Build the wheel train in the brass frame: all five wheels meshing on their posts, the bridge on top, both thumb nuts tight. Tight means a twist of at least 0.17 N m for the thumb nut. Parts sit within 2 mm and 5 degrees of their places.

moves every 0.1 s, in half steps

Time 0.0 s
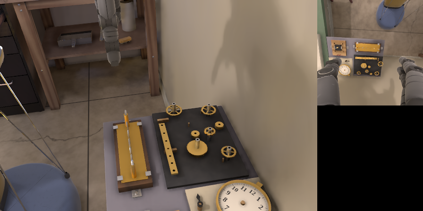C540 R471572393500600500484500599152t500408677i515590678m485590678e388467321

R497498503t500501500i500499500m500499500
R506508500500492500500t500509500i500491500m500491500
R520522499500480500500t500512500i500488500m500488500
R538542499500466500500t500511499i500489499m500489499
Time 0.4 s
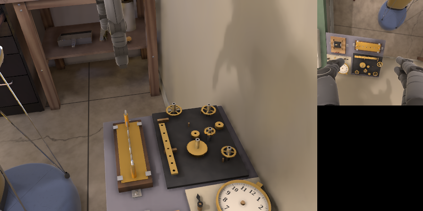C540 R474576393500600500474500597138t500419677i515579679m485579679e390468321

R556560497500454500500t500508499i500490499m500490499
R563572496500446500500t500506500i500489500m500489500
R564574495500442500500t500506500i500488500m500488500e571544503
R566574494500442497500t500506500i500488500m500488500e574558494
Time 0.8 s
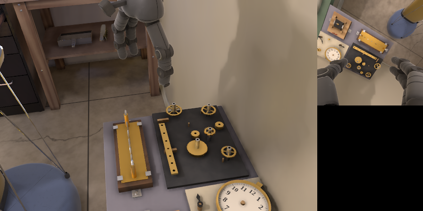C540 R489592392498600500438499578116t500427677i515565678m485565678e403473326

R564576492500442497500t500507500i500488500m500488500e571554500
R564574492502440499500t500508500i500488500m500488500e572558501
R566572497502440499500t500509500i500488500m500488500e571562503
R566576497500442497500t500509500i500488500m500488500e569570501
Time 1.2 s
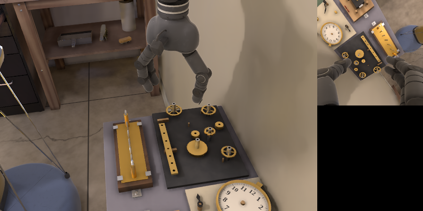C540 R503609390498600500410498544091t500437677i515551678m485551678e419484327

R563578496500444497500t500509500i500488500m500488500e564560511
R556578494502450499500t500510500i500495500m500495500e558546519
R549580495502458499500t500510500i500495500m500495500e552540521
R536580498500468497500t500511500i500496500m500496500e546542516
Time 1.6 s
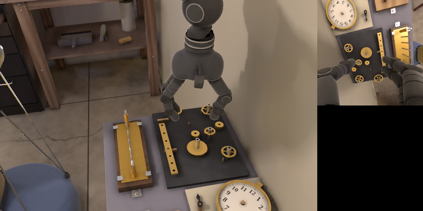C540 R515627389497600500401497510070t500449677i515542678m485542678e432494331

R523580499500476497500t500512500
R513570500500486497500t500504499i500496499m500496499
R506556500500494497500t500513498i500487498m500487498
R501532502t500504500i500497500m500497500
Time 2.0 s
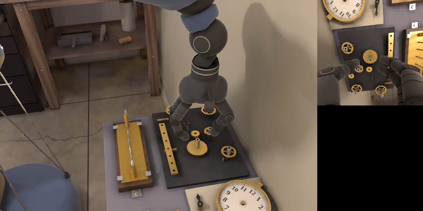C540 R518642388498600499400498501049t500462676i515533677m485533677e438501334

R497510503t500514498i500493499m500493499
R497498503t500496501i500506501m500506501
Rt500495501i500506501m500506501
hold
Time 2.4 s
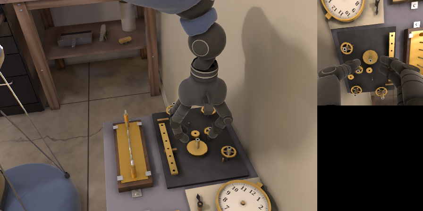C540 R518643388498600500400498501054t500461676i515537678m485537678e439502334

hold
R497496503
R495494504
hold
R497494503
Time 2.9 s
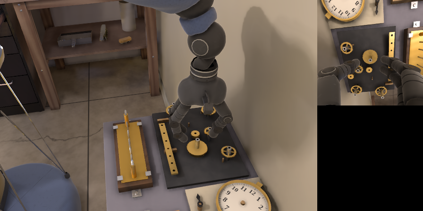C540 R518642389498600500400498501056t500460677i515538678m485538678e439502334

hold
hold
R499516498
R499536498501498502500
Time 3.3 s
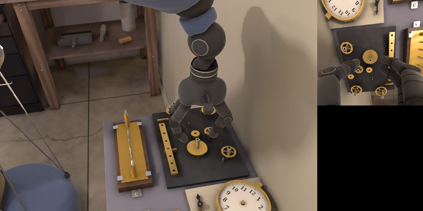C540 R518644388498600500400498501056t500460677i515538678m485539678e439502334

R499548498
R499546498t500504500i500496500m500496500
R497534500t500505500i500495500m500495500
R496522501t500505500i500495500m500495500
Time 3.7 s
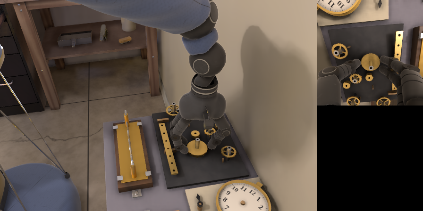C540 R518654388497600500400497500050t500463677i515536678m485536678e443507334

R497508503t500505500i500495500m500495500
Rt500502500i500498500m500499500
Rt500506498i500496499m500496499
Rt500510497i500493498m500494498
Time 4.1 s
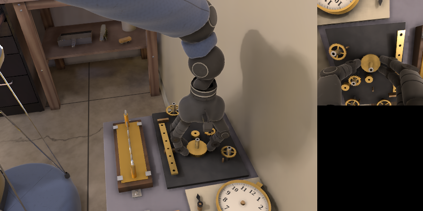C540 R518655388498600500400498500048t500464677i515534678m485534678e443508334

Rt500511497i500492498m500493498
Rm500492498
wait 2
R498480501m500493499
R498462501e492492494
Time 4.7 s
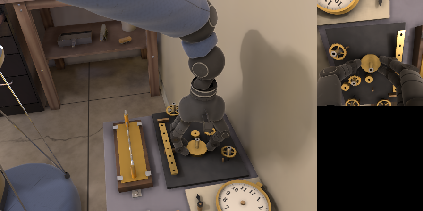C540 R518654388497600500400497500047t500465676i515534678m485534678e443507334

R497444503e486484493
R494434502e483476496
R487424506500498500500
R472422511500494500500
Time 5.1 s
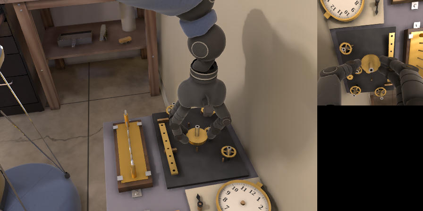C540 R517641388498600501400498499047t500465676i515534678m485534678e438501332

R442442518500490500500
R414468526498484501500
R401488529498482501500e469490474
R398496532500480500500
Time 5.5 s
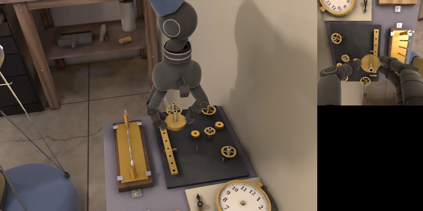C540 R501633393499600500401498489047t500465676i515534678m485534678e429495328

R397498533501480502500
R398498532500482503500
R403498531500482503500
R411500529501482502500e484502482
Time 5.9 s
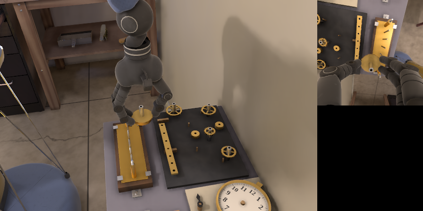C540 R480633399499600499403499475047t500465676i515534678m485534678e423492324

R436510521501488502500e495512485
R467520510500494503500
R487516506
hold
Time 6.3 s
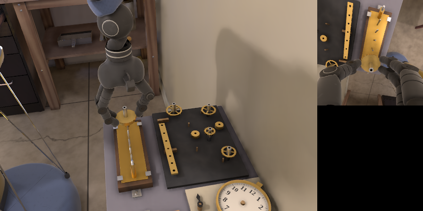C540 R471637402498600499405498469047t500465676i515534678m485534678e423493323

R497498503
hold
R497498500
hold
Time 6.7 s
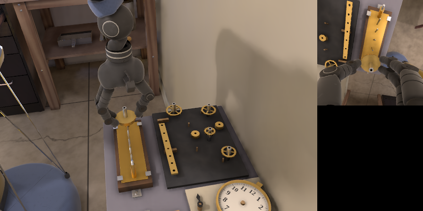C540 R471637402497600500405497469047t500465676i515534678m485534678e423493323

hold
hold
R498502501
R500508503502500499500
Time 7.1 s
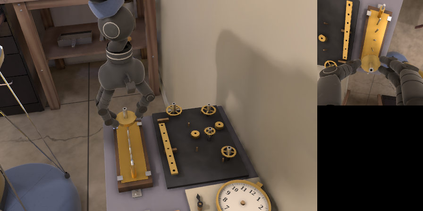C540 R471638402497600500405497469047t500465676i515534678m485534678e423493323

R500514503
R498520501
R497528503
R497534503
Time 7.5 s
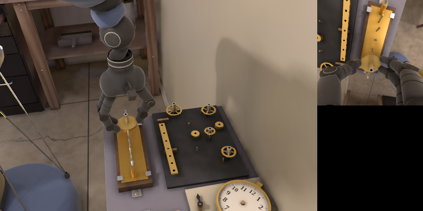C540 R471644402497600500405498469047t500465676i515534678m485534678e426496323

R498536501
R498532501
R498522501
R497512503500500500500t500507499i500494499m500494499
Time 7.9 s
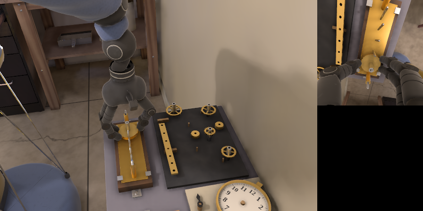C540 R471650402497600500405498469047t500465676i515534678m485534678e429500324

R497506503t500502500i500498500m500498500
Rt500499500i500501500m500501500
Rt500498500i500502500m500502500
Rt500497500i500503500m500503500
Ri500503500m500503500
hold
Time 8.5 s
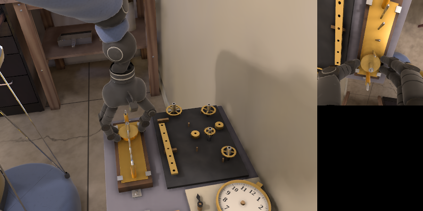C540 R471651402497600500405497469055t500461677i515538678m485538678e430500324

Rt500499500
Rt500499500
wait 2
R498472501e488498489
R498446501
R497426503
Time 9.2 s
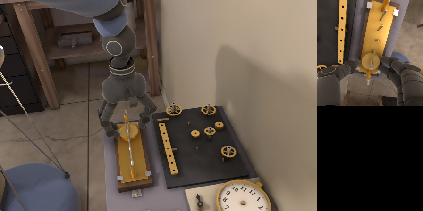C540 R471646402497600500405498469056t500460677i515538678m485538678e427498323

R497418503
R504428507500504500500
R515448514498510501500m500499500
R540472529498522501500t500504499i500497499m500497499
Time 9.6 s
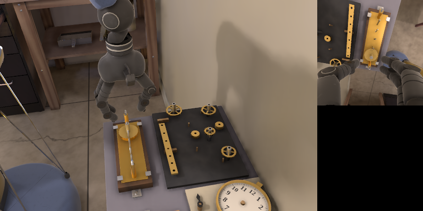C540 R472631403498600500404498472056t500460677i515539678m485538678e421490323

R563488546500534500500t500502500i500498500m500498500e545504546
R578496557499542498500t500503500i500497500m500497500e559518550
R582498562499548498500t500499500i500501500m500500501e568542542
R582498562500550500500t500499500i500499500m500501500e566544543
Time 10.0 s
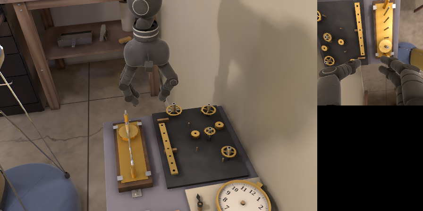C540 R489630414497600500400497502050t500463676i515536678m485535678e433493334

R579504559502546499500t500499500m500501500e561532553
R566524549500538497500i500499500e556532550
R547546536500528497500e548540538
R524554519500514497500e535542520
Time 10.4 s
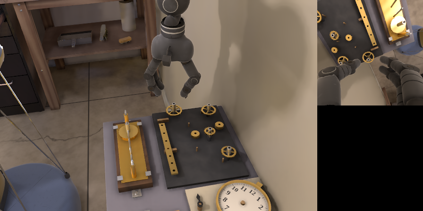C540 R503636425497600501405497531052t500462676i515536678m485536678e445500345

R505546506500504497500
R497524500
R496506501
hold
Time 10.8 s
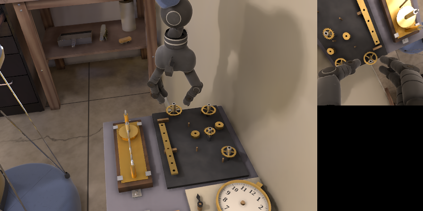C540 R505643425498600501406498533052t500462676i515536678m485536678e448504346

R497498503
R498500501
R498514501
R497530503500498500500
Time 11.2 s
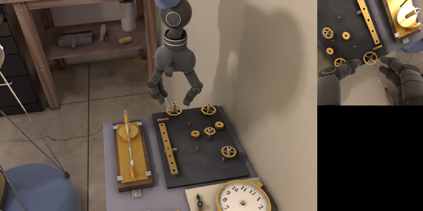C540 R505644426498600501406498533052t500462676i515536678m485536678e448504347

R497540503
R497540503t500504500i500496500m500495500
R497532500i500495500
R497520500t500504500m500495500
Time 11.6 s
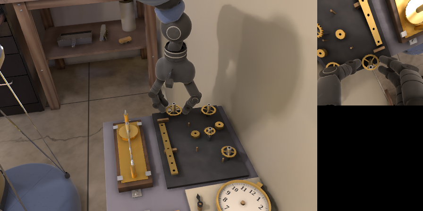C540 R505653426498600501405498532046t500465676i515533678m485533678e451509348

Rt500504500i500495500m500495500
R497500503t500499500i500495500m500494500
Rt500501500i500499500m500498500
Rt500505499i500498499m500497499
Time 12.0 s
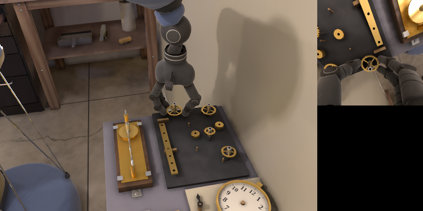C540 R504654426498600501405498532043t500465677i515530678m485530679e452509348

Rt500510498i500497499m500496498
Ri500496499
Rt500509498i500494499m500494498
Rt500508498
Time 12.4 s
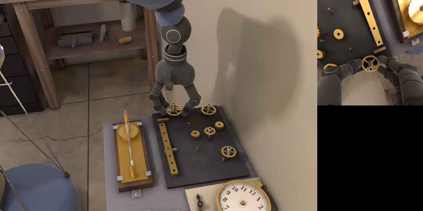C540 R505654426498600501405498532041t500467676i515530678m485530678e452509348

R497494503
R498480501e498502494
R498464501
R497450503
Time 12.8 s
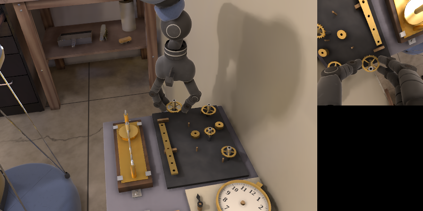C540 R505649426498600501405498532041t500467676i515530678m485530678e451508347

R496438501
R492426497500496500500
R483422486500488500500e467464480
R463440466498476501500e461472460
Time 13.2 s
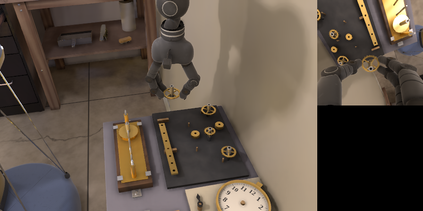C540 R502634423498600501403498526041t500467676i515530678m485530678e444500344

R442466444498464501500
R430486434500456500500
R427494431500454500500
R424498430498454501500
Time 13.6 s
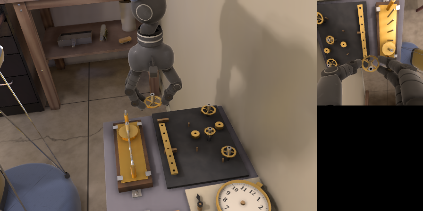C540 R487632408499600501400499493041t500467676i515530678m485530678e432496330

R426498432498454501500e443508430
R433498437498456501500e444514429
R441502443498462501500
R459512464498474501500
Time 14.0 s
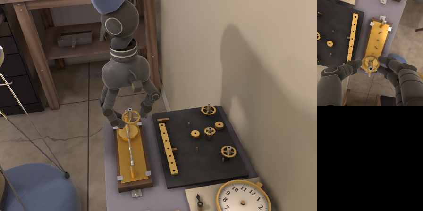C540 R474633395499600500407499464041t500467676i515530678m485530678e419497316

R479520484498486501500
R490516495
hold
R498498501
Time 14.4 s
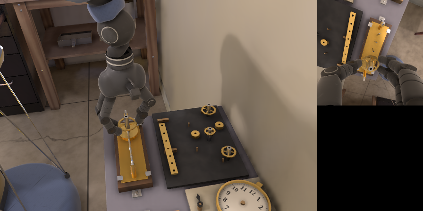C540 R472636393498600500408498460041t500467676i515530678m485530678e419499314

hold
hold
hold
R497504503497500497500
R497510503
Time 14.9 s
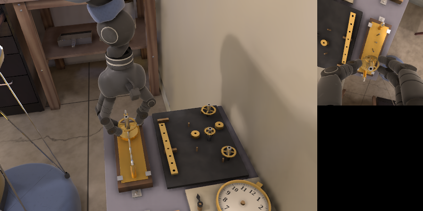C540 R472636393499600499408498460041t500467676i515530678m485530678e419499314

R497514503
R497518503499500498500
R498528501
R498536501
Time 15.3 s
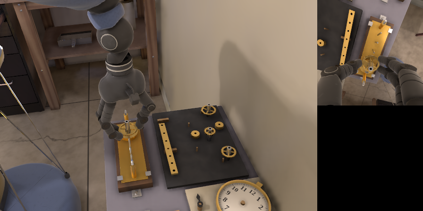C540 R472641393500600498408499460041t500467676i515530678m485530678e422500316

R498536501
R498532501
R497524503
R498514501t500506499i500495499m500495500
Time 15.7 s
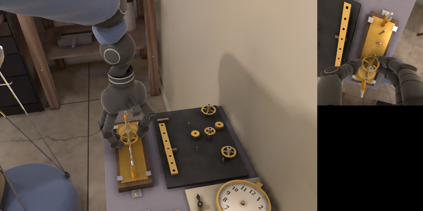C540 R472649393499600498408499460041t500467676i515530678m485531678e425504317

R498504501t500502500i500498500m500498500
Rt500499500i500501500m500501500
R497498503t500498500i500502500m500502500
Rt500497500i500503500m500503500
Rt500497500i500503500
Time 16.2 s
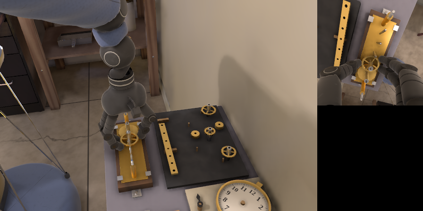C540 R472650394500600498408499460047t500464677i515533678m485533678e426504317

Rt500499500i500503500m500502500
Rt500499500
Rm500501500
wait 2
R498472501e488500489
R498446501
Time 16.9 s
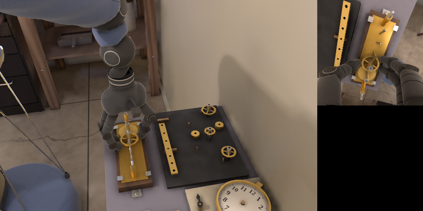C540 R472648393500600498408499460050t500463677i515536679m485535678e425504316

R496426501
R498422504500502500500t500501500i500499500m500499500
R511440509500514500500t500504499i500497499m500497499
R528466518500530500500t500502500m500498500
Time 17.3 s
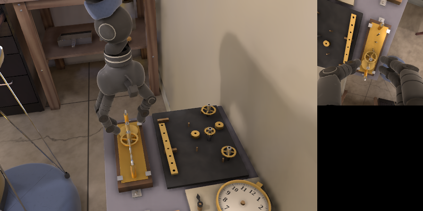C540 R473634394500600499407500464048t500464677i515535678m485534678e419497315

R551484525500550500500t500503499i500497499m500497499e532506525
R566494533500566500500t500500501i500499500m500499500
R569498538502574499500m500501500
R569498538502576499500t500499500m500501500
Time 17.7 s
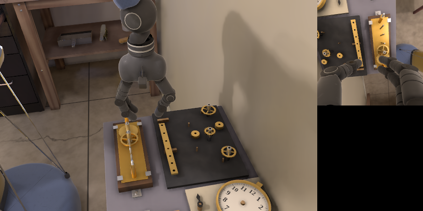C540 R487632401499600499400499509045t500466677i515533678m485532678e427497323

R569496538502576499500
R569496538500576497500e547522536
R572496538500576497500e547526536
R571498537502576499500e544526536
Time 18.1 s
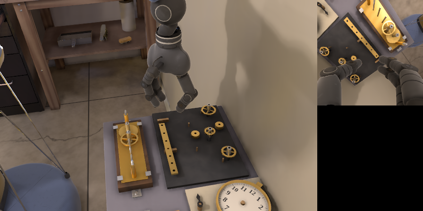C540 R502632409499600500422500562045t500465676i515533678m485533678e437500333

R571498537503576497500e543528537
R571496539503576497500e544530539
R571496539502576499500e544530542
R568500536502574499500e545534543
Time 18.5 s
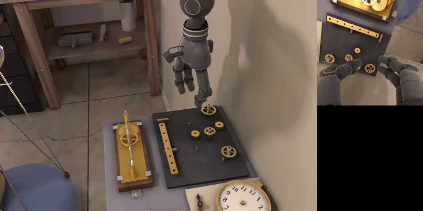C540 R519632417499600502468498595045t500465676i515533678m485533678e446505342

R563518533502566499500
R550534528502556499500
R530544516502534499500
R512542508500514497500
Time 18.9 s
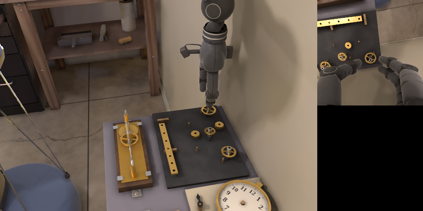C540 R530639422500600502508498600045t500465676i515533678m485533678e454513350

R500526503500504497500
hold
hold
hold
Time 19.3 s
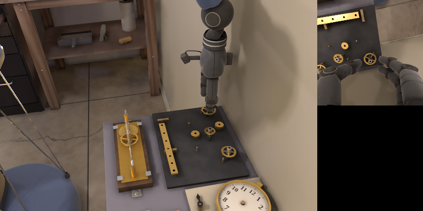C540 R530643423501600502510497599045t500465676i515533678m485533678e455515350

R498512501500498500500
R498528501
R498536501500498500500
R498534501t500503500i500496500m500496500e513530500
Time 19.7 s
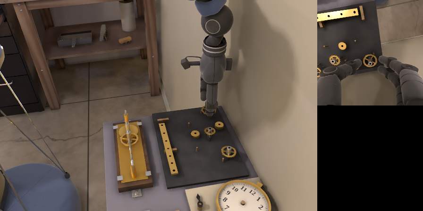C540 R530648423500600503509497600045t500465676i515533678m485533678e457517350

R497526500t500504500e510526499
R497516500t500504500i500496500m500496500e507520499
R498504501t500504500i500496500m500496500
Rt500499500i500496500m500496500
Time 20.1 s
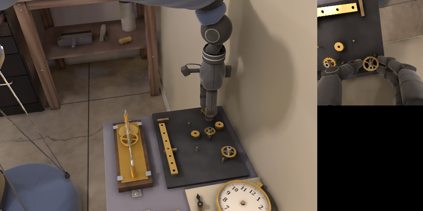C540 R530653422500600503509497600038t500469676i515529678m485529678e458521350

Rt500501500i500499500m500499500
Rt500505499i500498499m500498499
Rt500509498i500497499m500497499
Ri500496499m500496499
Rt500508498i500494499m500494499
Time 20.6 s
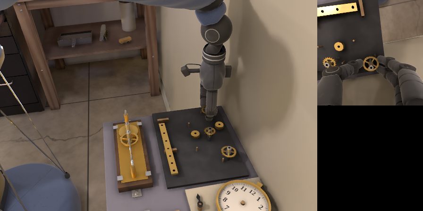C540 R531653422500600503509497600035t500470676i515528678m485528678e458521350

hold
R497494503
R497480503
R497462503
R498444501
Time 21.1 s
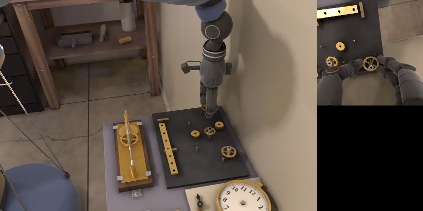C540 R530649423501600503509497600035t500470676i515528678m485528678e457518350

R494434500500498500500
R489424496500490500500
R478422490498480501500e477462488
R458444475498458501500e469468474
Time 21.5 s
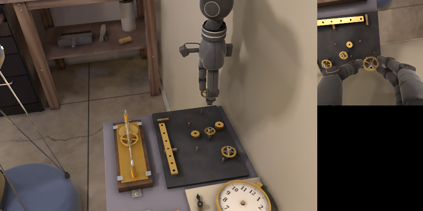C540 R528634421500600503501497600035t500470676i515528678m485528678e452510348

R440472464497438500500e463472460
R429490458497428500500
R428494456498426501500
R425498456498424501500
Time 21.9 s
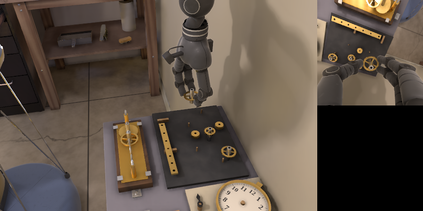C540 R515631412500600502452499588035t500470676i515528678m485528678e442503338

R427496458498424501500e457488450
R428496456498424501500
R428496456498426501500
R427498458498426501500
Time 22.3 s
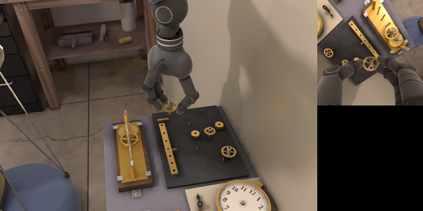C540 R499631402500600501412499548035t500470676i515528678m485528678e432499327

R427498458500424503500e454496453
R428496456500424503500e453500451
R428496456498426501500e451500452
R431498459498428501500e452500457
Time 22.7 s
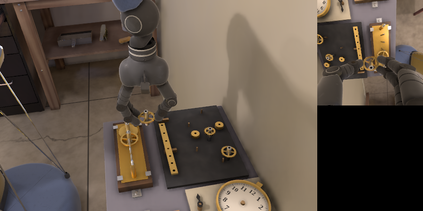C540 R484631392499600500400499493035t500470676i515528678m485528678e420497316

R438500464500434503500e458506460
R457510474500456503500
R475520487498476501500
R490516498498490501500
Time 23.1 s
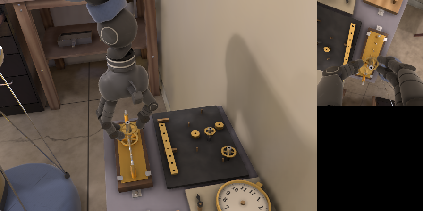C540 R474633386498600500409498459035t500470676i515528678m485528678e414499310

hold
R498498501
hold
hold
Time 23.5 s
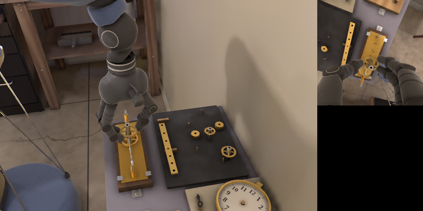C540 R474634386498600499409497458035t500470676i515528678m485528678e414499310

hold
R498504504498500501500
R497510503
R497516503
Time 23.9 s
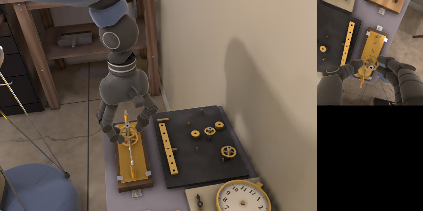C540 R474636386497600499409497458035t500470676i515528678m485528678e416499311

R496520501
R498528501
R498534501
R498536501
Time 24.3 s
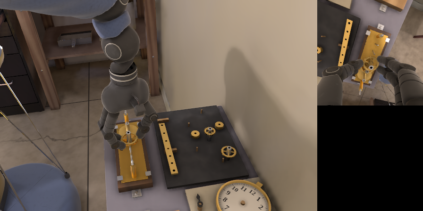C540 R474642386497600499409496458035t500471676i515528678m485528678e419502312

R498532501
R497522503
R497514503t500505499i500495499m500495499
R498506501t500502500i500498500m500498500
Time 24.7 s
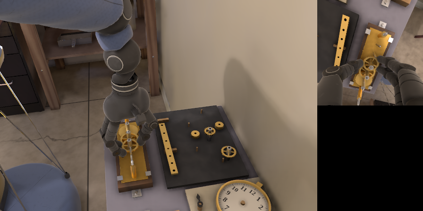C540 R474648386497600499409496458035t500470676i515528678m485528678e421504312

Rt500499500i500501500m500501500
Rt500498500i500502500m500502500
Rt500497500i500503500m500503500
Rt500497500i500503500m500503500
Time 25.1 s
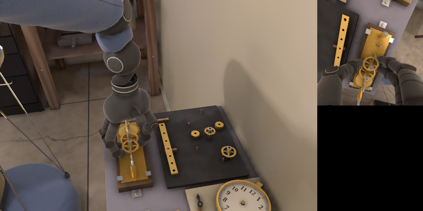C540 R474649386497600499409497458040t500468677i515530678m485530678e421504312

Rt500498500
hold
hold
hold
R497470503e489498493
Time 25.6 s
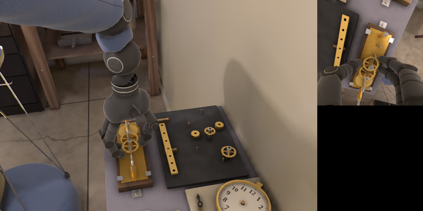C540 R474648386497600499409496458044t500466677i515532678m485532678e421505312

R497444503e478486490
R497430503e472476492
R504430502500504500500t500501500i500499500m500499500e476474500
R526450499500518500500t500504499i500497499m500497499e494486508
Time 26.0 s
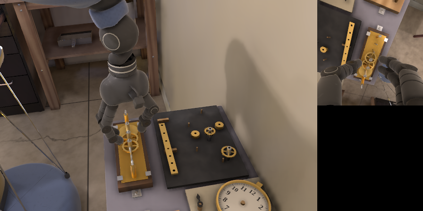C540 R475634386498600499408497460043t500467677i515532678m485532678e415499311

R551474495499536498500t500502500e515500514
R580492492499554498500t500503499i500497499m500497499e534510521
R598498492500566500500t500499500i500501500m500501500e543516526
R606496491500572500500t500500501i500500501m500500501e547520531
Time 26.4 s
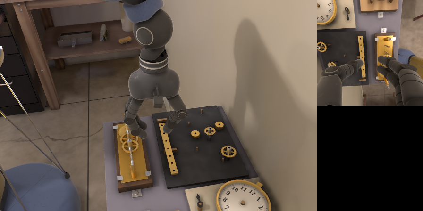C540 R494633384497600500400497502039t500469676i515530678m485530678e421500315

R607496490500574497500t500500501e547522531
R607496490499574496500e550526531
R606496491500574497500
R607498490500574497500
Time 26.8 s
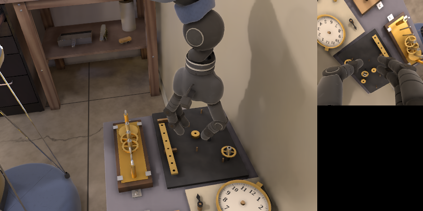C540 R517633381497600502417497555039t500469677i515530678m485530679e432504323

R604500490499572498500
R592514490499564498500
R574528494500552497500e549548529
R544542496500532497500e536548514
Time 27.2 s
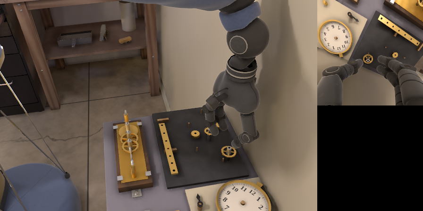C540 R536638380498600503448496585038t500469677i515530678m485530679e443511332

R517544498500514497500e524542503
R502526499
hold
hold
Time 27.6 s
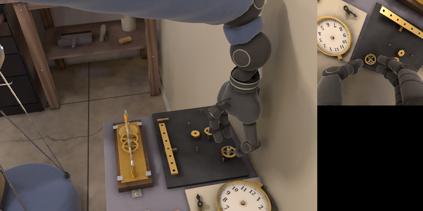C540 R538643379499600503451497587038t500469677i515530678m485530679e445515332

hold
R497520503499498498500
R497540503t500505500i500495500m500495500
R498540501498498501500t500506500i500494500m500494500
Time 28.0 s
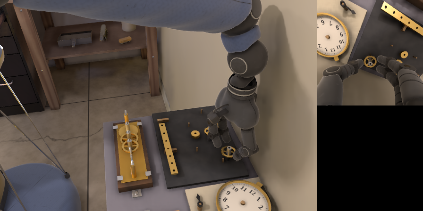C540 R538649379499600502450498586034t500472677i515528679m485528679e446517332

R498526501t500506500i500494500m500494500
R497512503t500506500i500494500m500494500
Rt500504499i500498499m500497499
Rt500506497i500496498m500495498
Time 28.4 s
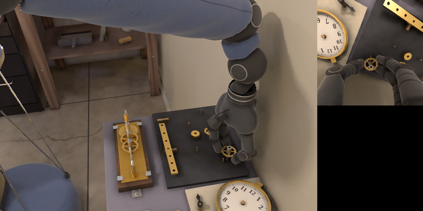C540 R538651379498600502449498586029t500474678i515525679m485526679e447519333

Rt500509496i500494497m500493497
Ri500494498
hold
hold
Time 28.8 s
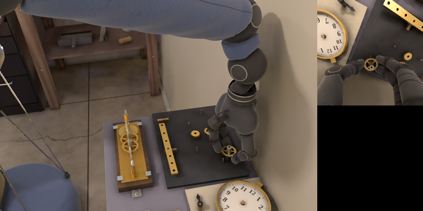C540 R538651379498600502449497586028t500475676i515524678m485526678e447519333

hold
R497478503
R497460503i500496499m500495499
R497440503t500504499i500496499m500495499
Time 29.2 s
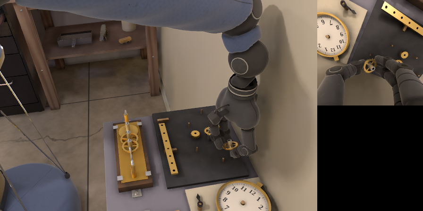C540 R538646379498600502449497586020t500479675i515521677m485522677e446517333

R496430501500498500500
R484422500500490500500e482472494
R467424502500480500500t500505499
R436446499500458500500
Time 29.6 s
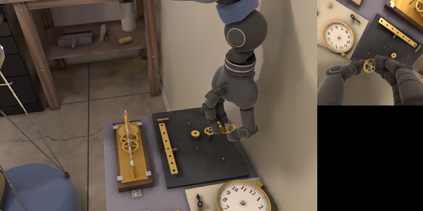C540 R533631379499600502440498580020t500479675i515521677m485522677e441509330

R408474503498438501500m500495499
R392490500498428501500
R389496500498424501500e449482456
R388498501498424501500e449488456
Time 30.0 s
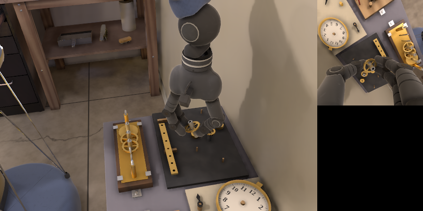C540 R510629379499600500407499537020t500479675i515521677m485522678e428501321

R388498501500424503500e451488461
R388498501500424503500e449488462
R389498500500424506500e452490462
R398498501500430506500e457496466
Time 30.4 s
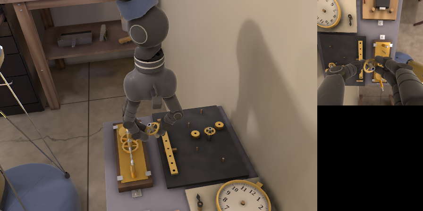C540 R486629379498600499402497481019t500479675i515521677m485522678e416498312

R409502502500440503500
R439512502500458503500
R467522502500478503500
R489518502500492503500
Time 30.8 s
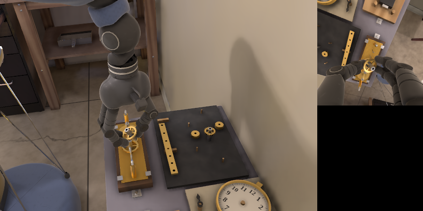C540 R475633379497600498410496456019t500479675i515521677m485522678e411498308

hold
R498498501
hold
hold
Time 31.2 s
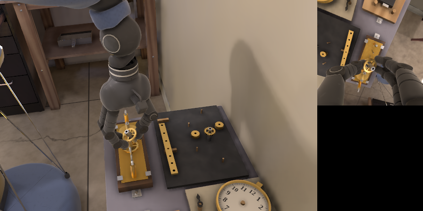C540 R475633378497600498411496456019t500479675i515521677m485522678e411499308

hold
R498498501496506511500
R498498501493510522500
R500496503491512526500
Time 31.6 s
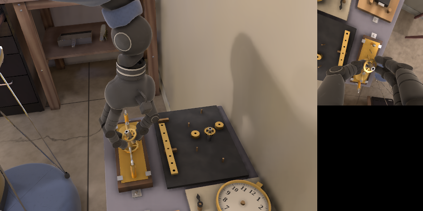C540 R475633378486599495409485460019t500479675i515521677m485522678e416497313

R500496503491514526500
R500498500488514526500
R500498500488512526500
R498502501488510523500
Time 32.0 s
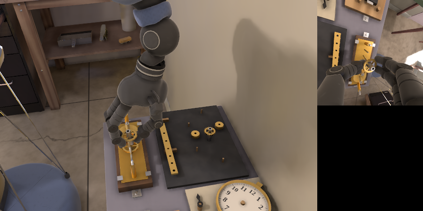C540 R475633378466594490411465471019t500479675i515521677m485522678e427494327

R497506503490508519500
R498504501493506511500
R497500500498502504500
R494498500
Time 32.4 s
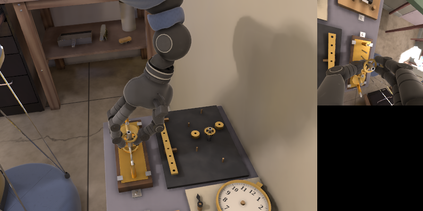C540 R475635378459590488413457475019t500479675i515521677m485522678e433494334

hold
hold
R500504503499500498500
R498510501500500497500
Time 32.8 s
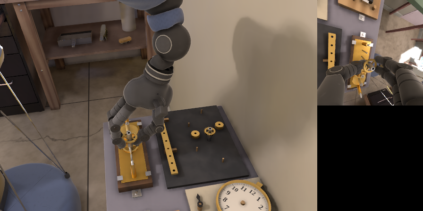C540 R475636378460591487413458475019t500479675i515521677m485521678e434494334

R497510503
R497508503
R498514501e510520497
R498520501t500505499m500494498e513524494
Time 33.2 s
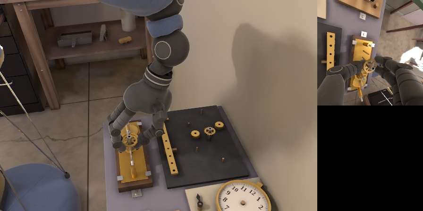C540 R475639378460591488413458475019t500480675i515521677m485521678e435497333

R498524501
R497524503
R497526503t500504499i500496500m500495499
R497524503t500504499i500497500
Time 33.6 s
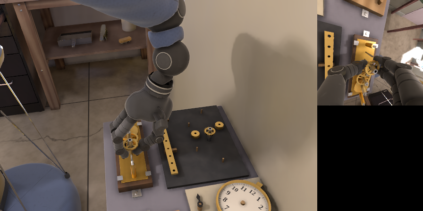C540 R475645378460591488412458475012t500483675i515517677m485518677e437500333

R496522501500492500500t500504499i500497500
R496516501500482500500t500504499m500496499
R497512503500476500500
R497508503500476500500
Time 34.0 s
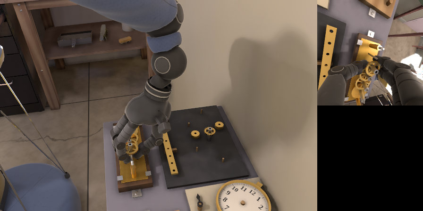C540 R475649378462591483417459464012t500483675i515516677m485518677e440501336

R496504501500484500500t500504499i500498499m500495499
hold
R497498500
hold
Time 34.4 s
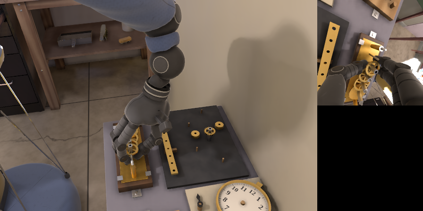C540 R475650378463591481418459460012t500483675i515516677m485518678e441500338

hold
Rt500504499
R496496501t500503499i500499500m500497499
R496494501t500501500m500499500
Rt500499500i500501500m500501500
Rt500498500i500502500m500502500
R496496501
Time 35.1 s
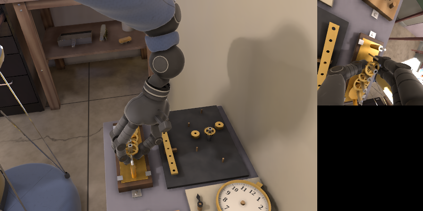C540 R475649378463591481418459460016t500480676i515517677m485519678e440500338

R496496501
Rt500499500i500502500m500502500
hold
R496496501t500497499i500504500m500504500
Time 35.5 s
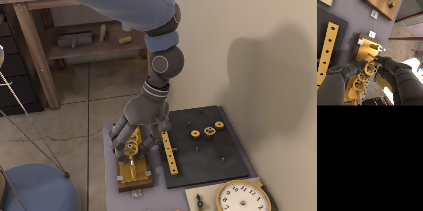C540 R474649378463591481418459460020t500478676i515519677m485521678e440500338

R498494501t500492500i500508501m500507500
R501492504t500493500i500505501m500504500
R504490505t500490501i500509501m500508500
R504488505t500494501
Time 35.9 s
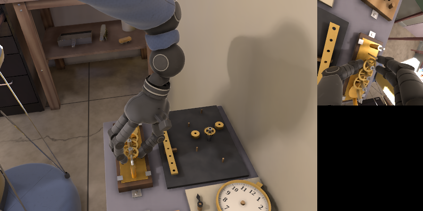C540 R475648378463591481418459460035t500470676i515527678m485527678e440499338

R505482506
R507476505
R508468506
R508464509e498492507
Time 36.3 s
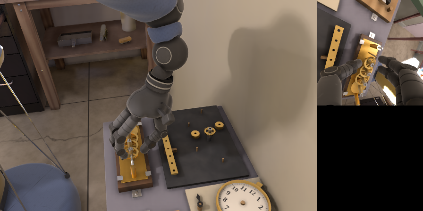C540 R477644379463591481418459460043t500466677i515531678m485532678e439496340

R507464508
R504468505
R501478504
hold
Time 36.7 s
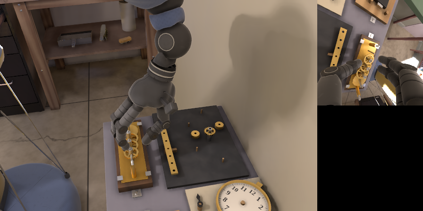C540 R478638380463591481418459460043t500466677i515532678m485532678e438493340

hold
hold
hold
R507484505500500497500
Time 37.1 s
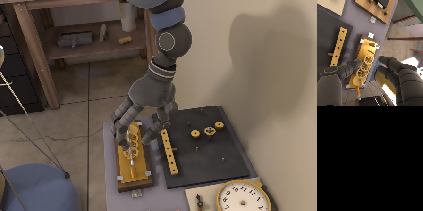C540 R478638380463591481418458460043t500466677i515532678m485532678e438493341

R522472510502498496500t500504500i500495500m500496500
R547476521505496490500t500505500m500495500
R569488528508496485500t500505500i500495500m500495500
R583496532511496482500t500501500i500498500m500499500e516522500
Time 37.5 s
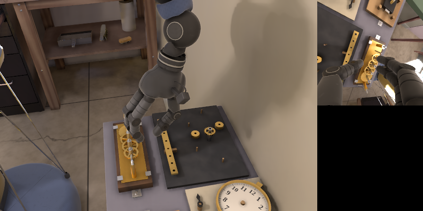C540 R488634384469594484417465457034t500471677i515527678m485528678e438492343

R588498532510496481500t500504499i500496499m500497499e520544483
R588498532510496481500t500501500i500498500m500499500e521546485
R588496532511496480500t500504499i500497499m500497499e517530496
R588494535511496480500t500500501i500501500m500499500e518520506
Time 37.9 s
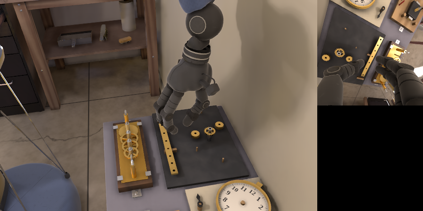C540 R508634391482598491415480452029t500473676i515524678m485526678e442498342

R587498534509496479500e519522507
R579514530510496481500m500500501
R565528523508496482500
R539538514
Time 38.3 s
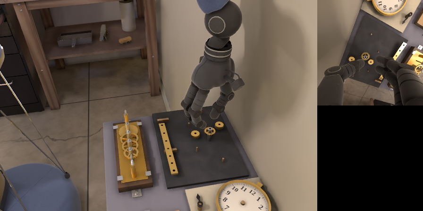C540 R526637397495600497415494448030t500473677i515525678m485526678e446503344

R515536508
R501522504502500496500
hold
hold
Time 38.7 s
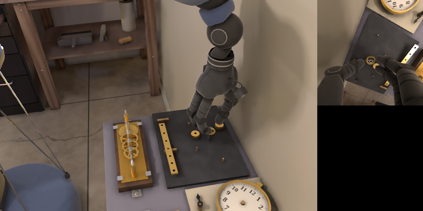C540 R528643398497600498415496448030t500473677i515525678m485525678e448506344

hold
R498516501500498500500
R497532500t500505500i500497501m500496500
R497530500t500506500i500496501m500495500
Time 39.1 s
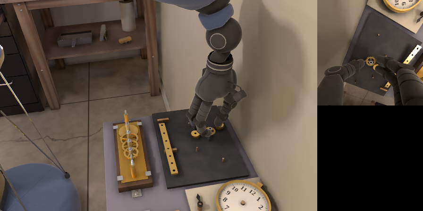C540 R528647398497600498415496447028t500474677i515525678m485525678e449508344

R497520500t500506500i500495500m500495500
R497508503t500506500i500494500m500495500
R497500503t500503499i500498499m500498499
Rt500506497i500496498m500496498
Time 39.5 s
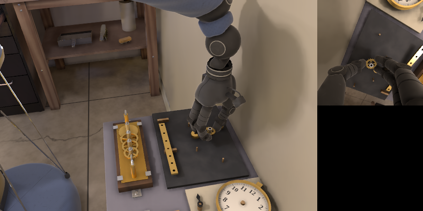C540 R528649398497600498415497447021t500478678i515521679m485522679e450509344

Rt500509496i500494497m500494497
Rm500493498
hold
hold
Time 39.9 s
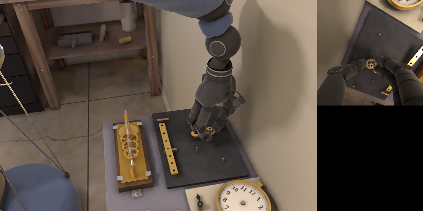C540 R528650398497600498415497447020t500479677i515521678m485521678e450509344

R498480501
R498462501e496494498
R497448503e492486499
R496440501e487478500
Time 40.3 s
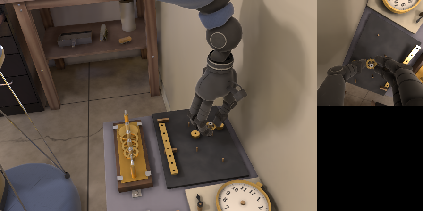C540 R528643398497600498415497447020t500479677i515521678m485521678e448506344

R490426498e480468496
R475420492e473466487
R449440478498502501500e462474464
R424466467498504501500
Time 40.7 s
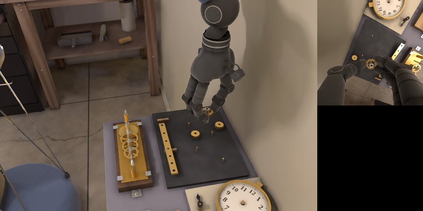C540 R523629395497600498415497448020t500479677i515521678m485521678e440498339

R411486458500506500500
R407494456501506502500
R405498457500504503500e446512428
R407498459498504501500
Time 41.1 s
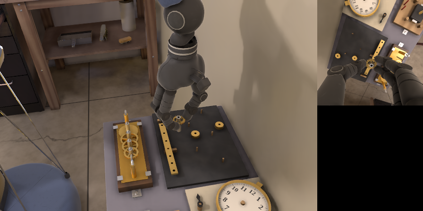C540 R504627386498600499413497451020t500479677i515521678m485521678e427498322

R405498457498506501500
R405496457500506503500
R410498459500504503500e440524436
R421502463498504501500e448528442
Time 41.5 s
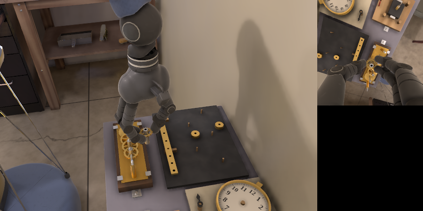C540 R484627376498600499411497454020t500479677i515521678m485521678e412501307

R448512476498504501500e470526462
R472520489
R489516499
R496504501
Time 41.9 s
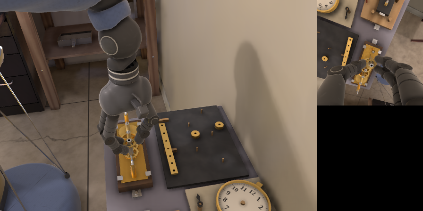C540 R476631372497600498410497456020t500479677i515521678m485521678e407505301

R498498501498500501500
hold
hold
R498502501
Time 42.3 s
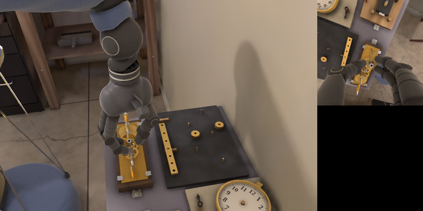C540 R476631372496600498410496456020t500479677i515521678m485521678e408504302

R497510503
R497516503
R498520501
R498528501
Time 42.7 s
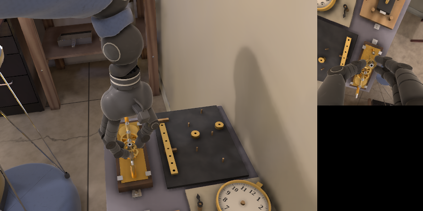C540 R476635372496600498410496456020t500479677i515521678m485521678e409506302

R497534503
R497536503
R497532503
R498524501
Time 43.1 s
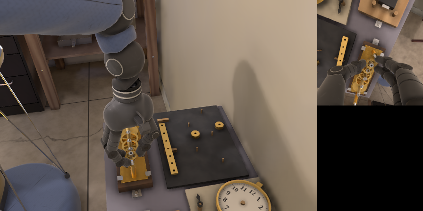C540 R476643372496600498410495456020t500479677i515522678m485521678e413508303

R500516500t500506498i500495499m500495498
Rt500502500i500498500m500498500e499518490
R498500501t500499500i500501500m500501500
Rt500498500i500501500m500502500
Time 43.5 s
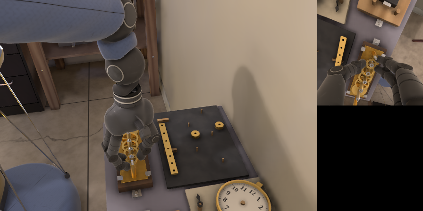C540 R476646372496600498410496456022t500478677i515523678m485522678e413511302

R498496501t500497500i500503500m500503500
Rt500497500m500503500
hold
Rt500498500i500500499m500500499
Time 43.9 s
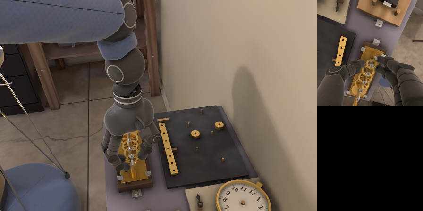C540 R476646372496600498410496456029t500474677i515525678m485525678e413510302

Rm500499500
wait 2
R497470503
R497444503
R497436503
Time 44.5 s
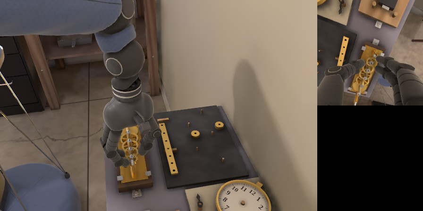C540 R476640372497600498410496456029t500474677i515525678m485525678e411508302

R497444503
R498466501
hold
hold
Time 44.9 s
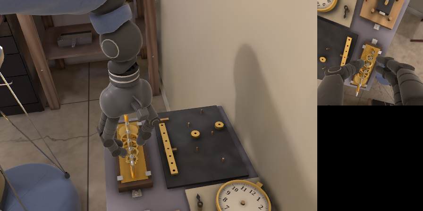C540 R476633372497600498410496456029t500474677i515525678m485525678e408505302

hold
hold
Rt500497501i500503502m500503501
Rt500481505i500519505m500519504
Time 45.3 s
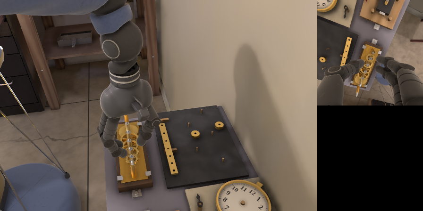C540 R476633372496600498410496456033t500471678i515527679m485527679e408505302

Rt500462506i500542506m500537505
Rt500447500i500549501m500554500
Rt500455495i500544495m500547495
Rt500475494i500527494
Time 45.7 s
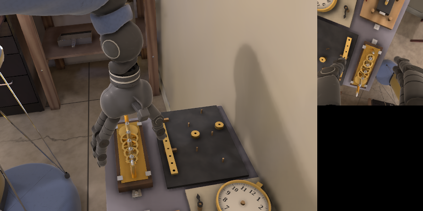C540 R476633372496600498410496456146t500415679i515582681m485584680e408505302

Rt500487495
hold
Rt500497499
R502488506500502500500t500509500i500492499m500492500
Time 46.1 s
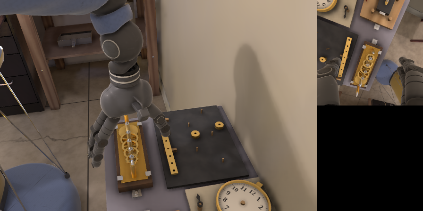C540 R476633372496600498410496456152t500408676i515590679m485590678e408505302

R510476512500504500500t500513501i500488500m500488500
R520474520499508498500t500512500i500490500m500489500
R528484529496512498500t500509499i500490499m500490499
R533494532496514498500t500506499i500490499m500489499e541492536
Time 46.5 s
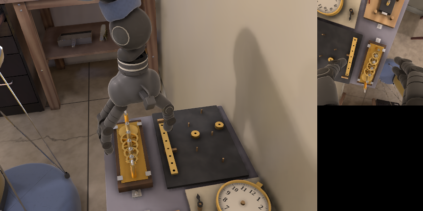C540 R482629377497600496407496463127t500424677i515574678m485573678e412501307

R534498534496514498500t500505500i500490500m500489500e543498534
R534498531496516498500t500506500i500488500m500488500
R533498532496516498500t500507500i500488500m500487500
R533498532497514497500t500508500i500489500m500488500
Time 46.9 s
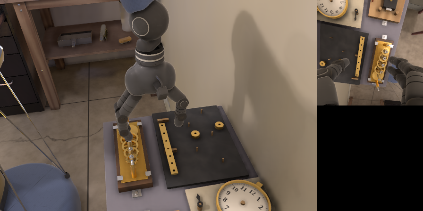C540 R490629384497600494404495474105t500431677i515560678m485558678e421498316

R532502531497514497500t500509500i500488500m500488500
R530508529497512497500t500509500i500488499m500488496
R525518526497510497500t500509500i500488495m500488492
R520526520497508497500t500509500i500488488m500487485
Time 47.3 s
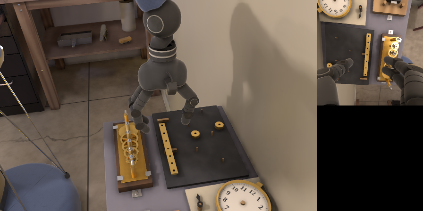C540 R496633389498600492402496483078t500442677i515544675m485542672e429498325

R510530512499506498500t500509500i500487484m500488486
R504534507t500510497i500489488m500489491
R501534504t500512491i500490494m500490497e519528497
R500536503500500497500t500512486i500491498m500494499e517530496
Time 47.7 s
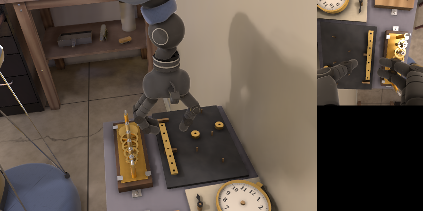C540 R498641391498600491401497485049t500457671i515529661m485528660e434501327

R498536501t500512485i500494499m500495499e516528497
R496536501t500510491i500496500m500497500
R497532503t500508496
R498522501500500500500t500506499
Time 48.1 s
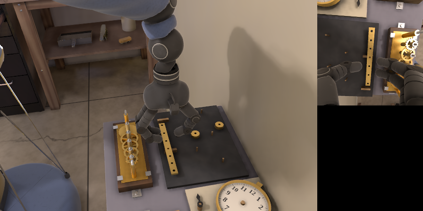C540 R498649391498600491401497485032t500470658i515524660m485524660e437506327

R498510501t500505500i500499500
Rt500504500
Rt500504499i500498499m500498499
Rt500502500i500500499m500499500
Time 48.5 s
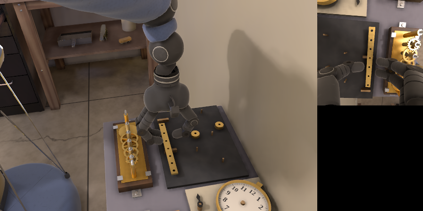C540 R498650391498600491401497485026t500475658i515523660m485523660e437507328

R497502500
R497516500i500501500m500501500
R497524503
R497524503
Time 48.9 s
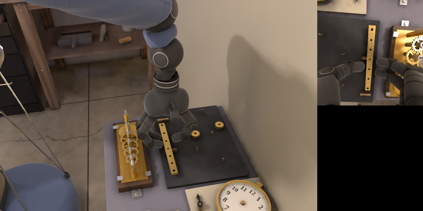C540 R498654391498600491401497485026t500475658i515524660m485524660e439508328

R497520503t500505500i500496500m500495500
R498514501m500495500
R498506501i500496500m500495500
Rt500503500i500496500m500495500
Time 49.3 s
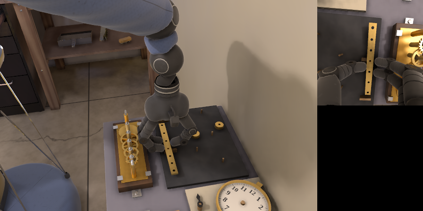C540 R498657390498600491401497485017t500480659i515520660m485519660e440510328

Ri500496500m500495500
Rt500503500i500496500m500495500
Rt500503500i500496501m500495500
Rt500501500i500496501m500499500
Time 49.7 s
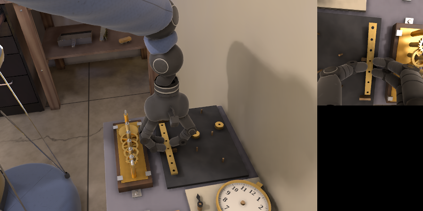C540 R498657390498600491401497485010t500482659i515515660m485515661e440510328

Rt500499499i500495500m500500499
Rt500502498i500498498m500497498
Rt500508496i500495497m500493497
R498494501t500513493i500492494m500490495
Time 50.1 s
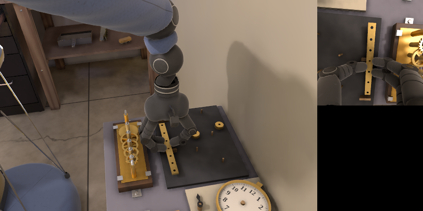C540 R498657390498600491401497485010t500482659i515514660m485514660e440510328

R497488503t500514492i500490494m500489494
R497478503t500514492m500488494
R498462501e489492493
R496440501t500515491e481482490
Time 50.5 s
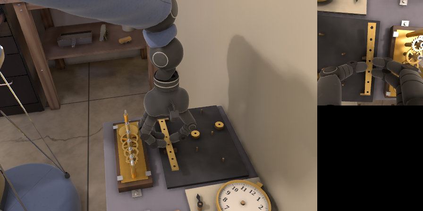C540 R498652390498600491401497485010t500482660i515514660m485514660e438508328

R490418501e471468488
R472416501503500500500e459468477
R443436498506500500500e448480458
R420462492507500502500e444502440
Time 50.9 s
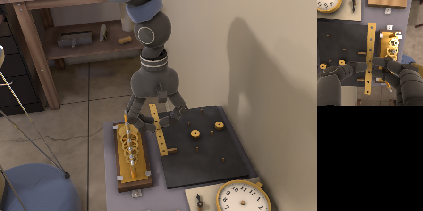C540 R489637390499600494401498485009t500482660i515514660m485514660e428501321

R406484491508500503500e443518430
R413500493508500503500
R435508498507500502500
R463508500
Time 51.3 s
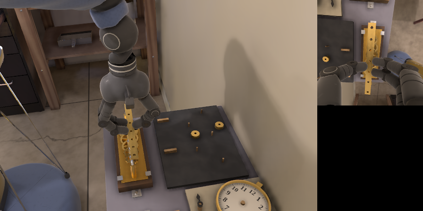C540 R473637388498600500401498484009t500482660i515514660m485514660e418505309

R483504502
hold
R497498503
R498498501
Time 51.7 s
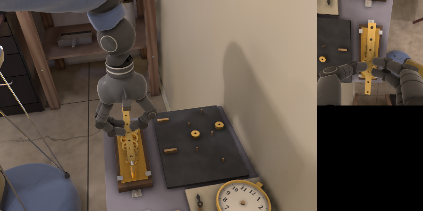C540 R472638388497600500401497484009t500482660i515514660m485514660e417505308

hold
hold
hold
R497504503502498499500
R496510501
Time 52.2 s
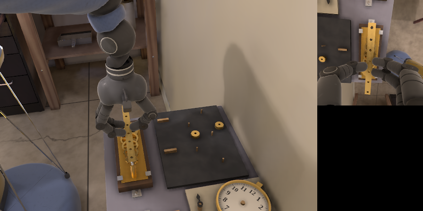C540 R472639388498600501401498484009t500482660i515514660m485514660e417506307

R496510501500500497500
R498508501
R497510503
R497510503
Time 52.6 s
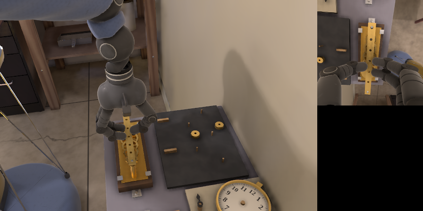C540 R472642388499600500401499484009t500482660i515514660m485514660e418507307

R498508501
R498506501
R497504500
hold
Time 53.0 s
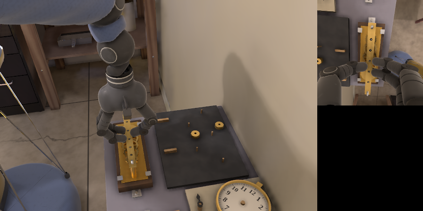C540 R472644388499600501401499484009t500482660i515514660m485514660e418508307

R497498503
hold
Rt500511493i500491496m500491496
Rt500506501i500499504m500496501
Rt500483516i500525519m500524519
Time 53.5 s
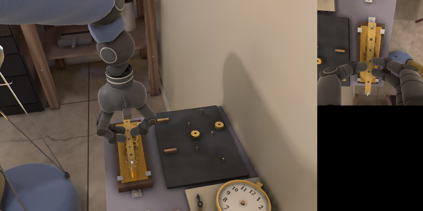C540 R472643388499600501401499484009t500482660i515514662m485514661e418508307

Rt500449522i500556521m500552523
Rt500433513i500565511m500566513
Rt500450501m500547500
Rt500475496i500521496m500524495
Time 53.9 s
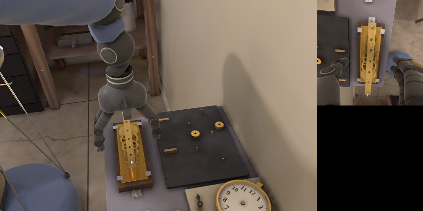C540 R472644388499600501401499484135t500420680i515578681m485577682e418508307

Rt500489497i500513497m500513496
Ri500508498
R498494501t500502499i500498499m500498499
R498476501t500511499i500489500m500489500
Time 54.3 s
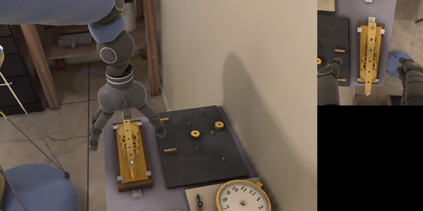C540 R472643388499600501401499484152t500411677i515588678m485588678e418508307

R498456501t500511500i500489500m500489500e482494489
R501446504500498500500t500510499i500490499m500489499
R508450506500494500500t500507499i500490499m500489499
R534466513500484500500t500506500i500489500m500489500
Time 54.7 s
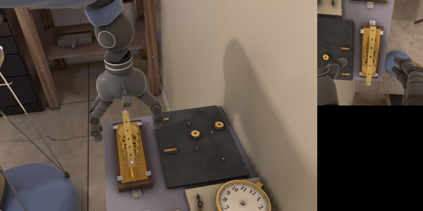C540 R473634389499600501402499482125t500425677i515573678m485572678e415504307

R557486520498474501500t500506500i500488500m500488500
R571496524498468501500t500507500i500488500m500487500
R573496524497466500500t500508500i500488500m500488500e549490551
R571496524499464498500t500508500i500488500m500488500
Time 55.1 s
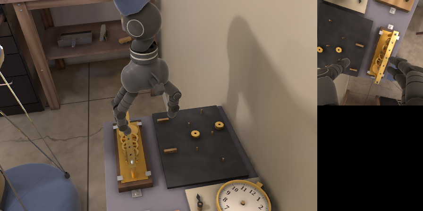C540 R488632393498600499408497460102t500433677i515558678m485557678e424500318

R571496524499466498500t500508500i500488500m500488500
R572496523500466500500t500509500i500488500m500488500
R571496524500466500500t500509500i500488500m500488500
R571500524499466498500t500510500i500488500m500488500e544502557
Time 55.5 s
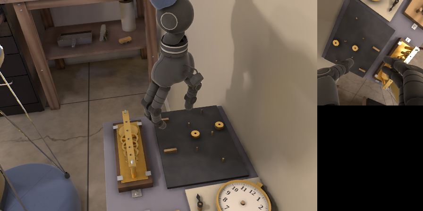C540 R504632398497600498422496438077t500444677i515543678m485542678e434497331

R571504524499468498500t500510500i500488500m500488500e545508556
R558520519500472500500t500512500i500488500m500488500
R544536515499478498500t500512500i500488500m500488500
R523550509499488498500t500512500i500495500m500495500
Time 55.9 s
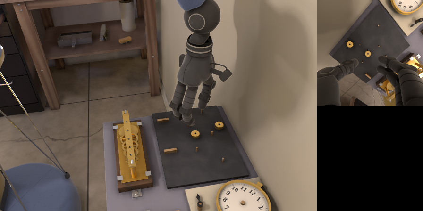C540 R517637402496600497437495422048t500458677i515529678m485528678e443499343

R510554505500494497500t500512500i500495500m500495500
R500552503t500513500i500496500
R496544501t500502500i500498500
R496524501t500507497i500492498m500493498e512526495
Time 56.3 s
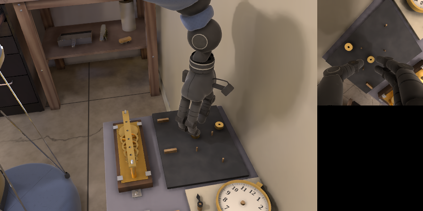C540 R519649402497600497439496421030t500471677i515524678m485523678e447504345

Rt500502500i500499500m500499500
Rt500510497i500494498m500494498
Rt500500501i500503501m500503501
R498498501t500501500i500499500m500499500
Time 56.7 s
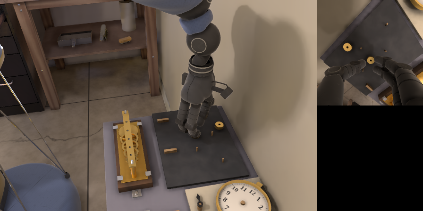C540 R518650402498600497439496421020t500477675i515520677m485519677e448505344

R498510501t500499502i500503501m500504501
R500522500500498500500t500502501i500497501m500497501
R500522500t500503501i500496501
R498516501t500505500i500495500m500495500
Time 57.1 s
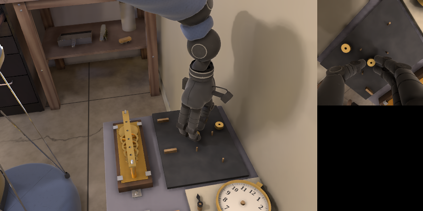C540 R519654402497600497440496420019t500477677i515519678m485519678e449507345

Rt500505500i500494500m500498500
Rt500501500i500499500
R496500501t500503499i500497499m500497499
Rt500506497i500495497m500494497
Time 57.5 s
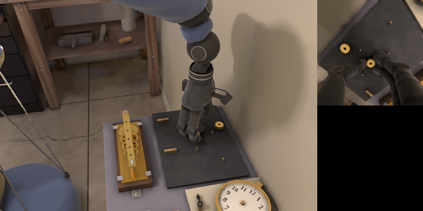C540 R519655402498600497440496420016t500479677i515517679m485517678e449508344

Rt500508496i500493497m500493497
Rt500508497i500494498m500495498
hold
Rm500495499
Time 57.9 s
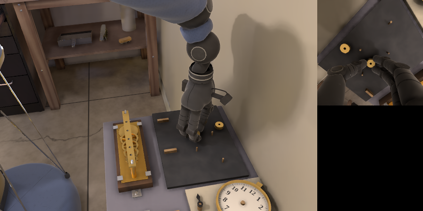C540 R519655402498600497440496420014t500480676i515516678m485516677e449508344

R498494501i500494498
R498476501
R497450503
R494420502500498500500e478466495
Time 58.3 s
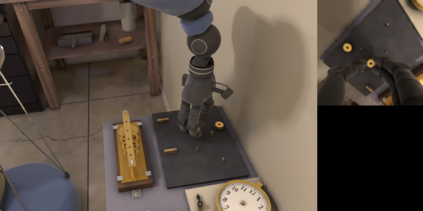C540 R519649402498600497440496420013t500480676i515516678m485516678e447505344

R485402505500494500500e473474481
R459416511500484500500e470486465
R432444513500474500500e470486465
R409472517498464501500e468482469
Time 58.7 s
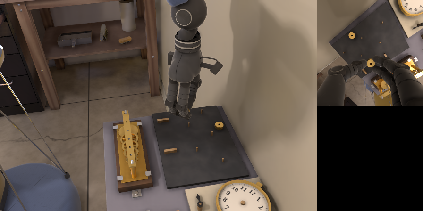C540 R508633404499600497452497412013t500480676i515516678m485516678e440499337

R395488525500458503500
R389496524500456503500
R389496524501456502500e469488474
R390498523501456502500e472492474
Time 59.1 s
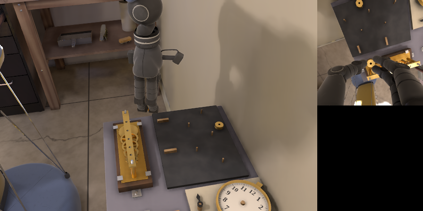C540 R485633409500600497483497401013t500480676i515516678m485516678e432494332

R393500520501458502500e477494480
R416502516498468501500e487496485
R442504513500478503500
R474504509500488503500
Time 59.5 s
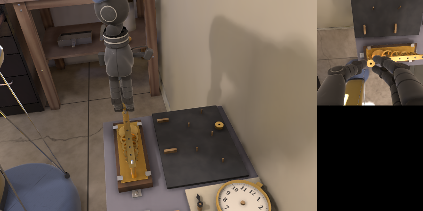C540 R469634411500600497505497400013t500480676i515516678m485516678e428493329

R491502505
hold
hold
R497498500
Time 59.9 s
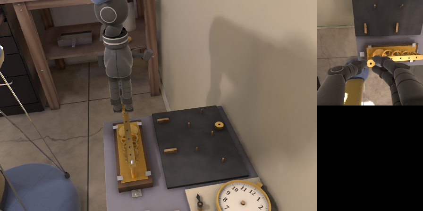C540 R469634412499600496506497400013t500480676i515516678m485516678e429493329

hold
hold
hold
R498502504
R498506504
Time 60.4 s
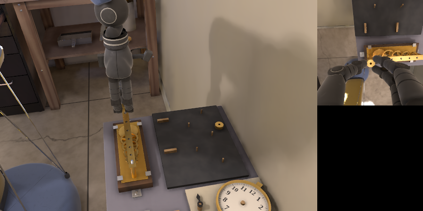C540 R469635412499600496506497400013t500480676i515516678m485516678e429493330

R498506501502500499500
R498506501
R496506501
R497506503
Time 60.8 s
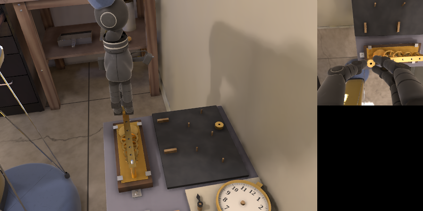C540 R469637412500600497506497400013t500480676i515516678m485516678e430494329

hold
hold
R500498503500526500500t500509497i500491497m500493497
R500498503500554500500t500519492i500484493m500485494
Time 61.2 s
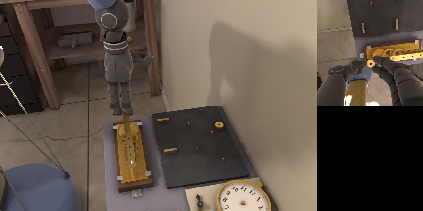C540 R469637412499600497492497400013t500481676i515516678m485516678e430494329

R501498502500574500500t500528486i500476489m500477490e505518490
R501498502498584501500t500528486i500475489m500477490
R500498500498590501500t500528486i500475489
R500498500500590500500e502524480
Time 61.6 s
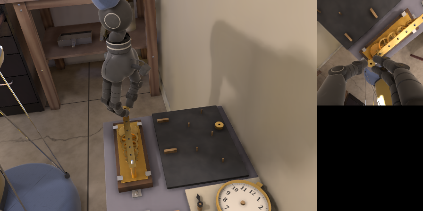C540 R469637412497600498435496424010t500482676i515516678m485514677e431496328

R500498500500590500500
R499498498500588500500
R499498498500576500500e497522481
R499498498500558500500t500521490i500481492m500484493
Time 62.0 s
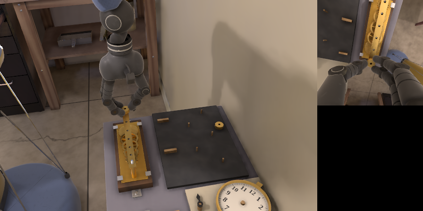C540 R470637411496600500403496475010t500482676i515516678m485514677e430500324

R497498500500532500500t500507497i500493498m500494498
R498498501t500499500i500501500m500501500
Rt500498500i500502500m500502500
Rt500498500i500503500m500503500
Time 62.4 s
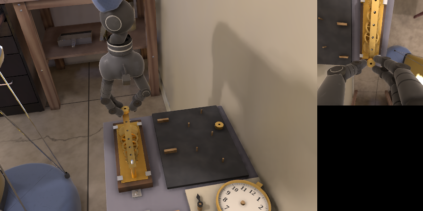C540 R470637411496600501401496483016t500480676i515518678m485517678e430501323

Rt500497500i500503500m500503500
Ri500503500m500503500
Rt500499500
R496498498t500501500
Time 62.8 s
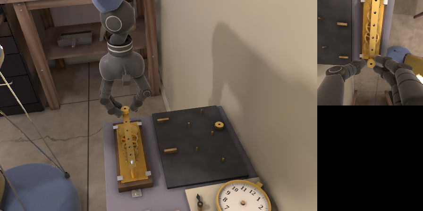C540 R470638411496600501402496483021t500477676i515521678m485520678e430501323

R485498476499500498500
R480498459
R504498470499500498500
R531498502e515508511
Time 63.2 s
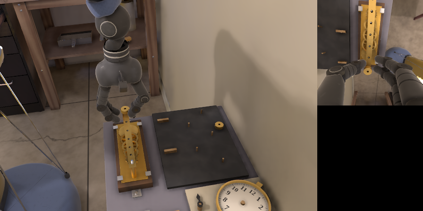C540 R470638405497600500401497483021t500478676i515522678m485520678e426502318

R526498554t500499500i500501500m500502500e542498546
R497498589e549490563
R469498566
R453496516i500493498
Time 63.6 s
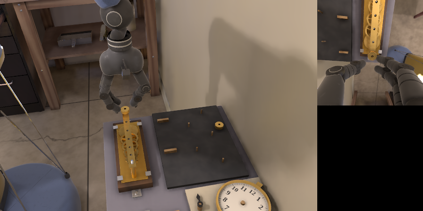C540 R468638417497600499401497483024t500477676i515525679m485523678e434500329

R470496452
R501496415t500499500e451528424
R528500434
R539500487t500507498
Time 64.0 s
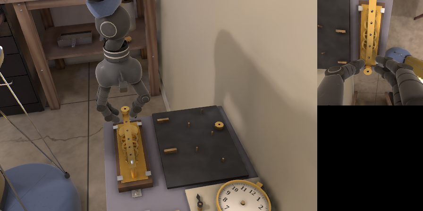C540 R470638405497600501401497483025t500475676i515523678m485522678e426503318

R524498556t500502500i500501500m500501500
R496496593e550486568
R468496567t500499500m500493498e527496535
R455498512i500493498
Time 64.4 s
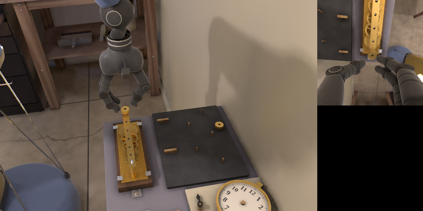C540 R468638417497600499401497483026t500476676i515525678m485524678e434500329

R471498448i500496499m500499500
R501498415
R528500437
R539498490t500507499e510512502
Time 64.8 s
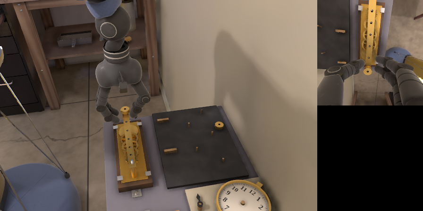C540 R470638405497600501401497483026t500474676i515523678m485523678e426503318

R524496556t500502500e542498546
R496498590e550488565
R469498566m500493498e527492538
R456496514m500497499
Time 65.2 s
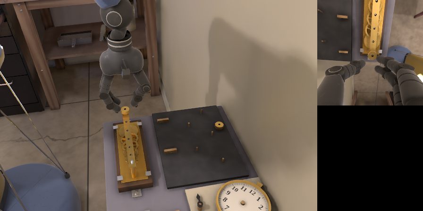C540 R468638417497600499401497483026t500476676i515525678m485523678e434500329

R470496449m500499500
R500498413i500499500
R526500435
R539498490t500507498e511512504
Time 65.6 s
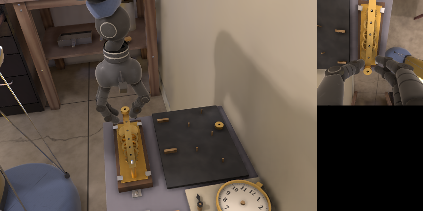C540 R470638405497600501401497483026t500475677i515523678m485523678e426503318

R527498556t500502499e543498547
R496498590e550488565
R468498564m500493498e526492536
R455496512e491502489
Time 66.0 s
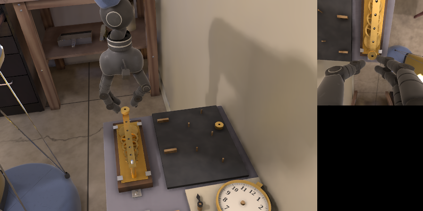C540 R468638417497600499401497483026t500476676i515525678m485523678e434500329

R470496449t500499501i500496499m500499500e461518442
R501496415e450526427
R528502437t500504499e475520458
R540500492t500508498e511506507
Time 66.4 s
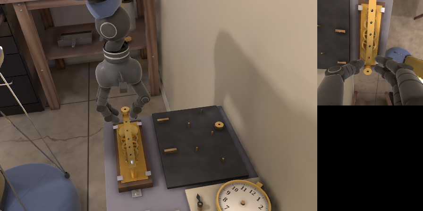C540 R470638405497600501401497483026t500474677i515523678m485523678e427504318

R526498554t500502499e541490551
R496496590e549486566
R467498566m500492498
R455496512m500497499
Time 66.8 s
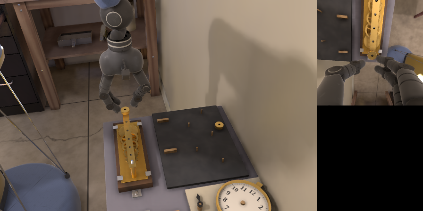C540 R468639417497600499401497483026t500476676i515524678m485523678e434501329

R471496448
R501496415i500499500e451528424
R525500437
R539500490t500507499
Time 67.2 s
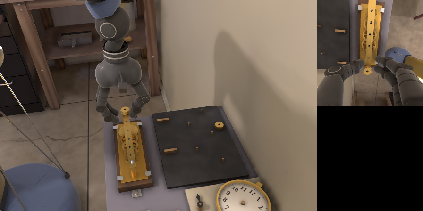C540 R470638405497600501401497483026t500475676i515523678m485523678e427504318

R524498556t500502500
R494496592e550486568
R469496566e527496535
R462496517
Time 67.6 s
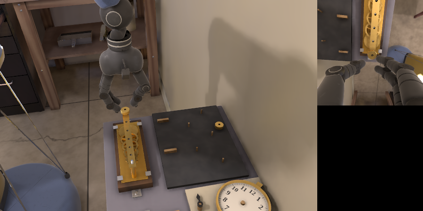C540 R468638417497600499401497483025t500476677i515524678m485523678e434501329

R485498473503492500500
R517498459501484502500
R521500472
hold
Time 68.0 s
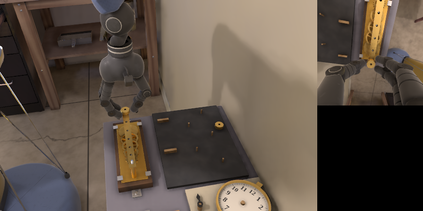C540 R470639411496600500403496476025t500476677i515523678m485523678e431502324

R498496504
hold
hold
hold
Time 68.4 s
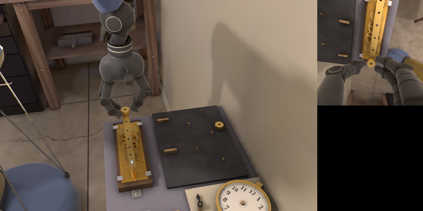C540 R470638411496600499403496476025t500476677i515523678m485523678e431501324

hold
R498498501
hold
R496498501
hold
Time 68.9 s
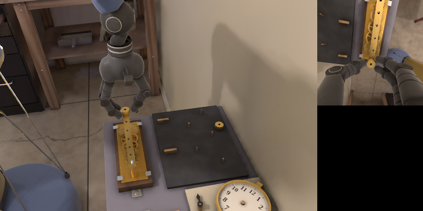C540 R470639411496600499403496476025t500476677i515523678m485523678e431502324

hold
Rt500505500i500495500m500496500
hold
Rt500505500i500495500m500496500
Rt500499500i500495500m500496500
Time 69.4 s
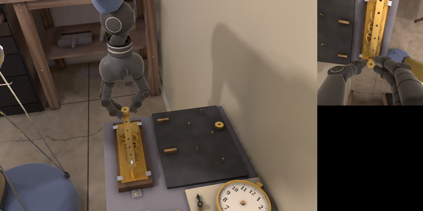C540 R470639411496600499403496476017t500479677i515518678m485519678e431502324

Rt500499500i500495500m500495500
Rt500502500i500499500m500500499
Rt500514495i500492497m500493497
R500498503t500525489i500484493m500485494
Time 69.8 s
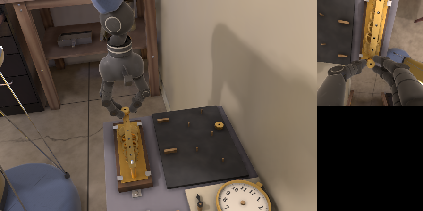C540 R470639411496600499403496476014t500480677i515516678m485517677e431502324

Rt500532483i500477489m500478490
Rt500530484i500477489m500478490
R496496501500510500500i500476489
R496496501500530500500t500529485m500478491
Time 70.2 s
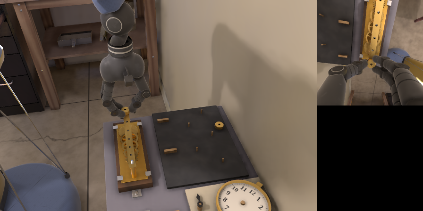C540 R470639411496600499402496479011t500482676i515515678m485516677e431502324

R496496501500546500500i500477489e498516486
R496496501500554500500
R496496501500558500500
R496496501500560500500e496518483
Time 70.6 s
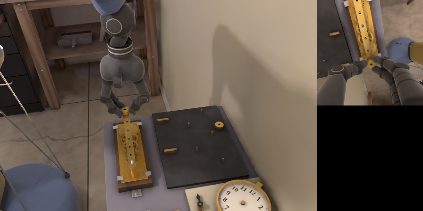C540 R470639411496600501401496517011t500482676i515515678m485516677e431504322

R496496501500556500500
R496496501500550500500
R496496501500536500500
hold
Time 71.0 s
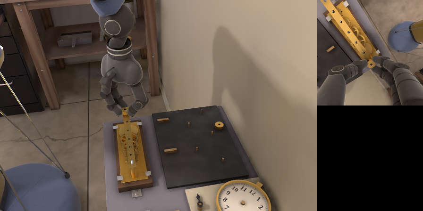C540 R470639410497600502413496550011t500482676i515515678m485516677e430506320

R497496503500504500500
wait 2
Rt500515494i500488496m500489496
Rt500501500i500499500m500499500
Rt500499500i500501500m500501500
Rt500498500i500502500m500502500
Rt500497499i500503499m500504499
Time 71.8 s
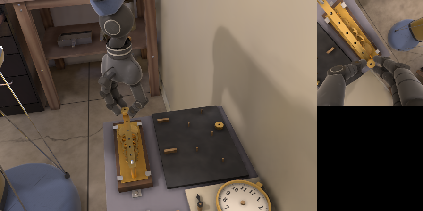C540 R470639410496600503414496551017t500479677i515517678m485518678e430506320

Rt500495500i500507500m500506500
Rt500495500i500508500m500506500
Rt500497500i500505500
Rt500499500m500501500
hold
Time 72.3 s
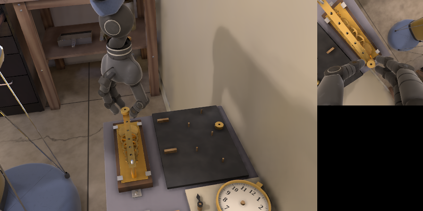C540 R470639410496600503414496551028t500474676i515524678m485524677e430506320

R497496503499488498500
R497496503499466498500e504502502
R498496504500442500500
R498498504500426500500
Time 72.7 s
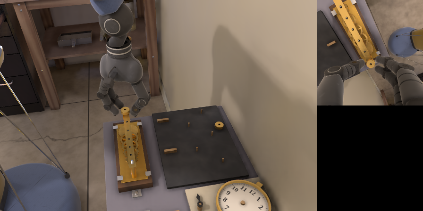C540 R470639411496600501404496529028t500474676i515525678m485524677e430505321

R498496504500426500500e505492512
R498496504500438500500
R492498488500460500500t500502500i500499500
R480498462499482498500t500508498i500494499m500495499
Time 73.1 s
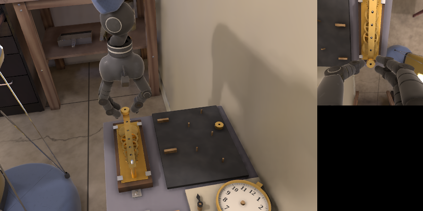C540 R469639410496600500401496485027t500475676i515524678m485524677e430502323

R489496459t500503499i500498499m500499500
R520496483t500509497i500494498m500494498
R530498529t500497501i500502501m500501501e526504525
R510498579e548496556
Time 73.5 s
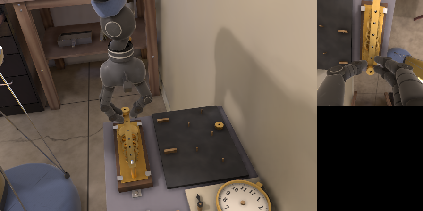C540 R471639407496600500402496482019t500481675i515520677m485525678e429503321

R482498584
R461496544
R470496496502496499500i500494499
R502498462503488500500i500498500
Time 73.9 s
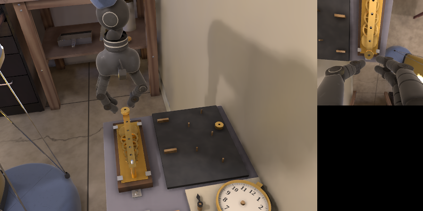C540 R467638416497600499402497481025t500476676i515524678m485523678e433501327

R521498463501488502500i500499500
R514498483
hold
hold
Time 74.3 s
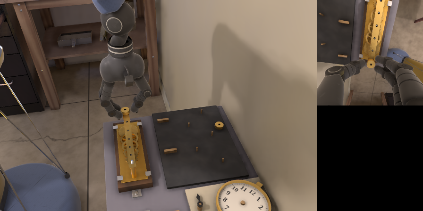C540 R470639411496600499403496476025t500476676i515523678m485523678e431501324

hold
hold
Rt500504500i500495500m500496500
Ri500494500m500495500
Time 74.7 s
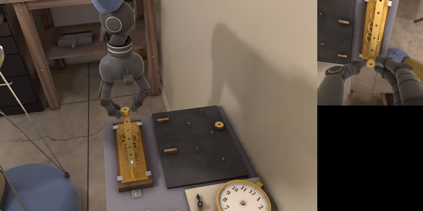C540 R470639411496600499403496476023t500476676i515522678m485522678e431501324

Rt500504500i500494500m500495500
Rt500501500i500494500m500495500
R497498503t500499500i500494500m500495500
Rt500505498i500495498m500496498
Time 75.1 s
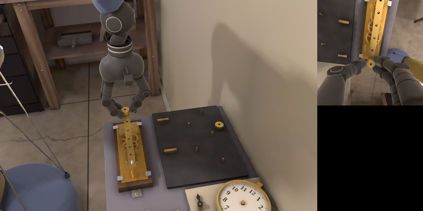C540 R470639411496600499403496476016t500478677i515516679m485517679e431501324

Rt500518493i500488494m500488495
Rt500528487i500480490m500481491
R498496501500502500500t500530485i500477489m500478490
R498496501500520500500t500529485
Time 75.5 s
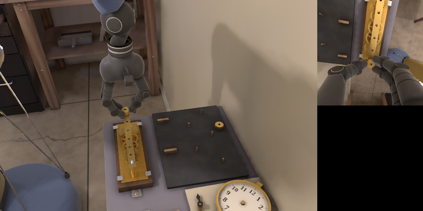C540 R470639411496600499403496477011t500482676i515514678m485516677e431501324

R497496503500540500500e498516486
R496496501499552498500m500477490
R497496500499556498500
R497496500500558500500e496518480
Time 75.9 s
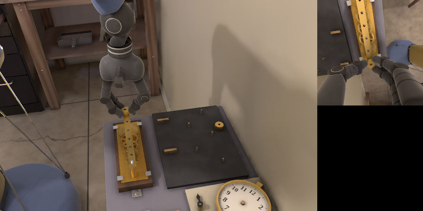C540 R470639411496600500401496512010t500482675i515514677m485516677e431503323

R497496500502558499500
R497496500500552500500
R498496501500542500500
R497496503500524500500
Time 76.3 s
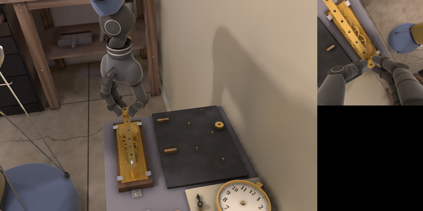C540 R470639410496600502413496548010t500482675i515514677m485516678e430506320

hold
R498496501500502500500
hold
hold
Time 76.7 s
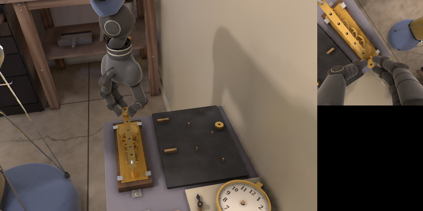C540 R470639410496600503415496552010t500482675i515514677m485516678e430506319

hold
hold
R498494504
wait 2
Rt500515494i500489495m500488495
Rt500499500i500499500m500499500
Rt500499500i500501500m500501500
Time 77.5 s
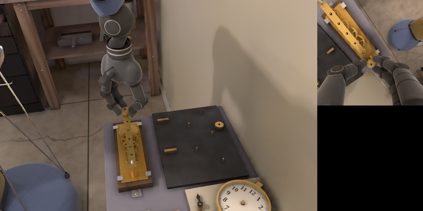C540 R470639410496600502415496552014t500480676i515515678m485517678e430506320

Rt500498500i500502500m500502500
Rt500497499i500503499m500503499
Rt500495500i500508500m500506500
Rt500495500i500508500m500506500
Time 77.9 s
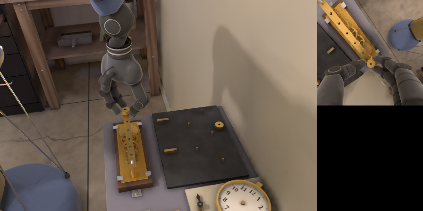C540 R470639411496600502415496552023t500476676i515521678m485522678e430505320

Rt500498501
R498486501i500502500
R498464501e488494492
R504452502e485490492
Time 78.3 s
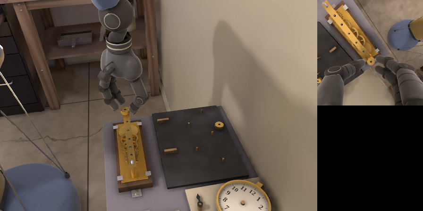C540 R470634411497600503415496552028t500475676i515525678m485525678e428504319

R517458501499504498500
R543474500499510498500t500502500i500499500m500499500
R575486501500516497500t500507498i500495499m500495499
R594496499500518497500t500502499i500498499m500498499e527510522
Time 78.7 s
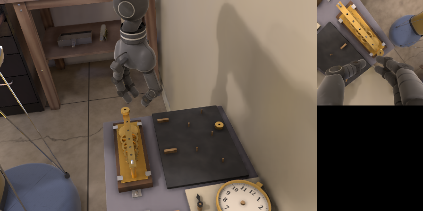C540 R482629411498600503419497559021t500479675i515522678m485522677e429502322

R601498498500520497500t500499500i500499500m500499500e531514524
R599498499500522494500t500497501i500501501m500501501e531512526
R599496499500522494500t500498501e532512528
R599496499500522494500e534514531
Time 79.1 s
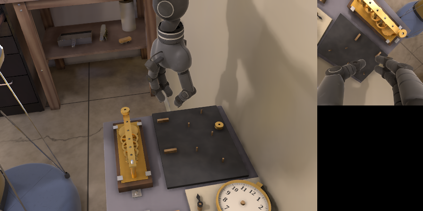C540 R505629410500600504430498571024t500476676i515523678m485523678e436504328

R599496499500522494500e534514534
R601498498500520494500e537516537
R601498498502520493500e537520537
R592510500500520494500e538526536
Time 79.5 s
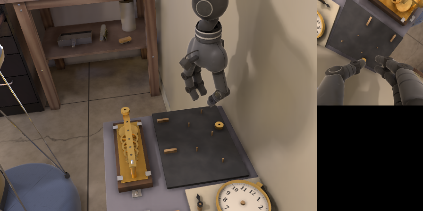C540 R527630409503600504442498581025t500476676i515523678m485523678e444506337

R575530499502516496500e539534533
R551552501502510496500e535542523
R524572500499506496500e529548509
R506572500
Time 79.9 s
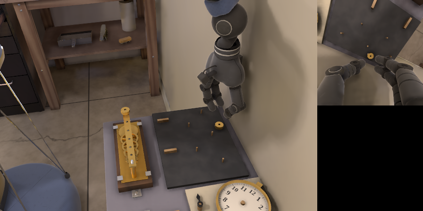C540 R537643409505600504448499585025t500476676i515523678m485523678e451513343

R497558503500500497500
R494536502
R496514501
hold
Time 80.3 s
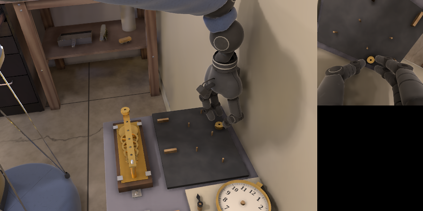C540 R537650409505600505447499585025t500476676i515523678m485523678e453518343

hold
R496512501500498500500
R497524500t500504500i500495500m500496500
R497524500500498500500m500495500
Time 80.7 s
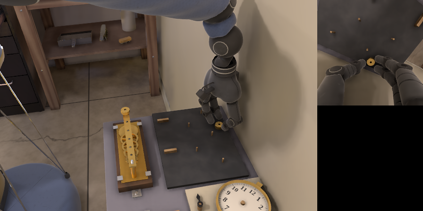C540 R537654409505600505447499584021t500478676i515521678m485521678e454519343

R498514501t500504500i500494500m500495500
R497506503t500504500i500494500m500495500
Rt500499500i500499500m500498500
Rt500502499i500498499m500498499
Rt500506498i500496498m500496498
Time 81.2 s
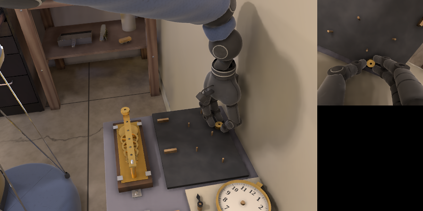C540 R537655409505600505446499584016t500479677i515517678m485517678e454520343

Rt500509497i500495498m500495498
Rt500508497
Ri500494498m500494498
hold
R498494501
R498474501
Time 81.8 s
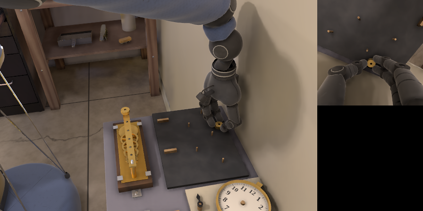C540 R537655409505600505446499584013t500481676i515517678m485517678e454520343

R497450503
R493418501500496500500e484470493
R489402496500490500500
R473416484497468500500
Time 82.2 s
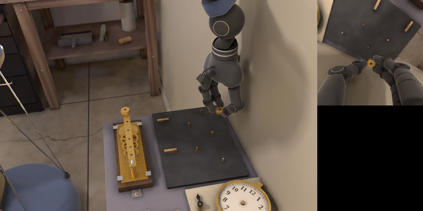C540 R535638408505600505441499581013t500481676i515517678m485517678e450513341

R453444469494442500500
R437472457493422501500e460466469
R426490450494408502500e457472463
R420498447494402502500e456472464
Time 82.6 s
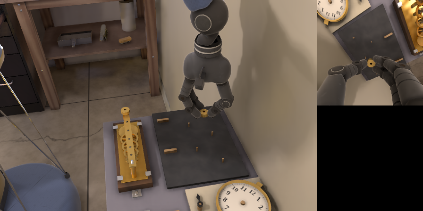C540 R521633398503600503405502532013t500481676i515517678m485517678e440503334

R419496448494402502500e453472464
R422496449495402504500e454476465
R423496450497404505500e456476467
R423496450498406504500e454478468
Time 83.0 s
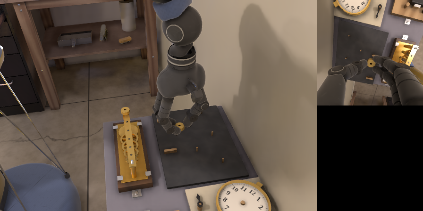C540 R505633386499600502408500460013t500481676i515517678m485517678e428497325

R426496450498406504500e454480468
R426496450498406504500
R423496450500406506500
R423496450500406506500
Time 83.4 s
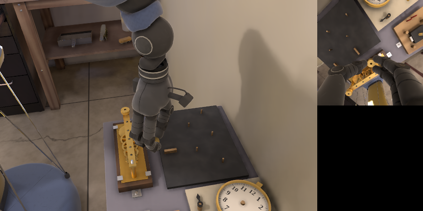C540 R488633375496600500456498410013t500481676i515517678m485517678e416491318

R426496450501406507500e452488472
R439500460502422506500
R458504473501446504500
R475504487500470503500
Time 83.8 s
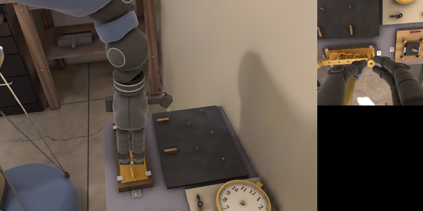C540 R477634367494600499506499400013t500481676i515517678m485517678e407489312

hold
R497498503498498501500
R498498501
hold
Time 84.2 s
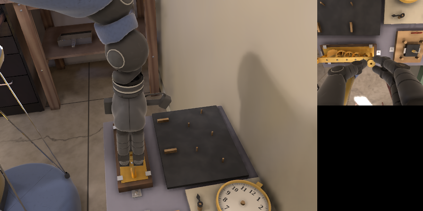C540 R477634366493600498508499400013t500481676i515517678m485517678e407489312

hold
hold
R498502501
R498506501
R498506501
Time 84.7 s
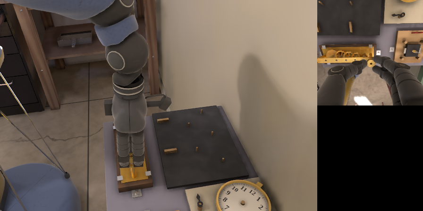C540 R477635366493600498508499400013t500481676i515517678m485517678e407489312

R497506503
R497506503
R498504501
hold
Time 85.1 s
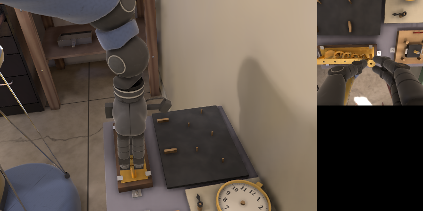C540 R477637366493600498508499400013t500481676i515517678m485517678e408490312

hold
R498498501500528500500t500509496i500492497m500492497
R498498501500556500500t500519492i500485494m500485494
R500498500500574500500t500528486i500477490m500477490
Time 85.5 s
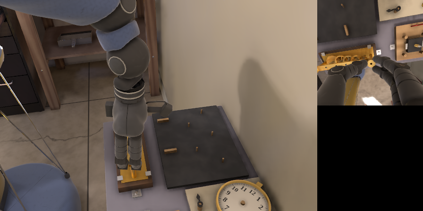C540 R477637366493600500487499401012t500482675i515516678m485517678e408492311

R500498500500584500500t500528486m500476490
R499498498500590500500m500476489
R499500498500592500500e485546458
R496504498500592500500t500523488m500478490
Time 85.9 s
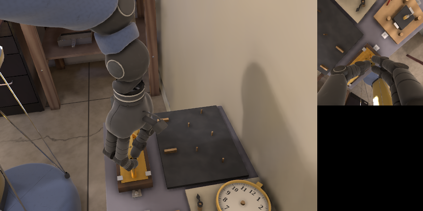C540 R477636366494600504429499429000t500491672i515513677m485514677e404498303

R496506501500588500500
R496506501501576502500
R497506503501560502500
R497506503500534500500t500511495i500487494m500486494
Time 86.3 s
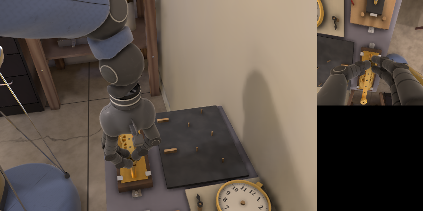C540 R477636365497600507402499479000t500491672i515513677m485514677e401504297

Rt500496502i500500499m500499499
Rt500486504i500509501m500507501
Rt500483505i500511501m500509501
Rt500481506i500511502m500509502
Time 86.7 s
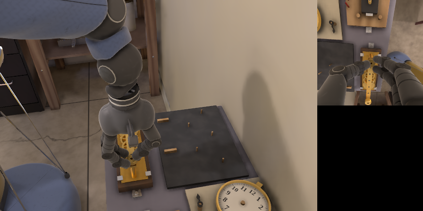C540 R477636365498600507401499484009t500488672i515519677m485520677e400505297

Rt500480506i500505501m500505501
Rt500494501i500501500m500501500
R494494500t500502500
R485496479490500501500t500505499m500499500
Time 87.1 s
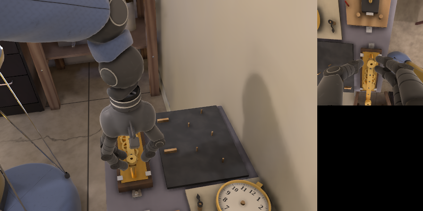C540 R477637365498600508401499483030t500471677i515524678m485524678e400505297

R480498462483500502500
R506498476
R532498504
R523500551
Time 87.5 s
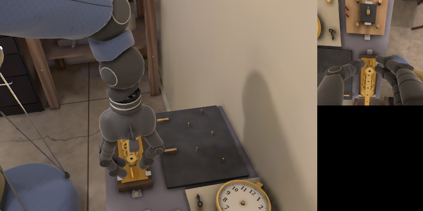C540 R479638360497600500401497484027t500475676i515523678m485524678e403502301

R496498585497500500500e549488539
R468496564m500493498e519498513
R455496515i500494499m500497499
R470496452i500496499m500499500
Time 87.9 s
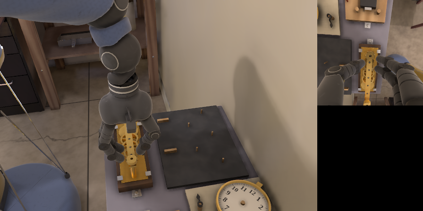C540 R474638371497600498401497484026t500475676i515524678m485523678e407500304

R501496418
R529500438t500505499i500499500
R541500489t500508498
R526496554t500502500
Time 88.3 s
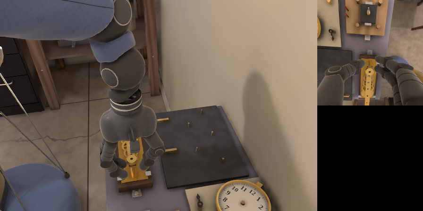C540 R479638360497600500401497483026t500475676i515523678m485525679e404502301

R495496589
R467496566m500492498
R455496515e477518473
R470498449m500499500
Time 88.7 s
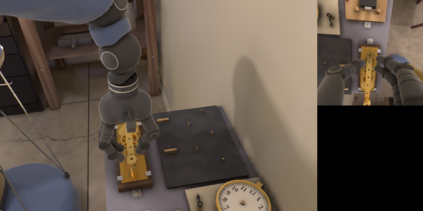C540 R474638371497600498401497484025t500476677i515524678m485523678e407500304

R501498415
R529500436
R540500492t500507498
R526494554t500502499
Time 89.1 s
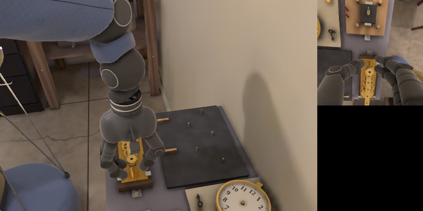C540 R479638360497600500401497484026t500475677i515523678m485524679e404503301

R495494589
R467496563m500492498
R455498512m500497499
R471498451e454534447
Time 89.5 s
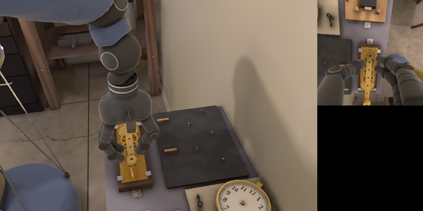C540 R474638371497600499401497484025t500476676i515524678m485523678e407500304

R502498416e454536447
R528500437t500504499
R539500490t500507499
R526496554t500502500
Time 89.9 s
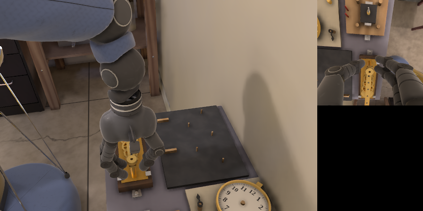C540 R479638360497600500401497484026t500475677i515523678m485524678e404503300

R495496589m500499500
R468496564t500499500m500492498
R455496512m500497499
R470498449m500499500
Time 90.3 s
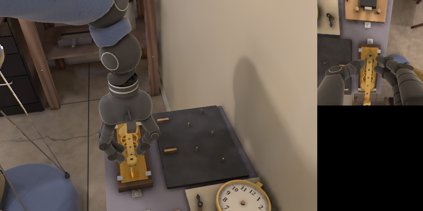C540 R474638371497600499401497484025t500475677i515524678m485523678e407500304

R502498416e453536448
R528500437t500505499
R539500490t500507498
R526494554t500502500
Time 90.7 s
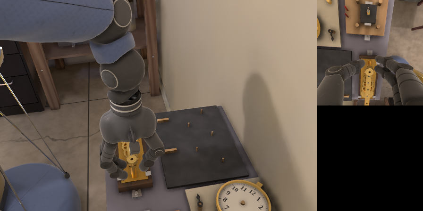C540 R479639360497600500401497484026t500475677i515523678m485524679e404503300

R496496590
R468496564m500492498
R455496512m500497499
R470498449i500496499
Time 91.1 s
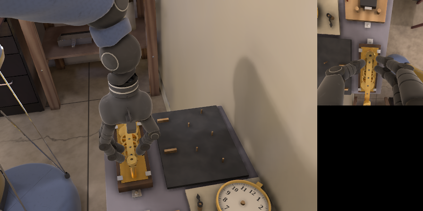C540 R474638371497600499401497484025t500476677i515524678m485523678e407500304

R501498415i500499500e453536448
R528500437t500505498
R540500492t500507498m500501500
R526494554t500502499
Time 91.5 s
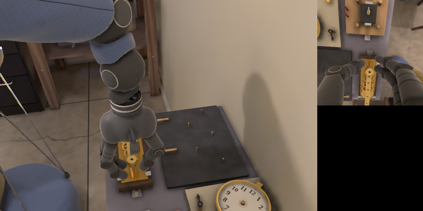C540 R479639360497600500401497484026t500476677i515523678m485524678e404503300

R495494589m500499500
R468496564m500492498
R455496512t500499500
R470498449i500496499m500499500
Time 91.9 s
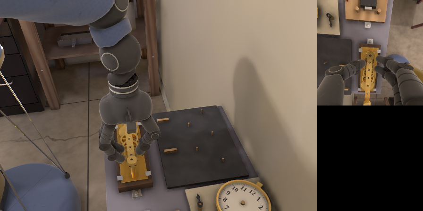C540 R474638371497600499401497484025t500476676i515524679m485523678e407500304

R499498416e452536447
R528500437t500505499
R542500490t500508499i500500499
R526494554t500502500i500501500
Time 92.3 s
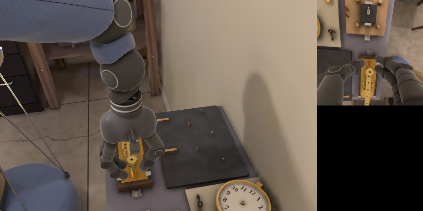C540 R479639360497600500401497484026t500475677i515522678m485524679e404504300

R495494589i500501500
R468496564m500492498
R455496512i500493499m500497499
R470498449
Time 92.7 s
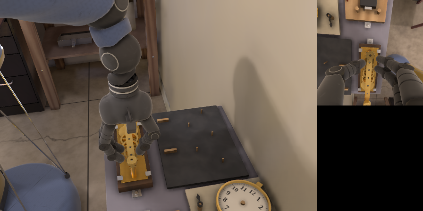C540 R474638371497600499401497484025t500476677i515524678m485523678e407500304

R501498415e453540445
R526500435e488524476
R538500489t500507498
R523496554t500502499i500501500
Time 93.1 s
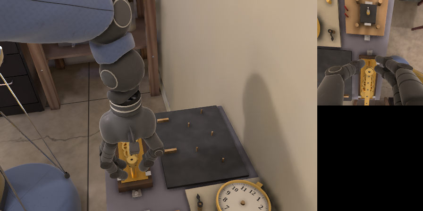C540 R479639360497600500401497483025t500475677i515522678m485523678e404504299

R495494589
R469494566
R460496518502498499500i500494498
R485498476503486500500i500496499
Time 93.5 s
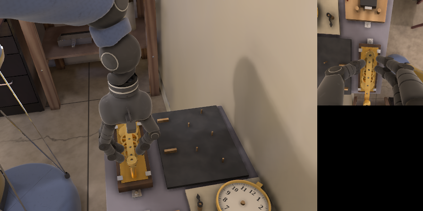C540 R474638371497600499402497483025t500476676i515524678m485523678e407501304

R517498462501468502500
R522498476498440501500
R507498496498422501500e506490510
R497494505500444500500
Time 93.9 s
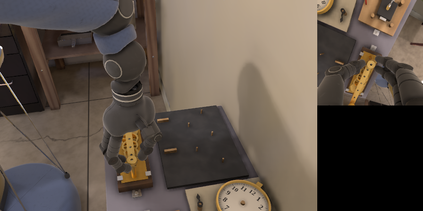C540 R477639366496600498416496445025t500476676i515523678m485523678e407499305

Ri500501500
hold
hold
hold
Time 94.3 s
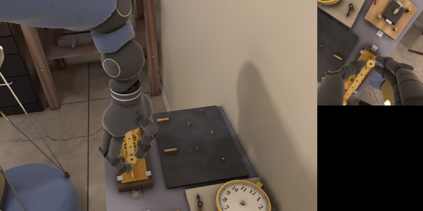C540 R477638366497600498421496438025t500476676i515523678m485523678e407499305

R500498503
R497498503499484498500
R497496503499458498500
R497496503500454500500
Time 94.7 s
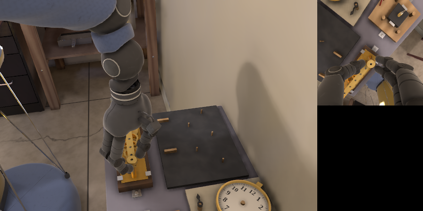C540 R477639366498600497431496427025t500476676i515523678m485523678e407498306

R497496503500476500500
hold
hold
R498498501500500500500t500503500i500496500m500496500
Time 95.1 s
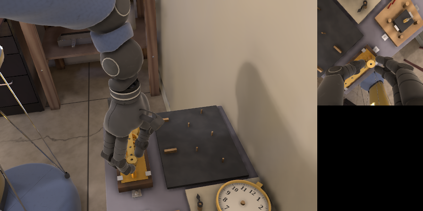C540 R477639366498600497439496421025t500476676i515523678m485523678e407497306

Rt500504500i500495500m500495500
Rt500504500i500495500
Rt500504500i500495500m500495500
Rt500499500i500495500m500495500
Rt500500501i500499500m500499500
Rt500511496i500492497m500492497
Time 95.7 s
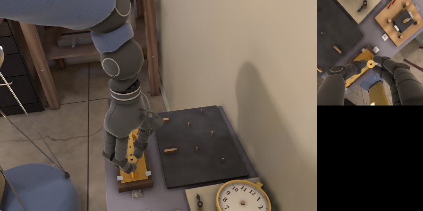C540 R477639366498600497439496420016t500479677i515517678m485518679e407497306

Rt500524490i500484493m500484493
R498496501500502500500t500531484i500477489m500477489
R497496500500520500500
R497494500502540499500i500477490m500476490
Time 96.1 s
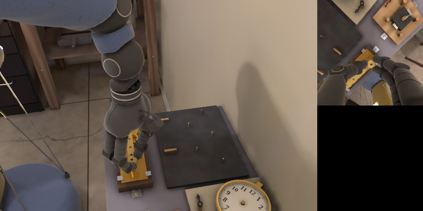C540 R477639366497600497432496427011t500482676i515515677m485516678e407497306

R497494500502552499500
R497494500500556500500t500527486i500480491m500478490
R497494500498558501500t500528486m500477490
R498496501500558500500t500529485i500480491m500476489e501522486
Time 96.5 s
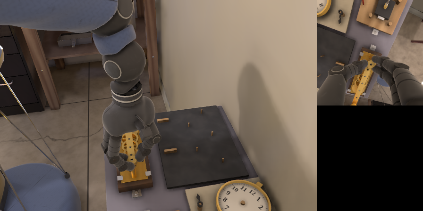C540 R477639366496600499408496461010t500483676i515514677m485517678e407500304

R498496501500552500500
R496494501500544500500m500475489
R497494503500526500500
hold
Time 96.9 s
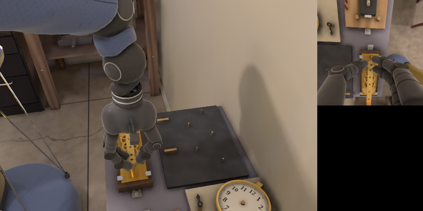C540 R477639365496600500401496486010t500483676i515513677m485517678e406503302

R497494503499502498500
hold
hold
R497496503500504500500
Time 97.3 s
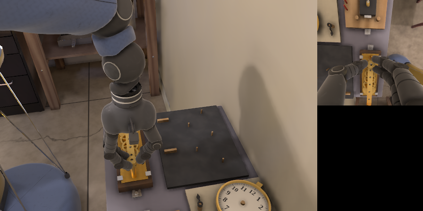C540 R477639365497600500401497487010t500483676i515513677m485517678e406503302

R497496503500506500500i500482492m500474488
hold
hold
R497494503500504500500
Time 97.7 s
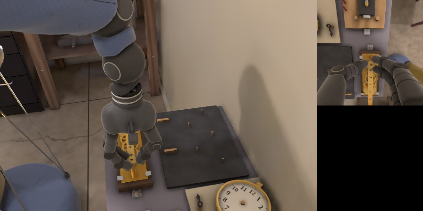C540 R477639365497600500401497489010t500483676i515513677m485517678e406503301

R497494503500506500500
hold
hold
R498496504500504500500
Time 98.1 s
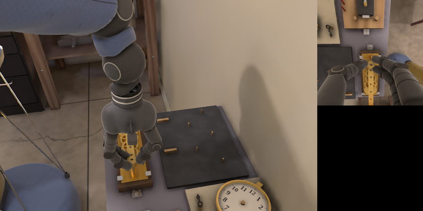C540 R477639365496600500400497491010t500483676i515513677m485517678e406503301

R497496503500506500500
R497494503500506500500
hold
hold
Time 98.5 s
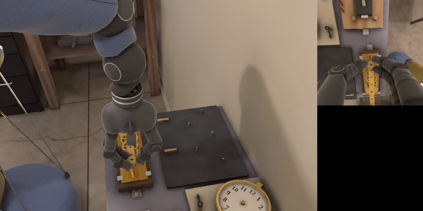C540 R477639365496600500400496494010t500483676i515513677m485517678e406503301

R497496503499510498500
R497496503499520498500
R497494503500516500500
hold
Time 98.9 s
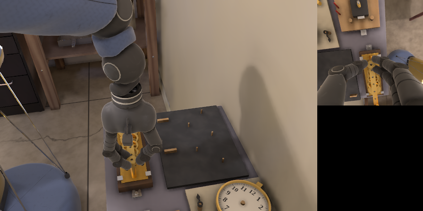C540 R477639365496600500400496502010t500483676i515513677m485517678e406503301

hold
Rt500515494i500491497m500486495
Rt500499500i500499500m500499500
Rt500499500i500501500m500501500
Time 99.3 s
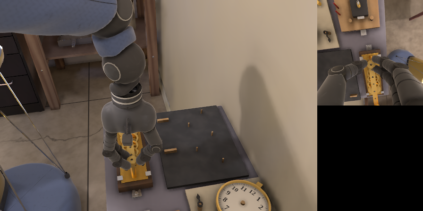C540 R477639365496600500400496503013t500481676i515513678m485519679e405503301

R498496504t500498500i500503500m500502500
Rt500497499i500504499m500503499
Rt500495500i500509500m500505500
Rt500495500i500510500m500505499
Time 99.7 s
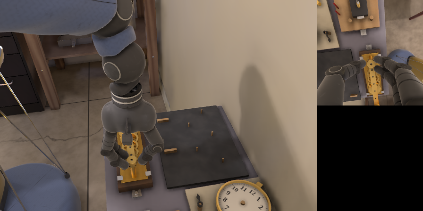C540 R477638365497600500400496503023t500476676i515520677m485523678e406503301

Rt500497501i500509501m500503500
Ri500503501m500501500
hold
R497498503500488500500i500498500m500499500
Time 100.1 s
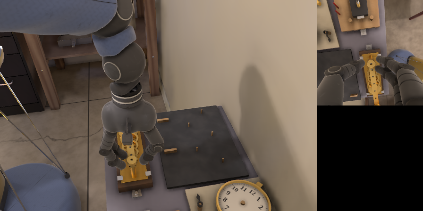C540 R477639365496600500400496502029t500474677i515525678m485525678e406503301

R497496503500468500500i500499500e504502502
R497496503499450498500
R497496503499442498500
R497496505500440500500
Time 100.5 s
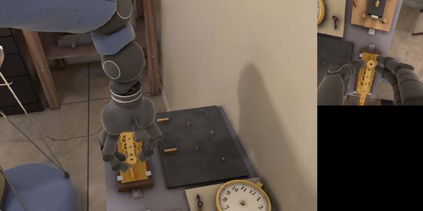C540 R477638366497600499406497465028t500474677i515525678m485524678e406501302

R498498504500438500500
R497498503500442500500
R497496503500448500500e502496506
R497496503500462500500t500506500i500495500m500495500
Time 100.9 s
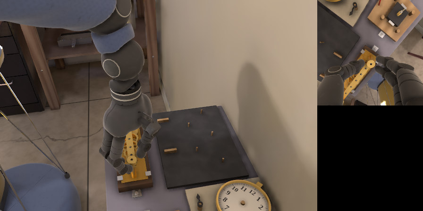C540 R477639366497600498428497430027t500474677i515524678m485524678e407498305

hold
Rt500506500i500495500m500495500
Rt500506500i500495500m500495500
Rt500500499i500495500m500495500
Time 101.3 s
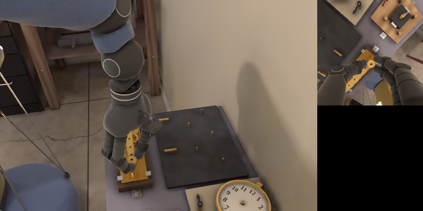C540 R477639366497600498431497428016t500480677i515518679m485518679e407498305

Ri500494500m500499500
Rt500508497i500495498m500495498
Rt500521492i500488494m500487494
Rt500525490i500485493m500483493
hold
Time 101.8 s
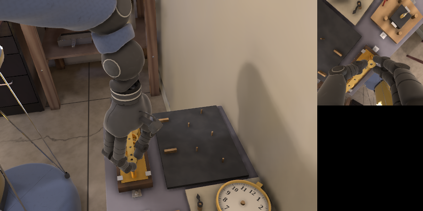C540 R477639366497600498431497428012t500483676i515516678m485517678e407498305

R497496500499510498500t500524489i500483493m500482493
R497496500499530498500m500482492
R497496500500546500500t500527487i500481492m500479491
R497496500500554500500t500530484i500479490m500477489
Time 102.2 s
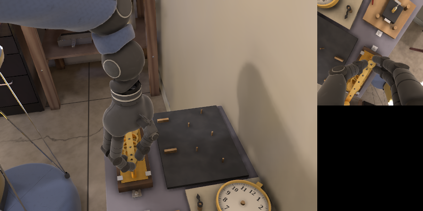C540 R477639366497600498415497447010t500483676i515514677m485518678e407499304

R497496500500554500500m500475489
R496496501500550500500i500482491e500520487
R496496501500536500500
hold
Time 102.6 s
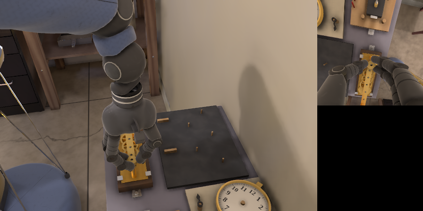C540 R478639365497600499403497474009t500483676i515511676m485519678e406502302

Ri500486494m500473488
R495494507498502501500
hold
R494494505500500500500
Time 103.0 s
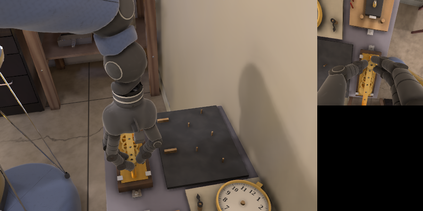C540 R478639365496600499403496475009t500483676i515511676m485519678e407501303

R494494505500502500500
R494496505500504500500
R495494507500504500500
hold
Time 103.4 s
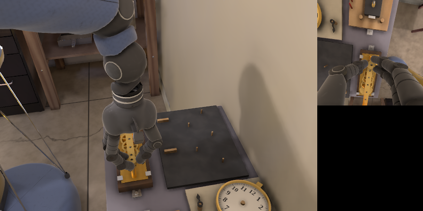C540 R478639365496600499403496477009t500483676i515510676m485519678e406502302

hold
R494494505500504500500i500487494m500472487
R494496505500506500500
hold
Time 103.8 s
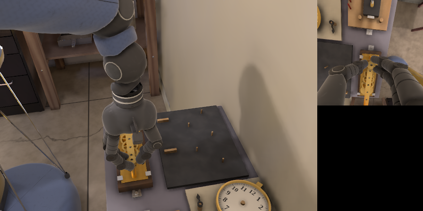C540 R477639365496600499402496480009t500483676i515510676m485519678e406502302

R495494507
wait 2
R495494507500504500500
R495494507500506500500
hold
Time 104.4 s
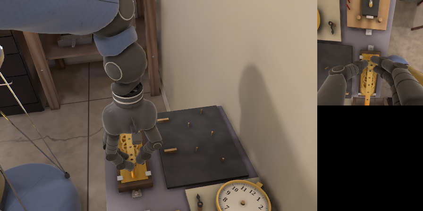C540 R478639365496600499402496482008t500483676i515510676m485519678e406502302

hold
Rt500522489i500491496m500478490
Rt500508497i500497499m500492497
Rt500499500i500501500m500501500
Rt500498500i500502500m500502500
R495496507t500497500i500503500m500502500
Rt500497500i500504500m500503500
Rt500494500i500511501m500505500
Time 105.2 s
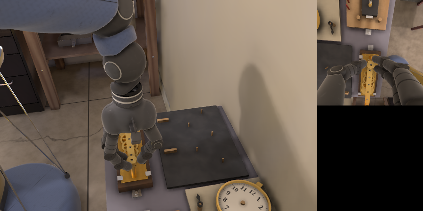C540 R477639365496600499402496482017t500479676i515515677m485522679e406502302

Rt500494500i500512500m500502499
Rt500497500i500511500
Ri500504501
R498494501i500499501
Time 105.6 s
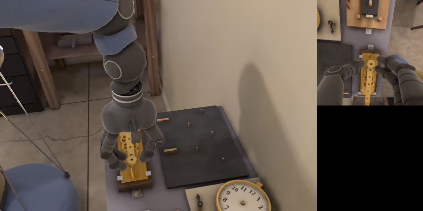C540 R477639366496600499402496482029t500474676i515527677m485524678e406502302

R497474503
R495456510t500498500i500499500m500502500
R492458536i500501500
R488474563e521486524
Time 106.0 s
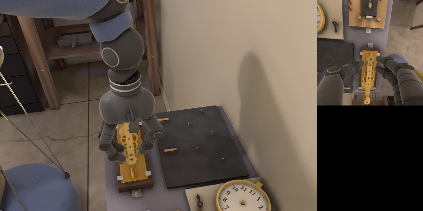C540 R476632369496600500402496482030t500473676i515525678m485525678e405498304

R486488585500498500500e538488536
R484496601e548482546
R482498608500498500500e553480555
R482498608
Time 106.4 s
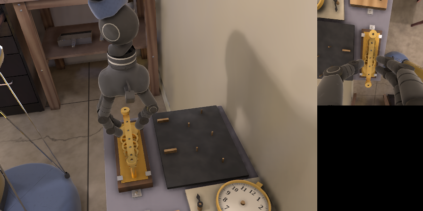C540 R473631389496600499402496481031t500472676i515526678m485526678e415493315

R482496605503498500500
R481498598503496500500
R485510571e541506539
R492524543e536534508
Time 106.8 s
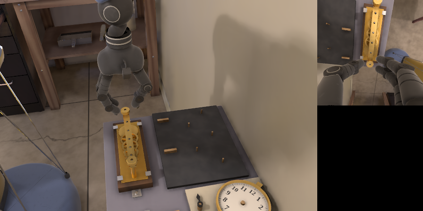C540 R470632409496600498402496479031t500472676i515526678m485526678e425489328

R496532520e531556484
R497532505e524548485
R497518500e512526490
hold
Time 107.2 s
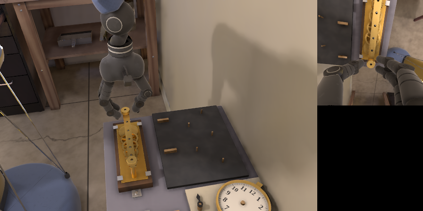C540 R470639411496600499402496479031t500472676i515526678m485526678e430497327

hold
hold
R498498501t500504500i500495500m500497500
Rm500496500
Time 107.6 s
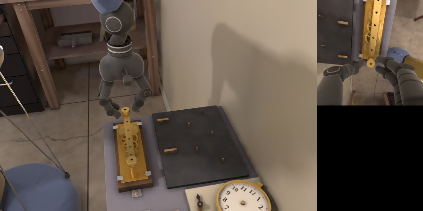C540 R470639411496600500402496479030t500473676i515525678m485525678e430497327

Rt500504500i500495500
Rt500504501i500495500m500496501
Rt500504501i500495500m500496501
Rt500505500i500495500m500495500
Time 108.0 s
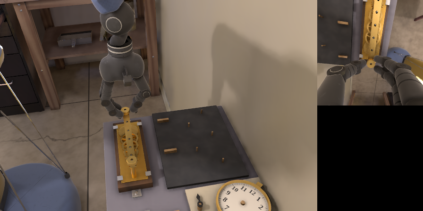C540 R470639411496600500402496479019t500478677i515519678m485521678e430497327

Rt500506500i500494500m500494500
Rt500501500i500499500m500494500
Rt500507497i500494498m500495498
Rt500519491i500485493m500487494
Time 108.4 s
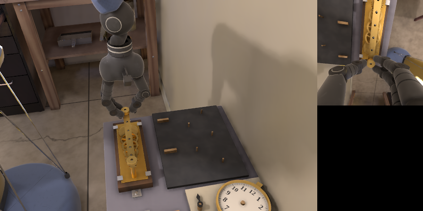C540 R470639411496600500402496479014t500481677i515517679m485517679e430497327

Rt500528486i500478490m500480491
Rt500522489i500483492m500485493
R498496501500502500500i500483493
R498496501500518500500t500522490i500482493m500484494
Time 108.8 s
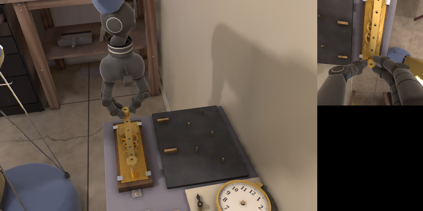C540 R470639411496600500402496481011t500482676i515516678m485516678e430497327

R497496500499536498500i500482492m500484493
R497496500499548498500t500523489i500481492m500483493
R496496501500552500500t500525488i500480491m500482492
R496496501500554500500t500527486i500478490m500480491e496520480
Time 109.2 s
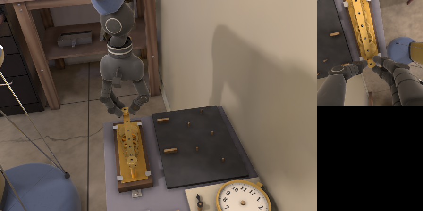C540 R470639411496600501402496517011t500482676i515516678m485516677e430498325

R497496500500552500500t500529485i500476489m500478490
R496496501500548500500
R497496503500540500500
R497496503500522500500
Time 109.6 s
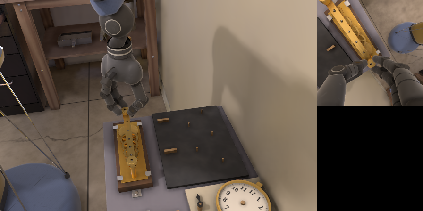C540 R470639411497600502412496548011t500482676i515516678m485515677e429501323

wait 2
Rt500522489i500482492m500484493
Rt500508497i500494498m500495498
Rt500499500i500501500m500501500
Rt500498500i500502500m500502500
R498496501t500498500i500503500m500503500
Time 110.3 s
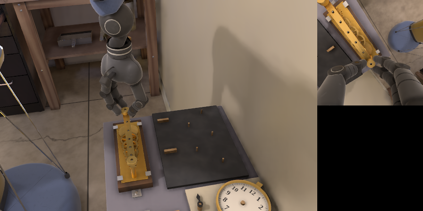C540 R470639411497600502413496549015t500480676i515518678m485517678e429501323

Rt500497500i500503500m500504500
Rt500495500i500506500m500506500
Rt500496500m500506500
Rm500503500
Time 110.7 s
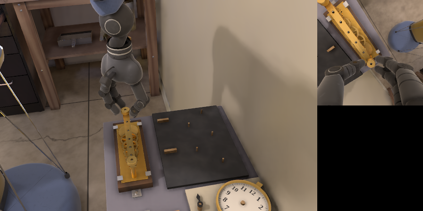C540 R470639411497600502413496549027t500475677i515524678m485524678e429501323

hold
R497498503500498500500
R497498503500478500500
R497496503500456500500
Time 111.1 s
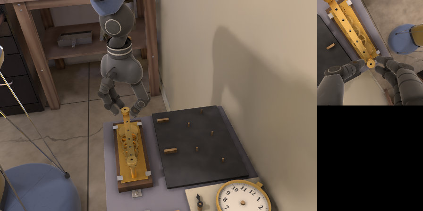C540 R470639411496600502408496538027t500474677i515524678m485524678e429500323

R498496504499436498500e505496506
R498496504499426498500
R498498504500434500500
R497496500500452500500i500499500m500501501
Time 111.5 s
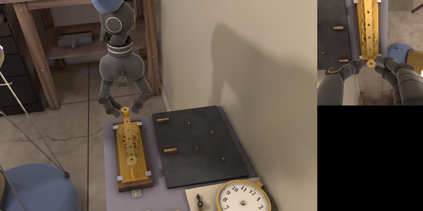C540 R470639411496600500401496491027t500474677i515524678m485524678e430498326

R485498476500474500500t500503499i500497499m500498500
R481498456t500501500i500499500m500499500
R505496469502498499500t500504499i500497499m500497499
R532496504t500500501i500500501m500499500
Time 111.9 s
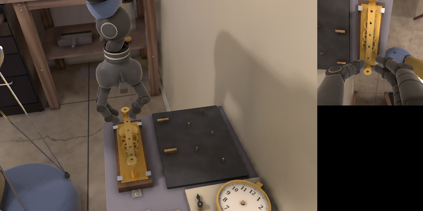C540 R470638405497600501402497483023t500477676i515522678m485523678e426498321

R524498556i500501500e540498547
R497498589i500501500e549494563
R469496566499502498500e526496536
R453496516e492504488
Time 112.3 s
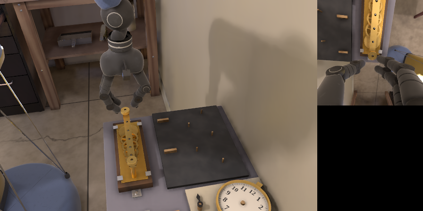C540 R468639417497600499402496483026t500475677i515525678m485523678e433496332

R470496449i500495499e463516442
R500496413t500500499i500498500e452524423
R525500437i500499500e476520457
R538500492t500507498
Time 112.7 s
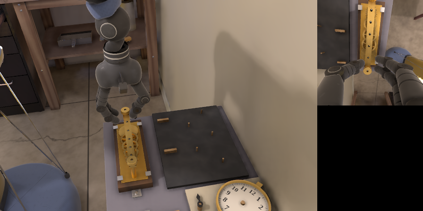C540 R470639405497600501401497483026t500475677i515523678m485523678e426499321

R523498554t500502500
R495496589
R469496566
R462496520e498506491
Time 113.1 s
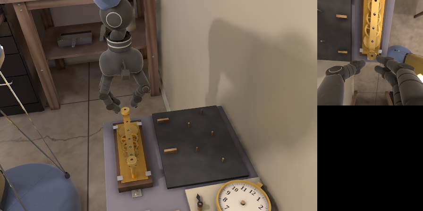C540 R468639417497600499401496483026t500476677i515524678m485523678e433496332

R486496475502492499500e484514469
R517498459501484502500e485514471
R521498472
hold
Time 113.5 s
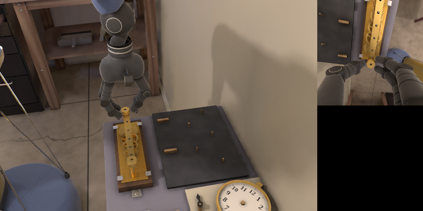C540 R470639411496600500403496476025t500476677i515523678m485523678e430497327

hold
hold
hold
hold
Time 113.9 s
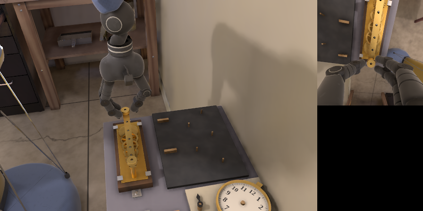C540 R470639411496600499403496476025t500476677i515523678m485523678e430497327

R498500501
R498500501
hold
hold
Rt500505500i500496500m500496500
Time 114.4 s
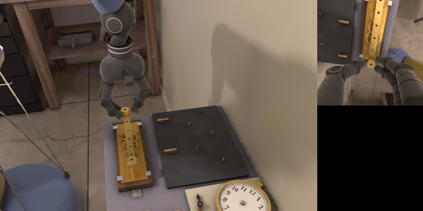C540 R470639411496600499403496476024t500476677i515523678m485523678e430497327

Ri500495500m500495500
Rt500505500i500495500m500495500
Rt500505500i500495500m500495500
Rt500501500i500495500m500500499
Rt500507497i500495498m500495498
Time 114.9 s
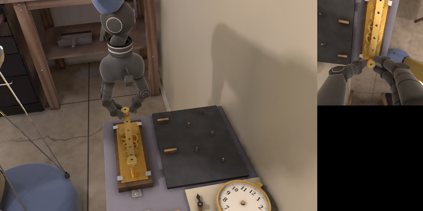C540 R470639411496600499403496476016t500480677i515517679m485519678e430497327

Rt500518491i500487494m500486494
Rt500523489i500484493m500482493
R497496503500502500500
R496496501500520500500
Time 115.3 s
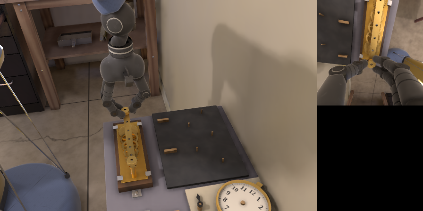C540 R470639411496600500402496478011t500483676i515515677m485517677e430497327

R496496501499540498500t500522489i500484493m500482493
R496494501499552498500t500525488i500482493m500480492
R496494501500556500500t500528485i500480491m500477490e497518481
R496494501500558500500t500529485m500476490
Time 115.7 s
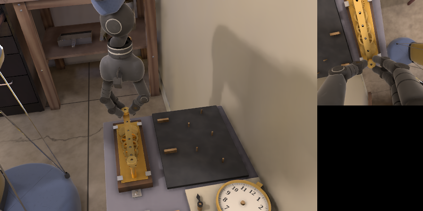C540 R470639411496600501401496516011t500483676i515515677m485516677e430499325

R496494501500560500500i500479490m500478490
R496494501500554500500
R496494501500546500500
R497494503500528500500i500481491m500477490
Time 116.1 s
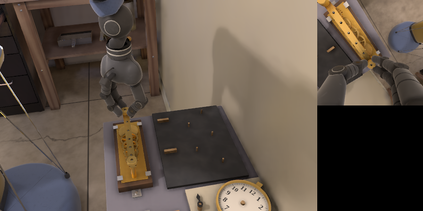C540 R470639410497600502414496550010t500483676i515512677m485518677e429501323

hold
hold
R497494505500504500500
R497494505500506500500i500484492m500475489
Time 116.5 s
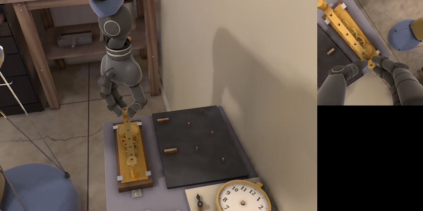C540 R469639410497600502415496553010t500483676i515512676m485518678e429501322

hold
hold
R497494505500504500500
R497494505500506500500e501512492
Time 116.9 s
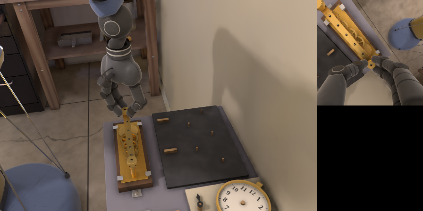C540 R469639410497600502416496555010t500483676i515512676m485518678e429501322

hold
hold
R498494504500504500500
R498494504500506500500
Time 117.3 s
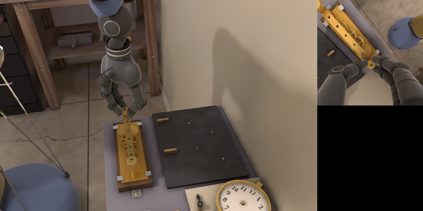C540 R469639410497600502418496557010t500483676i515512676m485518678e429502321

hold
hold
R497494505500504500500
R497494505500508500500
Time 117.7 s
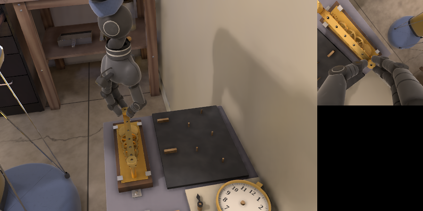C540 R469639410497600502419496558010t500483676i515512676m485518678e429502321

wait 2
R498494504t500523489i500488495m500480492
Rt500508497i500496499m500493498
Rt500499500i500501500m500501500
Rt500498500i500502500m500502500
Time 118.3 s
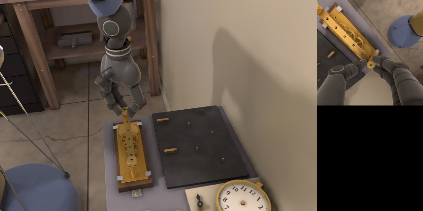C540 R469639410497600503420496559014t500481676i515514677m485520678e429502321

Rt500497500i500503500m500503500
Rt500497500i500504500m500504500
Rt500495500i500509500m500504500
Ri500510501m500502500
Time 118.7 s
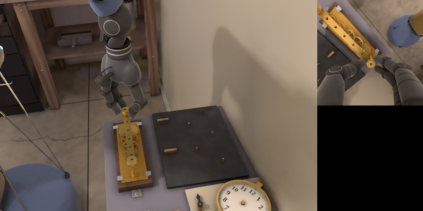C540 R470639410497600503420496560024t500476677i515521677m485524678e429502321

Ri500508501m500501500
Ri500503501
R497492503i500499500
R497474500500498500500
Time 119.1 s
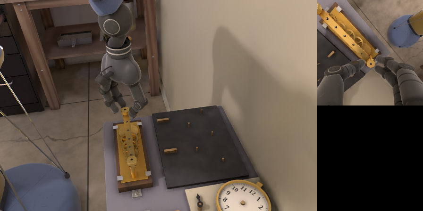C540 R470638410497600503420496560028t500474677i515525678m485524678e429502321

R498456494500492500500t500498500i500501500m500502500
R502460475499472498500
R505476454499452498500
R509490437499436498500e466510461
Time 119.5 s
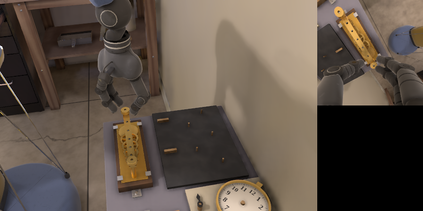C540 R471631403497600502407497537031t500473677i515526678m485526678e422498318

R510496428499428498500e466514458
R511498427499426498500e466512461
R510496428497426500500e466508466
R510496428497424500500e467508471
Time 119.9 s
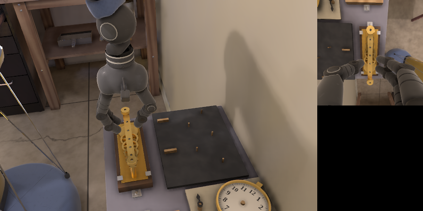C540 R473631386497600500402497482031t500472677i515526678m485526678e414501309

R510496428497424500500e467508471
R511496427497424500500e470508471
R508498427497424500500
R509506440498438501500
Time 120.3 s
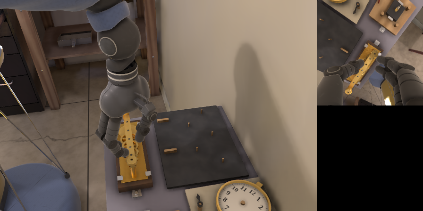C540 R476631370497600498426497433031t500472677i515526678m485526678e407502302

R505518459498456501500
R502528480497476500500
R499532496
R497524503
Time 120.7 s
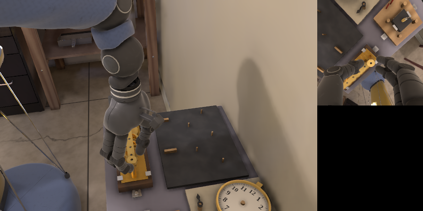C540 R477638366497600497437496422031t500472677i515526678m485526678e407504301

hold
hold
hold
R498496501
hold
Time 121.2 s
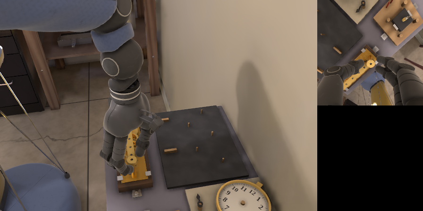C540 R477639366497600497437496422031t500472677i515526678m485526678e407504301

hold
R498496504
hold
R500496503
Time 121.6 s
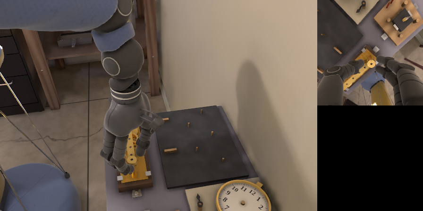C540 R477638366497600497437496422031t500472677i515526678m485526678e408504302

hold
hold
Rt500505500i500495500m500495500
hold
Rt500505500i500495500m500495500
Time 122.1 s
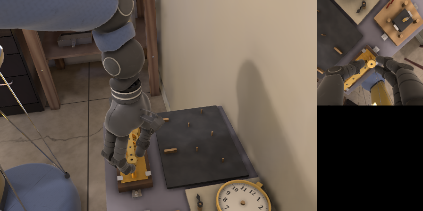C540 R477638366497600497437496422024t500476677i515523678m485523678e408504302

Rt500505500i500495500m500495500
Rt500505500i500495500m500494500
Rt500505500i500495500m500499500
Rt500501500i500498500m500497499
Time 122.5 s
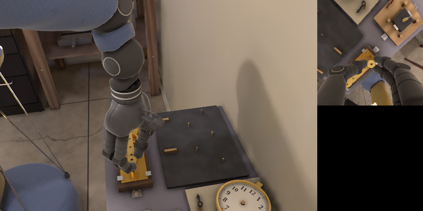C540 R477638366497600497437496423013t500482676i515517678m485518678e408504302

Rt500512495i500490496m500488496
Rt500521490i500483493m500481493
Rt500521490i500483493m500482493
R497496503500504500500t500521490m500482492
R498496501500520500500m500482493
R497496500500536500500e497520487
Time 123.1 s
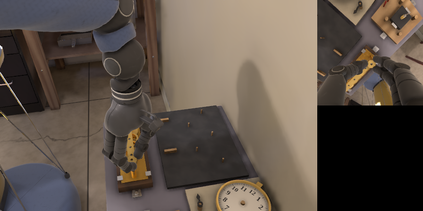C540 R477639366497600497430496429011t500483676i515516678m485517678e408504302

R497496500502540499500i500484493
R497496500500534500500t500521490i500484493
R497496503500518500500t500524488i500483493m500479491
Rt500528486i500482492m500476489
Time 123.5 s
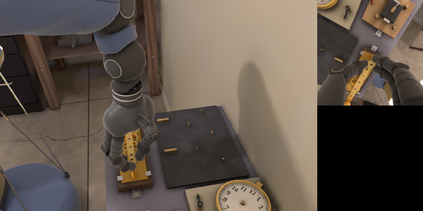C540 R477639366496600498417496444010t500483676i515514677m485518678e407507300

R495496504t500529485i500481492m500474489
hold
R495496504499502498500
R495496504499506498500
R495496504500508500500
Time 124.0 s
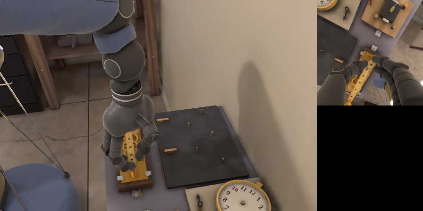C540 R477639366497600498416496446010t500483676i515513677m485518678e407507300

hold
hold
R495496504500506500500
R495496504500510500500
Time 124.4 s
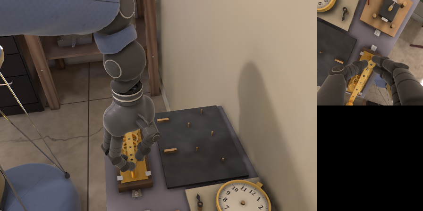C540 R477639366496600498414496449010t500483676i515513677m485518678e407507300

hold
hold
R495496504499506498500
R495496504499510498500
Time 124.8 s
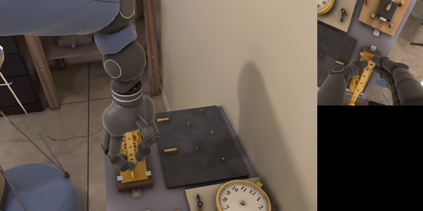C540 R477639366497600498412496453010t500483676i515513677m485518678e407507300

hold
Ri500483493m500473488
hold
hold
R495496504500506500500
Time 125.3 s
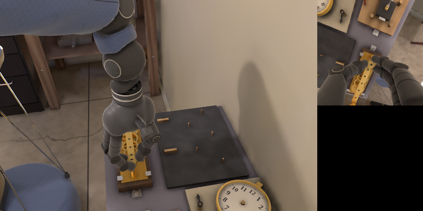C540 R477639366497600498411496454010t500483676i515512677m485518678e407507300

R495496504500510500500
hold
hold
R495496504500506500500
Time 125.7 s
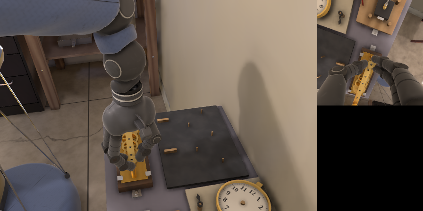C540 R477639366497600498409496458010t500483676i515512677m485518678e407507300

R495496504500510500500
hold
hold
R495496504500508500500
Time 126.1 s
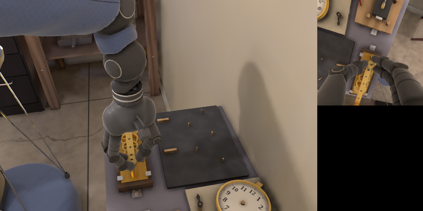C540 R477639365496600498408496461010t500483676i515512677m485518678e407508299

R495496504500514500500
R495496504500512500500
hold
Ri500485493m500472487
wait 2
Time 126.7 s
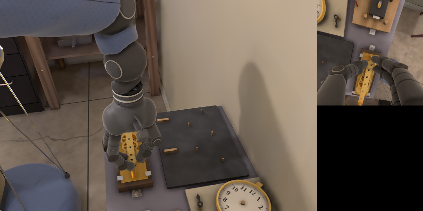C540 R478639365496600499406496467010t500483676i515512677m485518678e407508299

R494496505500508500500
R495496504500514500500
hold
hold
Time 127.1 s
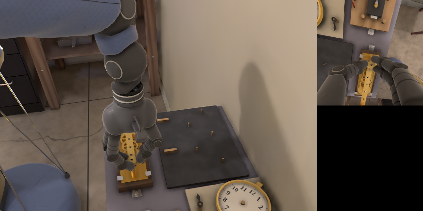C540 R478639365496600499404496473009t500483676i515511677m485518679e407508299

R495496507500508500500
R495496507500512500500
R495496507500510500500
R495496507i500488494m500471486
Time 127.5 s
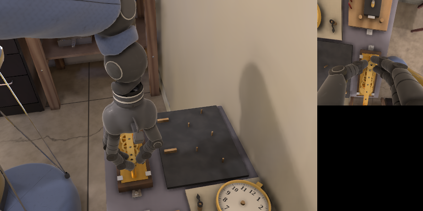C540 R478639365496600499402496479009t500483676i515510676m485518679e407508299

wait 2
Rt500515493i500494497m500485494
Rt500499500i500499500m500499500
Rt500499500i500501500m500501500
Rt500498500i500503500m500502500
Rt500497500i500504500m500503500
Rt500494500i500511500m500505499
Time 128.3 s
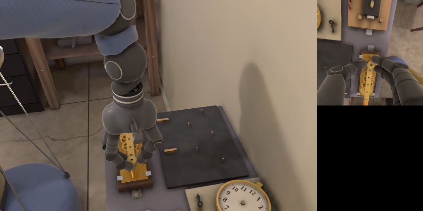C540 R477639365496600499402496479015t500480676i515512676m485522679e407508299

Rt500493500i500514501
Rt500497500i500515501m500502499
Ri500507501
Ri500501501m500499500
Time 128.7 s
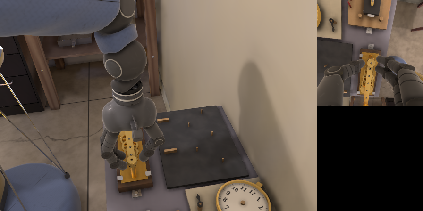C540 R477638366496600499402496479029t500474676i515527677m485525678e407508299

R497486500i500498500
R497466500i500497500
R497442503e482492492
R497426503e477476498
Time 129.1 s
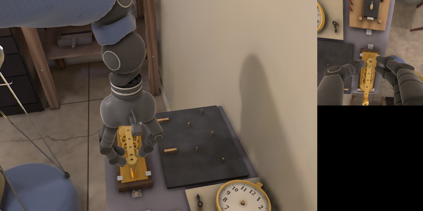C540 R477632366496600499402496479028t500475676i515524678m485524678e404507298

R497420503e473442518
R498418504e473436523
R498426504e478458514
R498442501500500500500e482470510
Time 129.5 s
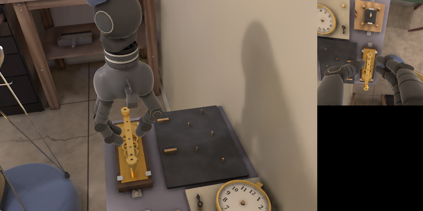C540 R477616366496600499402496479027t500475676i515524678m485524678e398495302

R500462500e486472512
R498482501
hold
hold
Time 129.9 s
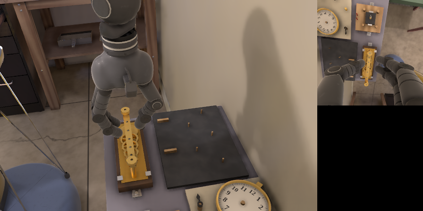C540 R477611366496600500402496479027t500475676i515524678m485524678e396491303

hold
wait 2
R496496501
hold
R497498503
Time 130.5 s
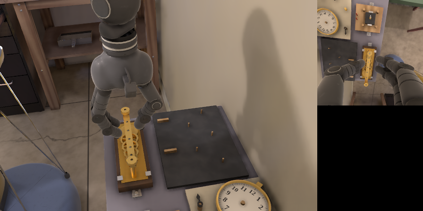C540 R477611366496600499402496479027t500475676i515524678m485524678e396491303

hold
hold
R497496503
hold
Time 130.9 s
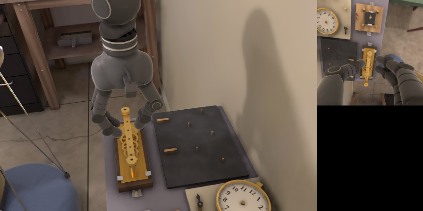C540 R477611366496600499402496479027t500475676i515524678m485524678e396491303

hold
hold
hold
hold
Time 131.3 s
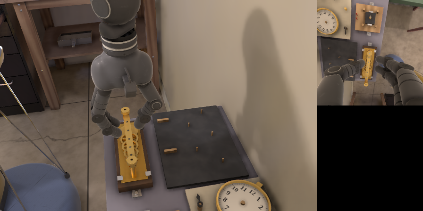C540 R477611366496600499402496479027t500475676i515524678m485524678e396491303

done
